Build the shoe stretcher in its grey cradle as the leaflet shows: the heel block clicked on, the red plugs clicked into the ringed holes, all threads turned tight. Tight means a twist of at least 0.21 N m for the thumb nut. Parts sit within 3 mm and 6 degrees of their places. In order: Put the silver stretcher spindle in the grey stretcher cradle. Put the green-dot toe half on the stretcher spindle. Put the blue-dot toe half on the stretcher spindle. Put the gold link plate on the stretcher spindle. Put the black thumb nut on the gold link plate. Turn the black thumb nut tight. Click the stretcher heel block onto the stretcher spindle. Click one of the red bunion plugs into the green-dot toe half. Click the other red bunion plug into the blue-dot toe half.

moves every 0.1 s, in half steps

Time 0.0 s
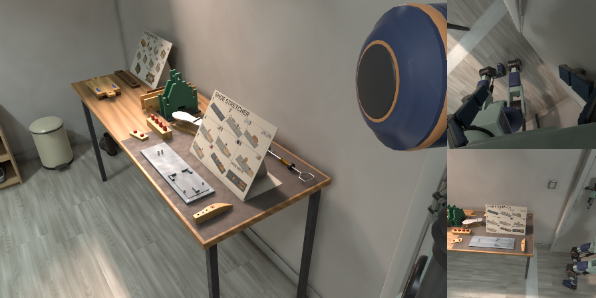C533 R634656405500600500599500512138e584547344

hold
E500510
E499533
E499558
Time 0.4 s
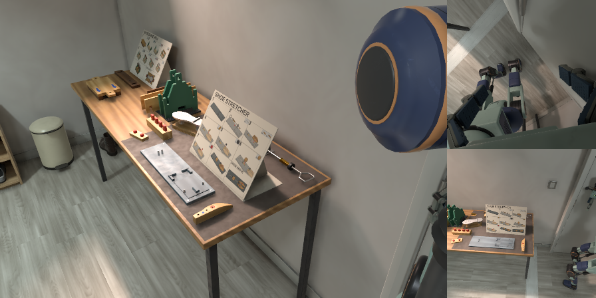C533 R634656405500600500599500512138e584547344

E498571
E499561
hold
hold
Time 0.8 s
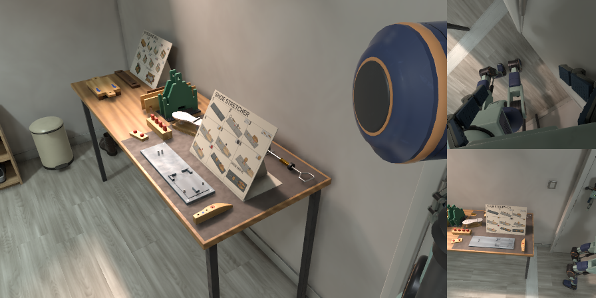C533 R634656405500600500599500512138e584547344

hold
hold
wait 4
B500501500
B501503499
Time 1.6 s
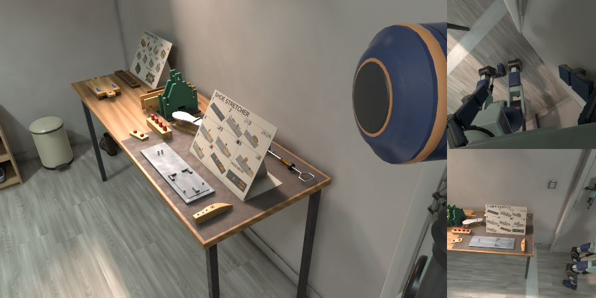C533 R634656405500600500599500512138e584547344

B501505498
B502506497
B502507497
B502509497
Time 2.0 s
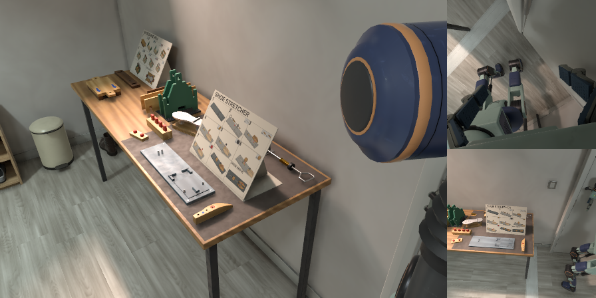C533 R632656405500600500599500512138e582547344

B503511496
B503512495
B503513494
B504515494
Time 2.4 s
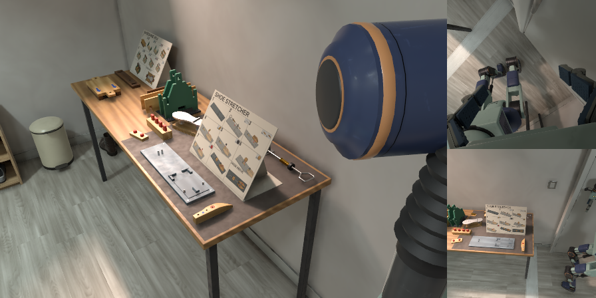C533 R627656405500600500600500510138e577547345

B505517494
B505518493
B505519492
B505520492
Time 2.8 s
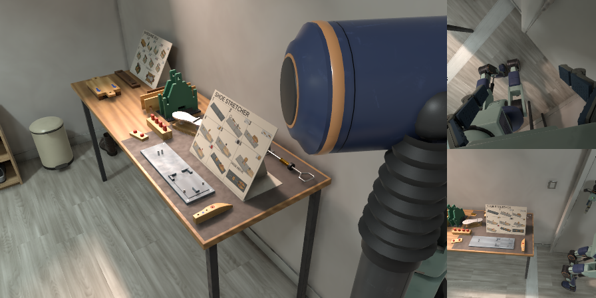C533 R621656405500600500600500508138e569547346

B506522491
B506523491
B506524490
B507525490
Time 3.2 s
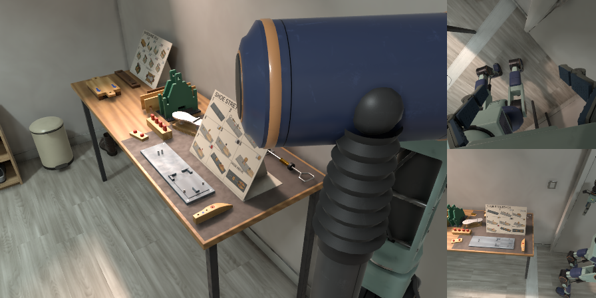C533 R612656406500600500600500505138e559547348

B507527489
B508528489
B508529489
B508530488
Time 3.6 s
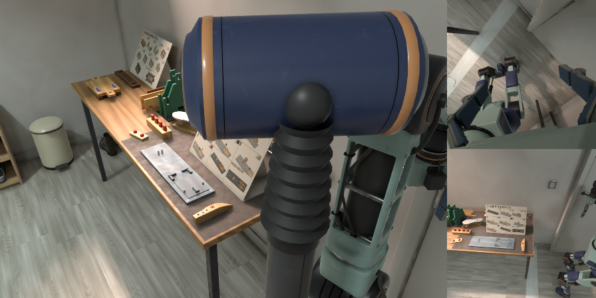C533 R602656407500600500600500502138e547547351

B508531487
B508532487
B509533487
B509534486
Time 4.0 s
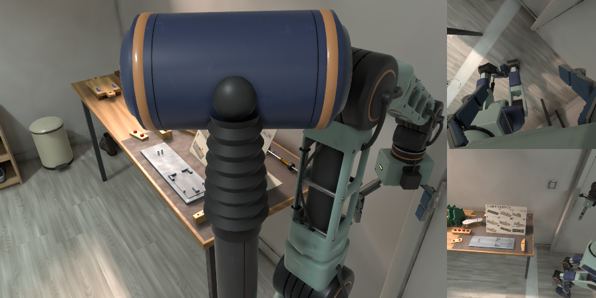C533 R590656408500600500600500497138e533547354

B509534486
B510535486
B510536486
B510537485
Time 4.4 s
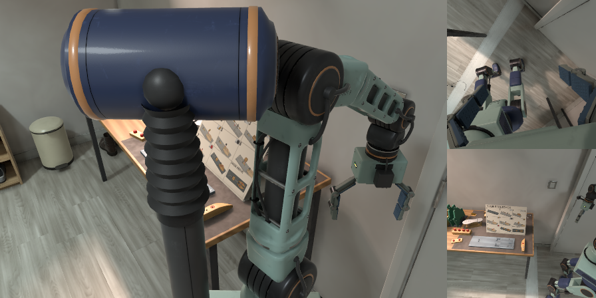C533 R577656410500600500600500493138e518547358

B510538485
B510538485
B511539485
B511539484
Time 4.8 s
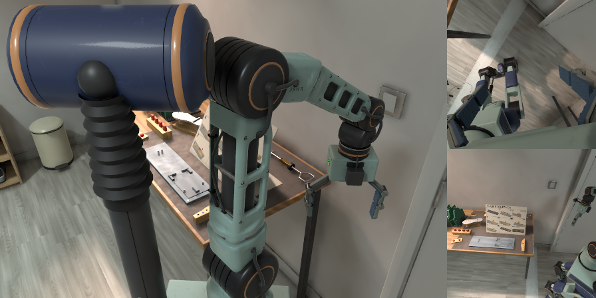C533 R563656413500600500599500488138e502547364

B511539484
B510539484
B511541484
B511541484
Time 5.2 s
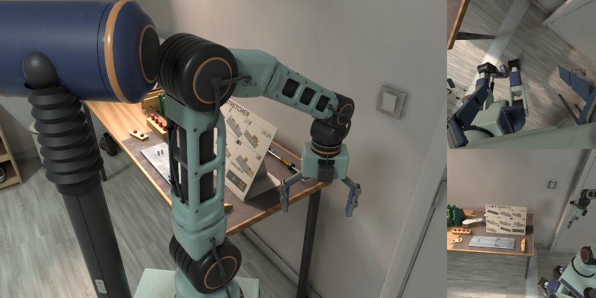C533 R549656416500600500599500484138e486547371

B511541484
B511540483
B511540483
B511540484
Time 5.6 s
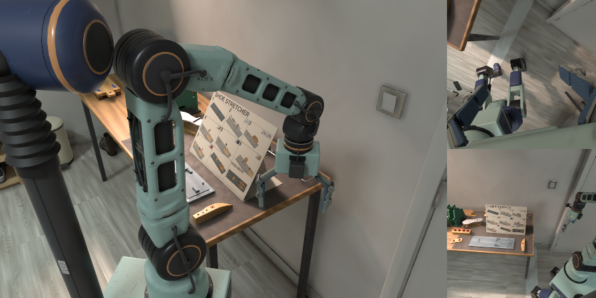C533 R535656420500600500598500479138e469547378

B511541484
B511541484
B511540484
B511541484
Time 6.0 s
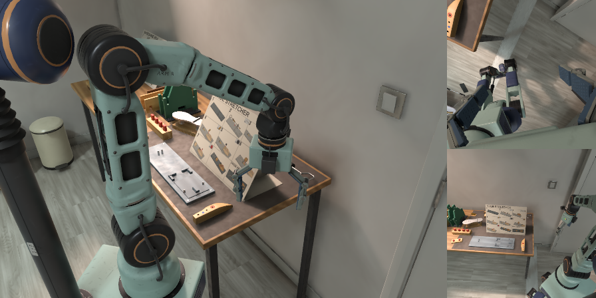C533 R523656425500600500597500474138e453547387

B511540484
B511539484
B511539484
B510539484
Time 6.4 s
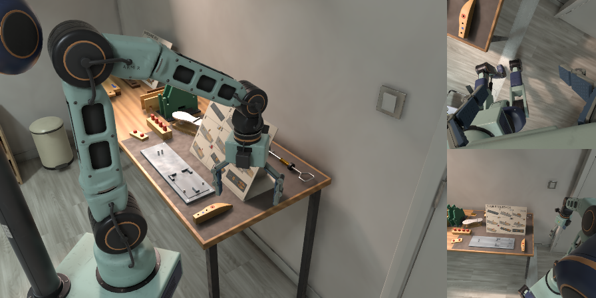C533 R508656431500600500595500469138e438547396

B510539485
B510538485
B510537485
B510536485
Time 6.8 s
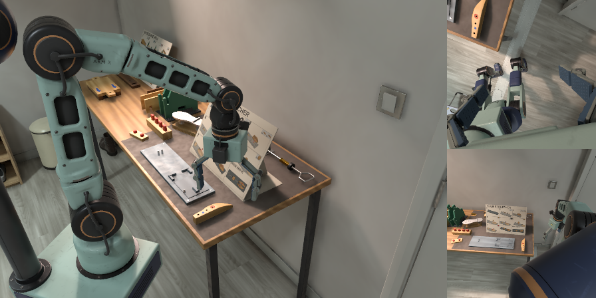C533 R495656437500600500594500465138e424547405

B510535486
B510535486
B509534487
B509533487
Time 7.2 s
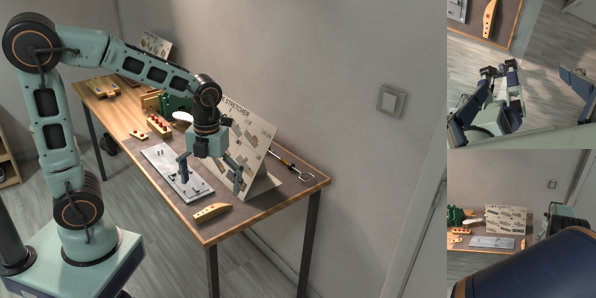C533 R484656443500600500592500461138e411547414

B509533487
B508532487
B508531487
B508529488
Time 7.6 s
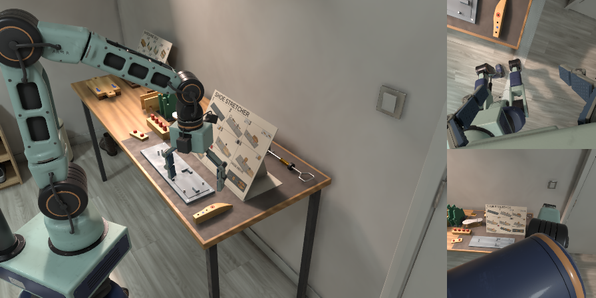C533 R474656448500600500590500457138e400547423

B508528489
B507527490
B507526490
B506524490
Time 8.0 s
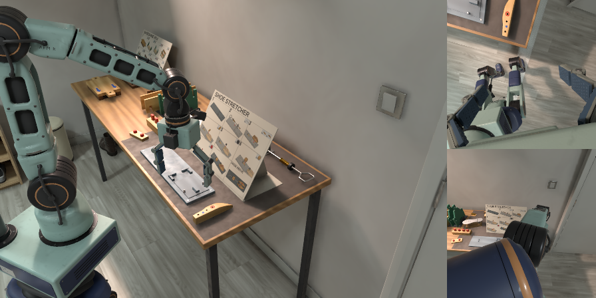C533 R466656454500600500589500454138e391547430

B506523490
B506522491
B506521492
B505519492
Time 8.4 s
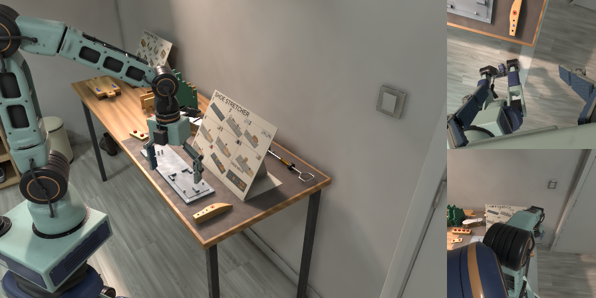C533 R459656458500600500588500452138e384547437

B505518492
B504517493
B504516494
B504514495
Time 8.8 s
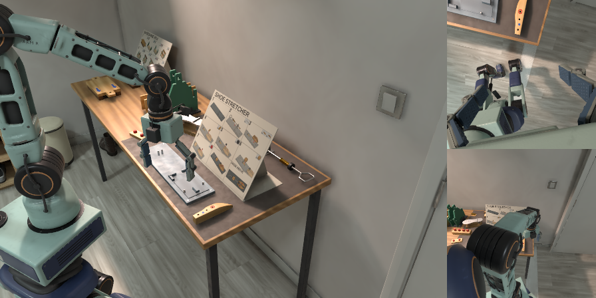C533 R454656462500600500587500450138e378547442

B503512495
B503511496
B502510496
B502508497
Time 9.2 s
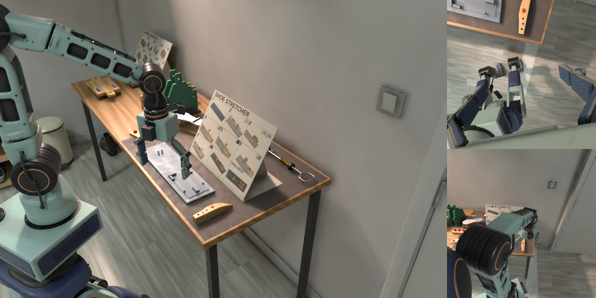C533 R451656464500600500586500449138e375547446

B502506497
B501505498
B501503499
hold
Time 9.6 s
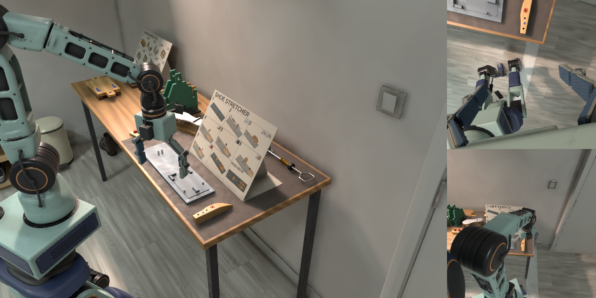C533 R450656465500600500586500449138e373547447

B503502497
B509505491
B520509482
B532513472
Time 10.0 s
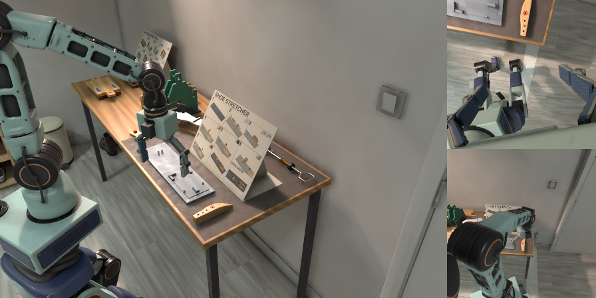C533 R452656468500600500584500445138e374547452

B542517463
B548520457
B555522452
B558523449
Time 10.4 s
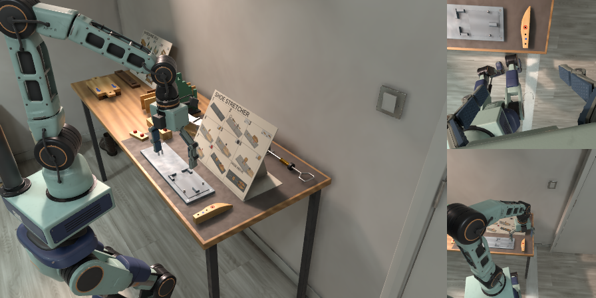C533 R459656480500600500576500435138e379547473

B560523446
B560523447
B558522448
B553521453
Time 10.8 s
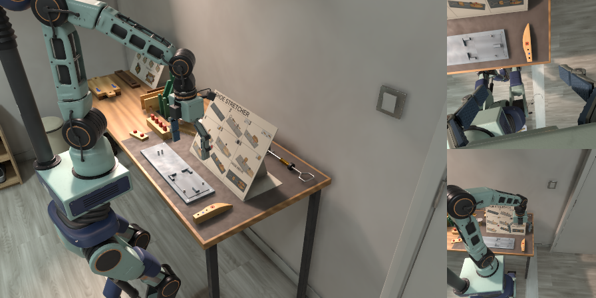C533 R470656492500600500564500423138e390547498

B546519459
B539516465
B530512472
B520508482
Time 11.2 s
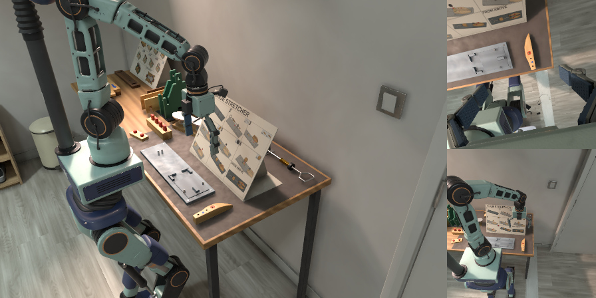C533 R477656498500600500556500417138e399547514

B509504492
hold
hold
hold
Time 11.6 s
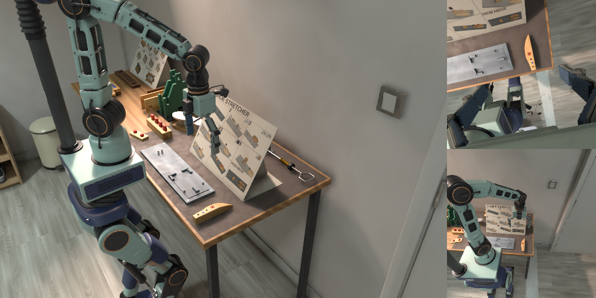C533 R477656498500600500556500417138e400547516

hold
hold
R516494512500490500500
R534488529500478500477
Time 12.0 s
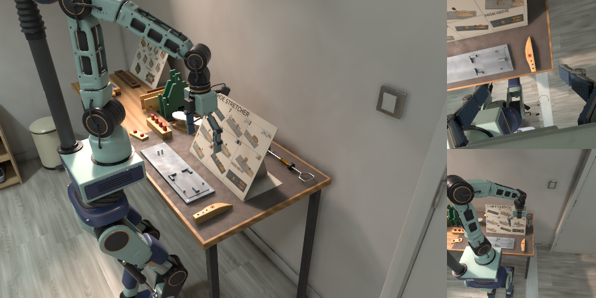C533 R480655501500600500560500420138e401547516

R552484545500470500500
R561484553500470500460
R568484557500470500464
R569486555500470500460
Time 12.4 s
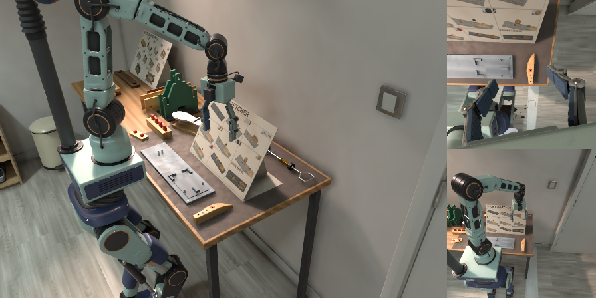C533 R494652512500600499577500436095e411548515

R571484556501468498469
R568484557503468499462
R567484559501466498500
R570482558501466498481
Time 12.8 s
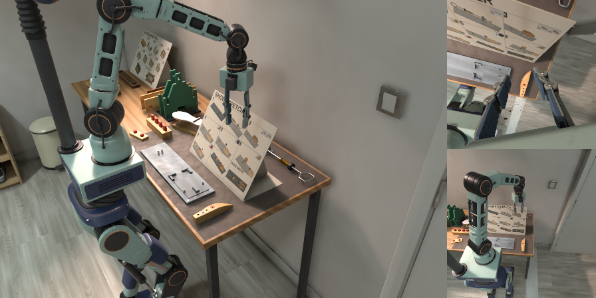C533 R509648524500600500590500457048e424551516

R573480560501464498500
R574482559501464498500
R579480562501466498500
R582482561501470498500
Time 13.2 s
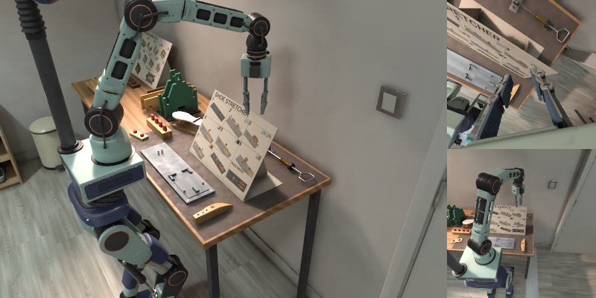C533 R526644538500600500598500482040e439557519

R582488561501468498500
R580498560501466498500
R570510554501464498500
R559520549501464498500
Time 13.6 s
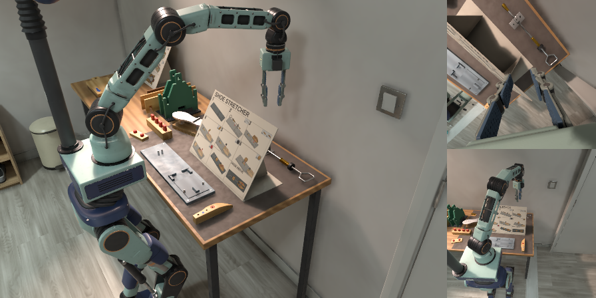C533 R542644550499600500600501508040e457569524

R552526542501464498500
R546532539501464498500
R540548535501466498500
R536564532499470497500
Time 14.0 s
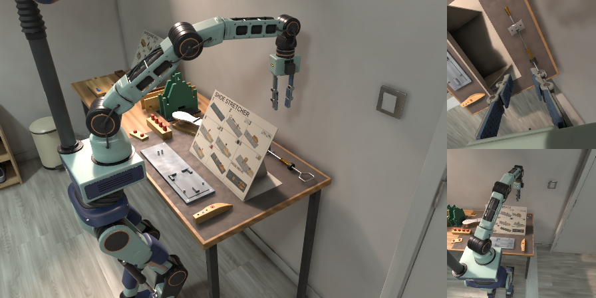C533 R552653558499600500594501534040e468582529

R531582526499474497500
R526598523501476498500
R518604516501482498500
R512606510501488498500
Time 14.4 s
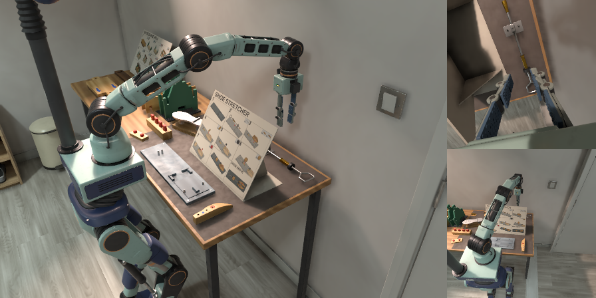C533 R557674563500600500587501549040e475593532

R507606507501490498500
R507604504501492498500
R505590503501496498500
R502576501
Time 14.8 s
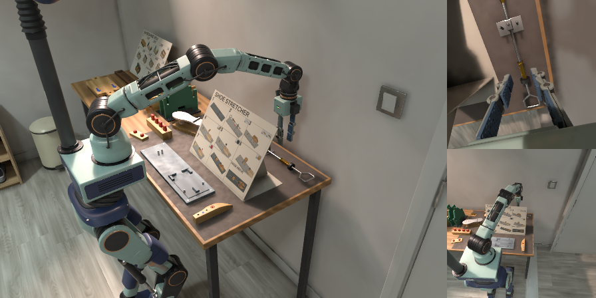C533 R558696564500600500585500553040e479601532

R500554500501498498500
R500538500
R500520500
hold
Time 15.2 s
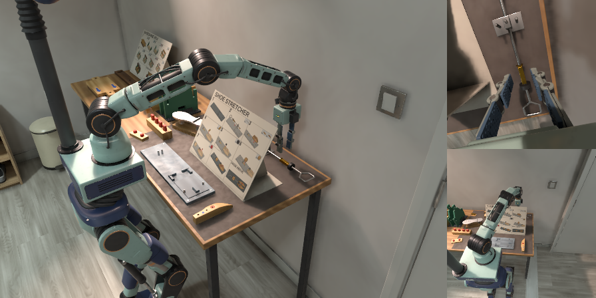C533 R558703564500600500584500554040e480604533

hold
hold
hold
R503520492
R505540489499500502500
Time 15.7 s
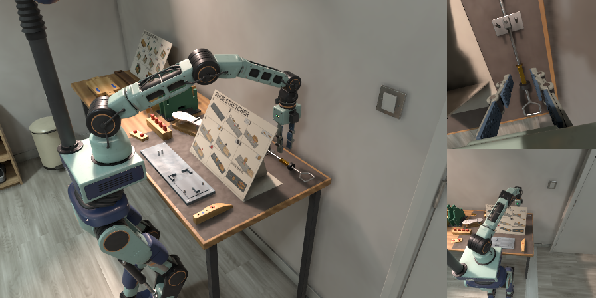C533 R558704563500600500584499554040e481605532

R505546489
R503542492
R502540494
R501538498
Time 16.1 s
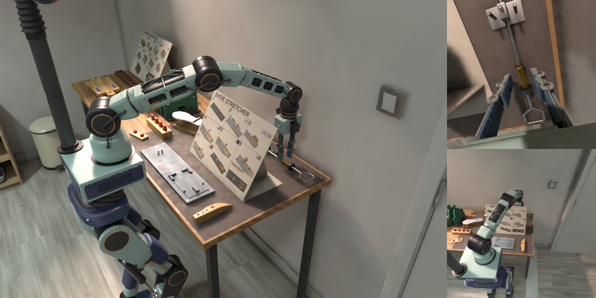C533 R559714561499600500584501554040e483611532

R500532500
R499526502
R500514500
hold
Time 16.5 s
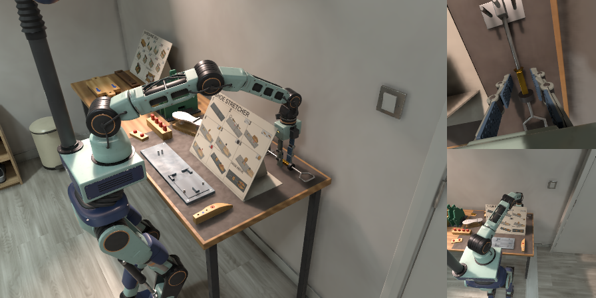C533 R559719561499600500584501554040e484614533

hold
R500500500500500500480
hold
hold
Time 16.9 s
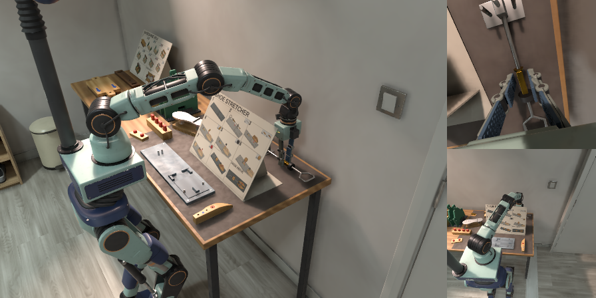C533 R559719561499600500584501554021e484614533

hold
R500500500500500500480
hold
hold
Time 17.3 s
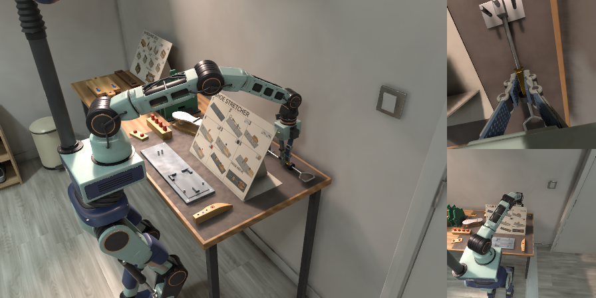C533 R559719561499600500584501554012e484614533

hold
hold
hold
R500482500
R500460500
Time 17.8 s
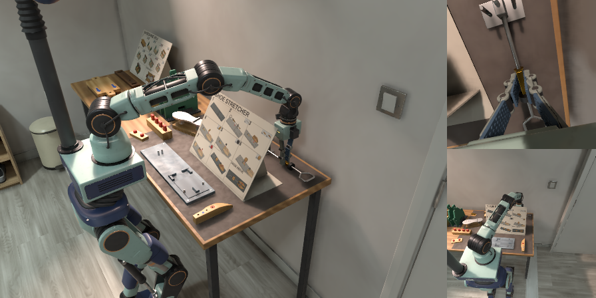C533 R559718561499600500584501554011e483613533

R500436500
R500422500
R498424499500500500500
R498432499
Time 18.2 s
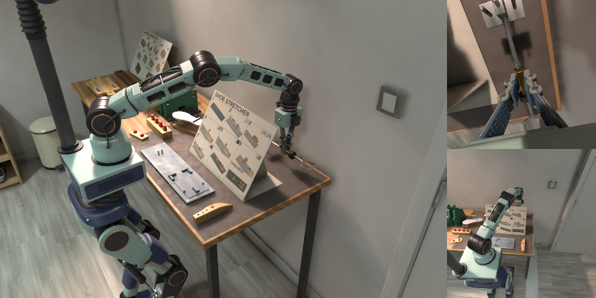C533 R559703561500600500584500554011e481604532

R499450502
R502464501
R499482502
hold
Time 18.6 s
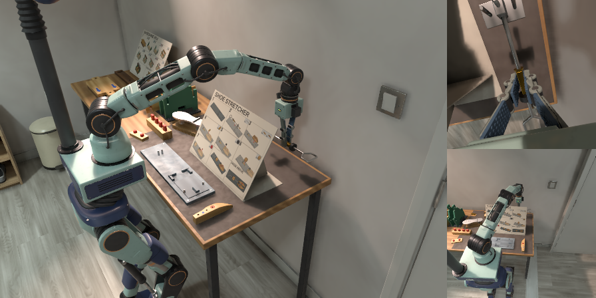C533 R559695561500600499584500554011e479601532

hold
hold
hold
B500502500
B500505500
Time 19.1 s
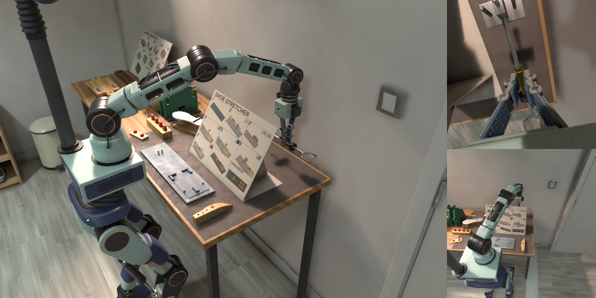C533 R558695561500600500584500554011e479601532

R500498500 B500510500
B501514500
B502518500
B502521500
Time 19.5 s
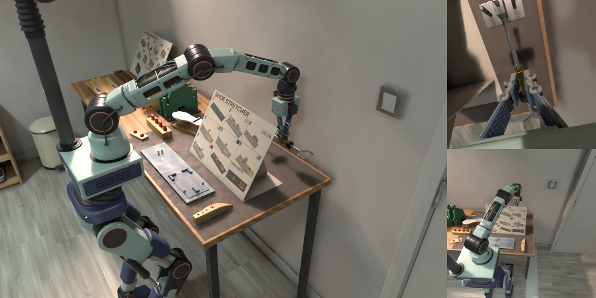C533 R556695566500600500584500554011e476601537

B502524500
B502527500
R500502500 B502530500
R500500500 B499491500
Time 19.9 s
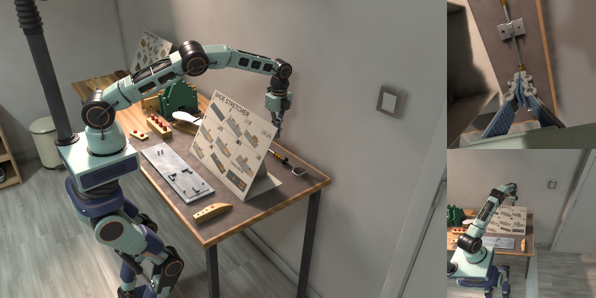C533 R550695576500600500584500554000e470601547

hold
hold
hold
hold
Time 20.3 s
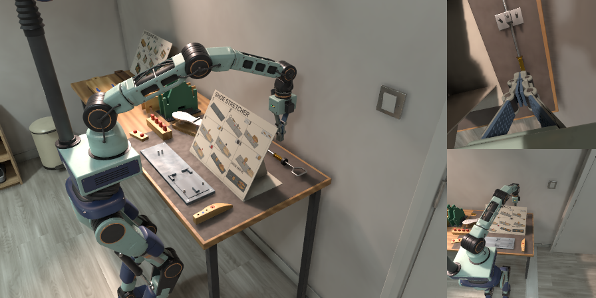C533 R553695571500600500584500554000e474601541

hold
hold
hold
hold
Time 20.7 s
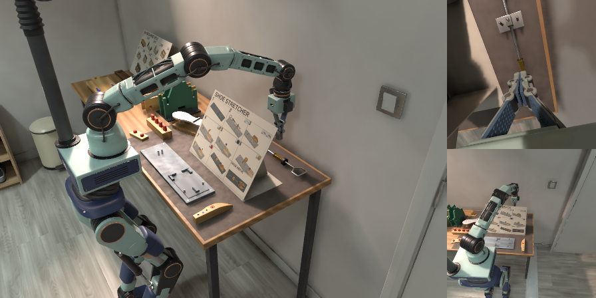C533 R553695571500600500584500554000e473601542

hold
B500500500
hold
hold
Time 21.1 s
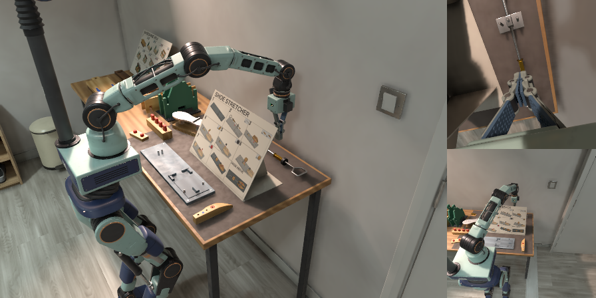C533 R553695571500600500584500554000e473601542

hold
hold
R500512500500500500512
R501524498500500500526
R501534498
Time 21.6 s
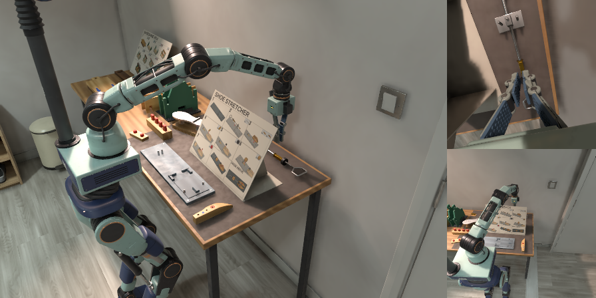C533 R553698571500600500584500554014e474602542

R502534497500500500527
R499532497
R501526498501500498506
R501520498
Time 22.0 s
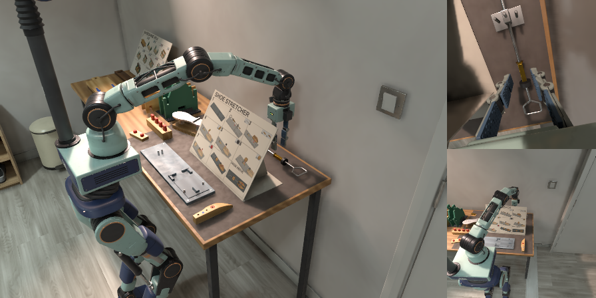C533 R553705571500600500584500554040e475605542

R501514498
hold
R498502499
hold
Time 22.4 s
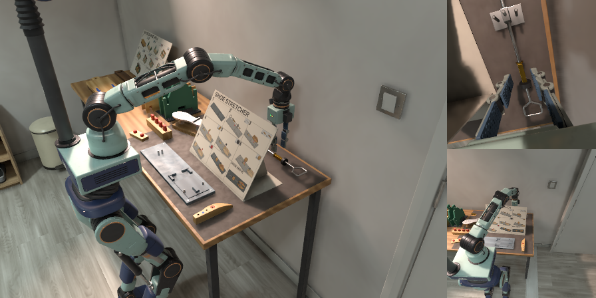C533 R553706570500600500584500554040e475606541

R500500500
R502504501
R499522502
R497540501499500502500
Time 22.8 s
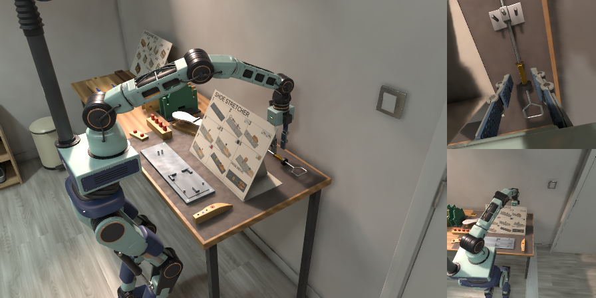C533 R553709571500600500584500554040e476607542

R498546499
R502544501
R502536501
R500530500
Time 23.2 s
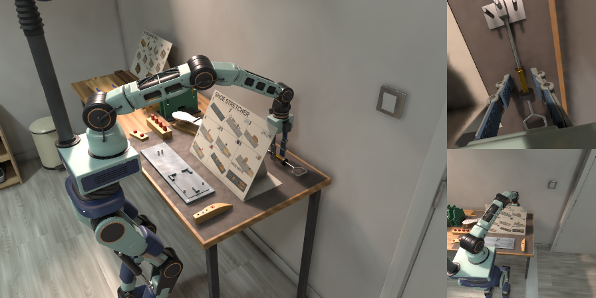C533 R553718571499600500584501554040e477613543

R500516500
R500506500
hold
R500500500500500500480
hold
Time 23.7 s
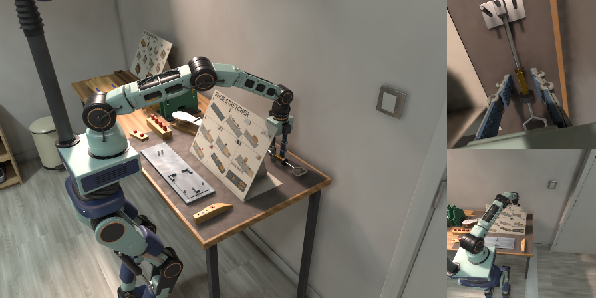C533 R553720571500600500584501554037e478614543

hold
hold
R500500500500500500480
hold
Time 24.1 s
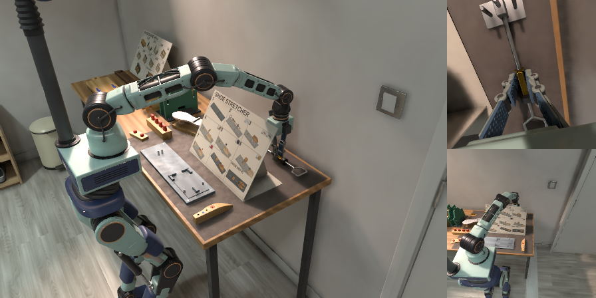C533 R553719571500600500584501554014e478614543

hold
hold
hold
hold
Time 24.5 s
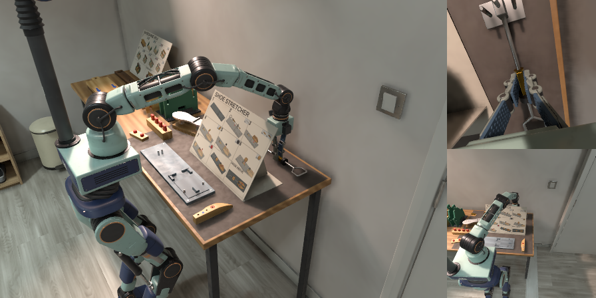C533 R553719571500600500584501554011e478614543

R500482500
R500462500
R500438500
R500426500
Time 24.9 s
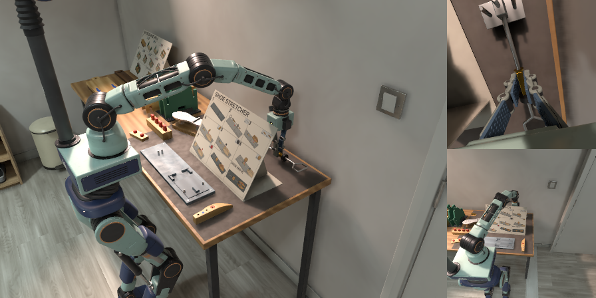C533 R553712571500600499584500554011e476609542

R498426499502500501500
R500436500
R500452500
R500464500
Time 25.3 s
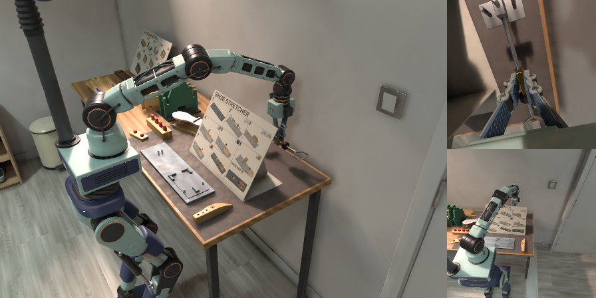C533 R553699571500600500584500554011e474603541

R500482500
hold
hold
hold
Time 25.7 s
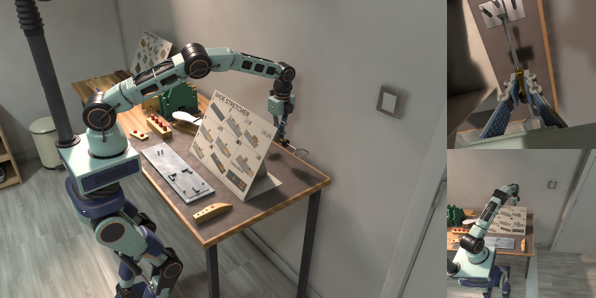C533 R553697571500600500584500554011e474602541

B500502500
B500506500
B501511500
B501516500
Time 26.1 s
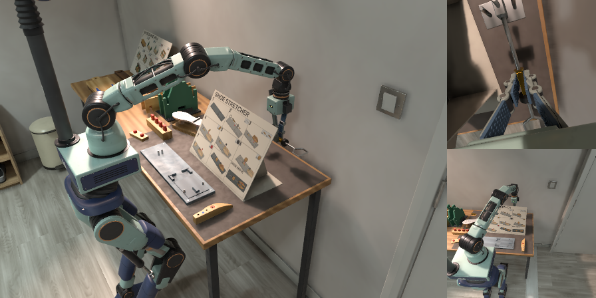C533 R552696573500600500584500554011e473602543

B501521500
B501525500
B501528500
B501530500
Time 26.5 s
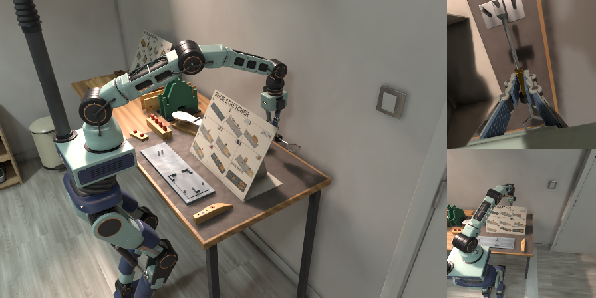C533 R546697582500600500584500554011e467602552

B501532500
B501535500
B501536500
B502537500
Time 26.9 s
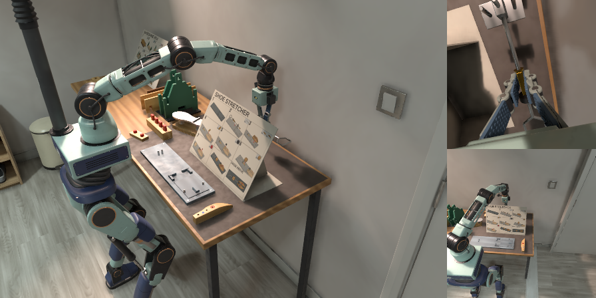C533 R538696594500600500584500554011e459602565

B502538500
B502537500
B501536500
B501533500
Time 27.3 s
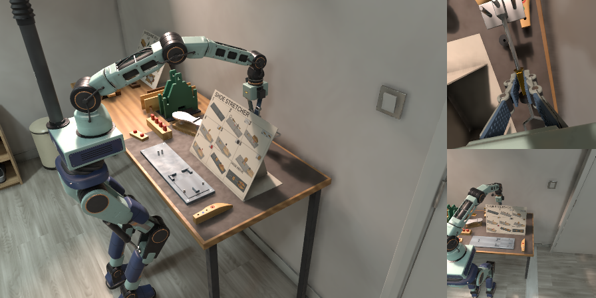C533 R530696608500600500584500554011e451602579

B501531500
B501528500
B501526500
B501522500
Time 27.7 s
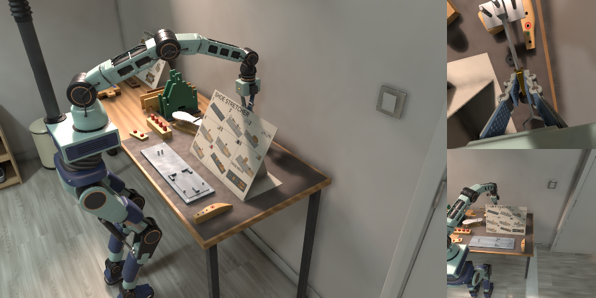C533 R523696619500600500584500554011e444602590

B501518500
B501513500
B500509500
hold
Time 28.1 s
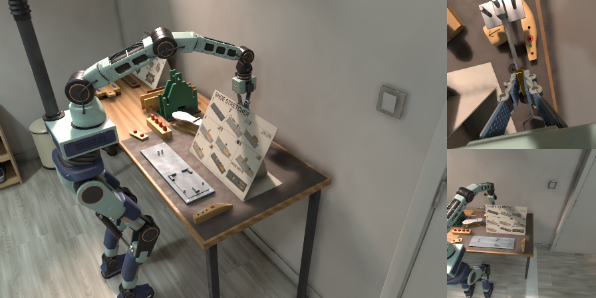C533 R520697624500600500584500554011e440602595

hold
hold
hold
hold
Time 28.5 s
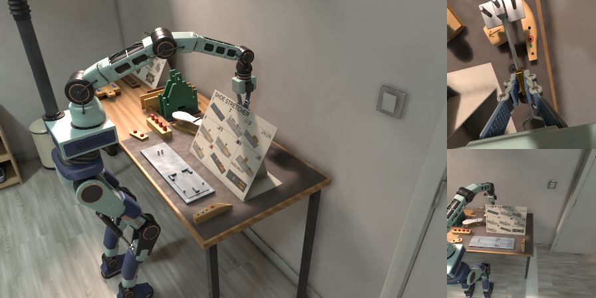C533 R520697624500600500584500554011e440602595

R500468500500502500500
R498434499500504500500
R496402500500506500500
R494386498500510500500
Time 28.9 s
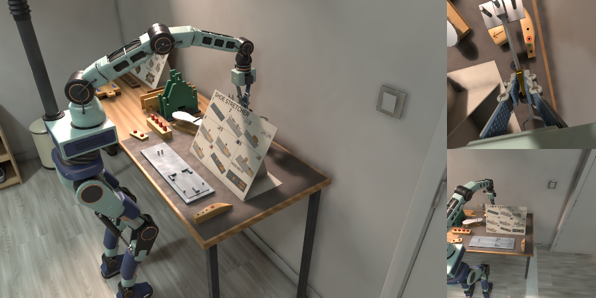C533 R519684624500600500586500552011e438597595

R489378498502512501500
R483378497502516501500
R478382493500520500500
R471388494499524502500
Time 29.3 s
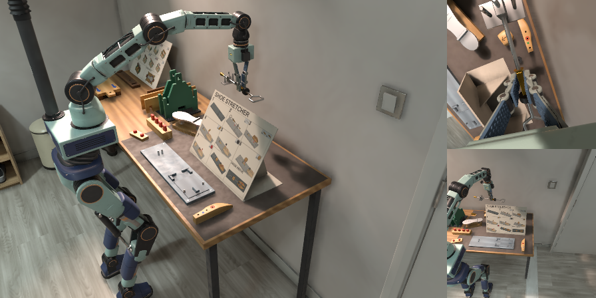C533 R516658623501600500591499541011e432587594

R465402492499530502500
R457418489501534503500
R451442488501536503500
R446460487499538502500
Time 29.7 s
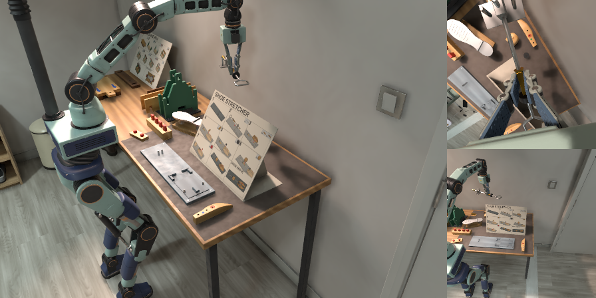C533 R507640621500600500599500516011e424576593

R437476484499544502500
R426484479502552501500
R419488470502558501500
R418490465499558502500
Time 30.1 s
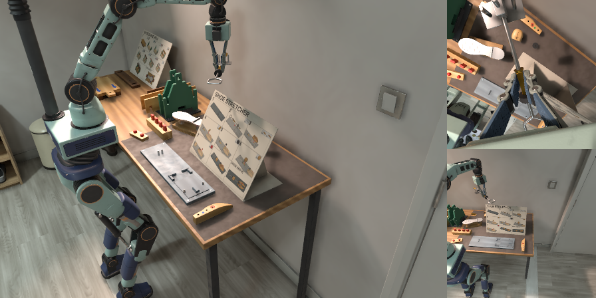C533 R492636617501600500597499478011e407562589

R420496459499558502500
R418502450501560503500
R419506442501560503500
R421508434501560503500
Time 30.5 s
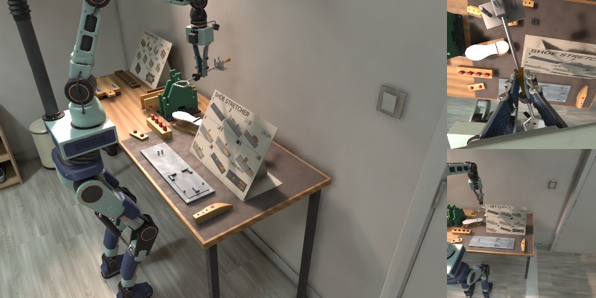C533 R473637606501600500577500436011e389553585

R422510432499558502500
R421512434499558502500
R428514442499552502500
R437514453499546502500
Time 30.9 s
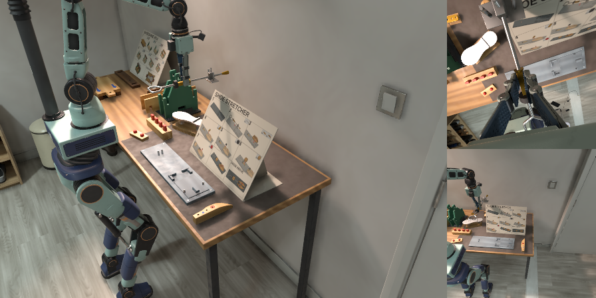C533 R457640592501600500543500410011e371548582

R448518462499542502500
R455528467500542500500
R459548467502546501500
R463570465502554501500
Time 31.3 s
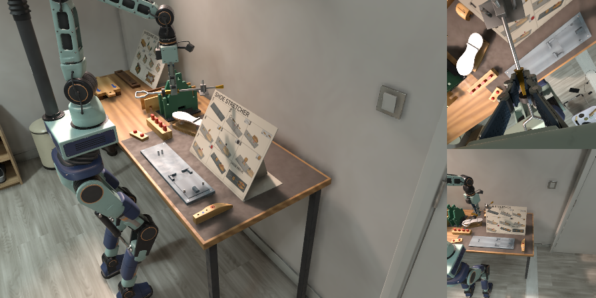C533 R446647584500600501510500401011e363547580

R469584466499558502500
R474590467497558501500
R477598469500560500500
R479602470501560498500
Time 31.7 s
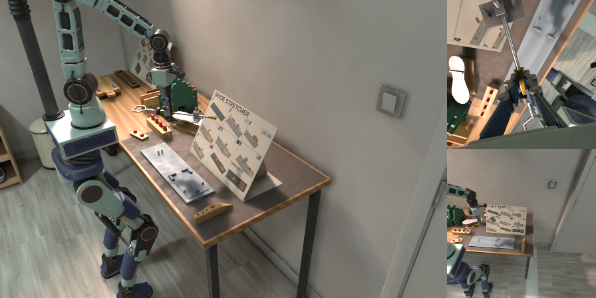C533 R440667577499600500465500406011e367548580

R480608471500560500500
R482610472498558499500
R486608477498552499500
R487600483498544499500
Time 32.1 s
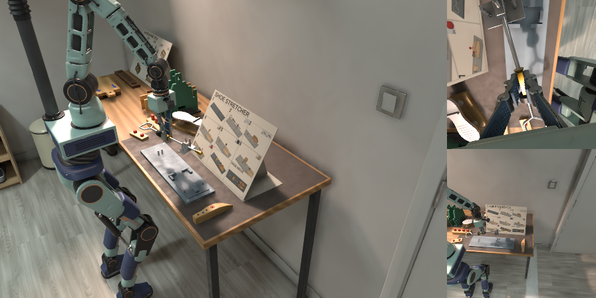C533 R436692571499600500429500430011e384551579

R491586487500532500500
R494570491500524500500
R498550496499514497500
R500532500499508497500
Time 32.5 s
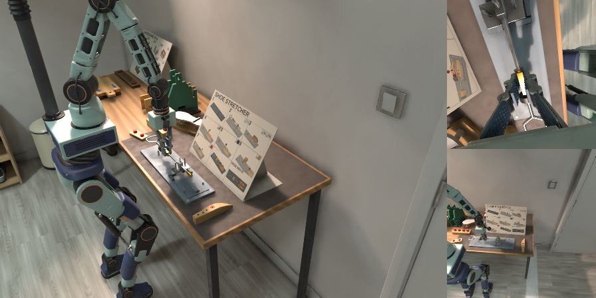C533 R435708569500600500417500445011e400557578

R500516500
hold
hold
hold
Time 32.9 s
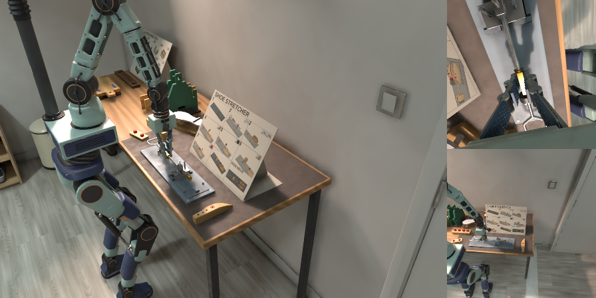C533 R435710569500600501416500446011e402559577

R501500498
R502504497
R503506495
R504508493498502499500
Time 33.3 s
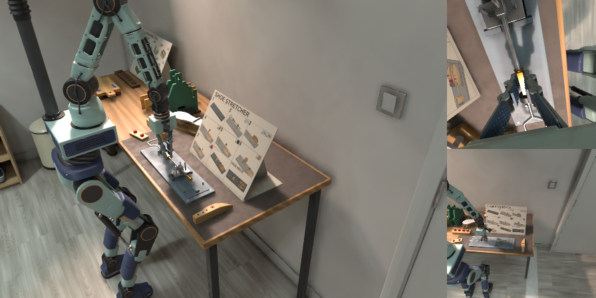C533 R435711569500600500416500446011e403559577

R503508495
R501508498
R501510498
R501510498
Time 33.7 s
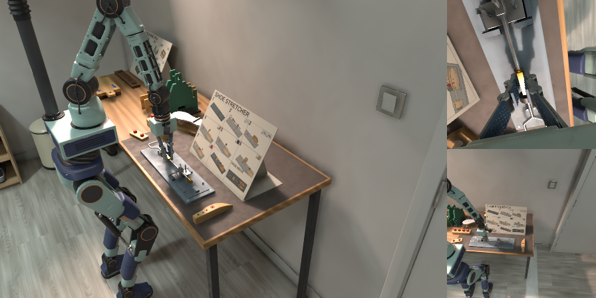C533 R435714568500600500415500447011e406561576

R500510500
R499508502
R500508500
R500510500
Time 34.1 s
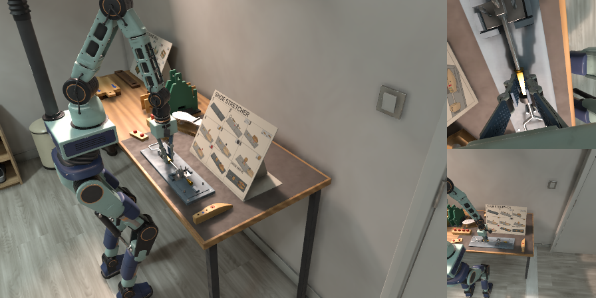C533 R435716568501600500415500447011e408562576

R500510500
R500498500500500500500
hold
hold
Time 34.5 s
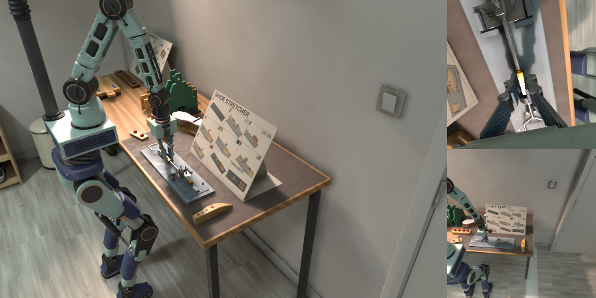C533 R435716568501600500415500447011e408562576

hold
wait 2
R500490500502500501500
R500482500
R500480500
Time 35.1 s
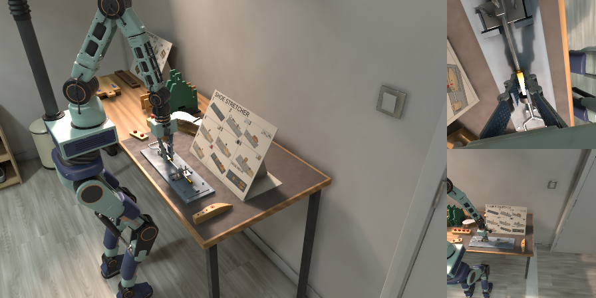C533 R436714568500600501415500447011e407561576

R500484500499500502500
R500490500
hold
hold
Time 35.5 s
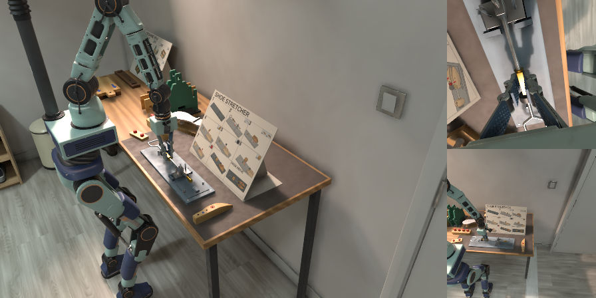C533 R435712568499600500415499447011e405560577

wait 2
R500500500
R498504499
R498506499
R500508500
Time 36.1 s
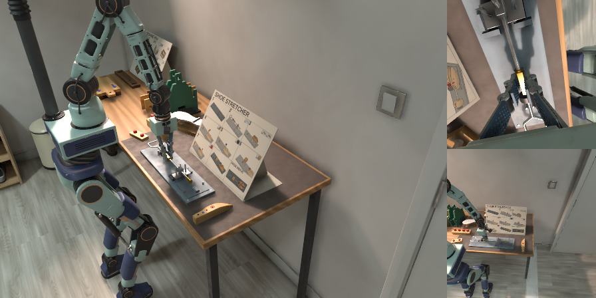C533 R435713568499600500415500447011e406561576

R499510502
R500510500
R500510500
R500510500
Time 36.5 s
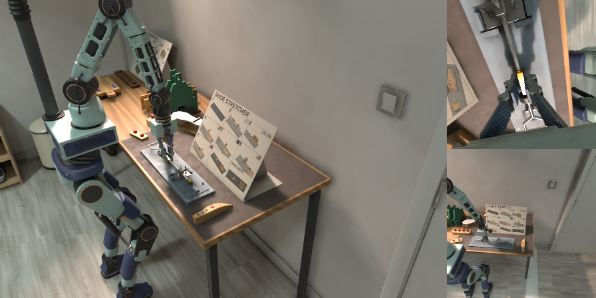C533 R435715568499600500416500447011e408562576

R500510500
R499510502
R500498500500500500500
hold
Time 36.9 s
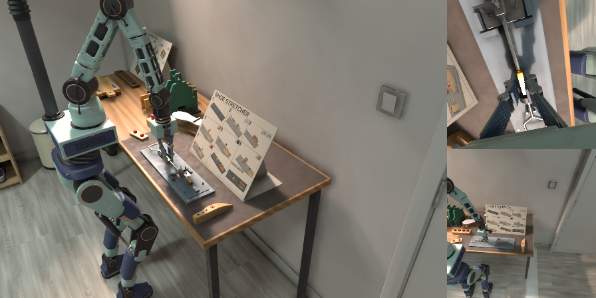C533 R435716568500600500416500446011e408562576

hold
hold
hold
hold
R500500500500500500512
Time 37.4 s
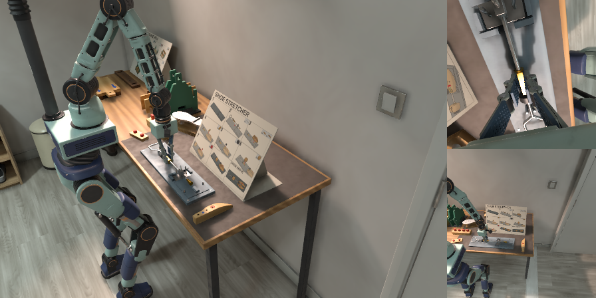C533 R435716568499600500415500447011e408562576

R499500502502500501500
hold
hold
hold
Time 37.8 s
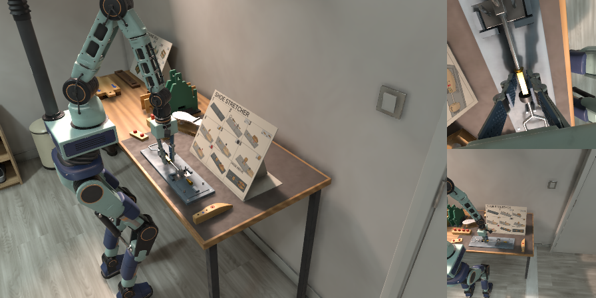C533 R435716568499600501415500447023e409562575

R498486499
R500466500
R501446506498490499503
R505432515498478499510
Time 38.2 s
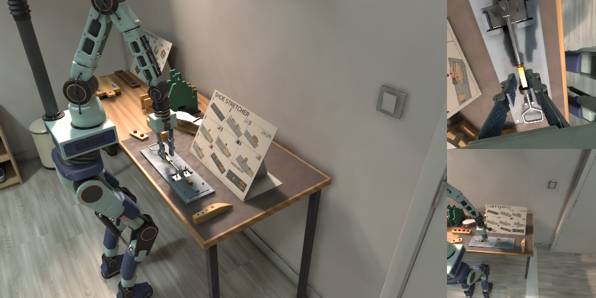C533 R436707569500600500418500442026e402558577

R514430537500462500500
R525436558500448500511
R529452575500440500500
R530468583500436500510
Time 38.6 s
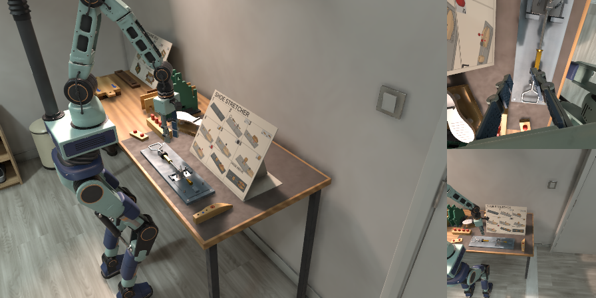C533 R441694582500600500447500415043e390553582

R531480586502436501500
R534484588502436501509
R536486589502438501500
R539486588503438499500
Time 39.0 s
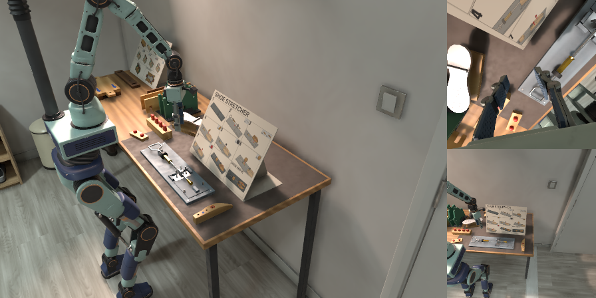C533 R449691602499600500493500400056e392554586

R541484589503438499500
R543482589501438498500
R548480589501438498500
R552478590503438499500
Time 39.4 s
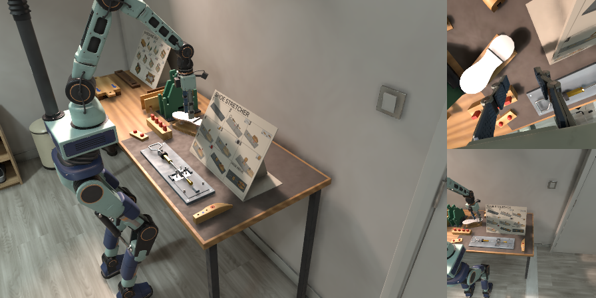C533 R459687621499600500539500408056e399558591

R556478587503438499500
R561480583501438498500e550532515
R564482576501440498500
R571484568503440499500
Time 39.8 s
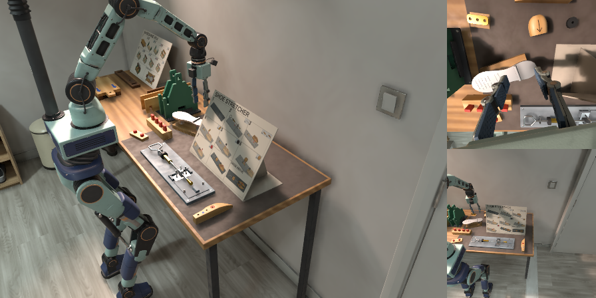C533 R472682638499600500577501436056e410565595

R576494555503438499500
R581506540501438498500
R586520526502438497500
R588528518502438497500
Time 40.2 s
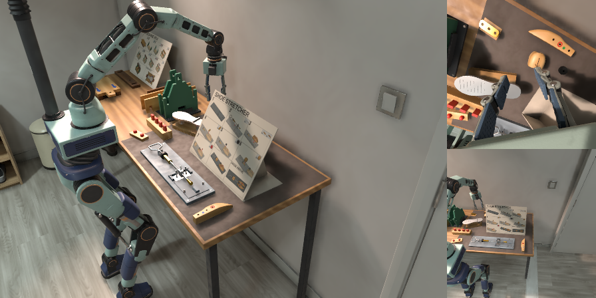C533 R490684646499600500598501478056e424578598

R588534511501438498500
R588540506501438498500
R585548504502440497500
R576552503502444497500
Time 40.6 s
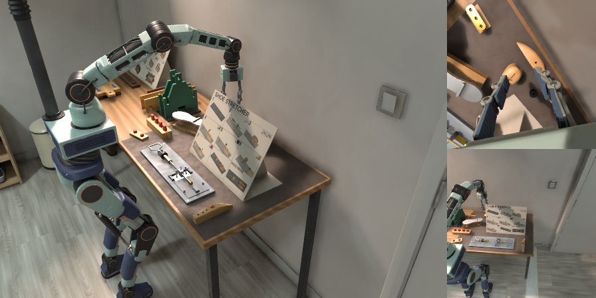C533 R509693647499600500597501524056e437598601

R562554503502450497500
R546554503502460497500
R529546502502472497500
R513538501499482497500
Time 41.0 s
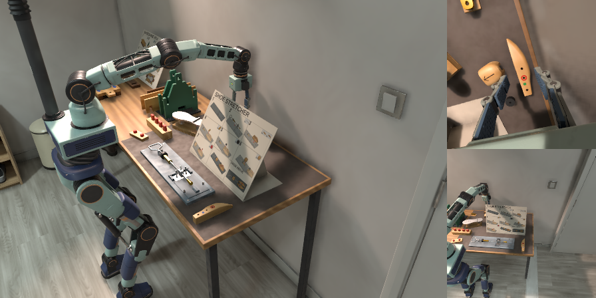C533 R517704647499600501587501549056e443616605

R505522503
hold
R502498501501500498500
R500498500
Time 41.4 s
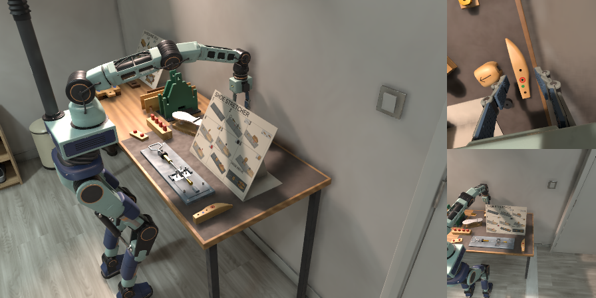C533 R518706648500600501586500551056e443617606

hold
R500502500
R501518498
R502536494
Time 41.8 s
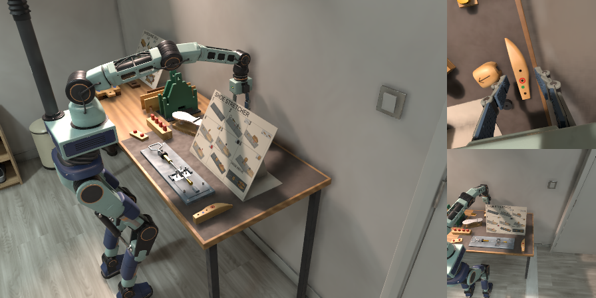C533 R518709647500600501586500551056e443618605

R500542496
R499538497
R500522500
hold
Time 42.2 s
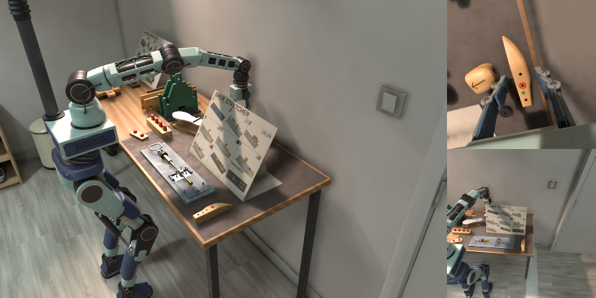C533 R518715647500600501586500551056e444621605

hold
R500500500501500498486
hold
hold
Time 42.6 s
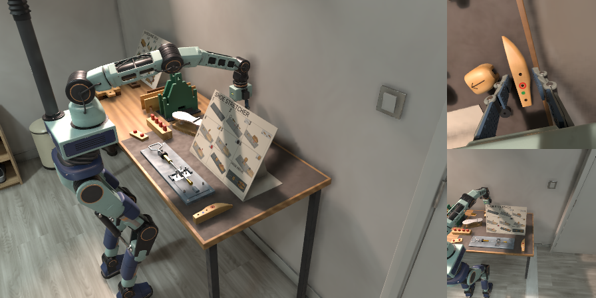C533 R518715647501600501586499551042e444621605

hold
R500500500499500502485
hold
hold
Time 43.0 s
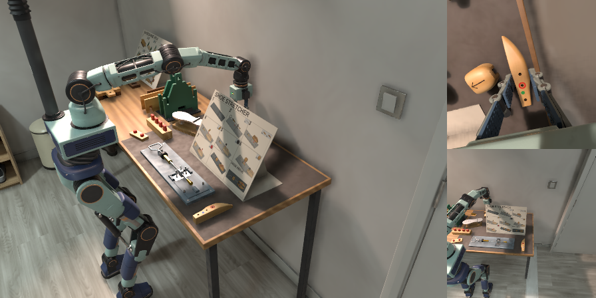C533 R518715647500600501586500551033e444621605

hold
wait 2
R499480502500500500490
R497456501498504499500
R491432499498510499500
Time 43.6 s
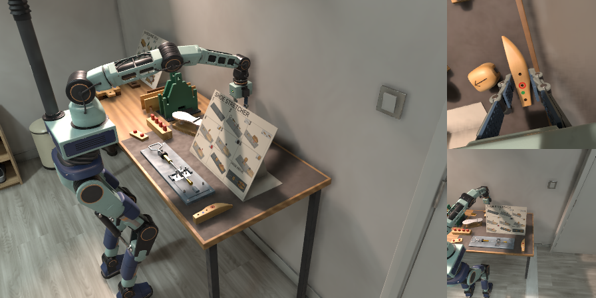C533 R518711647500600500587499550032e443618605

R481420497499518502500
R462416497501530503500
R441418496500540500500
R415426492499548502500
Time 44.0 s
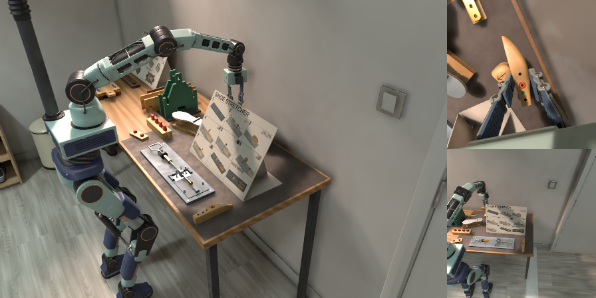C533 R510693647501600500595499531032e438599601

R395436490499558502500e437384469
R385452487501562503500
R380462481500564504500
R380470469500564504500
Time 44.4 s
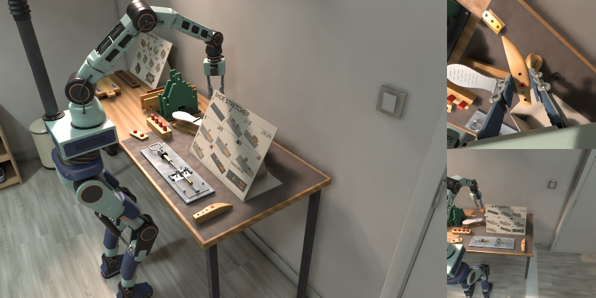C533 R486682644501600501599499485032e421574595

R387474455498560503500
R395478434498556503500
R405480421501552503500
R419486407501546503500
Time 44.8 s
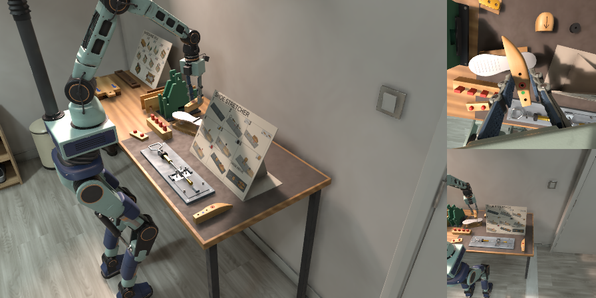C533 R462677631501600501584499445032e401558590

R430492397498544503500
R440496389498544503500
R449498385499546502500
R461502381499552502500
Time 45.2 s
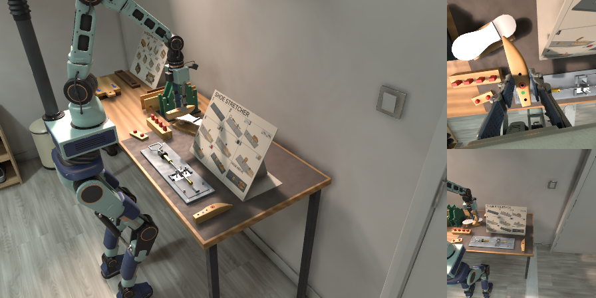C533 R448676607501600501560500420032e383551583

R471508380499558502500
R485512384499560502500
R498516390499562502500
R506518393499564502500
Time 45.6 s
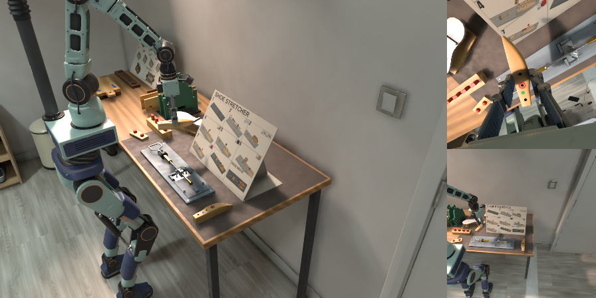C533 R444678582500600501519501402032e379550579

R512520394497564501500
R517522395497562501500
R518524393497562501500
R520526394498562499500
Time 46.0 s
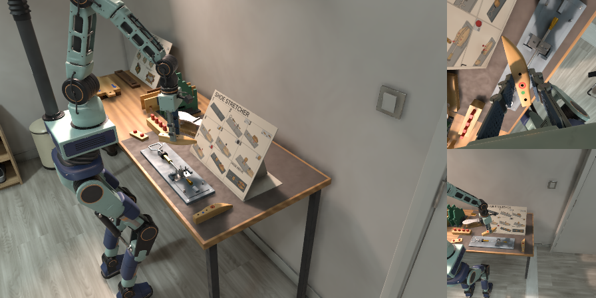C533 R447683558499600501471500404032e386552574

R521526395498562499500
R521530402498560499500
R522534410498558499500e549526460
R517536428498550499500e544526464
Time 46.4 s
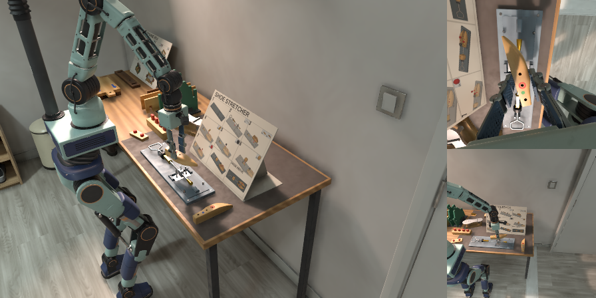C533 R451690537500600501431500428032e397557566

R511536448500538500500
R506536471498528499500
R502530485498518499500
R500516496498508499500
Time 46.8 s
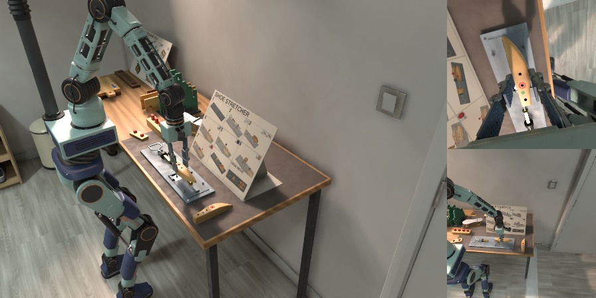C533 R453698529500600500416500445032e404562561

hold
hold
hold
R500504500
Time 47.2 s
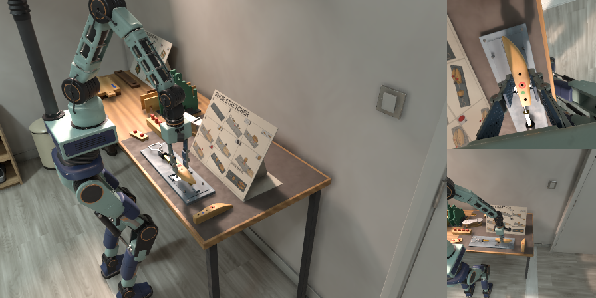C533 R453698529500600500416500446032e405562561

R498508499498500499500
R499510497497500498500
R499508497
R500508500
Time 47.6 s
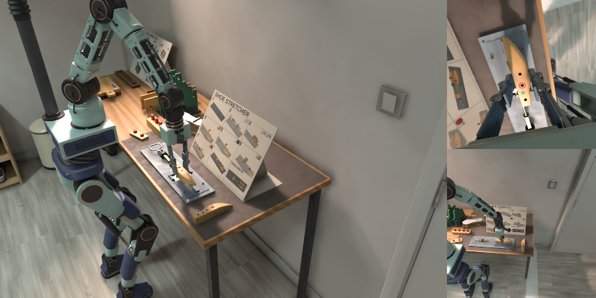C533 R453700528501600498416500446032e405562561

R500510500
R500510500
R501510498
R501510498
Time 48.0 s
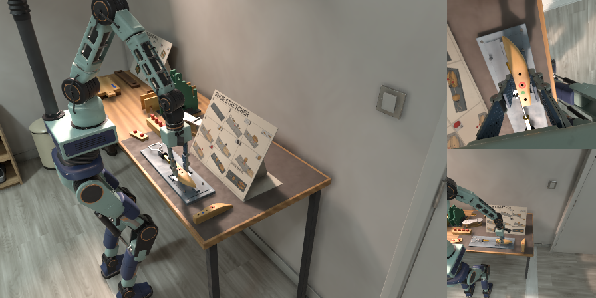C533 R453702528501600498416500446032e407563561

R500510500
R500510500498500499500
R500510500
R500508500
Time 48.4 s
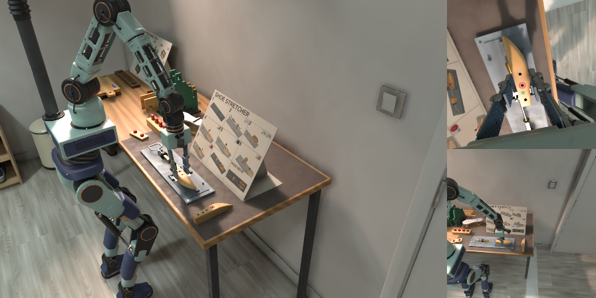C533 R453705528501600498416500446032e408564560

R500508500
R500510500
R501510498
R501510498
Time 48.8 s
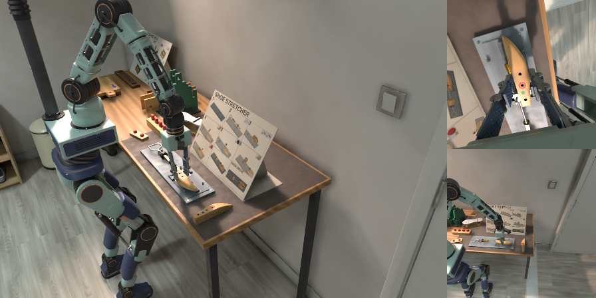C533 R453707528501600498416500446032e409566560

R501510498
R500510500
R500510500
R500510500
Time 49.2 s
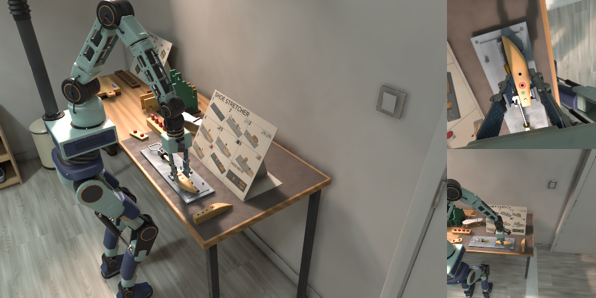C533 R453709528501600498416500446032e411567559

R501510498
R501510498
R501510498
R500514500
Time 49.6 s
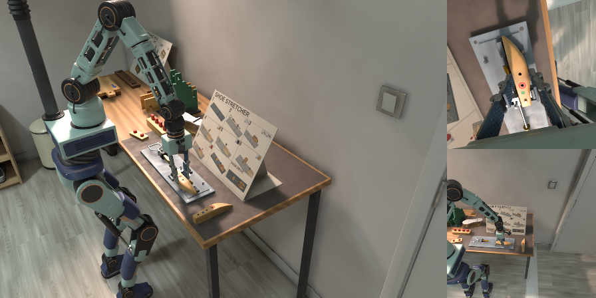C533 R453710528501600498416500446032e412568558

R500500500
hold
hold
hold
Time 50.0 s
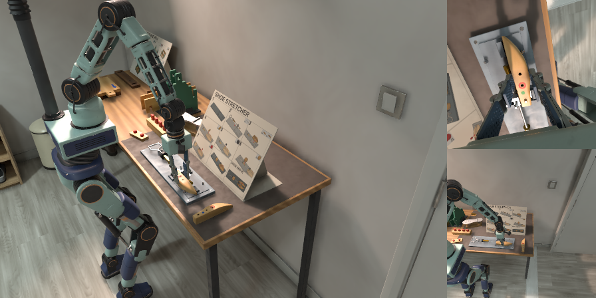C533 R453710528501600498416500446032e411567558

hold
hold
R501500498500500500510
R501500498500500500506
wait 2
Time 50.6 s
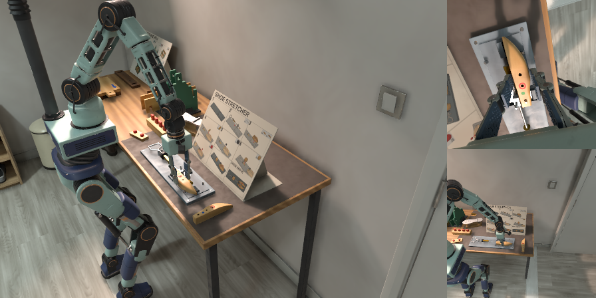C533 R453710528501600498416500446039e412568558

R499494502
R499478502502500501500
R501458498503494502500
R508440491503482502500
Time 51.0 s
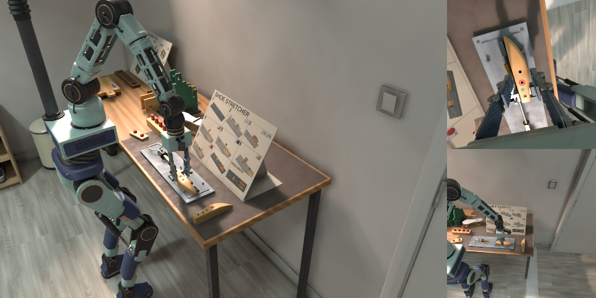C533 R453706528501600499417500444038e409565559

R516440479503470502505
R527460465501456503500
R536484454499446502506
R542496448500440500500
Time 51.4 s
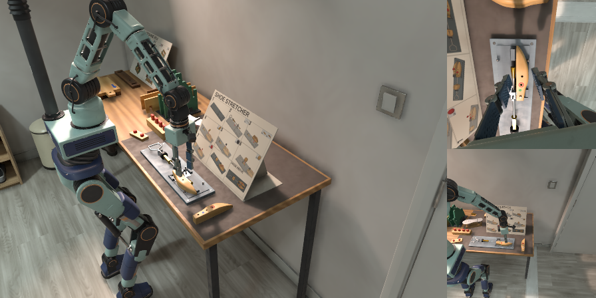C533 R458696521499600500438499422047e406565556

R540500445501440498503
R540500445501440498500
R541500446500442500504
R544500445498440499500
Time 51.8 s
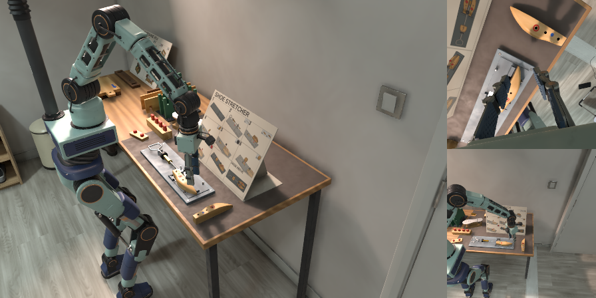C533 R467696509499600500479500402054e410571546

R543502447499440497500
R540500447499442497500
R539502449498444499500
R537506452498446499500
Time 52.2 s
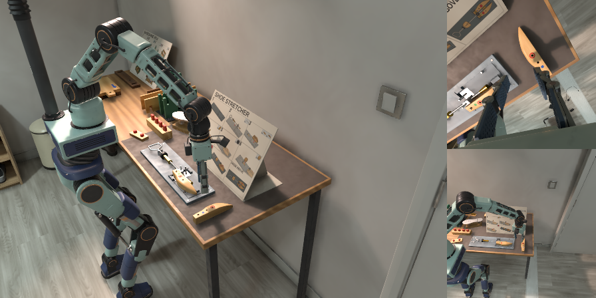C533 R476696497499600500524500403054e413580537

R530516460500452500503
R521532471501462498500
R514544481499472497500
R508540491498484499500
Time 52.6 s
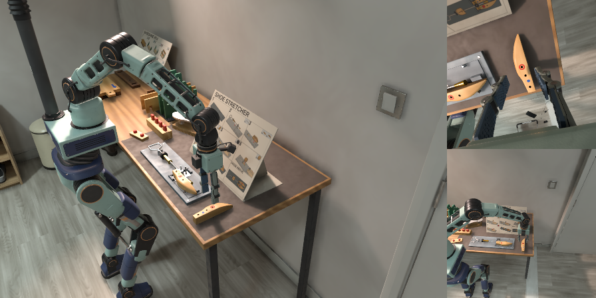C533 R481703490499600501552501414057e416589530

R504528498498494499500
hold
R498504499
R497500501500500500500
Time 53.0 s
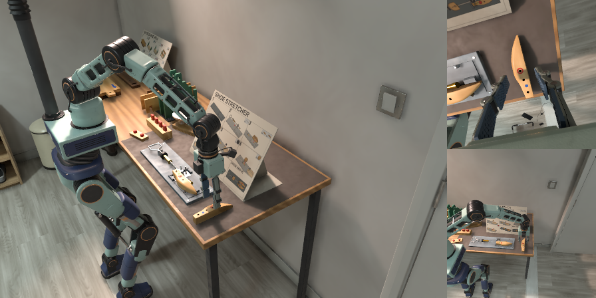C533 R481706490500600500554500416057e417591529

hold
R500506500
R494526498
R491542499
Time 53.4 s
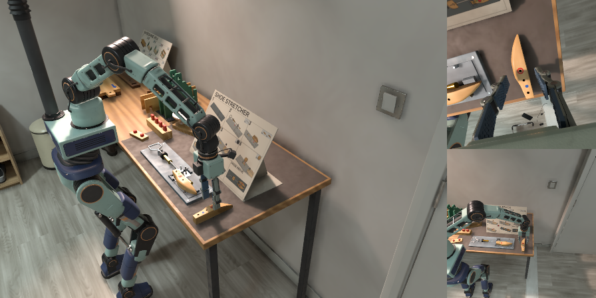C533 R481709490500600500554500416057e418592529

R494542498
R498528499
R500512500
hold
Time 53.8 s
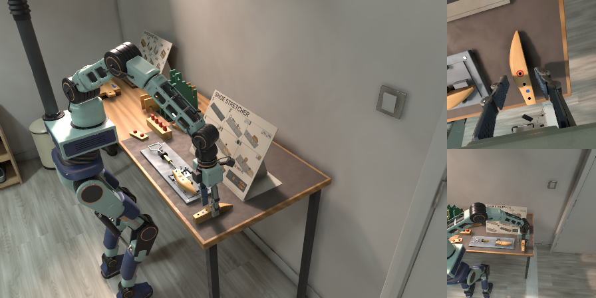C533 R480715490500600500554500416057e419595528

hold
R502500501500500500485
hold
R500500500
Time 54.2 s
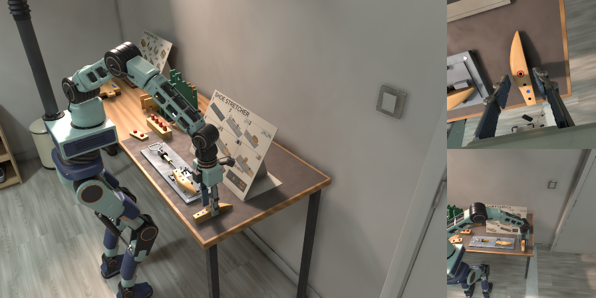C533 R480715490500600500554500416045e419595528

hold
R500500500500500500485
hold
hold
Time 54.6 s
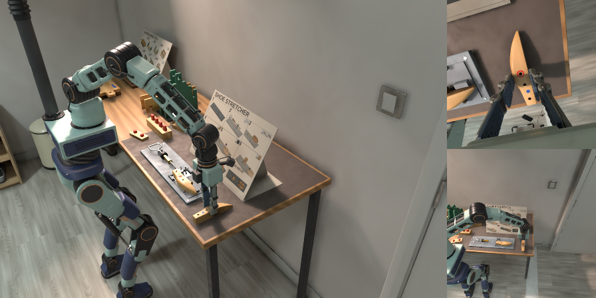C533 R480715490500600500554500416033e419595528

hold
hold
hold
R500482500500500500490
R500462500
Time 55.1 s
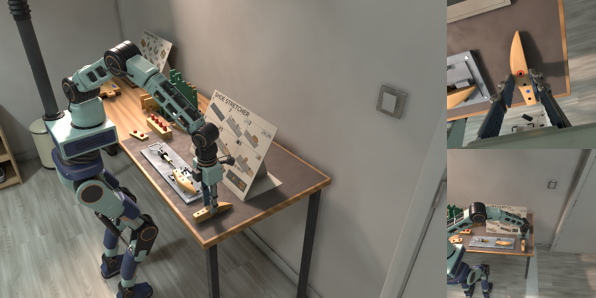C533 R480713490500600500554500416032e419594528

R499436502500504500500
R497420505500510500500
R494414513500520500500
R491424525500528500500
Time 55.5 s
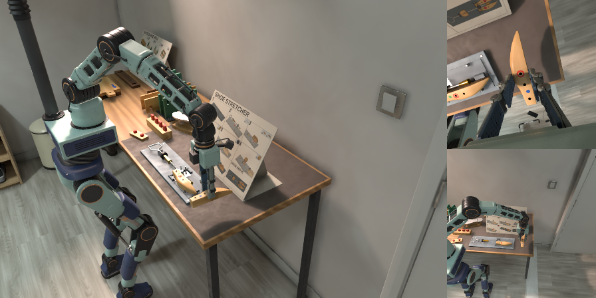C533 R479696492501600500544499410032e414585532

R488452537502538501500
R482478548501546503500e487464532
R478494554501552503500
R477498559500556500500
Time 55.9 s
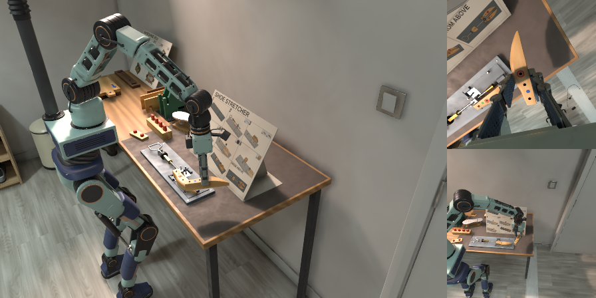C533 R475691503500600500510500400032e411576540

R477500563500558500500
R477500563502558501500
R477500563502558501500
R475500562502558501500
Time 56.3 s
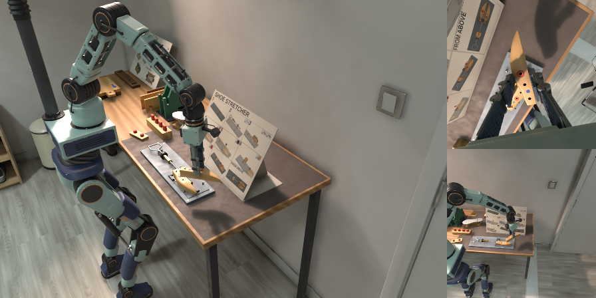C533 R470691516501600500466500406032e409569550

R475498562501558503500
R476500561501558503500
R479502555500554500500
R481506549502548501500
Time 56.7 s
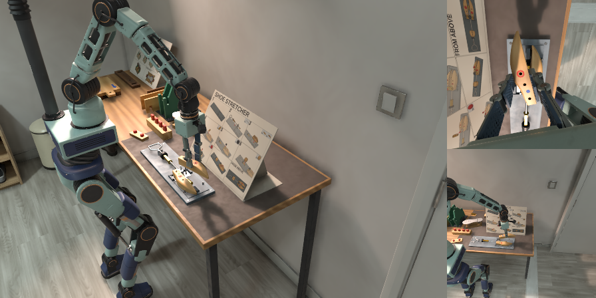C533 R465692529500600500430500428032e407564560

R484516540502540501500
R489530529502532501500
R497532517500522500500
R498528506500512500500
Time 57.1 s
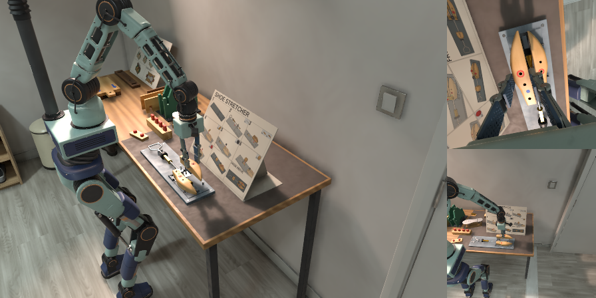C533 R464698535500600500417500445032e409564564

R499516502
hold
hold
hold
R499502502497500501500
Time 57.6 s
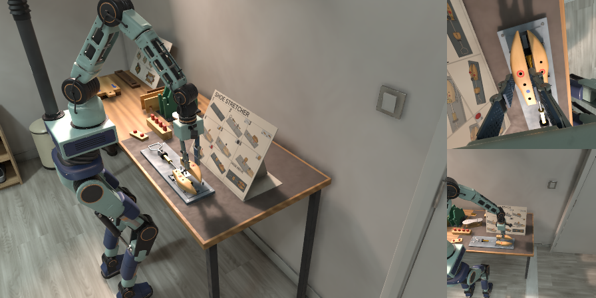C533 R463699535500600500416500446032e410565563

R499506502
R499508502
R499508502498500499500
R499508502
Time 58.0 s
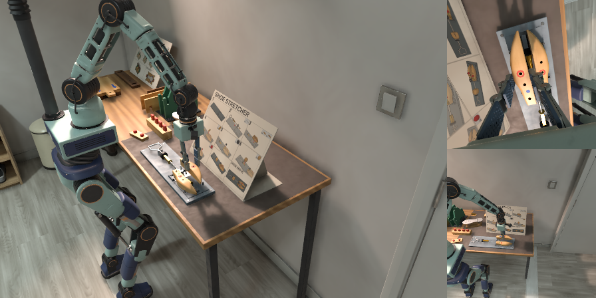C533 R463701535500600499416499446032e411565564

R500508500
R501510498
R500510500
R500510500
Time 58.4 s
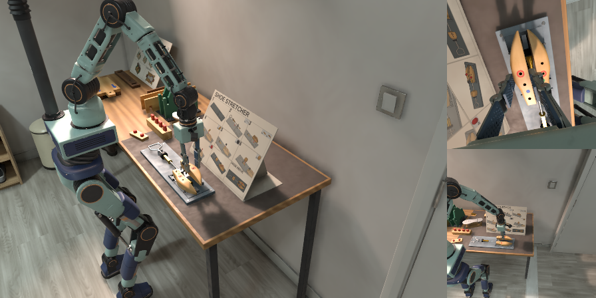C533 R463703535500600498416499446032e412566564

R500510500
R500510500
R500510500
R500510500
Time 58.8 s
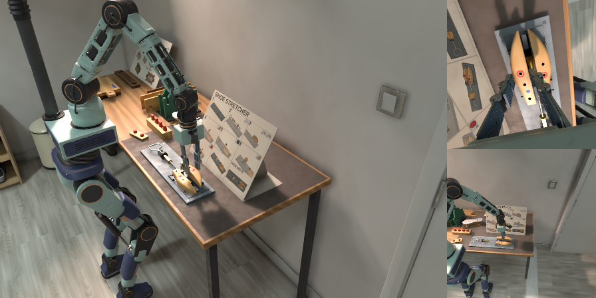C533 R463705535500600498416499446032e413568564

R500508500
R500508500
R500510500
R500510500
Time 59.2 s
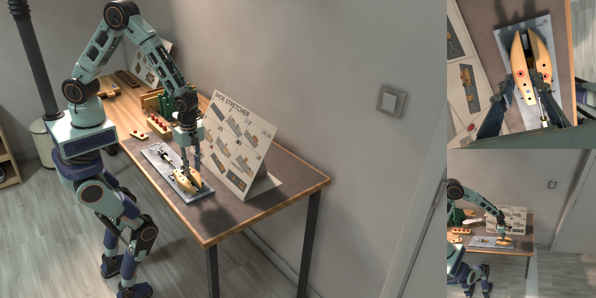C533 R463707535500600498416499446032e415569563

R500510500
R500510500
R500510500
R501508498
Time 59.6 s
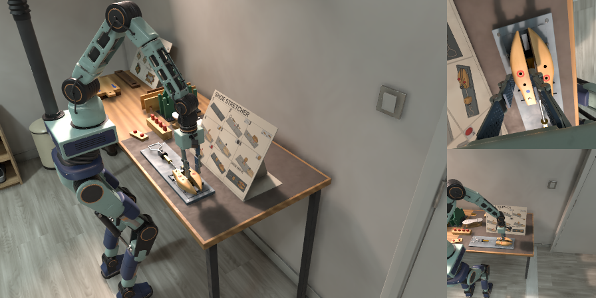C533 R463710535500600498416499446032e416570563

R501508498
R500510500
R500510500
R500514500
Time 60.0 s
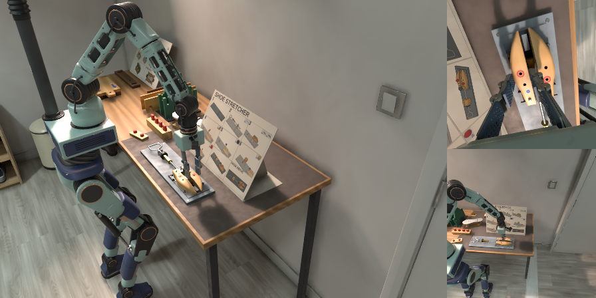C533 R463711535501600499416500446032e417571562

R500500500500500500500
hold
hold
hold
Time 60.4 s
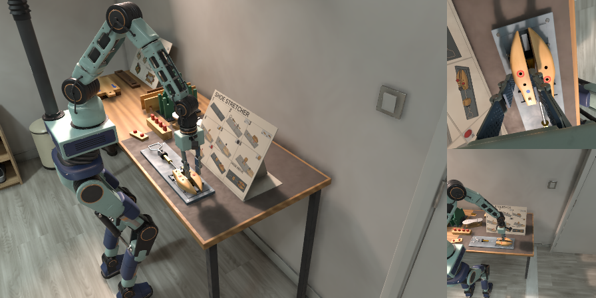C533 R463711535501600499416500446032e417570562

hold
hold
R500500500500500500510
R500500500500500500506
hold
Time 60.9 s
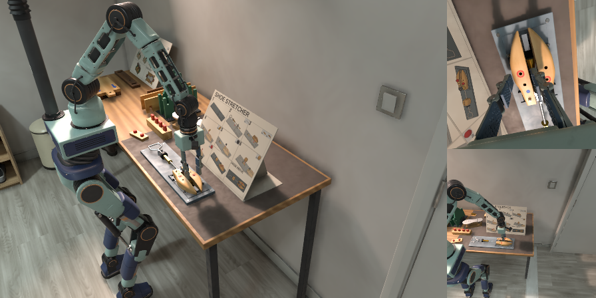C533 R463711535501600499416500446041e417570562

hold
hold
R500488500
R499468502502498501504
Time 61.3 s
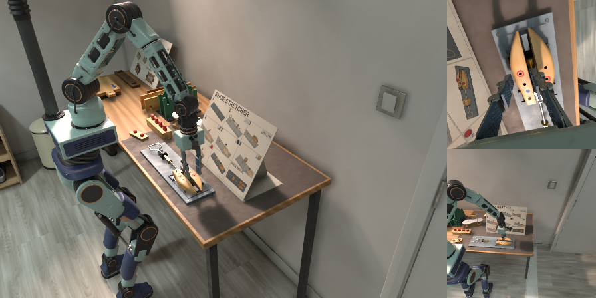C533 R463710535500600499416500446038e416570562

R497450512502492501500
R492442528502484501512
R486448553502474501500
R481458571500468500513
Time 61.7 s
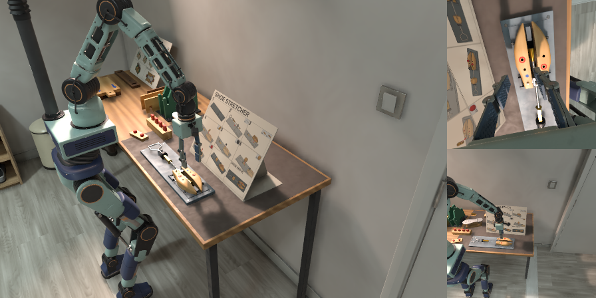C533 R462698541500600500423500436052e408563566

R480470584499464502500
R477478589499464502514
R477486592502464501500
R477488597502464501513
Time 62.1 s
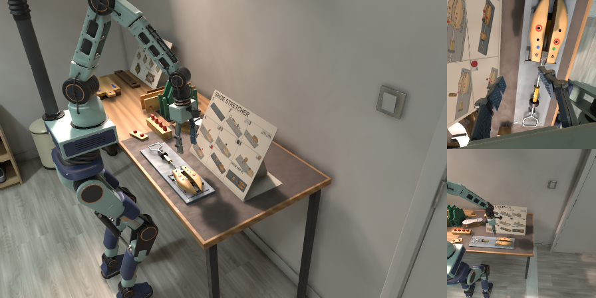C533 R457693561500600500443500418072e400557574

R482490600502466501500
R486490605500470500500
R492490603499474502500
R498492605502480501500
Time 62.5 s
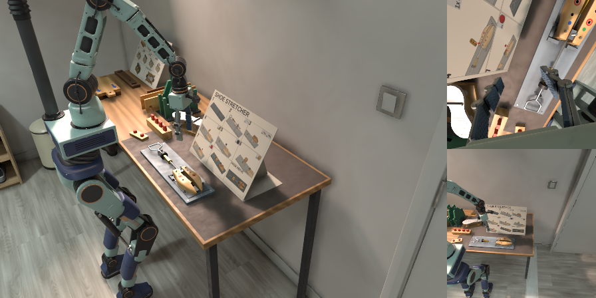C533 R454691583500600499464499407080e396555582

R505496605502484501500
R511498602502488501500
R518500603502488501500
R523502602502486501500
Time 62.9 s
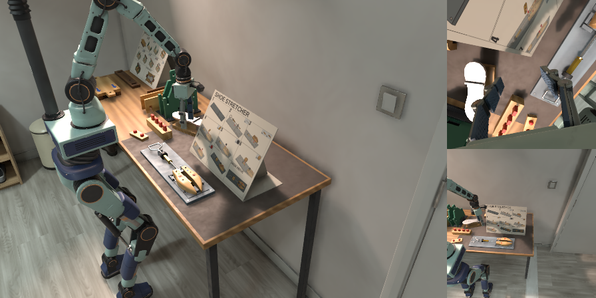C533 R457690606500600499474499403080e398557589

R528506603503482499500
R532508599501480498500
R535510598501478498500
R537512599502476501500e544536535
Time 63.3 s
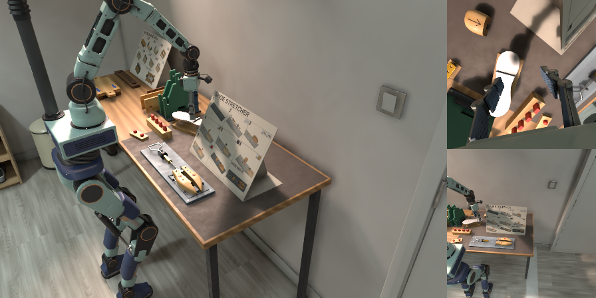C533 R464692628500600499489499401080e406563598

R536512596502474501500e544540535
R535512598501474498500e539542539
R531510600501472498500e534544543
R530510599503472499500
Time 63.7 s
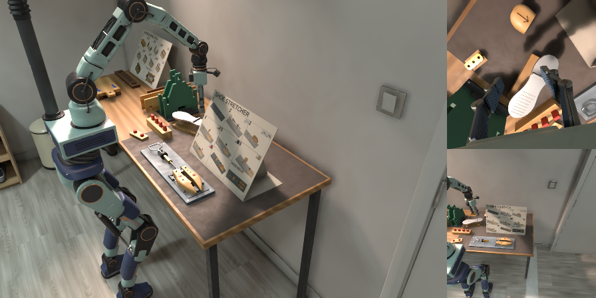C533 R471694650499600499509499400080e415572607

R528510603503472499500
R522512599501472498500
R519520590501472498500
R516532576501474498500
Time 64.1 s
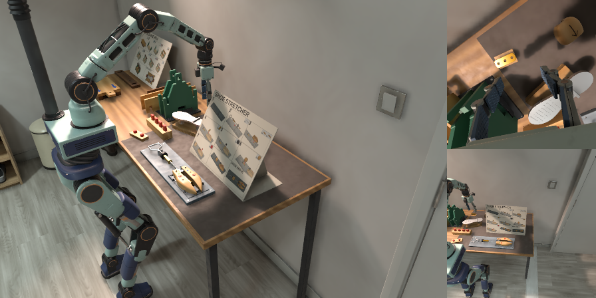C533 R477697671499600499531499405080e422585619

R514540553503480499500
R510544537503486499500
R507542519502492497500
R501536510501494498500
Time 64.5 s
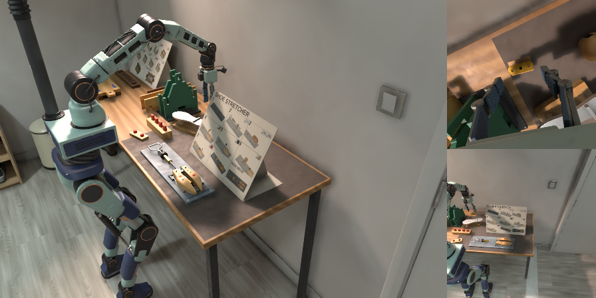C533 R479706680499600499541500409080e425595625

R501522503
hold
R501502498501500498500
hold
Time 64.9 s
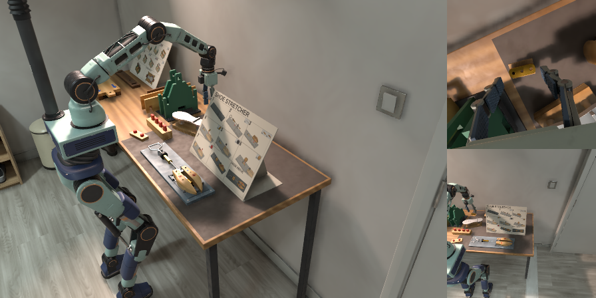C533 R479709680500600499543500410080e426597625

R500500500
hold
R501512498
R504530498
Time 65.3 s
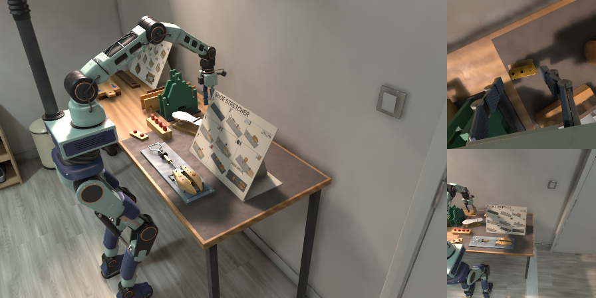C533 R479711680500600500543500410080e426597625

R506538499
R502532501
R500518500
hold
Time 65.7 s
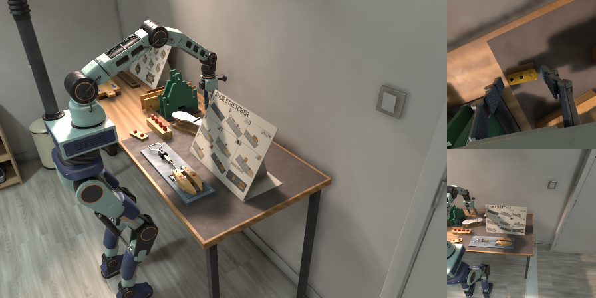C533 R480717680500600500543500410080e427601627

R500500500
R500500500500500500490
hold
hold
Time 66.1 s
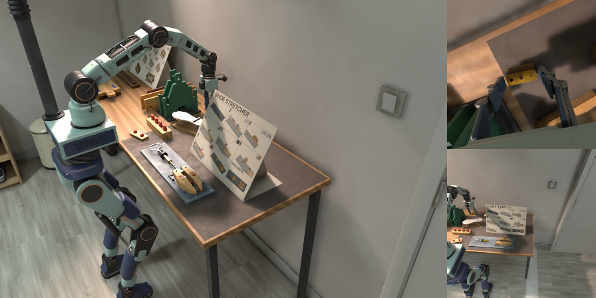C533 R480717680500600500543500410070e427601627

hold
R500500500500500500487
hold
hold
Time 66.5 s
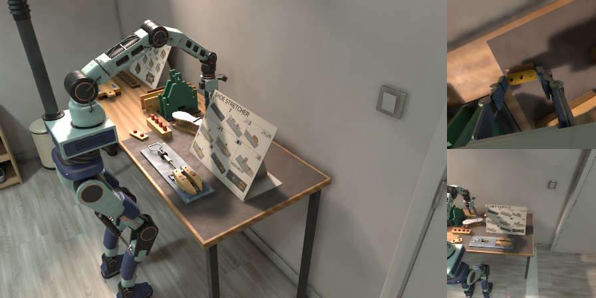C533 R480717680500600500543500410061e427601627

hold
hold
R500500500500500500493
R500500500500500500504
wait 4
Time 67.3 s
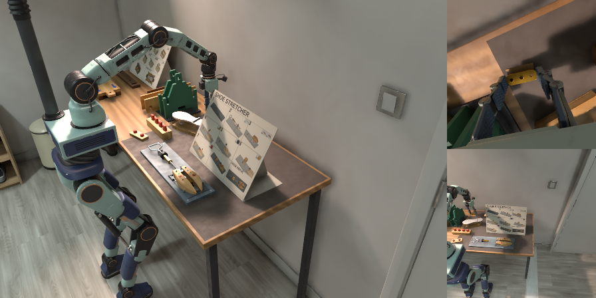C533 R480717680500600500543500410061e427601627

R498480499
R498460499500502500500
R498444492502504501500
R496440483502506501500
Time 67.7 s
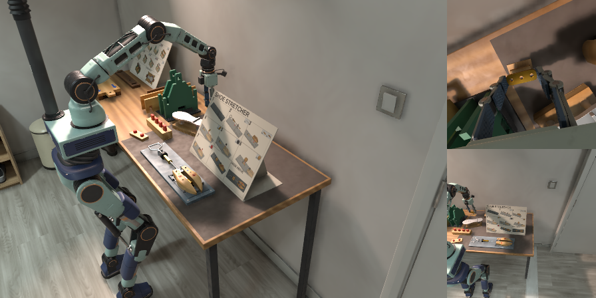C533 R480708679500600500541500409061e426596625

R491440469500508500500
R485444453498508499500
R481452433499508502500
R476458418499510502500
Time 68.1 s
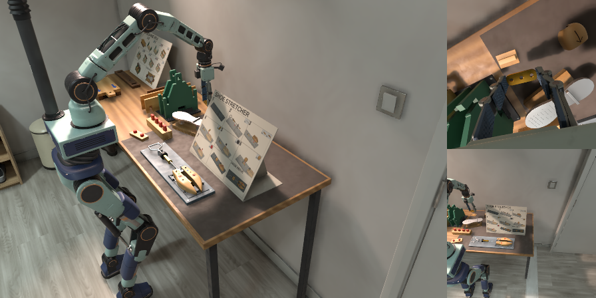C533 R476697667500600501535500406061e421583617

R472468406499510502500
R471478404499510502500
R469484403499512502500
R469486403499514502500
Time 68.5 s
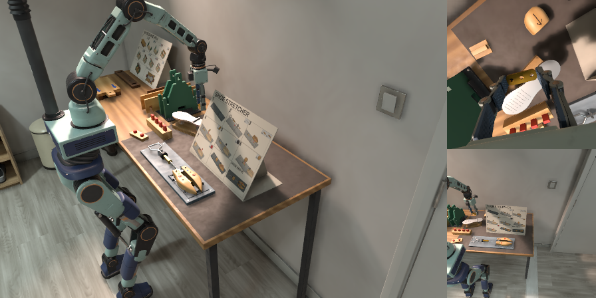C533 R469692646500600501527501404061e413570605

R468488401499518502500
R466490400499520502500
R465492402497524501500e463466453
R463496406499530502500e465472459
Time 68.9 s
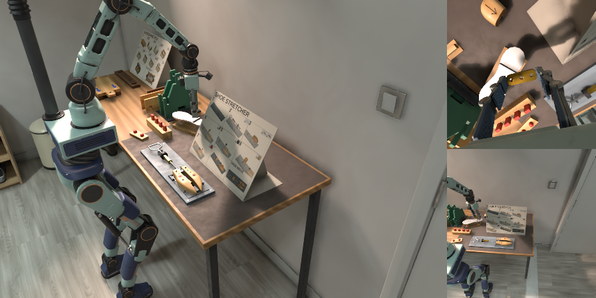C533 R461690625501600501510501400061e405561594

R464500407499534502500e464476468
R468502409499534502500e469478471
R472504406499534502500
R476508400499534502500
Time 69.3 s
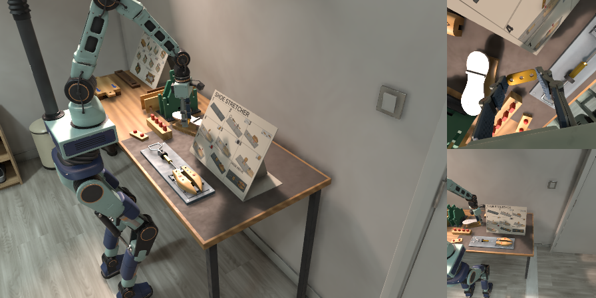C533 R454691604500600501484501401061e398556587

R484512398499534502500
R492514400497532501500
R495514400497534501500
R496512401500534500500
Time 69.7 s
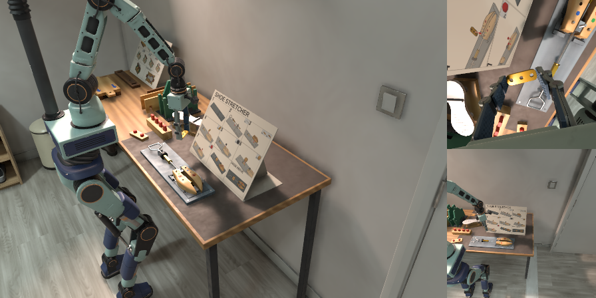C533 R452693582500600501459500409061e396555581

R497508399500534500500
R500504403497534501500
R501502408497536501500
R501504413498536499500
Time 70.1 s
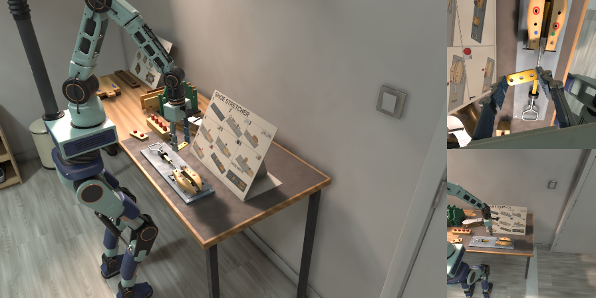C533 R452694563500600501439500421061e398556574

R500508415498534499500
R501512420500534500500
R502518433500530500500
R500526448499524502500
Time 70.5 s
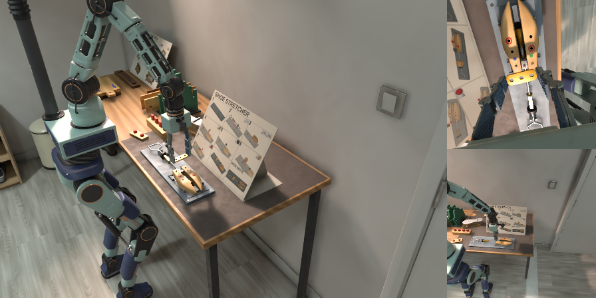C533 R452698544500600501420500440061e402559568

R500528467497516501500
R501526484498512499500
R500514496
hold
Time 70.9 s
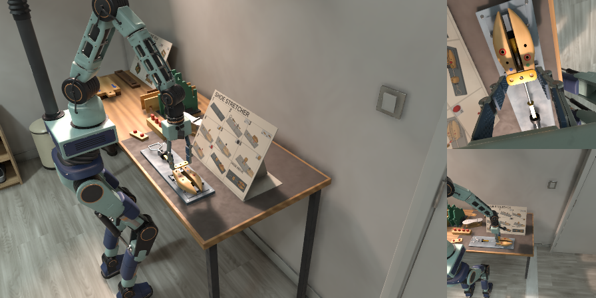C533 R452702541500600500416500446061e406561566

hold
R500500500
R499502502
R497504505
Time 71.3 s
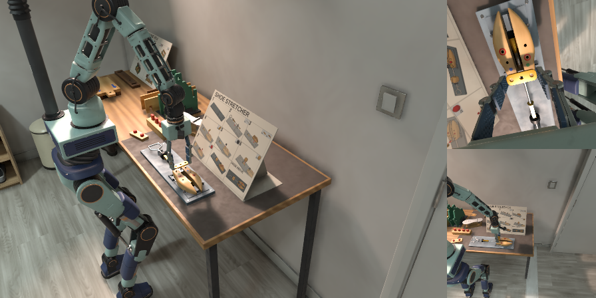C533 R451703541500600500416500446061e406561566

R496506507
R496506507
R498506503
R502508501
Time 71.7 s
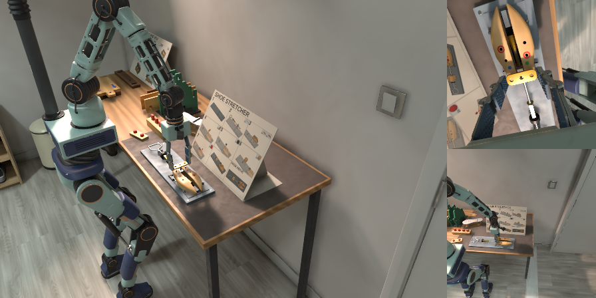C533 R451704543500600500416500446061e406562566

R502510501
R500510500498500499500
R498510499
R500510500
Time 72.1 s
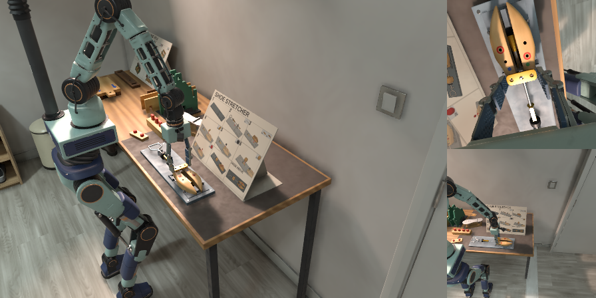C533 R451706543500600499416500446061e408563566

R500508500
R500508500
R500510500
R500510500
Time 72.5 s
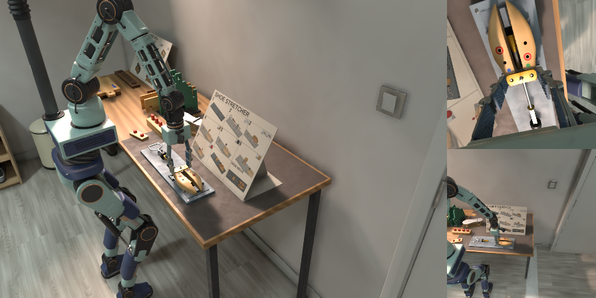C533 R451709543500600500416500446061e409564565

R500510500
R501512498
R500500500
hold
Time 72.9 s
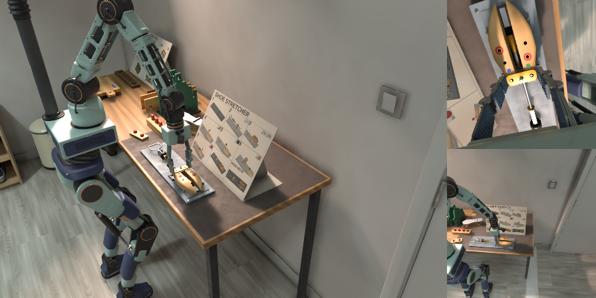C533 R451709543500600499416500446061e410564566

hold
hold
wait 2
R500500500500500500511
hold
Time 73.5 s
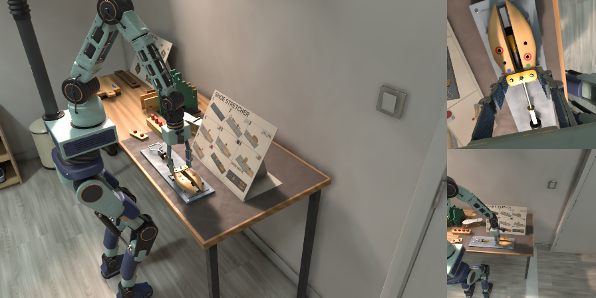C533 R451709543500600499416500446064e410564566

hold
hold
R501498498
R501480498
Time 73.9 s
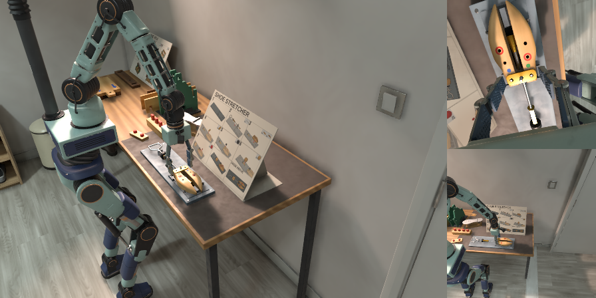C533 R451708542500600499416500446072e409564566

R502460501502498501497
R509438515502494501500
R522424528502490501491
R533420545500486500500
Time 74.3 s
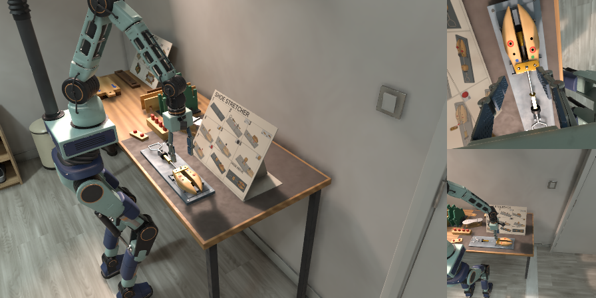C533 R454694547500600500419500442063e402559569

R543424556499486502494
R548428563499486502500
R551430565502484501493
R550430567502482501500
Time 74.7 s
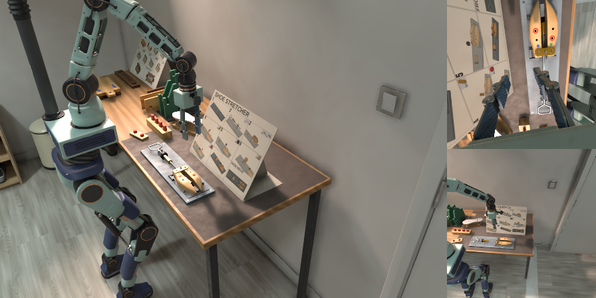C533 R465677560500600500426500433051e396555576

R549428564500480500500
R548426563500476500500
R547424565502474501500
R546424562502472501500
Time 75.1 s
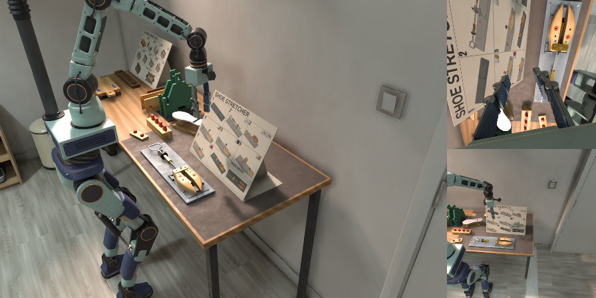C533 R475661574499600500440499420051e395555580

R548426563501470498500
R551432565501468498500
R556438568502468501500
R564452571502470501500
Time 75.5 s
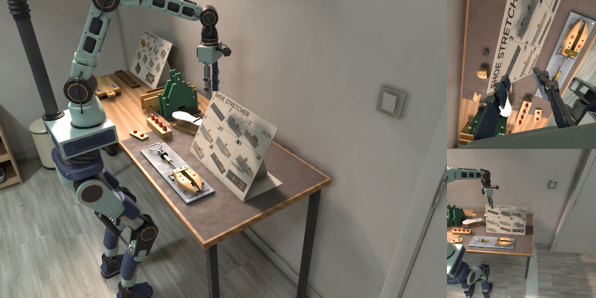C533 R487646588499600500460500408051e400557583

R569468574500472500500
R572486576500474500500
R572502576501478498500
R567518570501482498500
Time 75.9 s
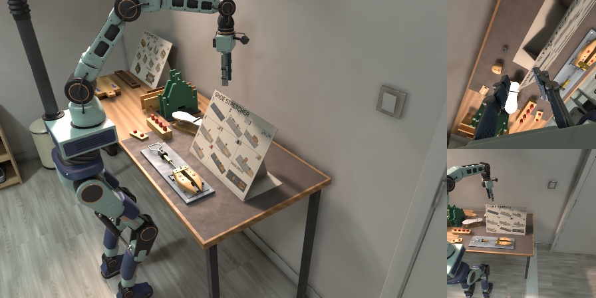C533 R502643605499600500477500403051e414567589

R553528559501488498500
R541538547501492498500
R531548536501494498500
R525570528501494498500
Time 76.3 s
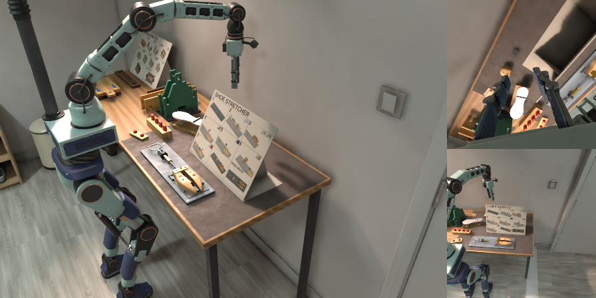C533 R511653615499600500483500401051e425577594

R521590523501494498500
R514602519
R510606514501498498500e523530501
R508608510501498498500
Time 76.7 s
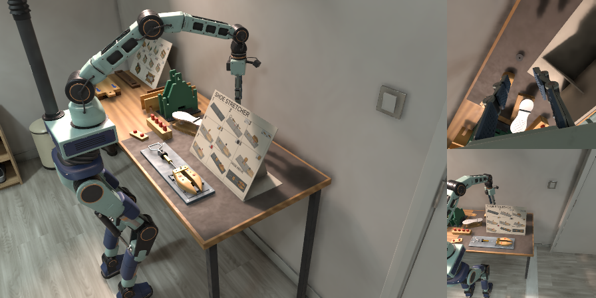C533 R514675618499600500486500401051e431585596

R506606506501498498500
R503606507500498500500
R502604504500498500500
R502592501501498498500
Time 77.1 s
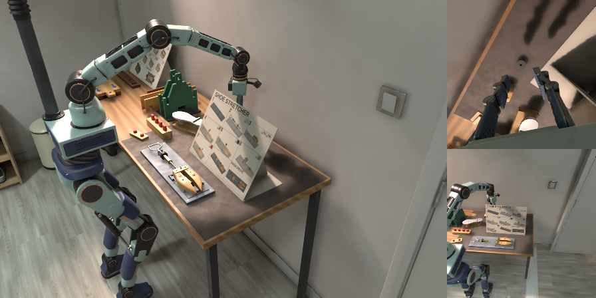C533 R515698619499600500488500401051e436594598

R500576500
R500558500
R502538501
R499518502
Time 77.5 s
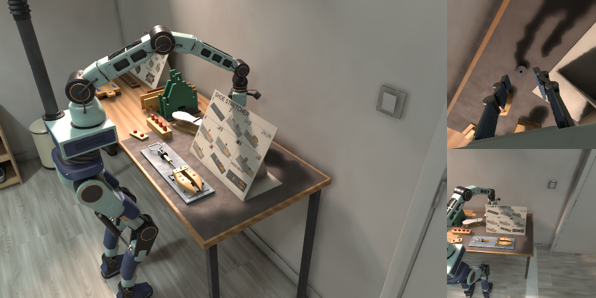C533 R515709619499600500488500401051e439600598

hold
R500500500
hold
R500504500
R500522500
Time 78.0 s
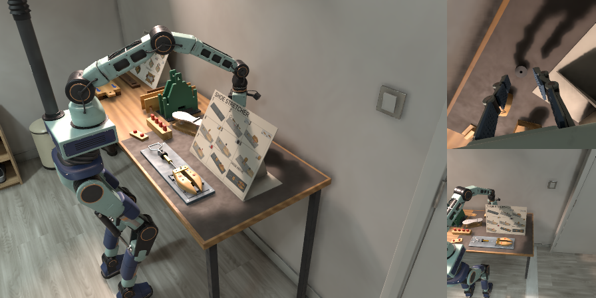C533 R515710619500600500488500401051e439600598

R501540503
R501542503
R500532500
R500518500
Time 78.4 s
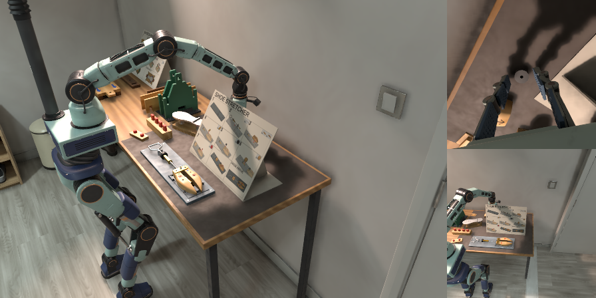C533 R515718620500600500488500401051e441605599

hold
R500500500
R498500499500500500486
hold
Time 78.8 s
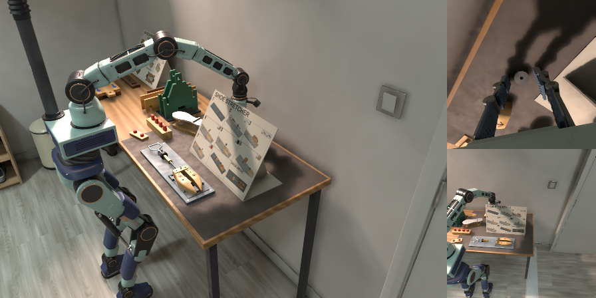C533 R515719620500600500488500401051e441605599

hold
hold
R500500500500500500486
hold
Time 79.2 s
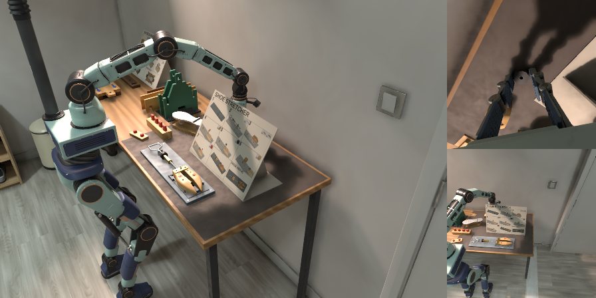C533 R514719620500600500488500401031e441605599

hold
hold
hold
R500500500500500500494
hold
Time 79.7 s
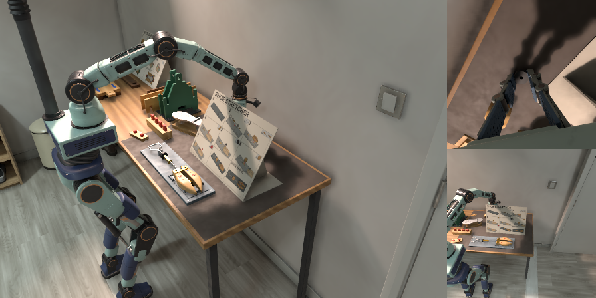C533 R514719620500600500488500401027e441605599

hold
R500478500
R500456500498498499500
R500432500
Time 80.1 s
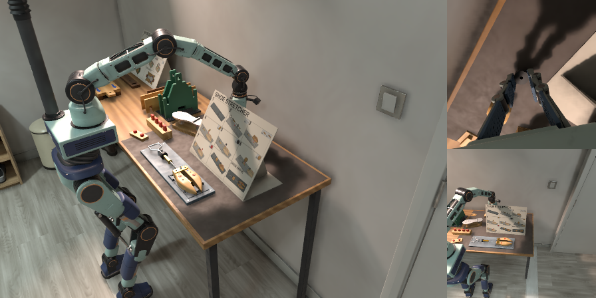C533 R515714620500600500489500401027e440602599

R500420500500498500500
R499408497499496502500
R498404496499496502500
R497394498500494500500
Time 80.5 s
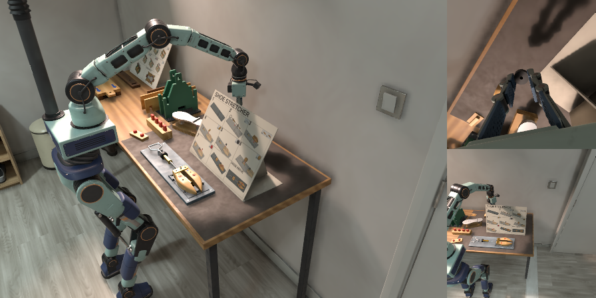C533 R514695619500600500491500400027e435592598

R495384497502494501500
R494378494501492503500
R491376492499490502500
R486380489499488502500
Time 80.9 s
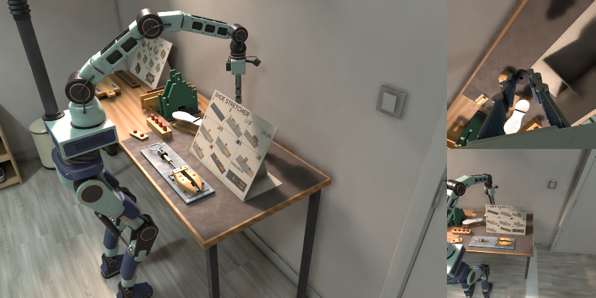C533 R513669618500600500497500400027e429583596

R482382484500486500500
R479400477500484500500
R474418474499482502500
R466444467499478502500
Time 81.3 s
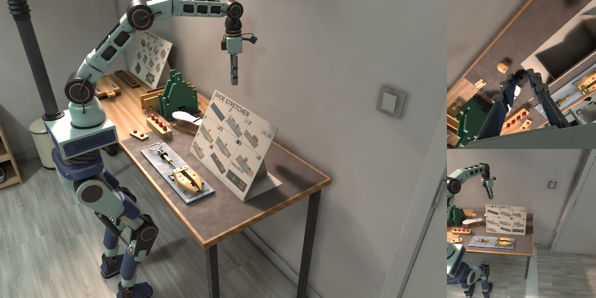C533 R508646614501600500509500400027e422574592

R457462459499472502500
R445474444500462500500
R439486436500454500500e440448453
R436504429499448502500
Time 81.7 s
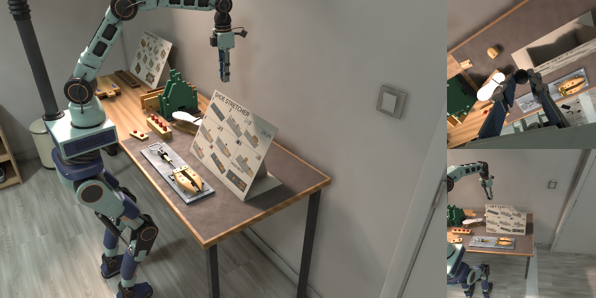C533 R497640602501600500536500407027e410563584

R438524426499444502500
R442540428501440503500
R440552427499436502500
R442564430500436500500
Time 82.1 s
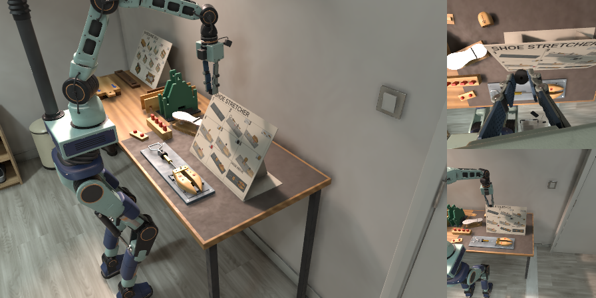C533 R483648586500600500573500432027e398556577

R446572433500436500500
R448578436500438500500
R448584436497436501500
R449580435498436499500
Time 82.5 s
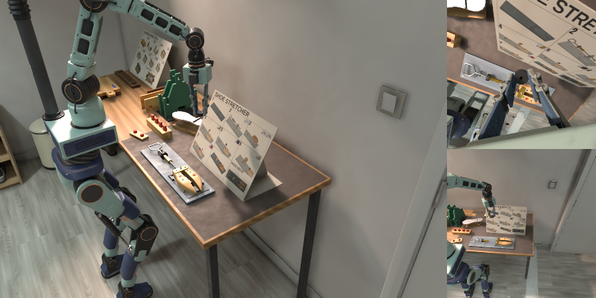C533 R471665572500600500596500474027e393554572

R447576434500436500500
R447570431500438500500
R445568430497436501500
R448564432498440499500
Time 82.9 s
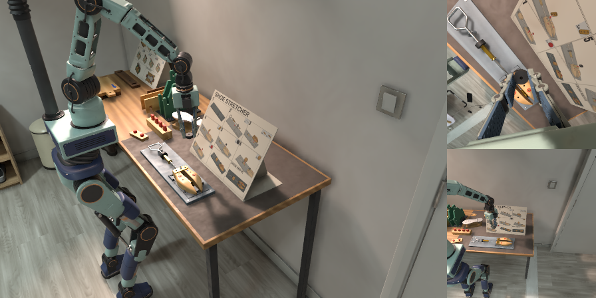C533 R459682557500600500598500522027e392555565

R452564437500444500500
R462562448500450500500
R473556464497460501500
R484546480497474501500
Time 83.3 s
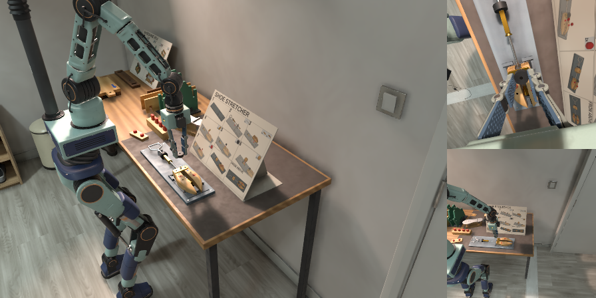C533 R451695546500600500583500556027e395558556

R492534490500484500500
R496518495
hold
hold
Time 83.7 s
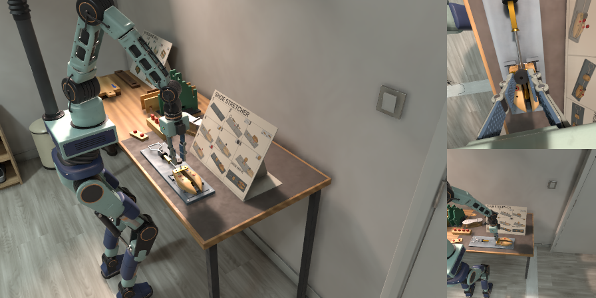C533 R450700544500600500579500562027e397560554

hold
R501500498
R504502498
R506504494
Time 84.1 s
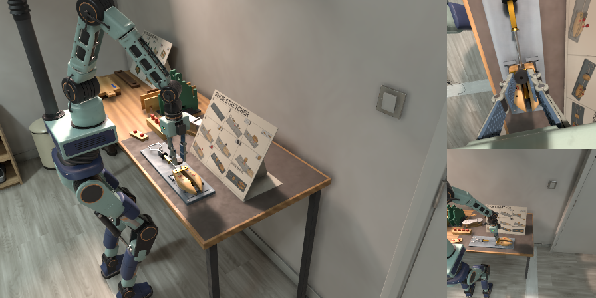C533 R450700544500600500579500562027e398560554

R507504493498500499500
R505504492
R503506495
R501508498
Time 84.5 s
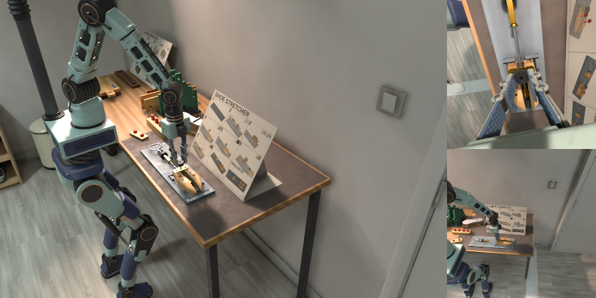C533 R451702543500600500579500562027e399561553

R502510501
R502510501
R500510500
R500510500
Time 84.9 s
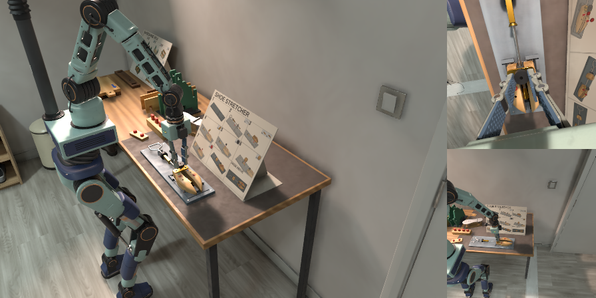C533 R451704543500600500579500562027e400562552

R500510500
R500510500
R500510500
R500514500
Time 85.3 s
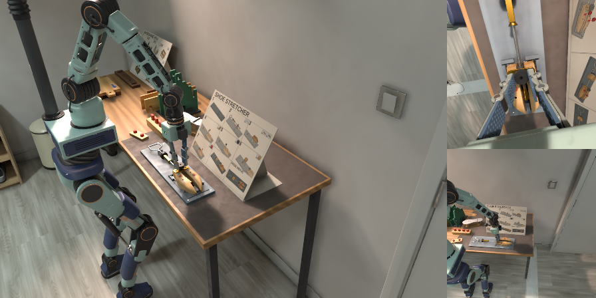C533 R451704543500600499579500562027e401563552

R500500500
hold
hold
hold
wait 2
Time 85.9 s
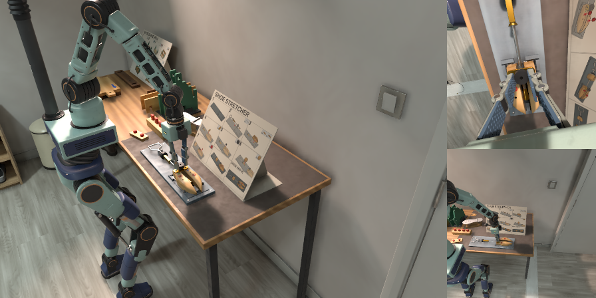C533 R451704543500600499579500562027e401563552

R498500499500546500490
R498502499500592500500
R500502500500608500500
R500502500502608501500
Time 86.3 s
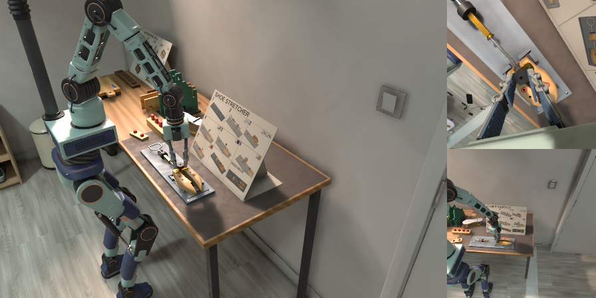C533 R451704543500600499600500502027e403562556

R500502500500610500500
R500502500500612500500
R500502500500610500500
R500502500500610500500
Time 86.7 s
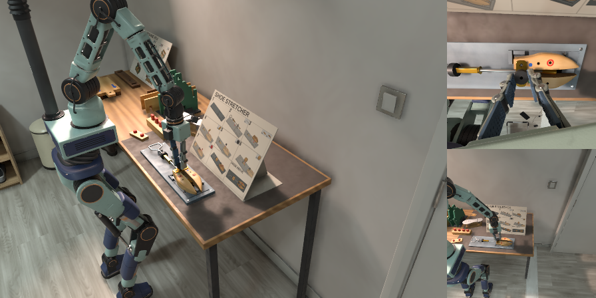C533 R451704543500600500568500427027e405562563

R500502500500608500500
R500502500500610500500
R500502500500610500500
R500504500500610500500
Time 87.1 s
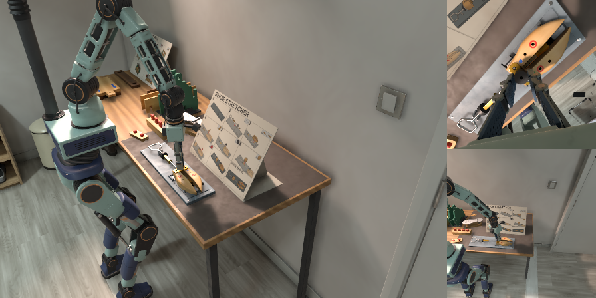C533 R451704543500600500491500400027e408562570

R500504500500608500500
R500504500500608500500
R500504500500610500500
R500504500500610500500
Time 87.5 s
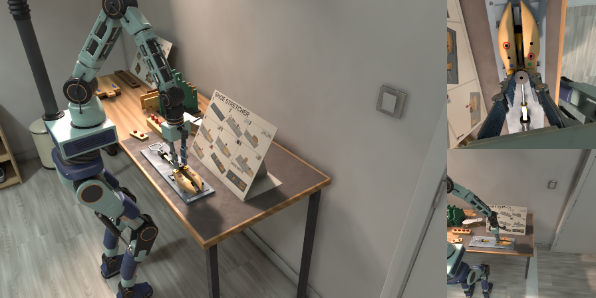C533 R451704543500600500420500440027e411564577

R500504500500610500500
R500504500500610500500
R500504500500610500500
R500504500500610500500
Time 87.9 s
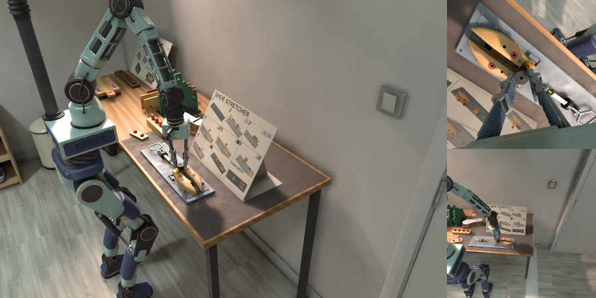C533 R451704543500600500400500509027e414566585

R498504499500608500500
R498504499500608500500e523524543
R498504499500610500500
R500504500499608502500
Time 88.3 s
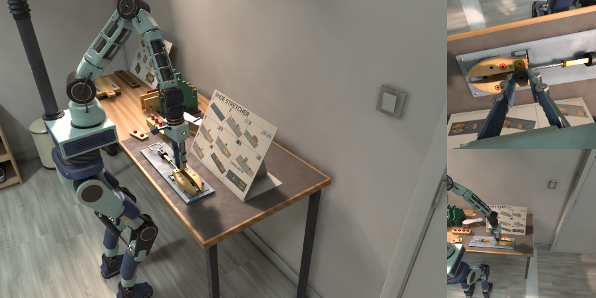C533 R451704543500600500448500585027e418570594

R500504500499598502500
R498504499500584500500
R498504499500550500500
hold
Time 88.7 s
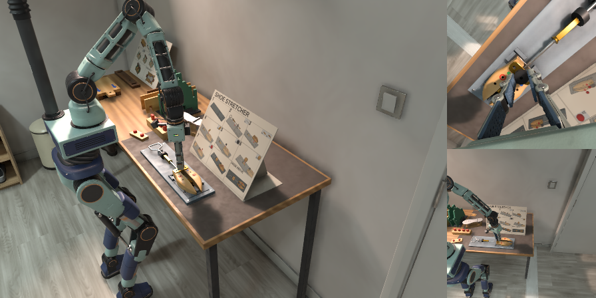C533 R451704543500600499494501600027e421574600

hold
R500504500500500500511
hold
hold
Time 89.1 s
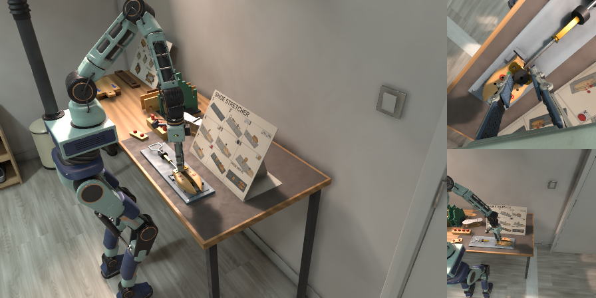C533 R452705543500600499495501600038e421575600

hold
R497500501500492500500
R498500499500456500500
R500500500500416500500
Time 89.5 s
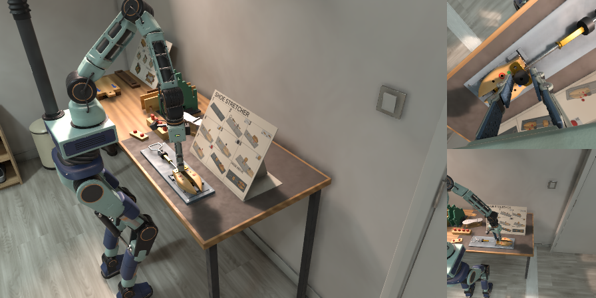C533 R451705543500600499472501596038e420574599

R500500500500398500500
R500498500500398500500
R500498500500398500500
R500500500500398500500
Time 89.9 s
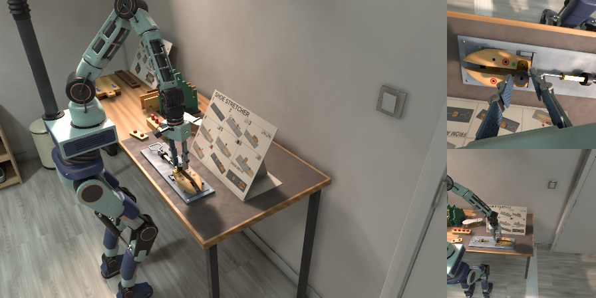C533 R451705543500600500412500548038e417569590

R500500500500396500500
R500498500500398500500
R500498500500396500500
R500500500500398500500
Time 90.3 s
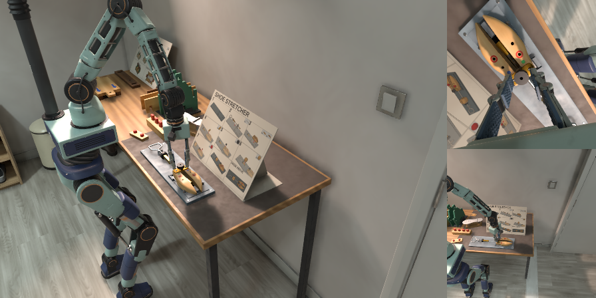C533 R451705543500600499404500472038e414565583

R500500500500396500500
R500500500502398501500
R500500500500398500500
R500500500500398500500
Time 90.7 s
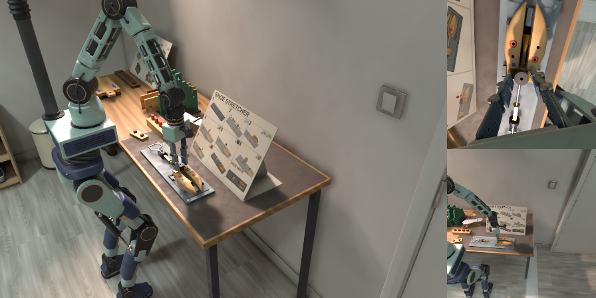C533 R451705543500600499452500412038e411563575

R497500501500398500500
R500500500500398500500
R500500500500396500500
R501498498500398500500
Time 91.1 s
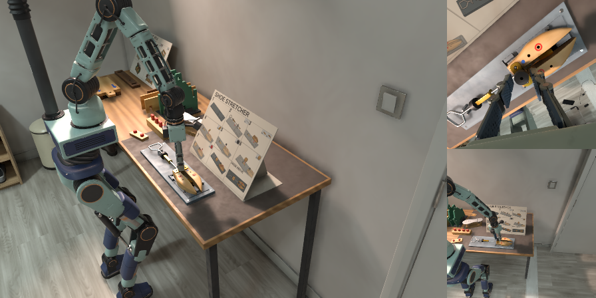C533 R451705543500600499527499404038e408562568

R500498500500396500500
R500500500500396500500
R500502500500396500500
R500500500502398501500
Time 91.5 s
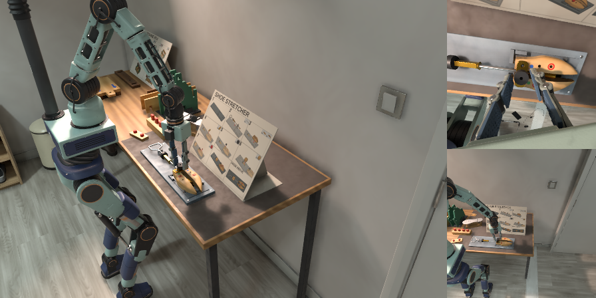C533 R451705543500600499587500451038e405562562

R500500500502396501500
R500500500500396500500
R500500500500398500500
R500500500500396500500
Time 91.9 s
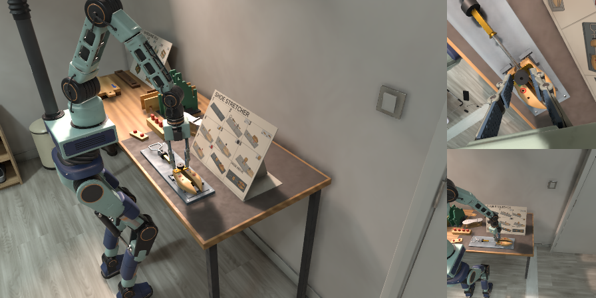C533 R451705543499600499596501528038e403562555

R500500500501398498500
R500500500501406498500
R498500499500442500500
R500500500500478500500
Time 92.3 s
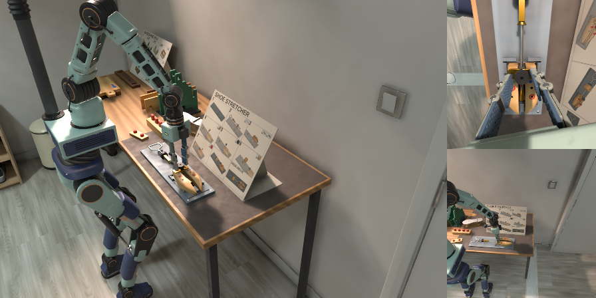C533 R451705543500600500567500575038e401563550

hold
R500500500500502500479
hold
hold
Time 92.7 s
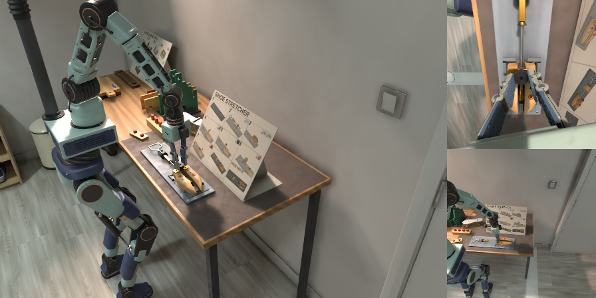C533 R451705543500600500567500574027e401563550

hold
hold
hold
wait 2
R500500500500546500500
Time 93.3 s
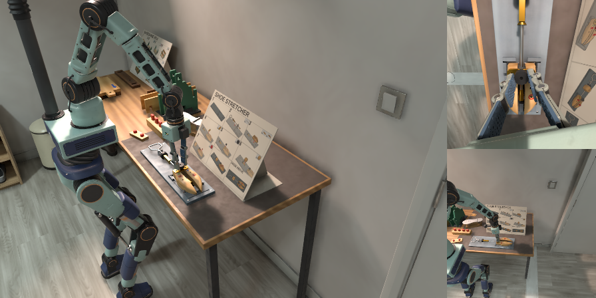C533 R451705543500600500567500574027e401563550

R500500500500592500500
R500502500500608500500
R500502500500610500500
R500502500500608500500e514498537
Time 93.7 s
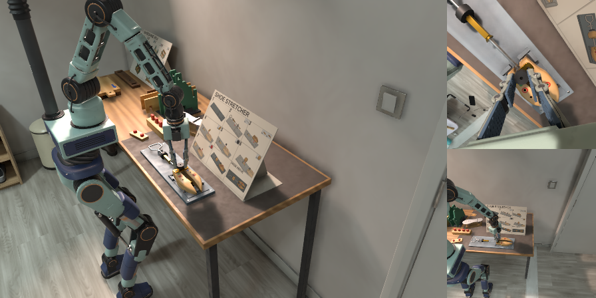C533 R451705543500600500600500497027e403562556

R500502500500610500500
R500502500500610500500
R500502500500610500500
R500502500500608500500
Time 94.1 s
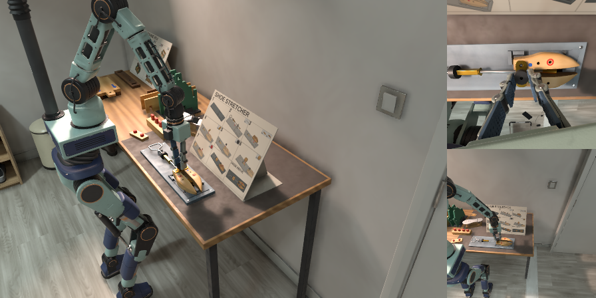C533 R451705543500600500566500424027e406562563

R500502500500608500500
R500502500500610500500
R500502500500610500500
R500504500500610500500
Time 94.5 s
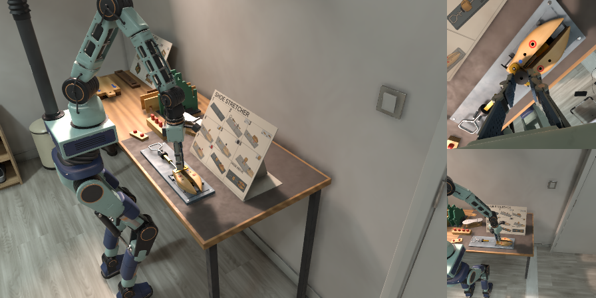C533 R451705543500600500488500401027e408562570

R500504500500610500500
R500504500500610500500
R500504500500612500500
R500504500500608500500
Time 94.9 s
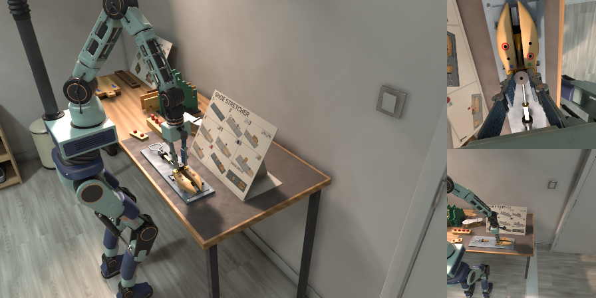C533 R451705543500600500425500434027e411564577

R500504500500608500500
R500504500500610500500
R500504500500610500500
R500504500500610500500
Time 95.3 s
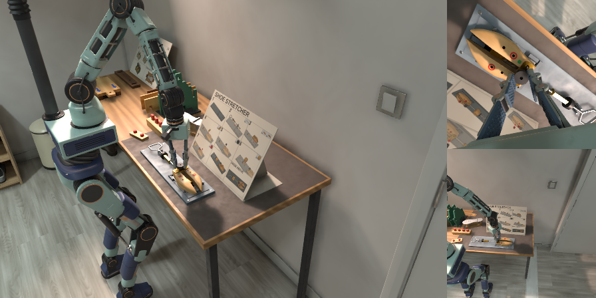C533 R451705543500600500402500522027e414566585

R498504499500610500500e522522544
R498504499500610500500
R498504499499610502500
R498504499501608503500
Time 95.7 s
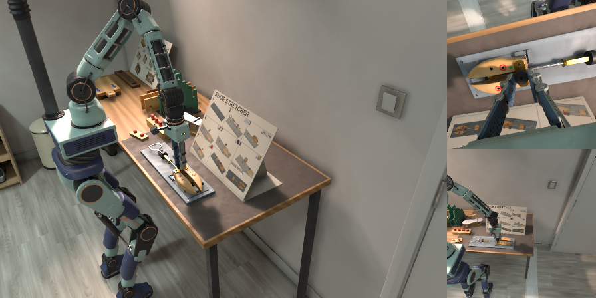C533 R451705543500600500450500587027e418571595

R498504499500604500500
R498504499499572502500
R498504499501538503500
R498504499502514501500
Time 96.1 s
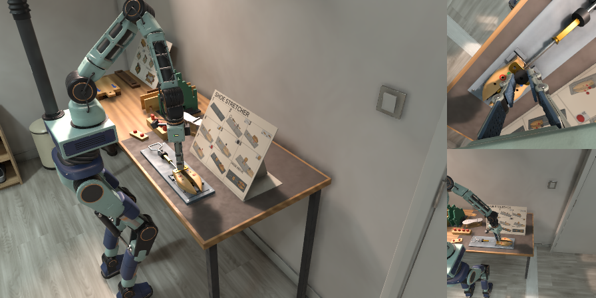C533 R451705543500600500495500600027e421575600

hold
hold
R500500500500500500500
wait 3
R500500500500498500511
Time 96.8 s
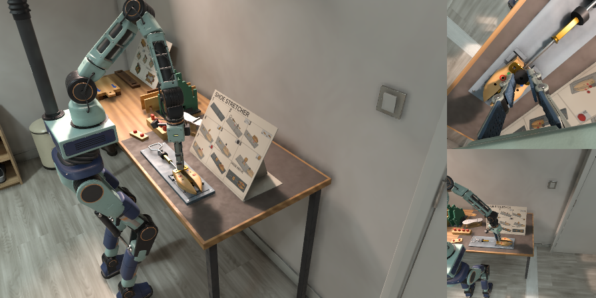C533 R451705543500600499495501600027e421575600

hold
R500500500500500500500
hold
R500502500500484500500
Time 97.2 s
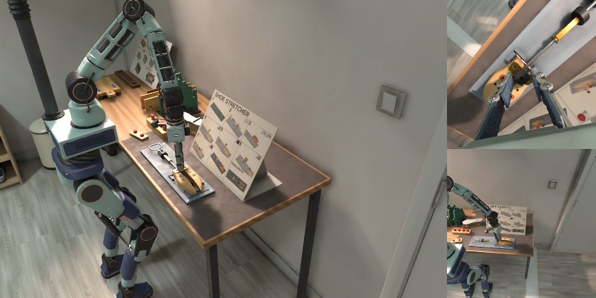C533 R451705543500600499494501600038e421575600

R500504500502442501500
R498502499502410501500
R498500499500398500500
R499500502500398500500
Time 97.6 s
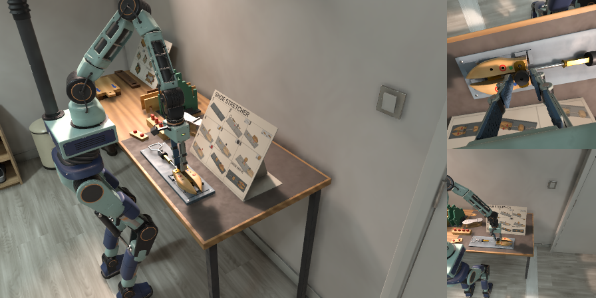C533 R451705543500600500433500574038e419571594

R500500500500398500500
R501498498500398500500
R500498500501396498500
R500500500501398498500
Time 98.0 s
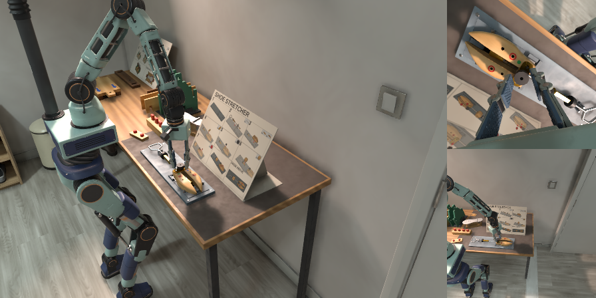C533 R451705543500600500400500505038e415567586

R500500500500396500500
R500498500500398500500
R500500500500398500500
R500500500500398500500
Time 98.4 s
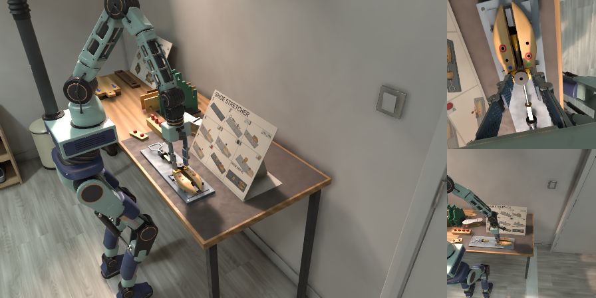C533 R451705543500600500419500441038e412564578

R500500500500398500500
R500500500500396500500
R500500500500396500500
R500500500500396500500
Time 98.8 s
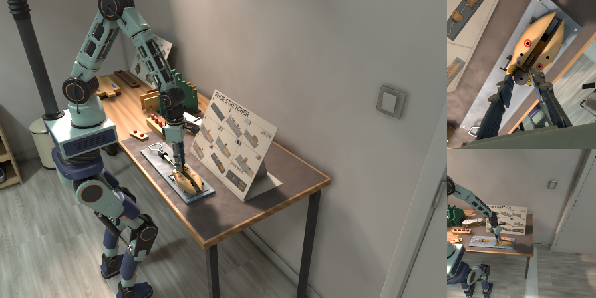C533 R451705543500600499495499400038e409563571

R500498500500396500500
R500498500502398501500
R500500500502398501500
R500500500500398500500
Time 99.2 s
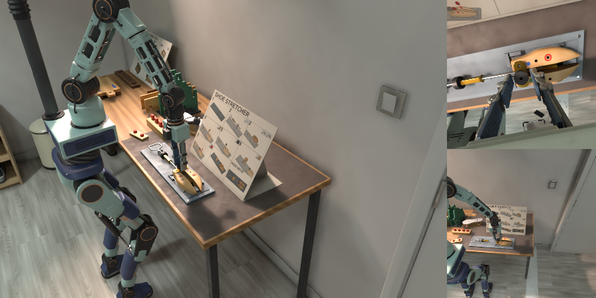C533 R451705543500600500567500425038e407562564

R500500500500398500500
R499500502500396500500
R500500500500396500500
R500500500500398500500
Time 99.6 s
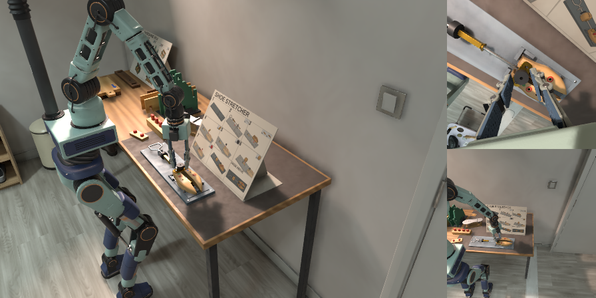C533 R451705543500600499600500495038e404562558

R500500500500398500500
R500500500501398498500
R500500500502396501500
R500500500500414500500
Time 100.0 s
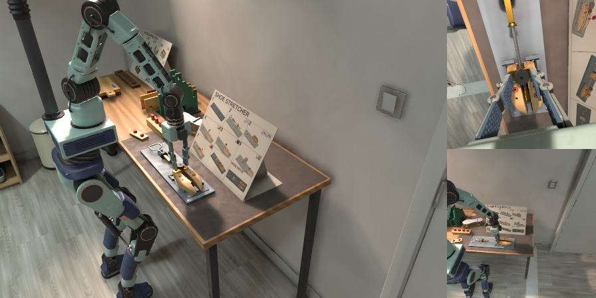C533 R451705543500600499575501566038e402563551

R500500500500454500500
hold
hold
R500502500500502500479
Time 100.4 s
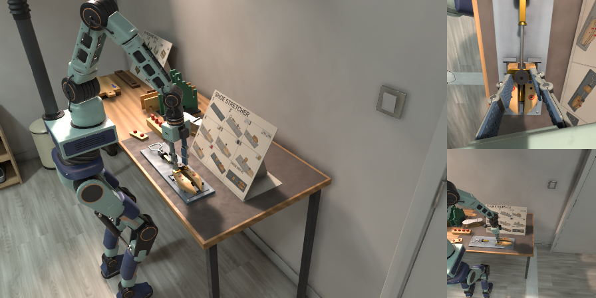C533 R451705543500600499567501575038e401563550

hold
R500500500
hold
hold
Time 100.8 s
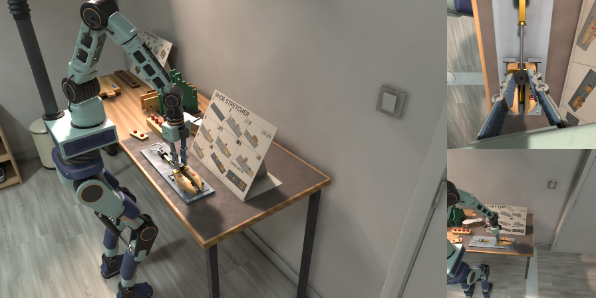C533 R451705543500600499567501574027e401563550

hold
hold
hold
R500500500501546498500
R500500500501592498500
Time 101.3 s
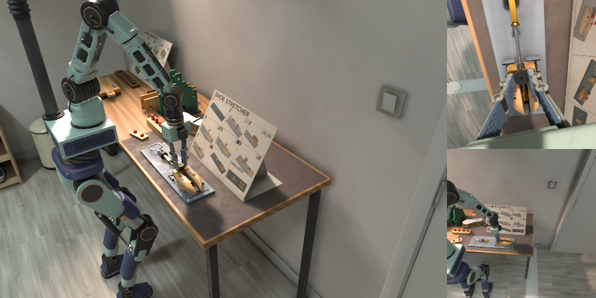C533 R451705543500600500582500557027e401563551

R500500500500608500500
R502500501500610500500e518496540
R500500500500612500500
R500500500500608500500
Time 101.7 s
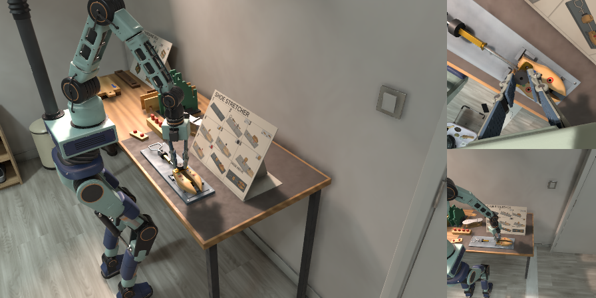C533 R451705543500600500597500477027e404562558

R500500500500610500500
R500502500500610500500
R500502500500612500500
R500502500500610500500
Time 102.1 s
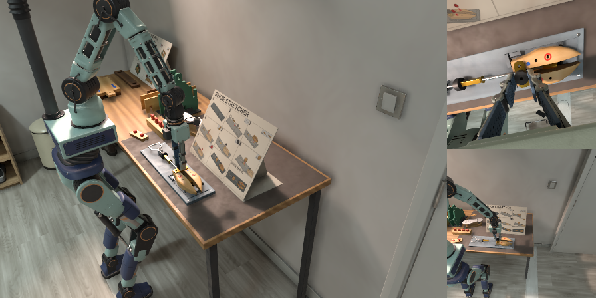C533 R451705543500600500548500412027e407562565

R500502500500608500500
R500502500499610502500
R500502500499612502500
R500502500499610502500
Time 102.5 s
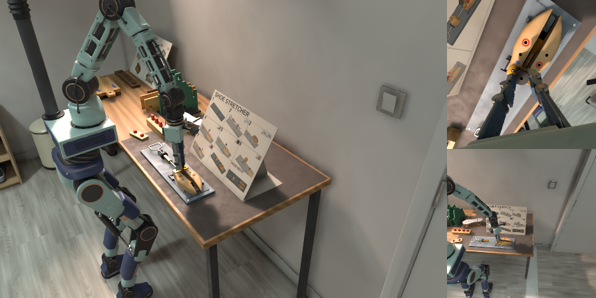C533 R451705543500600500468500405027e410563572

R500502500500610500500
R500502500500610500500
R500502500499608502500
R500502500499608502500
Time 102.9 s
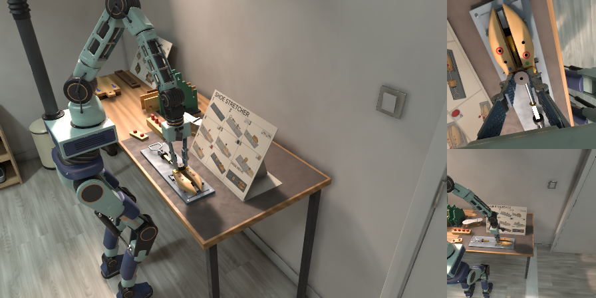C533 R451705543500600500408500461027e413564579

R500502500500608500500
R500502500500608500500
R500502500499608502500
R500502500501610503500
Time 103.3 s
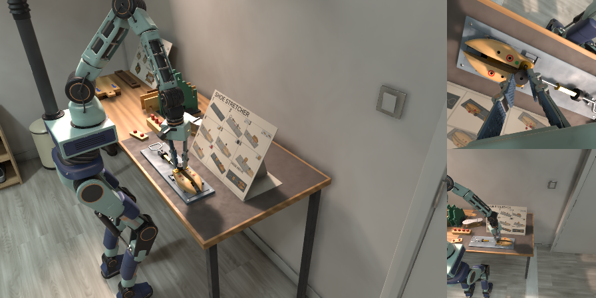C533 R451705543500600500409500541027e416567587

R500502500502610501500e521526546
R500504500499610502500
R500504500499608502500
R498504499499604502500
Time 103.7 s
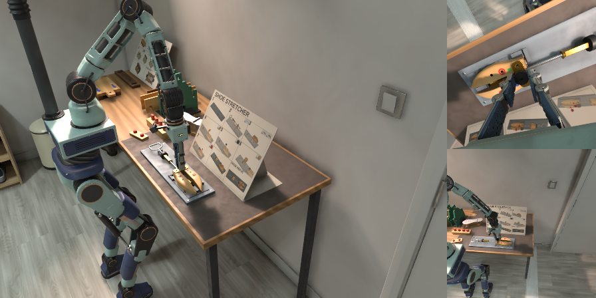C533 R451705543500600500469501595027e420573597

R498504499499574502500
R498504499502536501500
R498504499502514501500
hold
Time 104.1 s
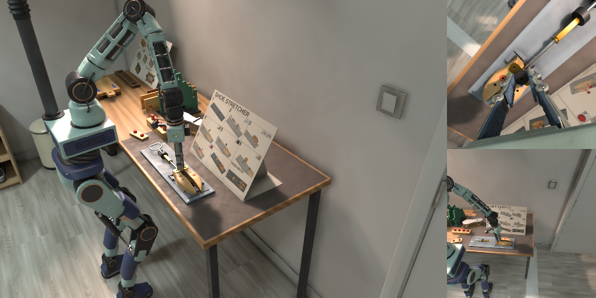C533 R451705543500600500495500600027e421575601

hold
R500500500500500500500
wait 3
R500500500500498500511
hold
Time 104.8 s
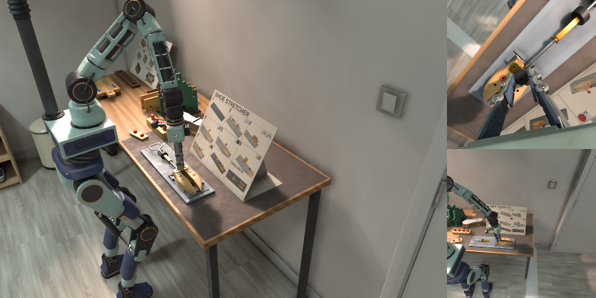C533 R451705543500600499496501600029e421575601

hold
hold
R500500500500498500500
R500502500500464500500
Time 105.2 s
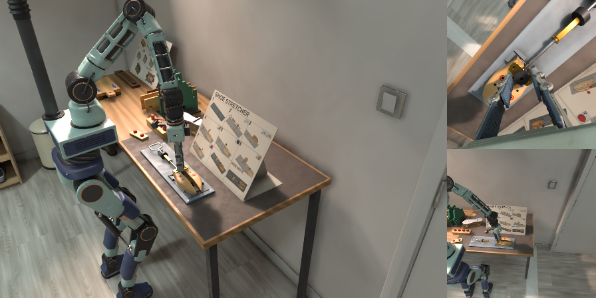C533 R451705543500600499495501600038e421575601

R500502500500422500500
R498500499500400500500
R498500499500398500500
R500500500500398500500
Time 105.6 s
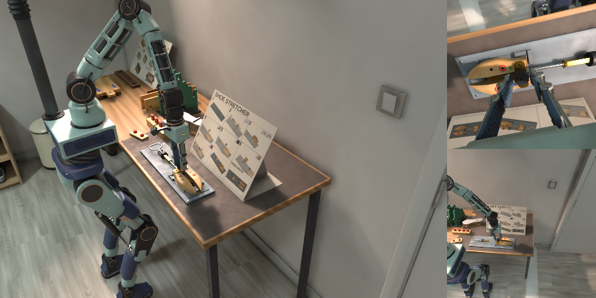C533 R451705543500600500433500575038e418570593

R502498501500396500500
R500498500500396500500
R499500497500398500500
R500500500500398500500
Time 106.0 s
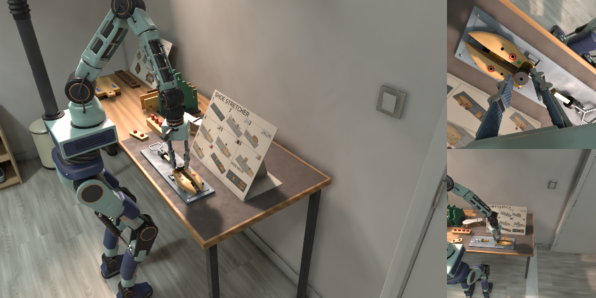C533 R451705543500600500400500506038e415567585

R502500501500396500500
R500498500500396500500
R500500500500398500500
R500500500500398500500
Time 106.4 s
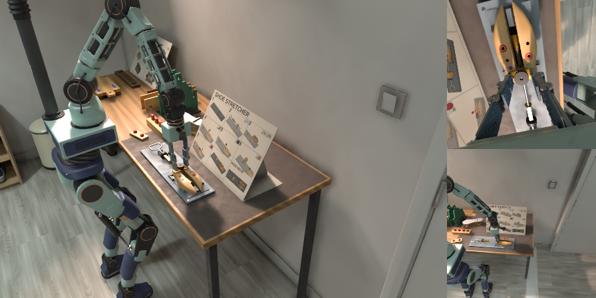C533 R451705543500600500426500433038e412564578

R500500500500398500500
R500498500500396500500
R500500500500398500500
R500500500500396500500
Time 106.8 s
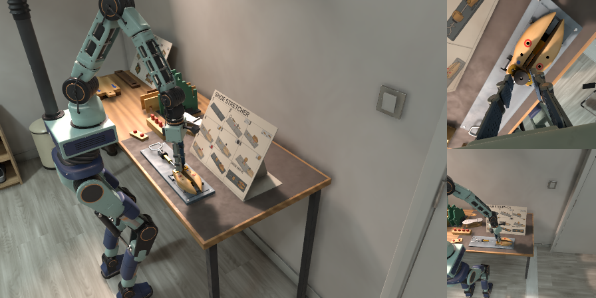C533 R451705543500600499494499400038e409563571

R500500500500396500500
R500500500500396500500
R500500500500396500500
R500500500500398500500
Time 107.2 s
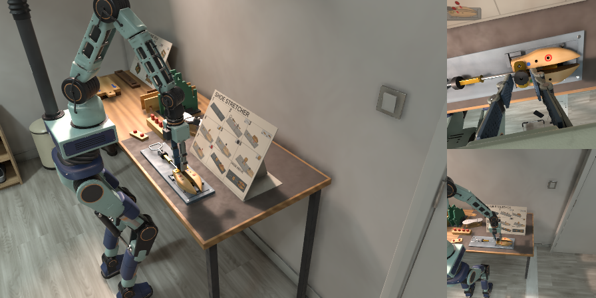C533 R451705543500600499567499426038e407562564

R500500500500398500500
R500500500500398500500
R500500500500398500500
R500500500500398500500
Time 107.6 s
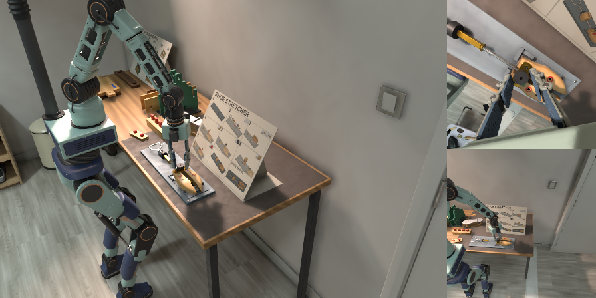C533 R451705543500600499600500494038e404562557

R500500500502396501500
R500500500500396500500e490502475
R498500499500402500500
R499500502500432500500
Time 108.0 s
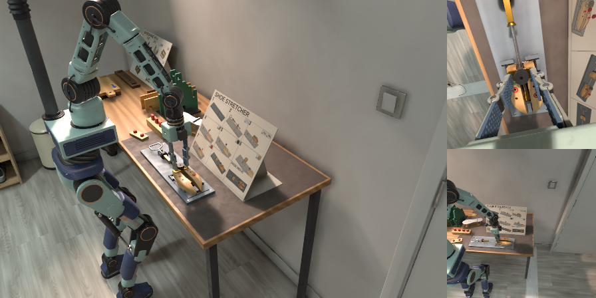C533 R451705543500600500575500566038e402563552

R501500498500472500500
R500500500
R500500500500502500479
hold
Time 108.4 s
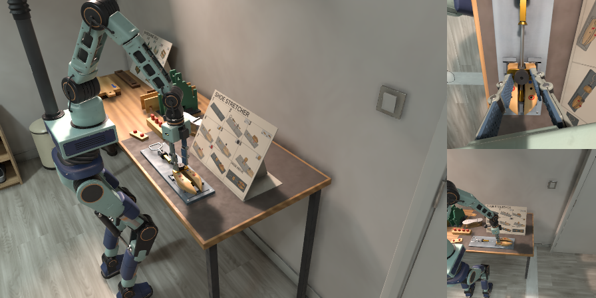C533 R451705543500600499567501575038e401563550

hold
hold
hold
hold
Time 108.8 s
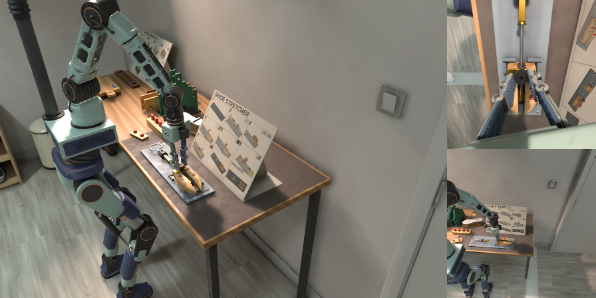C533 R451705543500600499567501574027e401563550

hold
hold
R500500500500546500500
R500500500500592500500
R500500500500608500500
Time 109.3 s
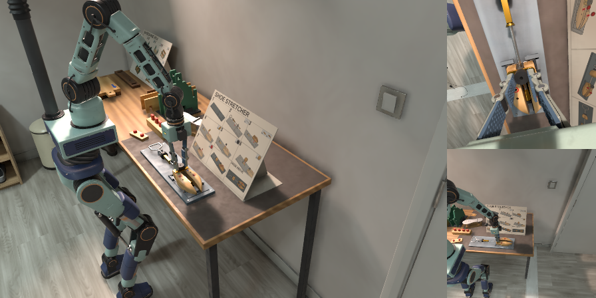C533 R451705543500600500588500548027e403563553

R500500500500610500500
R500502500500608500500
R500502500500610500500
R502502501500610500500
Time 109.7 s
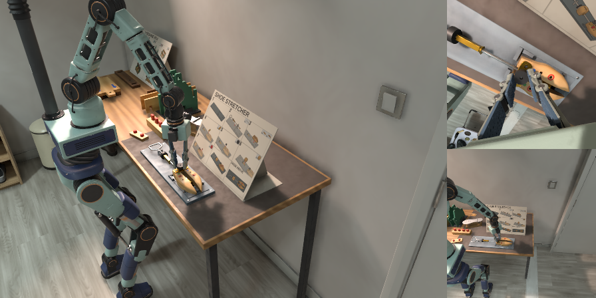C533 R451705543500600500594500467027e405562560

R502502501500610500500
R502502501500612500500
R500502500500610500500
R500502500500608500500
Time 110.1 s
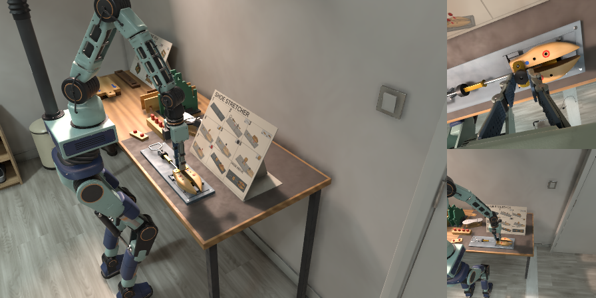C533 R451705543500600500538500408027e408562567

R500502500500608500500
R500502500500610500500
R501502498500608500500
R501502498500608500500
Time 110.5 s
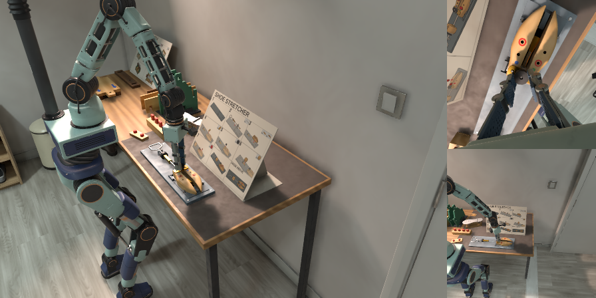C533 R451705543500600500458500409027e410563574

R501502498500610500500
R501502498500610500500e520514543
R501504498500610500500
R499504497499610502500
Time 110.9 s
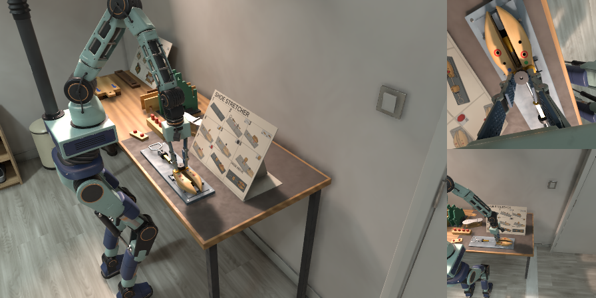C533 R451705543500600500404500471027e414566583

R499504497500608500500
R499504497500610500500
R499504497499610502500
R499504497499612502500
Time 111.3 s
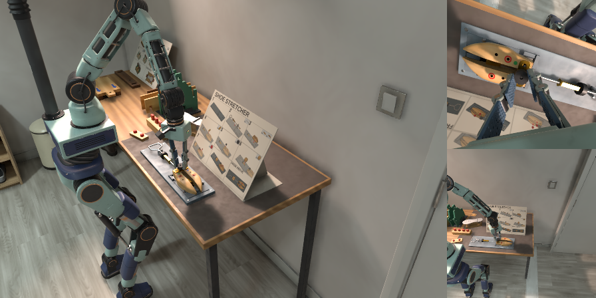C533 R451705543500600500414500551027e417569591

R498504499499608502500
R498504499499608502500
R498504499501602503500
R498504499502574501500
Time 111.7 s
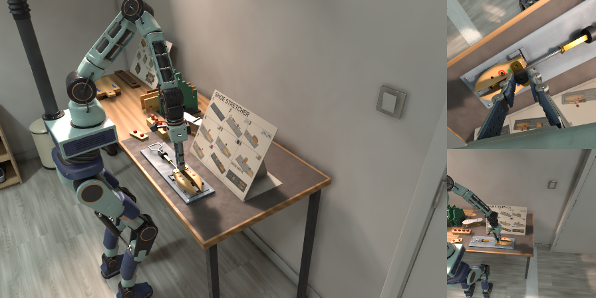C533 R451705543500600500478500598027e421574599

R498504499500536500500
R498504499499514502500
hold
hold
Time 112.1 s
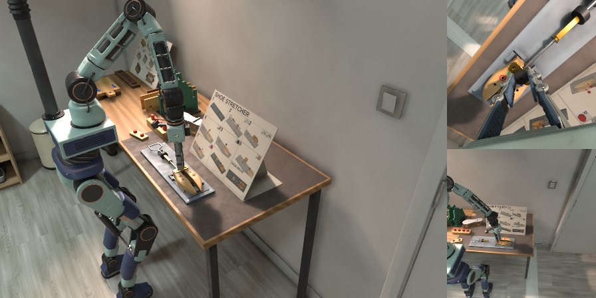C533 R451705543500600499495501600027e421575601

R498504499502498501511
hold
hold
hold
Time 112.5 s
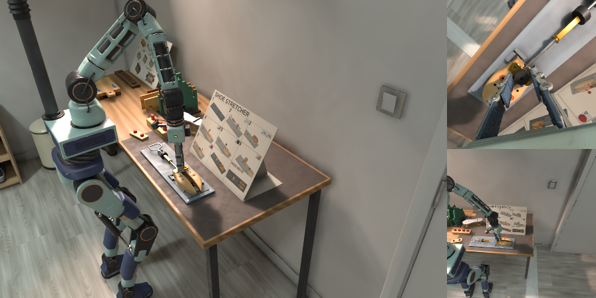C533 R451706543500600500495500600038e422576600

R497500501500492500500
R498500499500456500500
R500500500500418500500
R500498500500398500500
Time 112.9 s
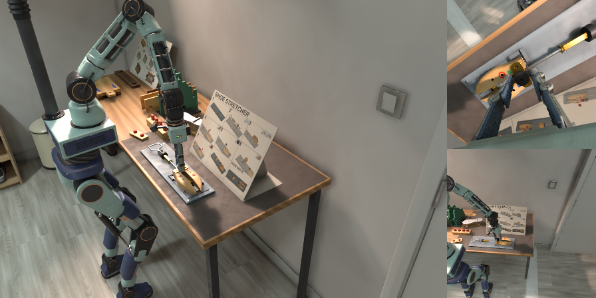C533 R451706543500600500463500593038e420573597

R500498500500396500500
R500500500500398500500
R500500500500398500500
R500500500500396500500
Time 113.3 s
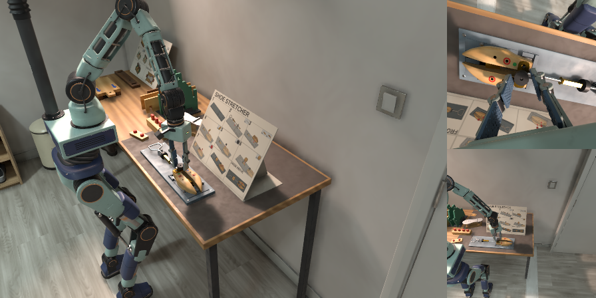C533 R451706543500600500408500539038e417569589

R500498500500398500500
R500498500500398500500
R498500499500396500500
R500500500500396500500
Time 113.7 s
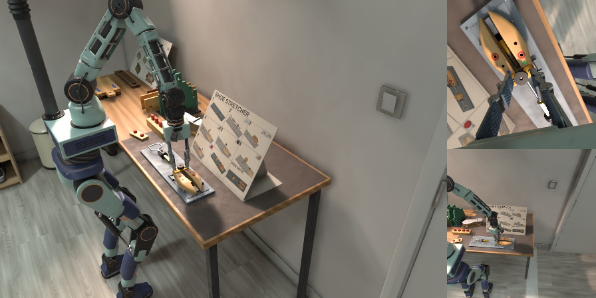C533 R451705543500600499407499463038e414565581

R499500502502398501500
R500500500502398501500
R501500498501398498500
R500500500501396498500
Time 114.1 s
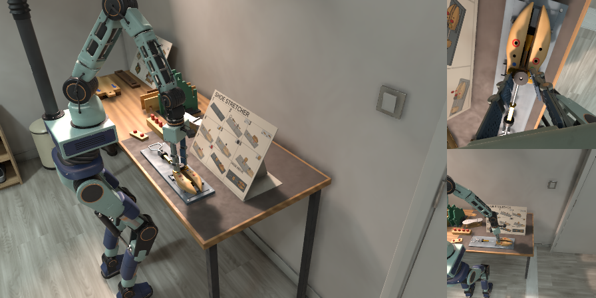C533 R451706543500600500452499412038e411563574

R500498500500398500500
R500498500500396500500
R500500500500398500500
R500500500500398500500
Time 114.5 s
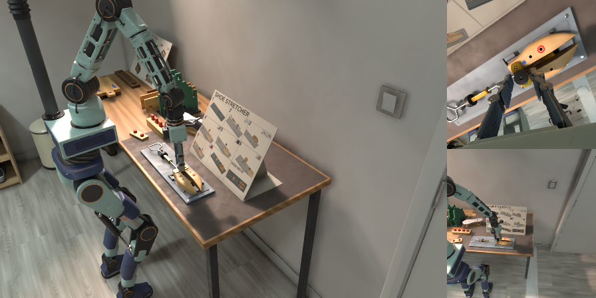C533 R451705543500600500537500407038e408562567

R500500500500398500500
R500500500500398500500
R500500500500398500500
R500500500500398500500
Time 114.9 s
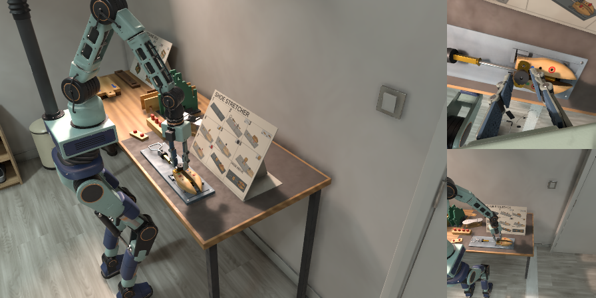C533 R451705543500600499592500460038e405562560

R500500500500404500500e491502477
R500500500500440500500
hold
R500500500500498500500
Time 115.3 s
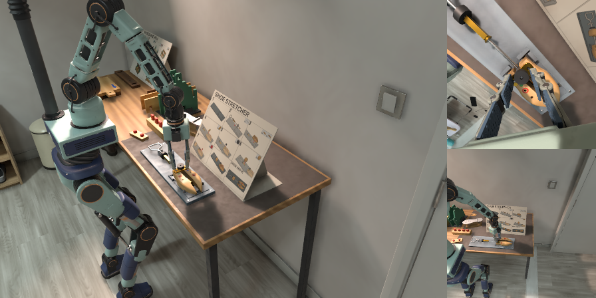C533 R451705543500600499600500505038e404562557

R500500500500500500479
hold
hold
hold
hold
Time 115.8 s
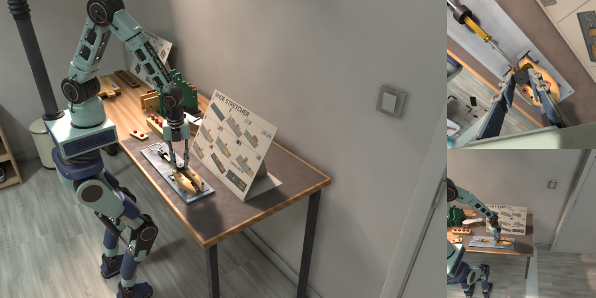C533 R451705543500600499600500506027e404562557

hold
hold
hold
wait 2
R500500500500546500500
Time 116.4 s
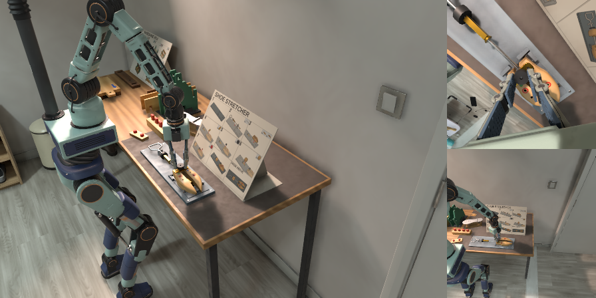C533 R451705543500600499600500505027e404562557

R500500500500592500500
R500500500500610500500
R500502500500610500500
R500502500500608500500
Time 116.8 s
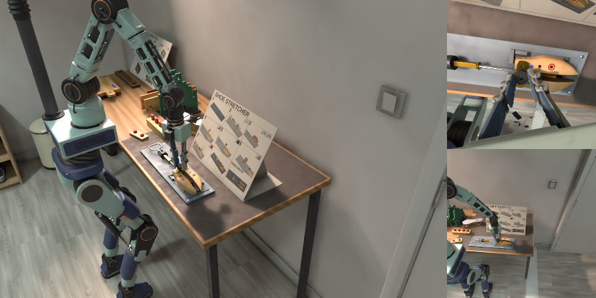C533 R451705543500600500576500435027e407562563

R500502500500610500500
R500502500500610500500
R500502500500610500500
R500502500500608500500
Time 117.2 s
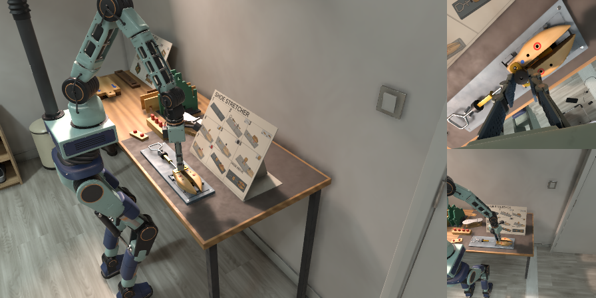C533 R451705543500600500503500400027e409563570

R500502500500608500500
R500502500500610500500
R501502498500610500500
R501502498500610500500e519512541
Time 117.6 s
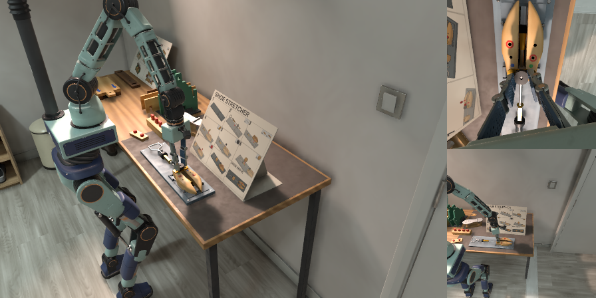C533 R451705543500600500428500431027e412564577

R501504498500608500500
R499504497500602500500
R499504497500594500500
R499504497500582500500
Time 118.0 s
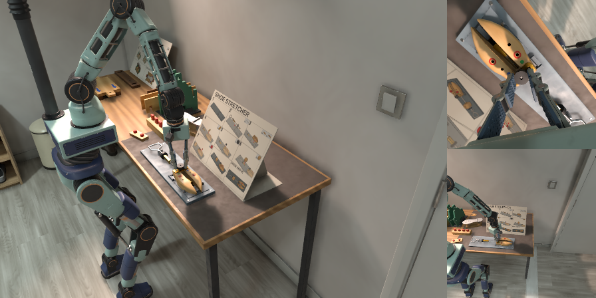C533 R451705543500600500400500500027e415567585

R498504499499570502500
R498504499499556502500
R498504499500546500500
R498504499500532500500
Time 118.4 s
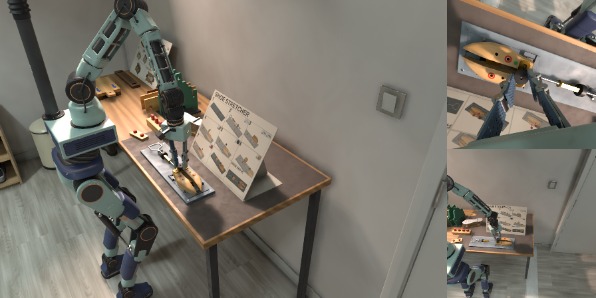C533 R451705543500600500410500543027e417569590

R498504499499518502500
R498504499499512502500
R498504499500512500500
R498504499500510500500
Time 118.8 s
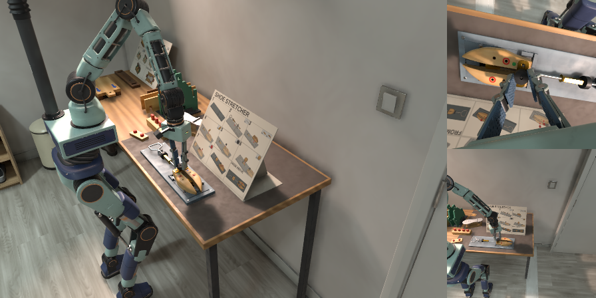C533 R451705543500600500416500554027e418569591

R498504499500510500500
R498504499499512502500
R498504499499512502500
R498504499500510500500
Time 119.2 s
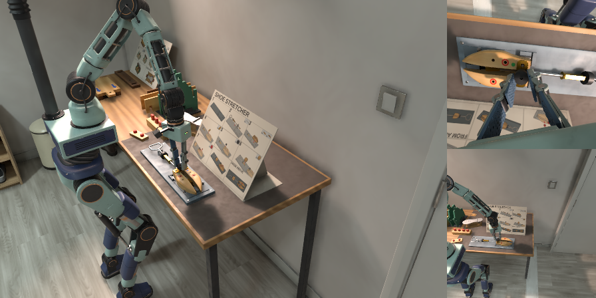C533 R451705543500600500420500560027e418570592

R498504499500510500500
R498504499500512500500
R498504499500512500500
R498504499500510500500
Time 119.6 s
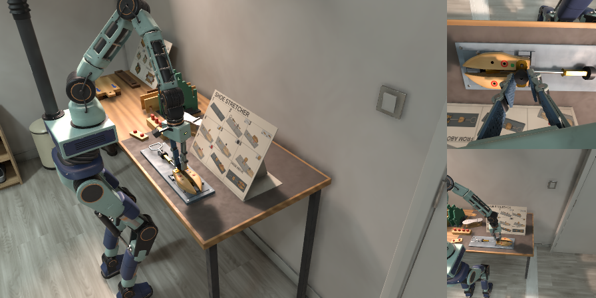C533 R451705543500600500425500567027e418570593

R498504499500510500500
R498504499500512500500
R498504499500512500500
R498504499500512500500
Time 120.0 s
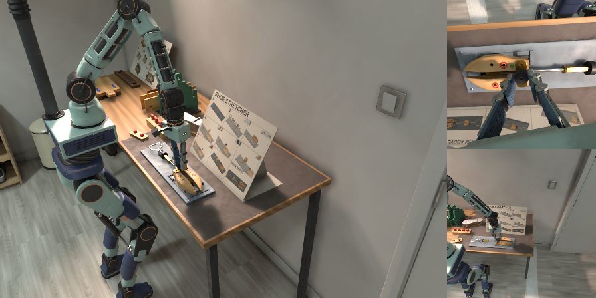C533 R451705543500600500431500572027e419571593

R498504499500510500500
R498504499499508502500
hold
R498504499500504500500
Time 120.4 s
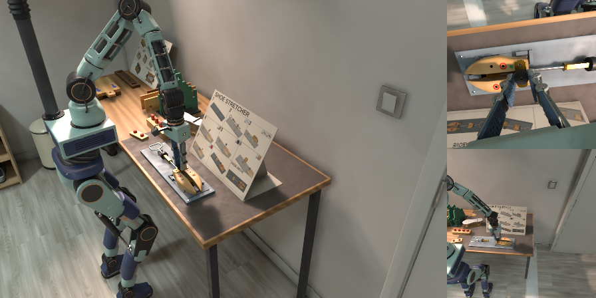C533 R451705543500600499435500576027e419571594

R498504499500504500500
R498504499500504500500
hold
hold
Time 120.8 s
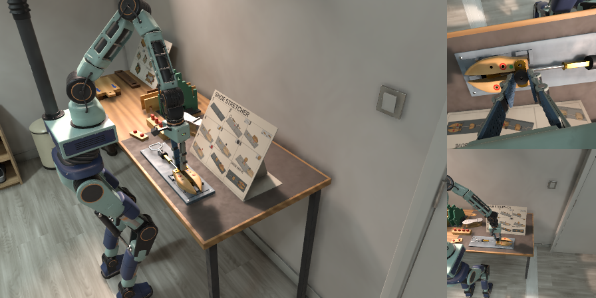C533 R451705543500600500436501577027e419571594

R500500500500500500500
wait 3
R500500500500500500513
hold
hold
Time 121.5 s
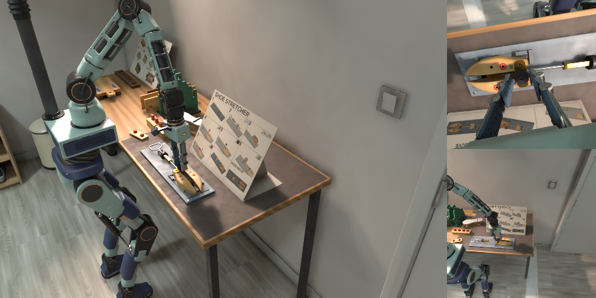C533 R451705543500600500436501577040e419571594

hold
R500494500
R498480499
R501462506502502501504
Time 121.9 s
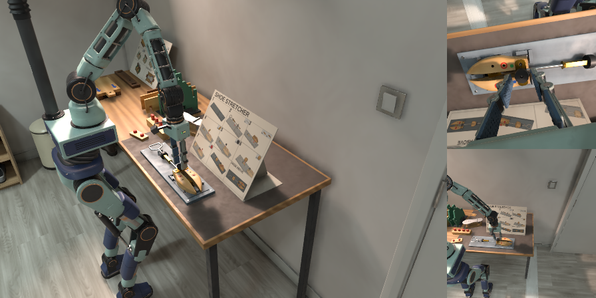C533 R451702543500600500437500577040e417570595

R509446523502500501500
R521436542500498500510
R527434562
R531438571501498503512
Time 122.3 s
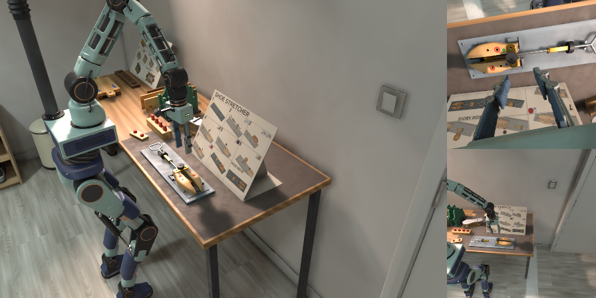C533 R456688553500600500436500577054e408564601

R535440576
R535442576500498500513
R534442578500498500500
R534440578502498501509
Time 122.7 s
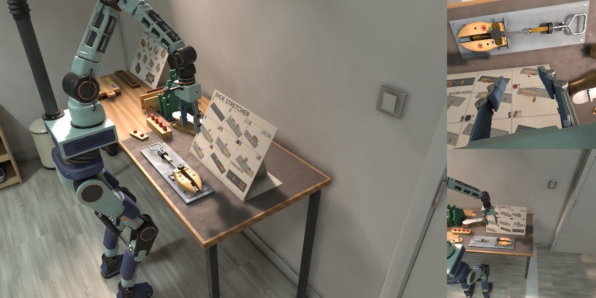C533 R464675570500600500435500576073e399561609

R533440575502498501500
R530438576
R531436579500498500500
R532438577
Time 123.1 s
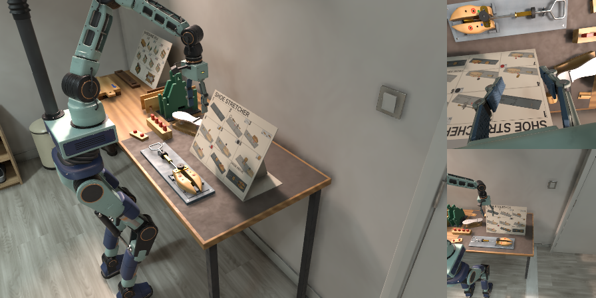C533 R470661587500600500434500575076e393560613

R535440576502496501500
R539442577e506514525
R545444575
R547452572500498500500
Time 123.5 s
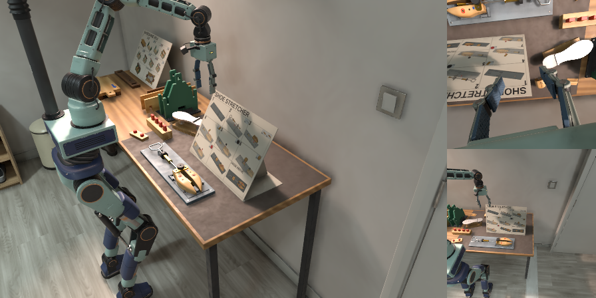C533 R479648603500600500433500574076e393563618

R546462567
R543476563503498499500
R540494561503496499500
R537512561
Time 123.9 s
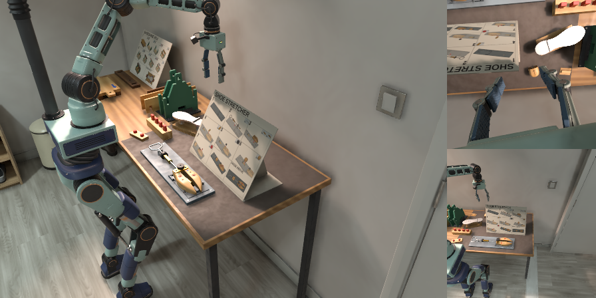C533 R488644617500600500431500573076e400568622

R535532565500498500500
R529550563500498500500
R525568561
R521580556501498498500
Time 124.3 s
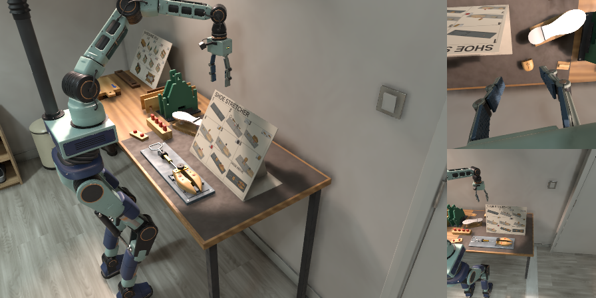C533 R494657630499600500430500572076e407577628

R517588548
R513594539501498498500
R511598528e516544527
R508598521e517544525
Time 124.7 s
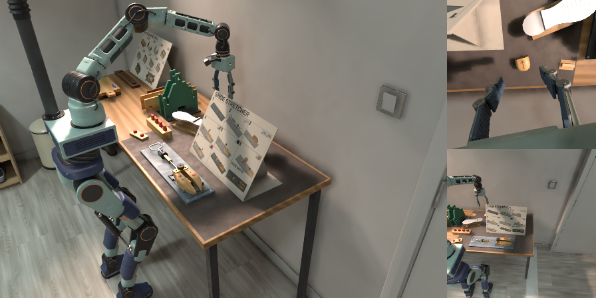C533 R497675638499600499429500571076e411587634

R507598516e516542520
R504594509501498498500e515540517
R501582506
R502564504
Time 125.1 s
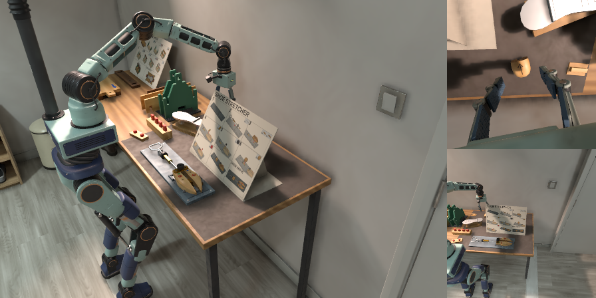C533 R498697640500600500429500570076e415596638

R501548503
R499530502
R499512502
hold
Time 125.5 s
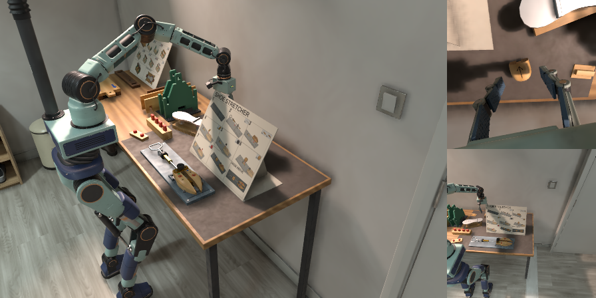C533 R498702641500600500429500570076e416599639

R500500500
hold
R500506500
R501522498500502500500
R502536497
R502538497
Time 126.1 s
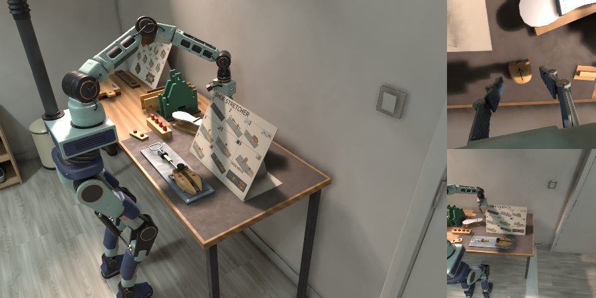C533 R498707640500600500429500571076e417602639

R501536498
R500536500
R500534500
R500526500
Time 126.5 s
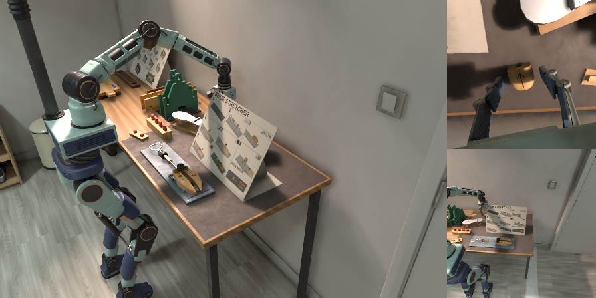C533 R498714640500600500429500571076e419606639

R500520500
R500510500
hold
hold
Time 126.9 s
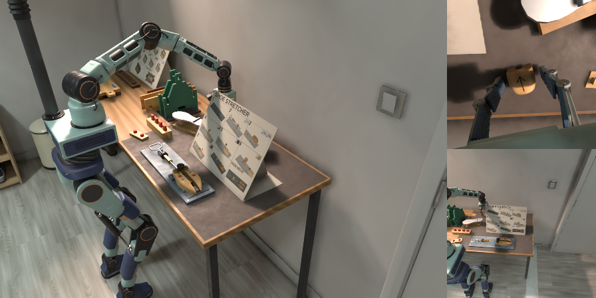C533 R498717640500600500429500571076e420607640

R499500502500500500485
hold
hold
hold
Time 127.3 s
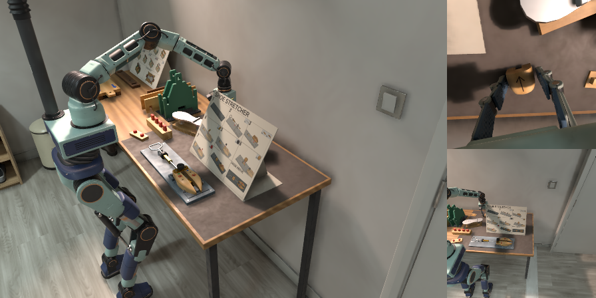C533 R498717640500600500429500571061e420607640

R500500500500500500476
hold
hold
hold
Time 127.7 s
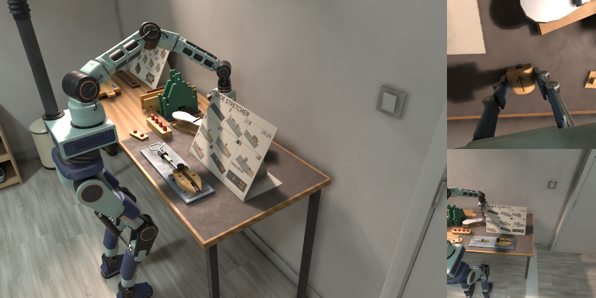C533 R498717640500600500429500571052e420607640

hold
hold
R500482500
R500458500
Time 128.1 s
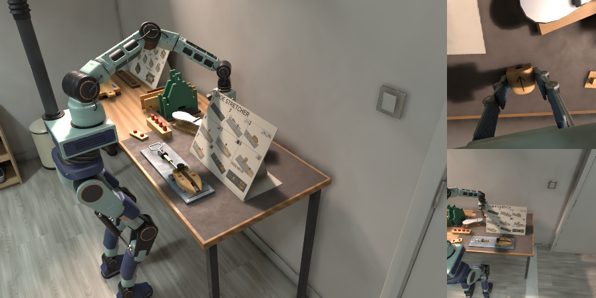C533 R498716640500600500429500571052e419606640

R500432500
R500418500
R499408502e482462495
R500406504
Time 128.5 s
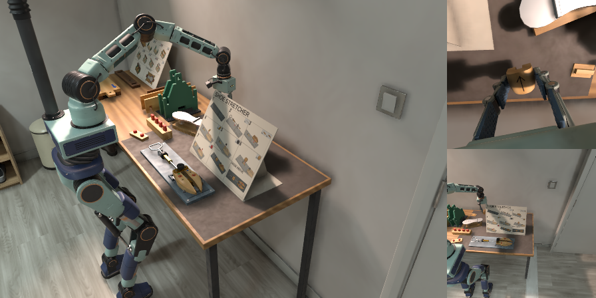C533 R498699640500600500429500571052e415597638

R498418506
R495434504
R486450500
R471462494
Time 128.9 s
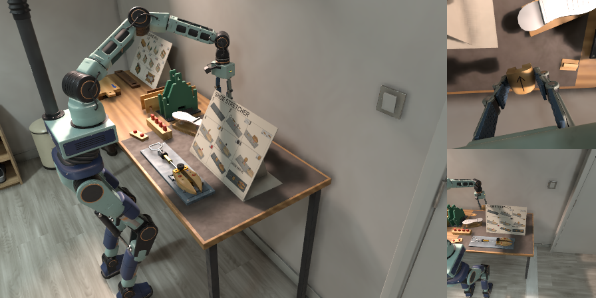C533 R497683641500600500429500571052e411590637

R450478482
R433492472
R422504463
R415512456
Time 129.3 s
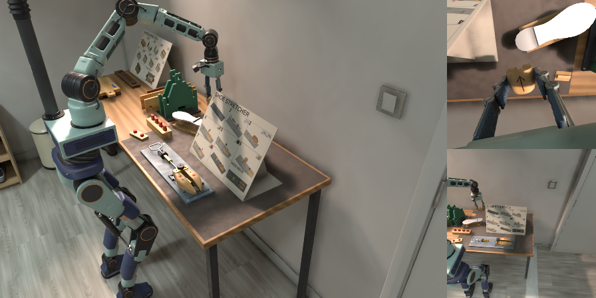C533 R483681635501600501429500571052e400579636

R413518450e446458492
R415520447
R419522444
R420526440
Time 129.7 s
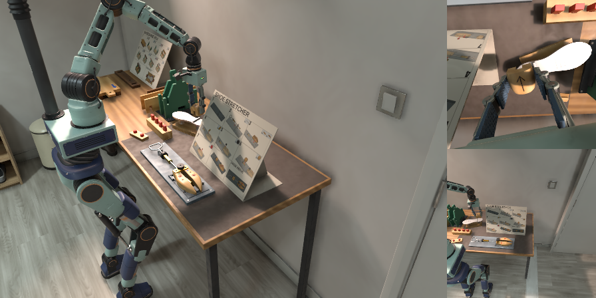C533 R464686624501600501429500571052e389569632

R425526439
R431526437
R443522445
R453518451
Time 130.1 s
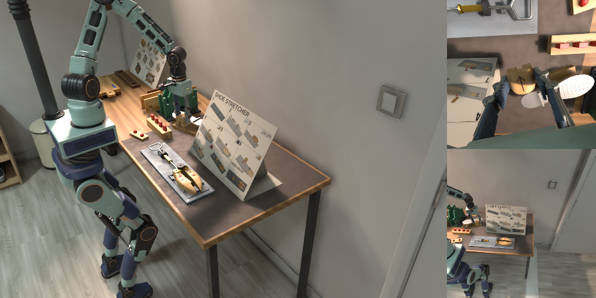C533 R449691611501600501429500571052e384563625

R464514463
R476510475
R489504488
hold
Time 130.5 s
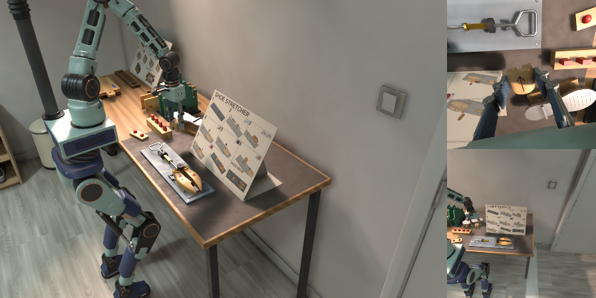C533 R444693605500600501429500571052e384561622

hold
hold
B496499500
B484495500
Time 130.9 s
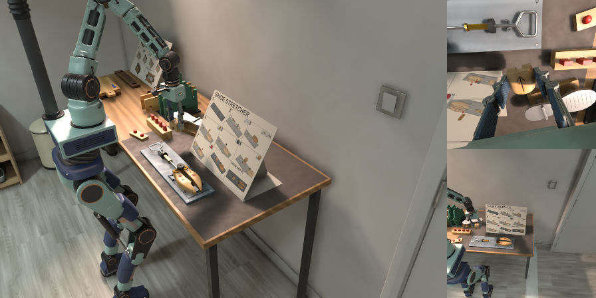C533 R443693605500600500429500571052e383561622

B470491500
B460488500
B460489500
R500500500 B470492500
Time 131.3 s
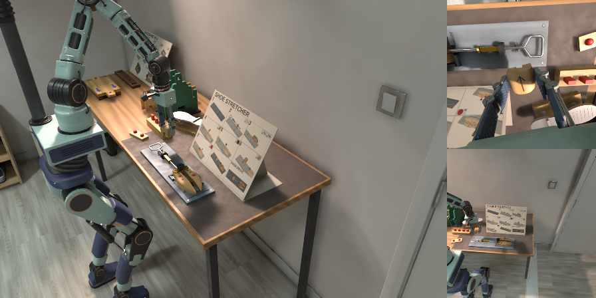C533 R433693592500600500429500571052e373561610

B486496500
hold
hold
hold
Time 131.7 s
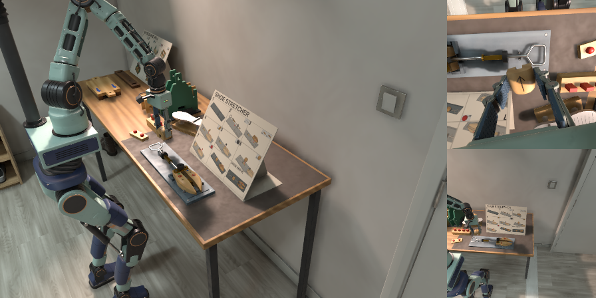C533 R431693590500600500429500571052e371561607

hold
hold
R502488494500486500500
R501476487500470500500
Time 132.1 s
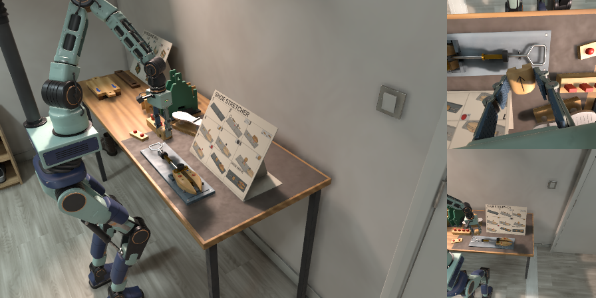C533 R431692589500600500426500568052e371560606

R504484479500456500500
R506496471500446500500
R507504467500442500500
R505506465500442500500
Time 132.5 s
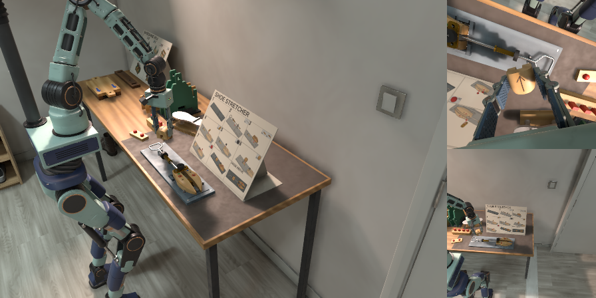C533 R432691583500600500406500535052e373558599

R505506465500442500500
R506506464498440499500
R505504465500442500500
R505506465500442500500
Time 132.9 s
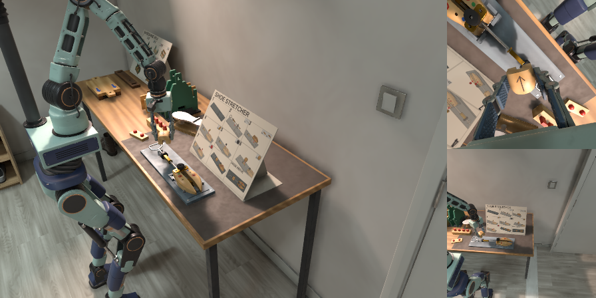C533 R433692576500600500400500491052e377557592

R506508468501444498500
R505512473501450498500
R504526479500458500500
R502542485498468499500
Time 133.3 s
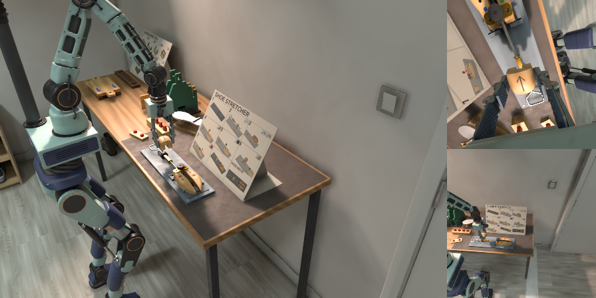C533 R434696570500600500411500454052e382557587

R503542492498482499500
R499532497500492500500
R500516500
R500504500
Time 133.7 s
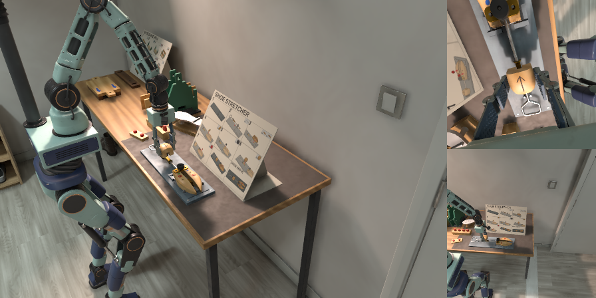C533 R434703569500600500416500447052e388560587

hold
hold
R500500500
R502502501
R503506499
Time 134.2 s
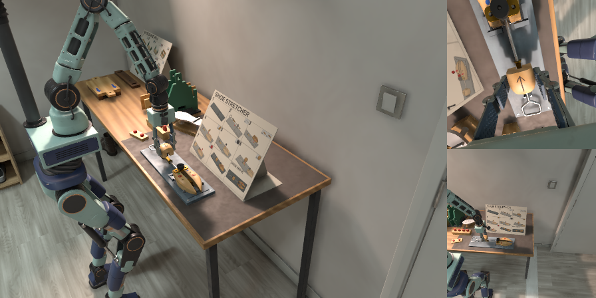C533 R435703569500600500415500447052e388560587

R506508499
R506508499
R503508499
R500508500
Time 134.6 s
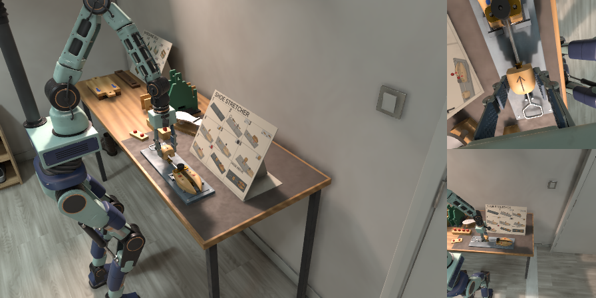C533 R435705568500600500415500447052e390562588

R500508500
R500508500
R499508502
R498508503
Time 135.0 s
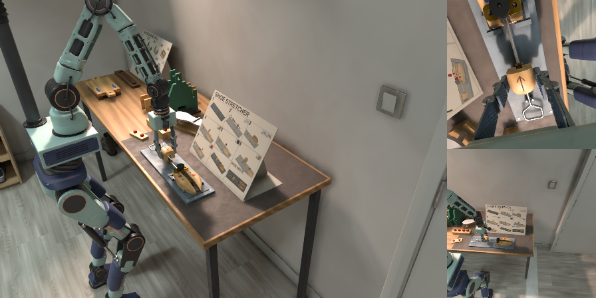C533 R435707569500600500415500447052e392562588

R498510503
R499510502
R500510500
R501508498
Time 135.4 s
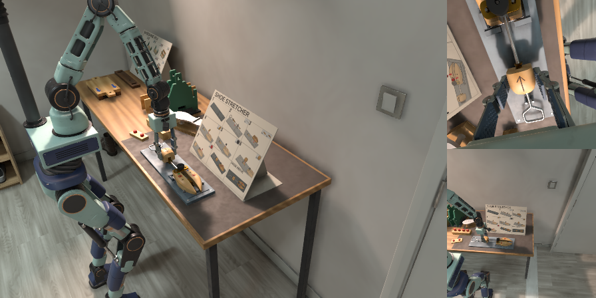C533 R435709569500600500415500447052e394564588

R501506498
hold
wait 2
R500502500
R500506500
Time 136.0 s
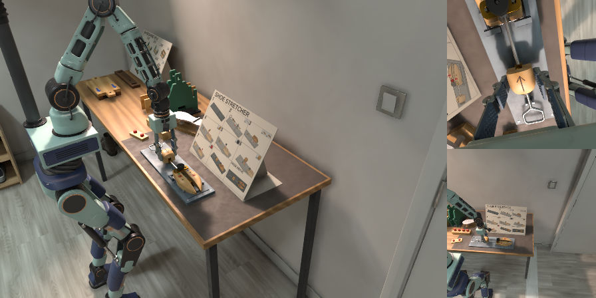C533 R435710569500600500415500447052e395564587

R500508500
R500510500
R500510500
R500510500
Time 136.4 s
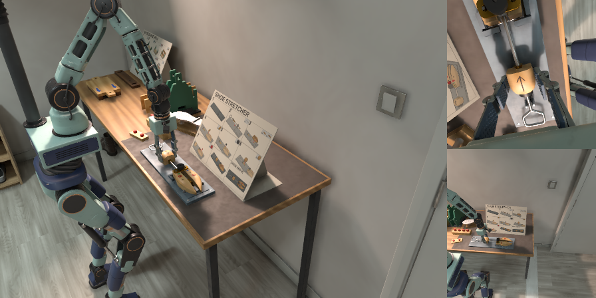C533 R435712569500600500415500447052e396565587

R500510500
R500510500
R500514500
R500518500
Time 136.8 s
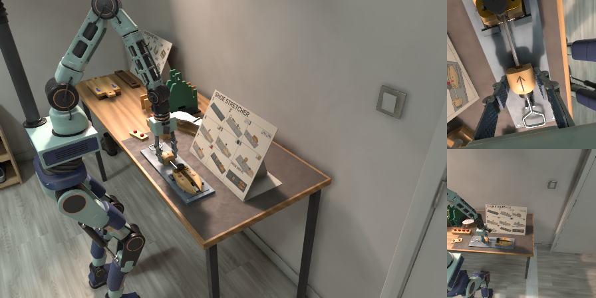C533 R435713569500600500415500447052e397566587

R500522500
R500526500
R500524500
hold
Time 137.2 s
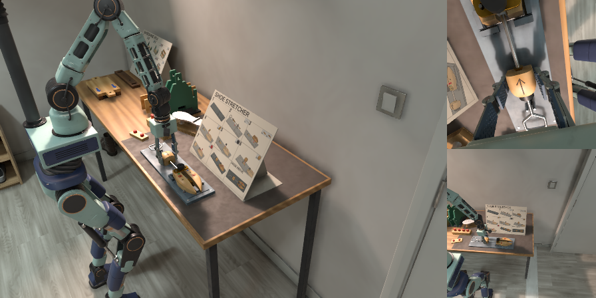C533 R435715569500600500415500447052e399567586

hold
hold
R502500501
hold
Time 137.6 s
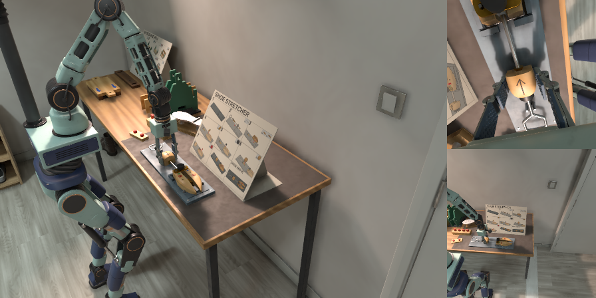C533 R435715569500600500415500447052e399567587

hold
hold
R500500500
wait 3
R500500500500500500512
hold
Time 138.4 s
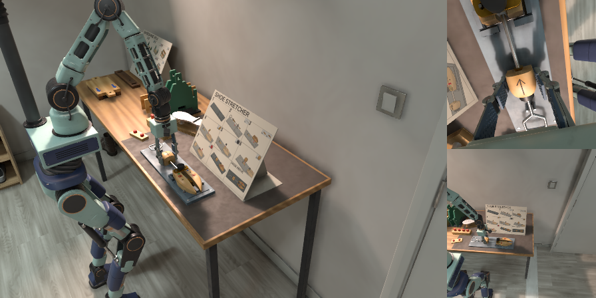C533 R435715569500600500415500447056e399567586

hold
hold
R500498500
R499486502
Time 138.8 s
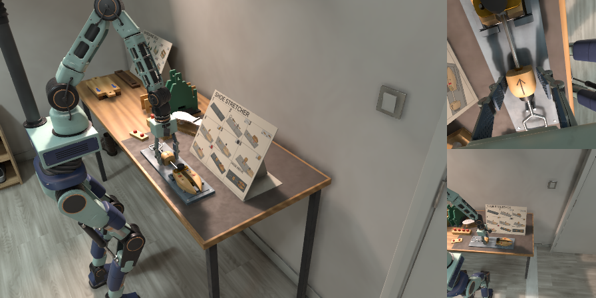C533 R435715569500600500415500447064e399567587

R499474502
R497464501
R497456501500500500497
R494440510
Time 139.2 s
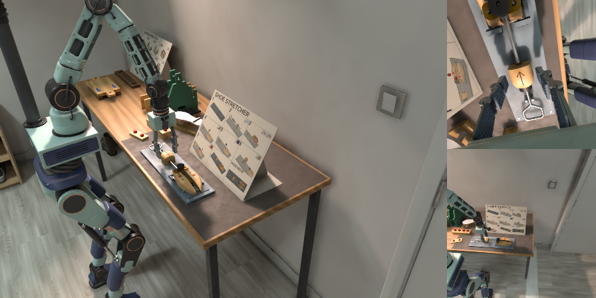C533 R435706569500600500415501447061e392562587

R484432525499502502493
R466450550
R451474571499504502491
R443490582500506500500
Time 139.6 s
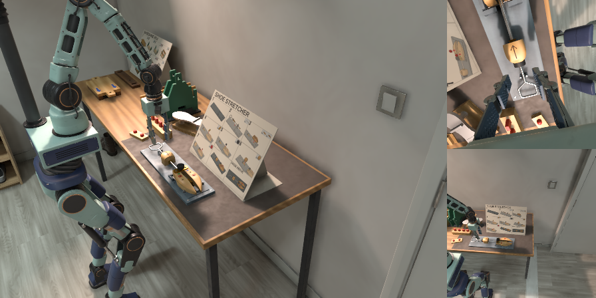C533 R427696581500600500414500449046e377555589

R441498586500506500491
R440502588
R440502588499504502496
R441500586502506501500
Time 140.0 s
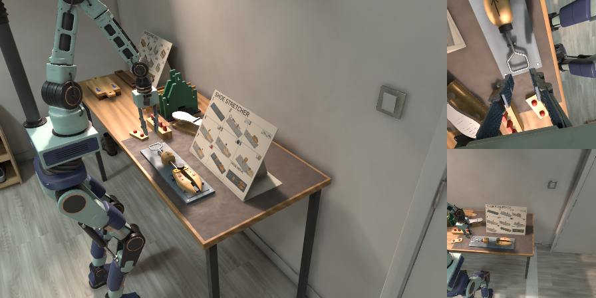C533 R414696601501600499412500452036e366554593

R440500588502506501500
R443500582502504501500
R446500577502504501500
R455506564502504501500
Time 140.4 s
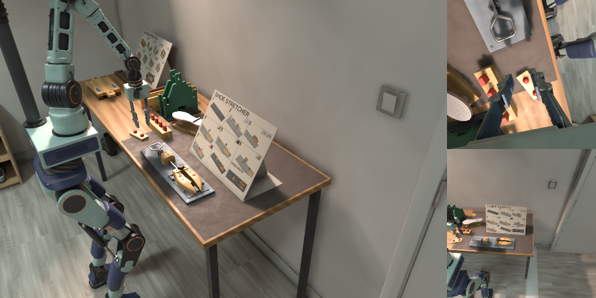C533 R402697618501600499411500455036e358553597

R466514550502504501500
R478530536
R485540524502502501500
R493538512
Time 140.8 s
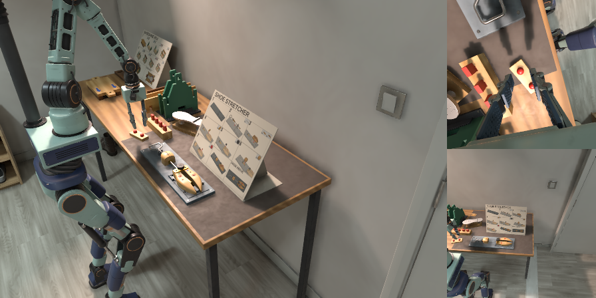C533 R397704625500600499410500457036e357557605

R498530503
R500516500
R500504500
hold
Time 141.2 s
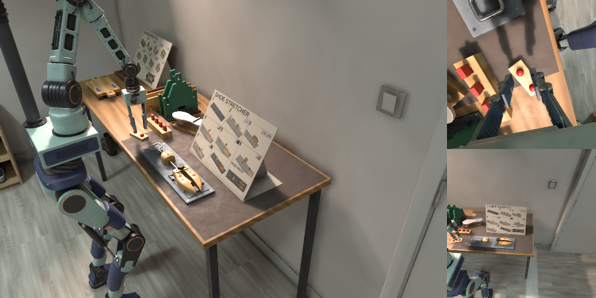C533 R397707626500600500410500457036e359559608

hold
R502514504
R504528505
R504534505
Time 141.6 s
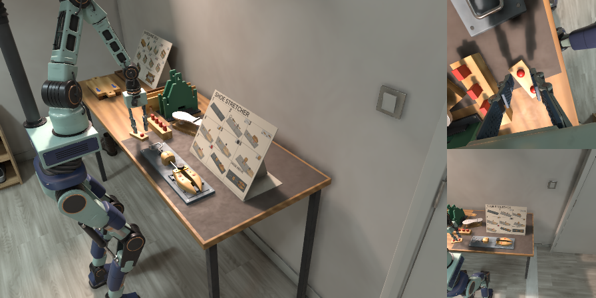C533 R398711626500600500410500457036e362561611

R501530503
R500524500
R500518500
R502510501
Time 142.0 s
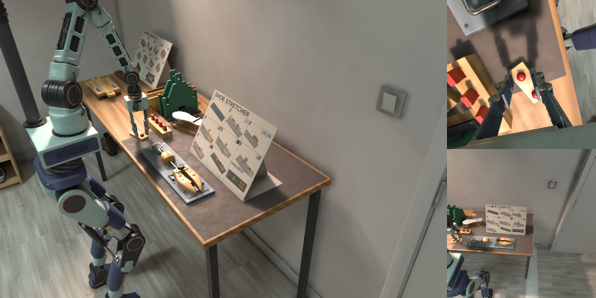C533 R398716627500600500410500457036e366564614

hold
hold
R499500497500500500491
hold
R500500500
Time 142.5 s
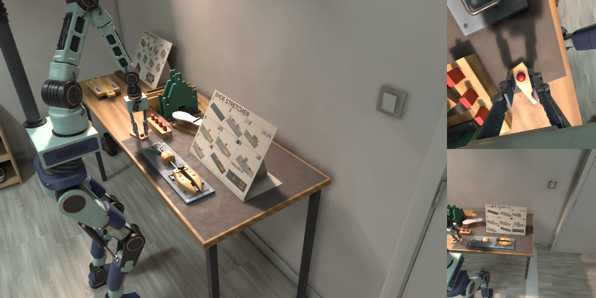C533 R398716626500600500410500457027e367564614

hold
R500500500500500500479
hold
hold
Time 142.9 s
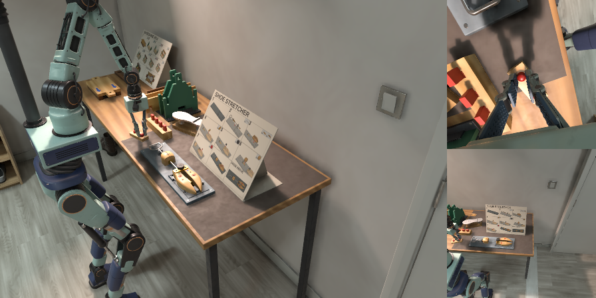C533 R398716627500600500410500457018e367564614

hold
hold
hold
R500482500
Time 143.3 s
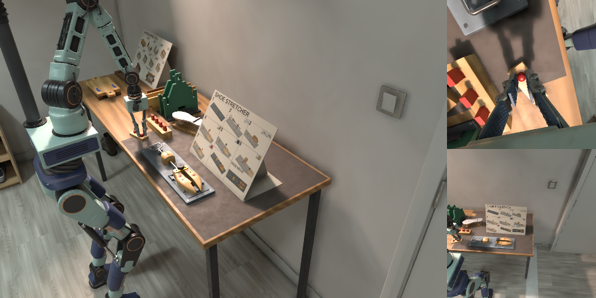C533 R398715627500600500410500457017e367564614

R501460498
R502444494
R504440486
R512442474
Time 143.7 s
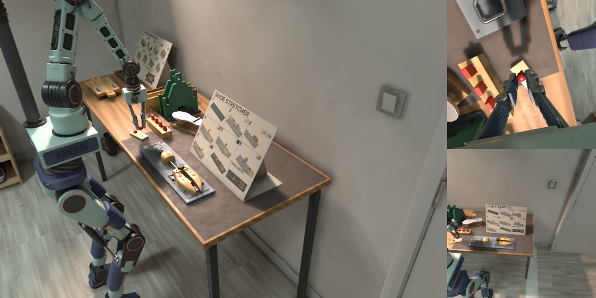C533 R399703624500600501410501457017e359558606

R517450461499498502500
R525460442
R531468425
R534480415498498499500
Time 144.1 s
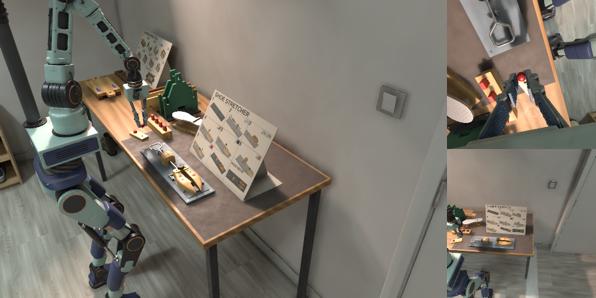C533 R404695611500600501410500456017e358552594

R536492409
R540498407498498499500
R543502406
R545502410498498499500
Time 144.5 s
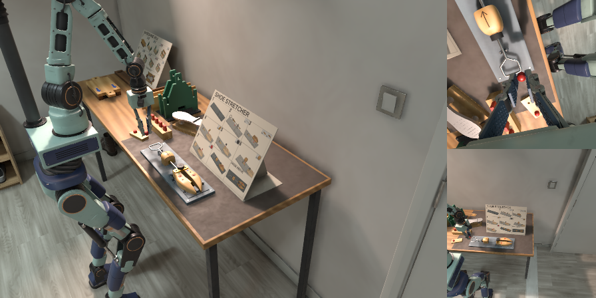C533 R413694590500600501411500455017e363551586

R549502411498496499500e536508499
R554502414498496499500e543512503
R560502420498496499500e550514499
R562500421498496499500
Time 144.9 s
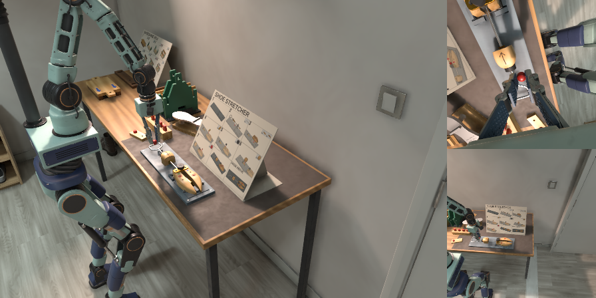C533 R425694571500600501412500452017e373553585

R563500419498496499500
R559500417498496499500
R558500416498496499500
R555500416498496499500
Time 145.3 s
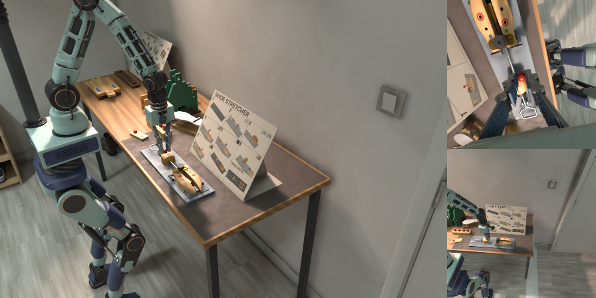C533 R437694553499600501414500449017e385557582

R557502418498496499500
R556504419
R554510423499498497500
R545522436499498497500
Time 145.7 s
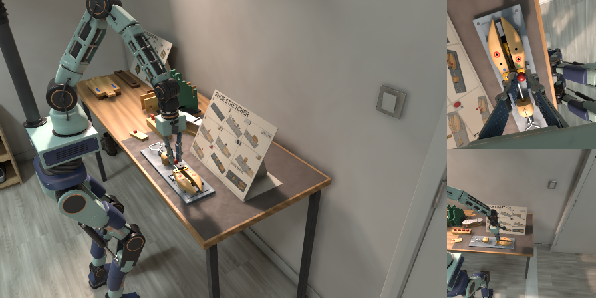C533 R449696536500600500415500447017e398564576

R532534454
R519536474498498499500
R508530491
R501516498
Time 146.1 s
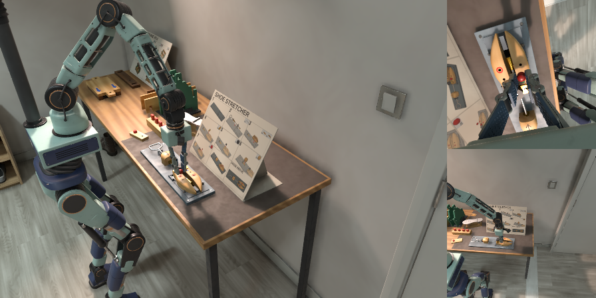C533 R452703531499600500416500446017e406570572

hold
hold
hold
R499500502
R496502502
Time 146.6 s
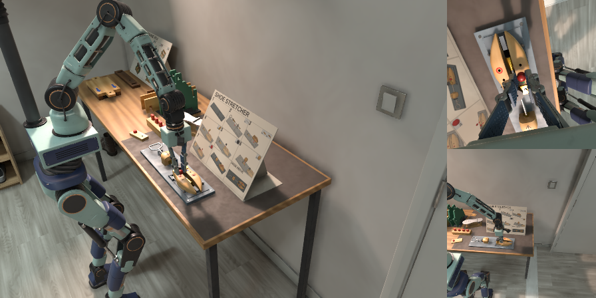C533 R452703531500600500416500446017e406570572

R495506504
R496508507498500499500
R497508505
R498508503
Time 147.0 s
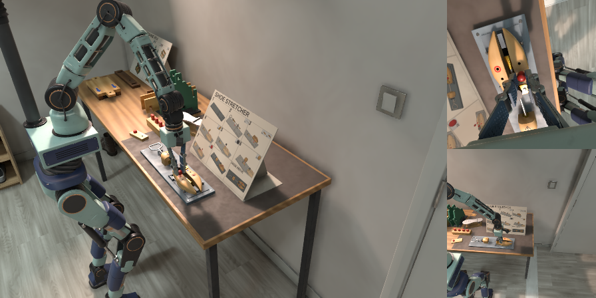C533 R451704532500600499416500446017e406570572

R499510502
R500510500
R500510500
R498512499
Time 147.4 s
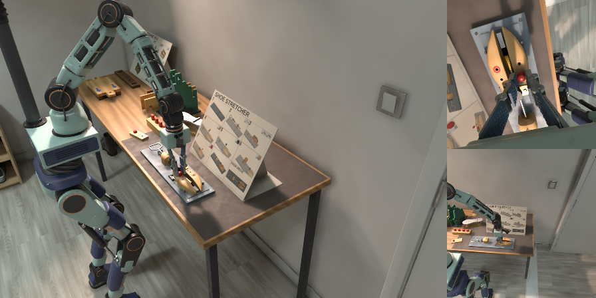C533 R451706532500600499416500446017e407571572

R498514499
R498516499500500500500
R498518499
R498522499
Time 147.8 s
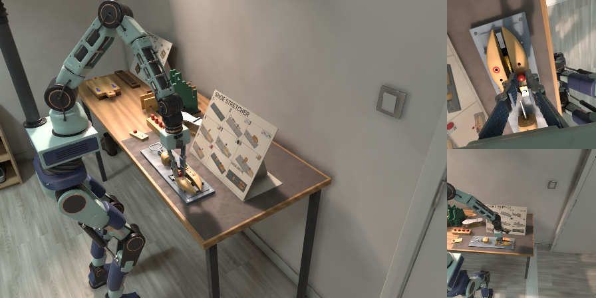C533 R451707532501600499416501446017e408571571

R500520500
R498522499
R498526499
R501502498
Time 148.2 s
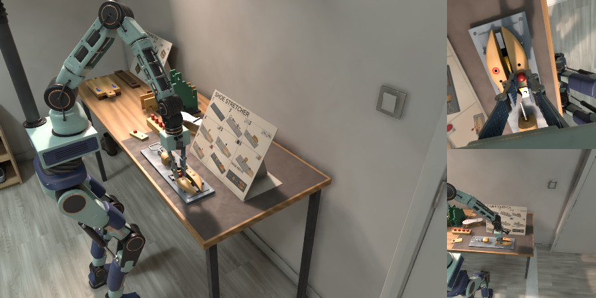C533 R451708532501600499416501446018e408571571

hold
R500500500
hold
hold
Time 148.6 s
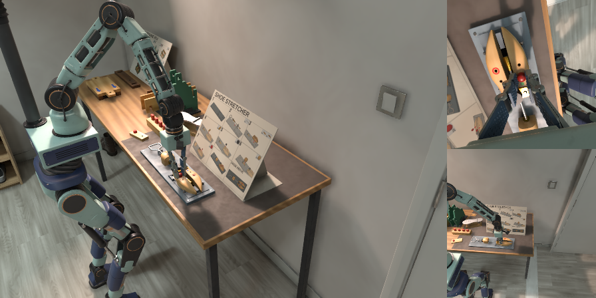C533 R451708532501600499416500446018e408571571

hold
R498500499500500500512
hold
hold
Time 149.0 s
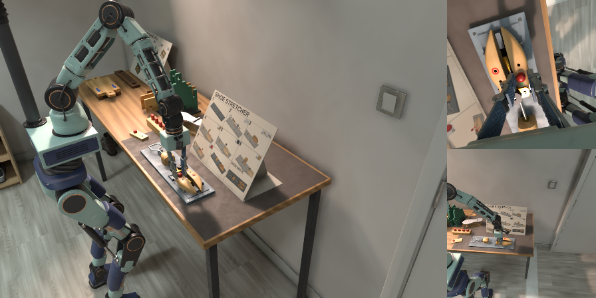C533 R451708532501600499416500446030e408571571

hold
R500492500
R500474500
R494458510502498501500
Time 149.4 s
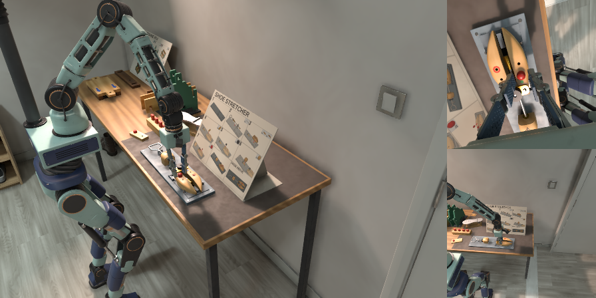C533 R451704532501600499416500446030e406570572

R481450530
R467456552502498501503
R455474571
R448490583499496502500
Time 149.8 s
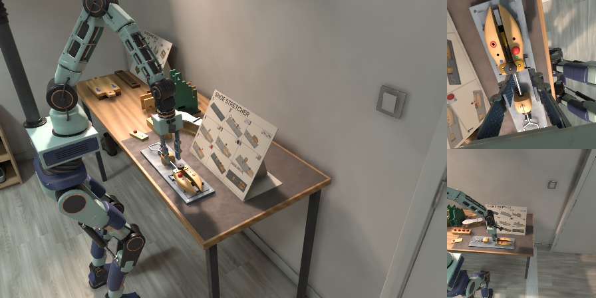C533 R443696545501600500417501445033e395562577

R445496588
R445498588499496502500
R445500588502496501500
R446502586502496501503
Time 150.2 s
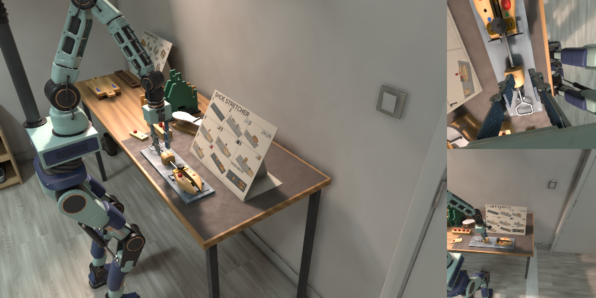C533 R431696564501600500418500442033e383556583

R445500588
R445500588502498501500
R446500586502496501500
R446500586
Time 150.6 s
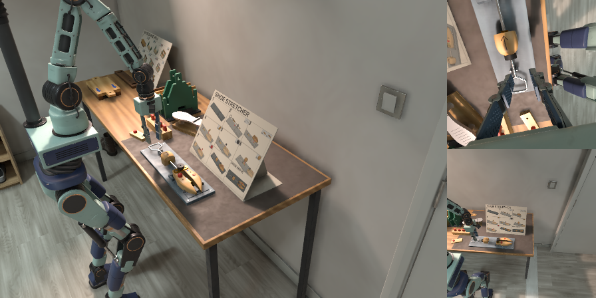C533 R419696584501600500420500440036e372553587

R445498588502498501500
R446500586502498501500
R446500586501496503500
R444500585501496503500
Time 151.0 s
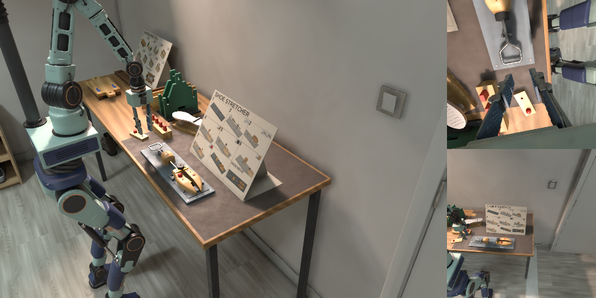C533 R408696603500600499421500439036e363552590

R446498586502496501500e465500523
R445498588
R445500588502498501500
R448504583502496501500
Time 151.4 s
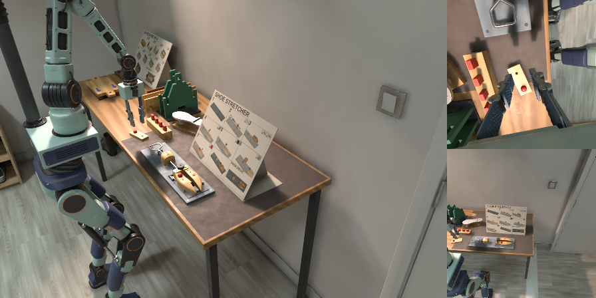C533 R396696622500600499422500437036e355552596

R453512574
R462522561502498501500
R474532545502498501500
R485534528
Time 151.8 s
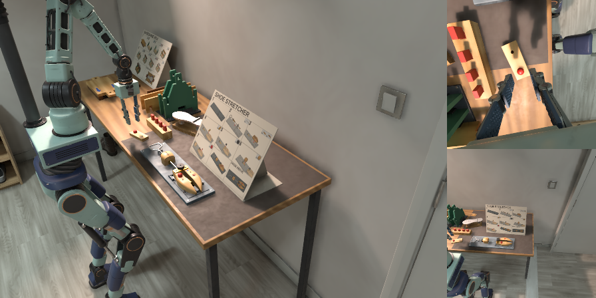C533 R388702634500600499423500436036e352556605

R494532513
R500524504
R500512500
hold
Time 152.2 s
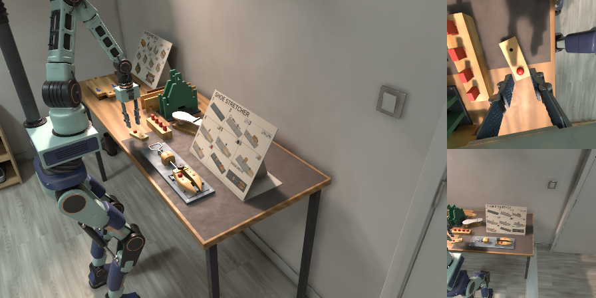C533 R388706635500600500423500436036e354559610

hold
R500500500
R500508500
R502522501
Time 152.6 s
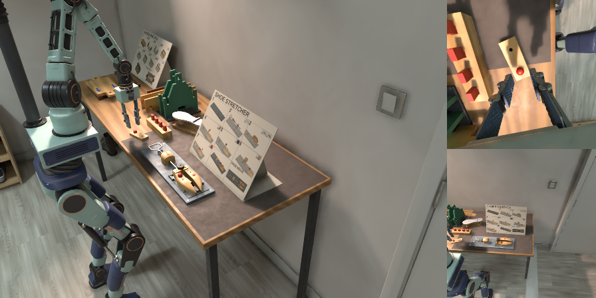C533 R387707635500600500423500436036e354559610

R502530501
R501532503
R500528500
R502522501
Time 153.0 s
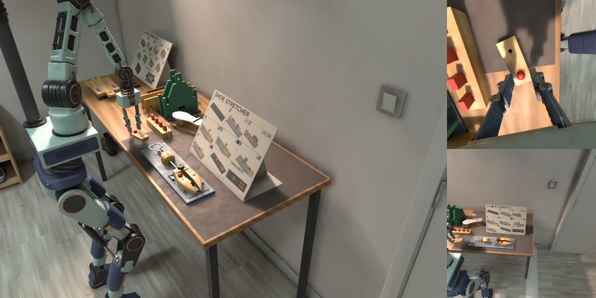C533 R388714636500600500423500436036e358563615

R500516500
hold
hold
hold
R500500500500500500491
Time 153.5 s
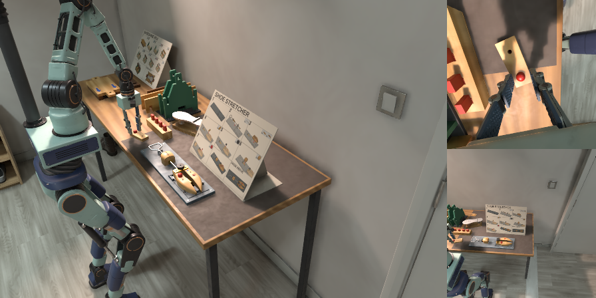C533 R388716636500600500423500436036e360564617

hold
hold
hold
R500500500500500500480
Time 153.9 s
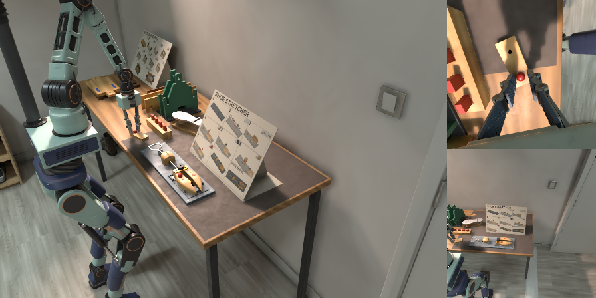C533 R388716636500600500423500436027e360564617

hold
hold
hold
hold
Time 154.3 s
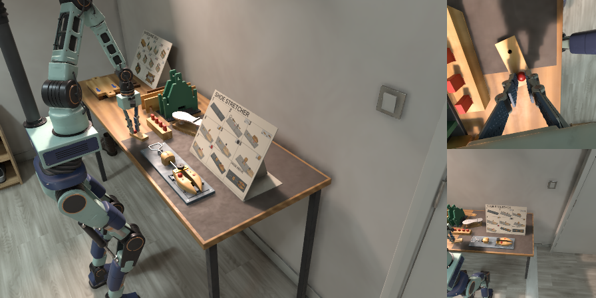C533 R388716636500600500423500436018e360564617

hold
R500480500
R501458498
R504436493
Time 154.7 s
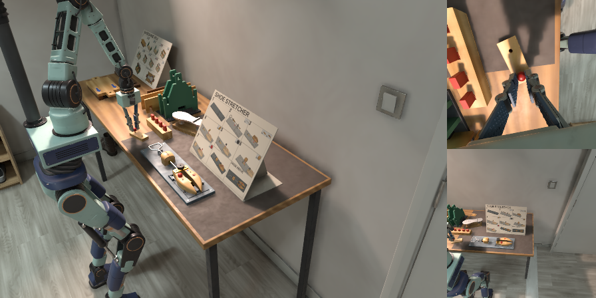C533 R388711636500600500423500436018e357561613

R511428486
R519432474
R529446462
R542464444498502499500
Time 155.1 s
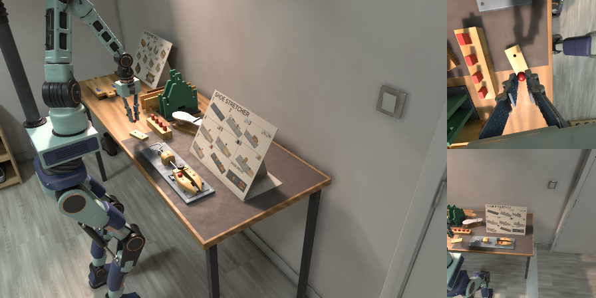C533 R392697630500600501423501436018e353554600

R554480430498504499500
R562492421
R564498417500504500500
R565502416
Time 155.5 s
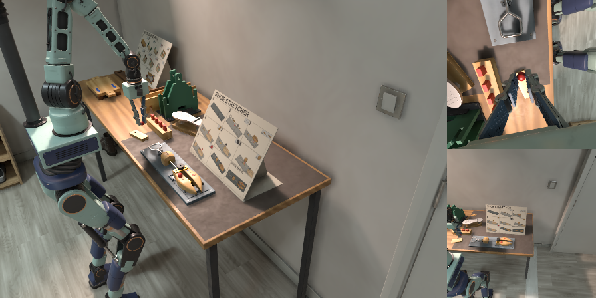C533 R403694616500600501422500437018e358552592

R565502416498502499500
R564502417497502498500
R564500417498504499500
R567500417498504499500
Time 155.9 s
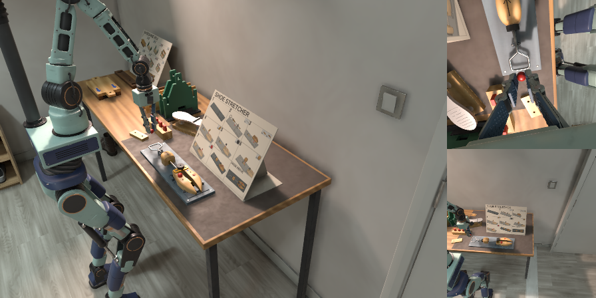C533 R418694595500600501420500439018e367552590

R565502416
R564502417498502499500
R564500417498504499500
R567500417
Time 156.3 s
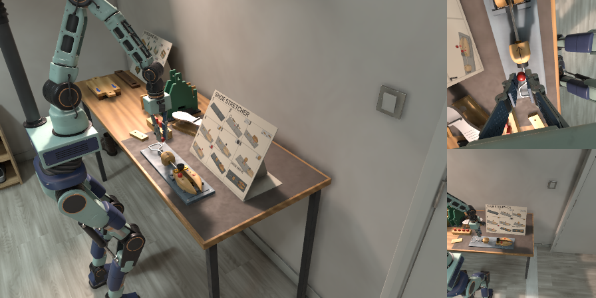C533 R431694578500600501419500441018e378555587

R567500417498502499500e555524492
R564500417498504499500e557526489
R564500417e557526481
R566500414499502497500e558528475
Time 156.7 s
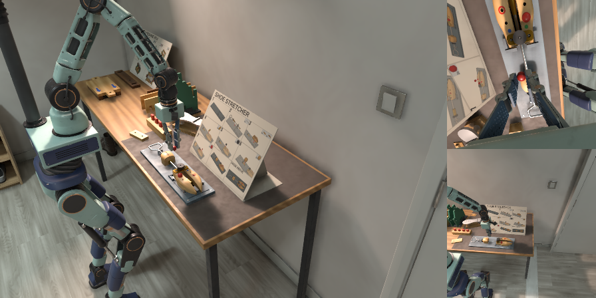C533 R446694558499600500418500443018e391561584

R565502416501504498500
R563504419
R561510422498502499500
R552522433498502499500
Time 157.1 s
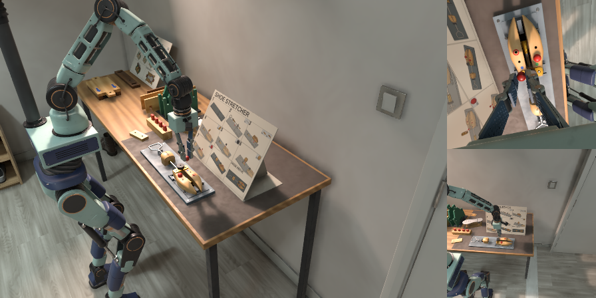C533 R460695539499600501417500445018e404569577

R538534448499502497500
R520536472499502497500
R509530489
R504518498
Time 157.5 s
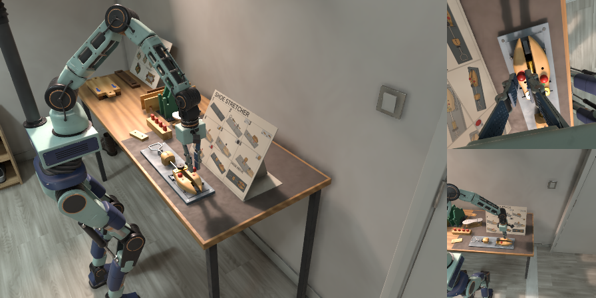C533 R465702532500600501416500446018e412576573

hold
hold
hold
R499502502
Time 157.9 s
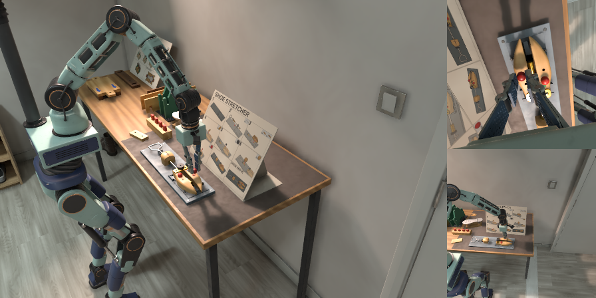C533 R466703532500600500416500446018e412576573

R498504503
R497508505498502499500
R496508507
R497508505498500499500
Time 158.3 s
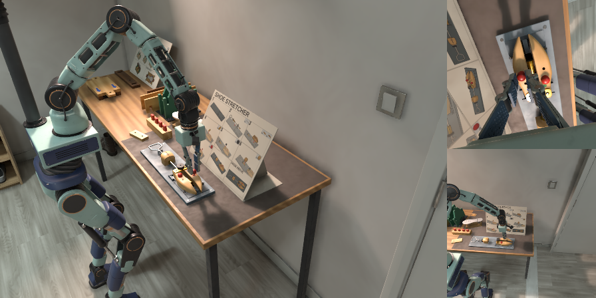C533 R465705533501600499416500446018e412576574

R499508502
R500510500
R500510500
R501512498
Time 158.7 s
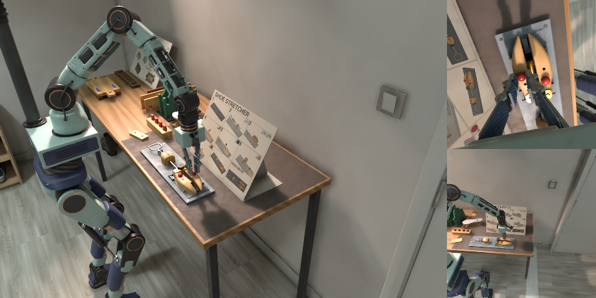C533 R465706533501600499416500446018e413577574

R501514498
R501516498
R501518498
R501522498
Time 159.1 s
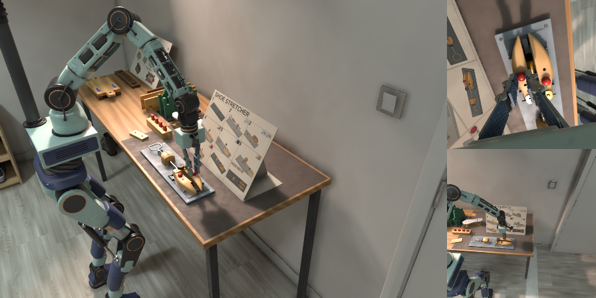C533 R465707533501600499416500446018e413577574

R501524498
R501502498
hold
hold
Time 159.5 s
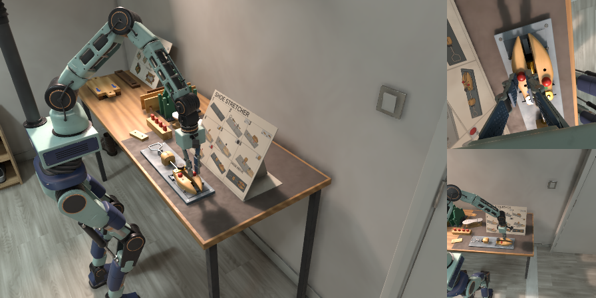C533 R465708533501600499416500446018e414577574

hold
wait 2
R501502498500500500512
hold
hold
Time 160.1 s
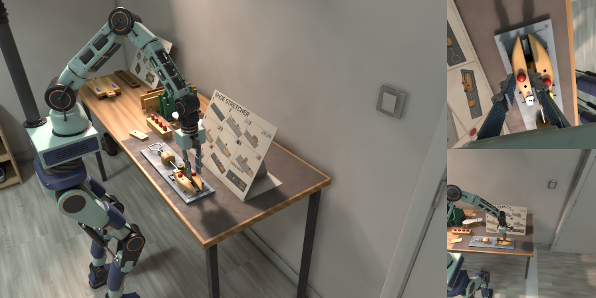C533 R465708533501600499416500446030e414578573

hold
R499498502500500500507
R500478500
R500454500500500500509
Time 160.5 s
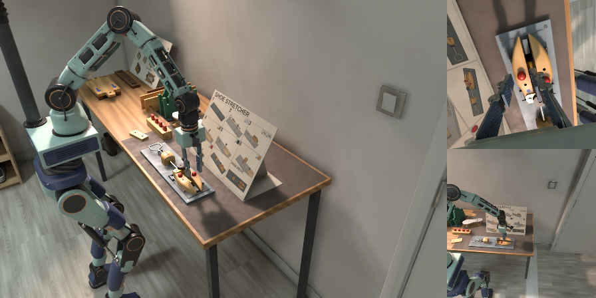C533 R465705533501600499416500446039e413577574

R496438502
R493434507501500503514
R479434522
R463436540500500500518
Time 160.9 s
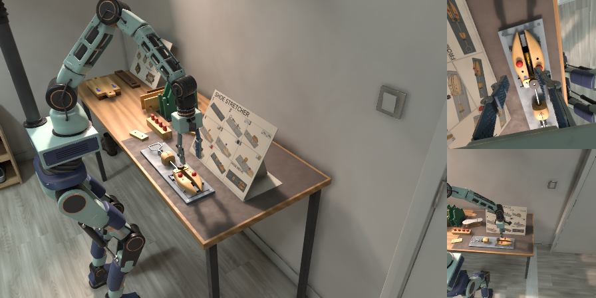C533 R462690536500600500416500446058e405569576

R449438555500500500500
R444440559501500503514
R448446557501500503500
R455454549501500503506
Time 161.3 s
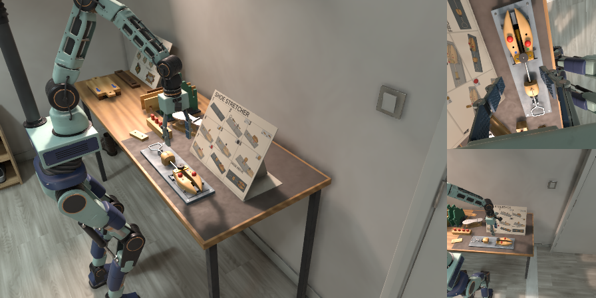C533 R450678549501600500416500446078e387557580

R466466535
R477476526
R487488513
hold
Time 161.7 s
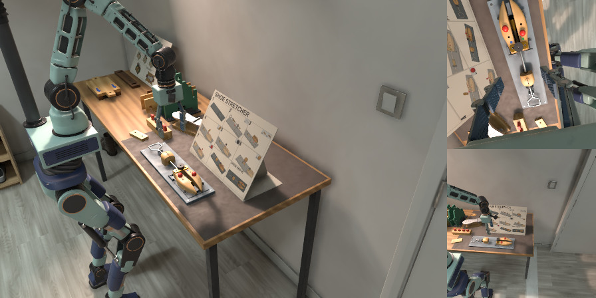C533 R446673554500600500416500446080e378553579

R500500500500500500500
hold
hold
hold
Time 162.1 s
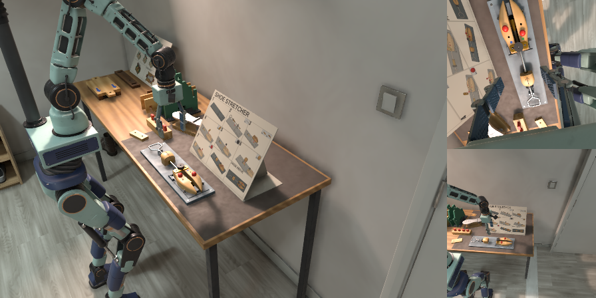C533 R446673554500600500416500446080e377553579

hold
hold
hold
hold
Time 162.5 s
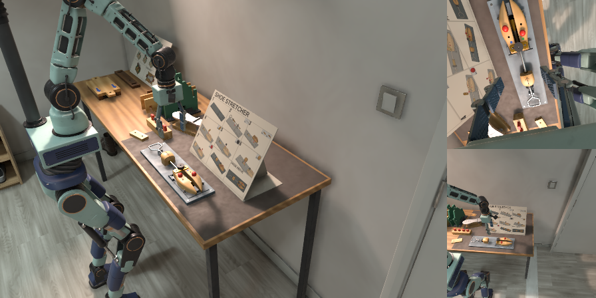C533 R446673554500600500416500446080e377553579

hold
hold
hold
hold
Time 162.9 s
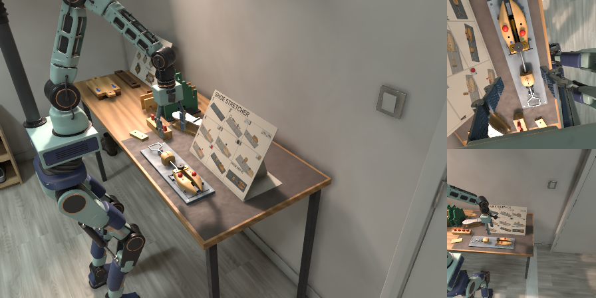C533 R446673554500600500416500446080e377553579

done
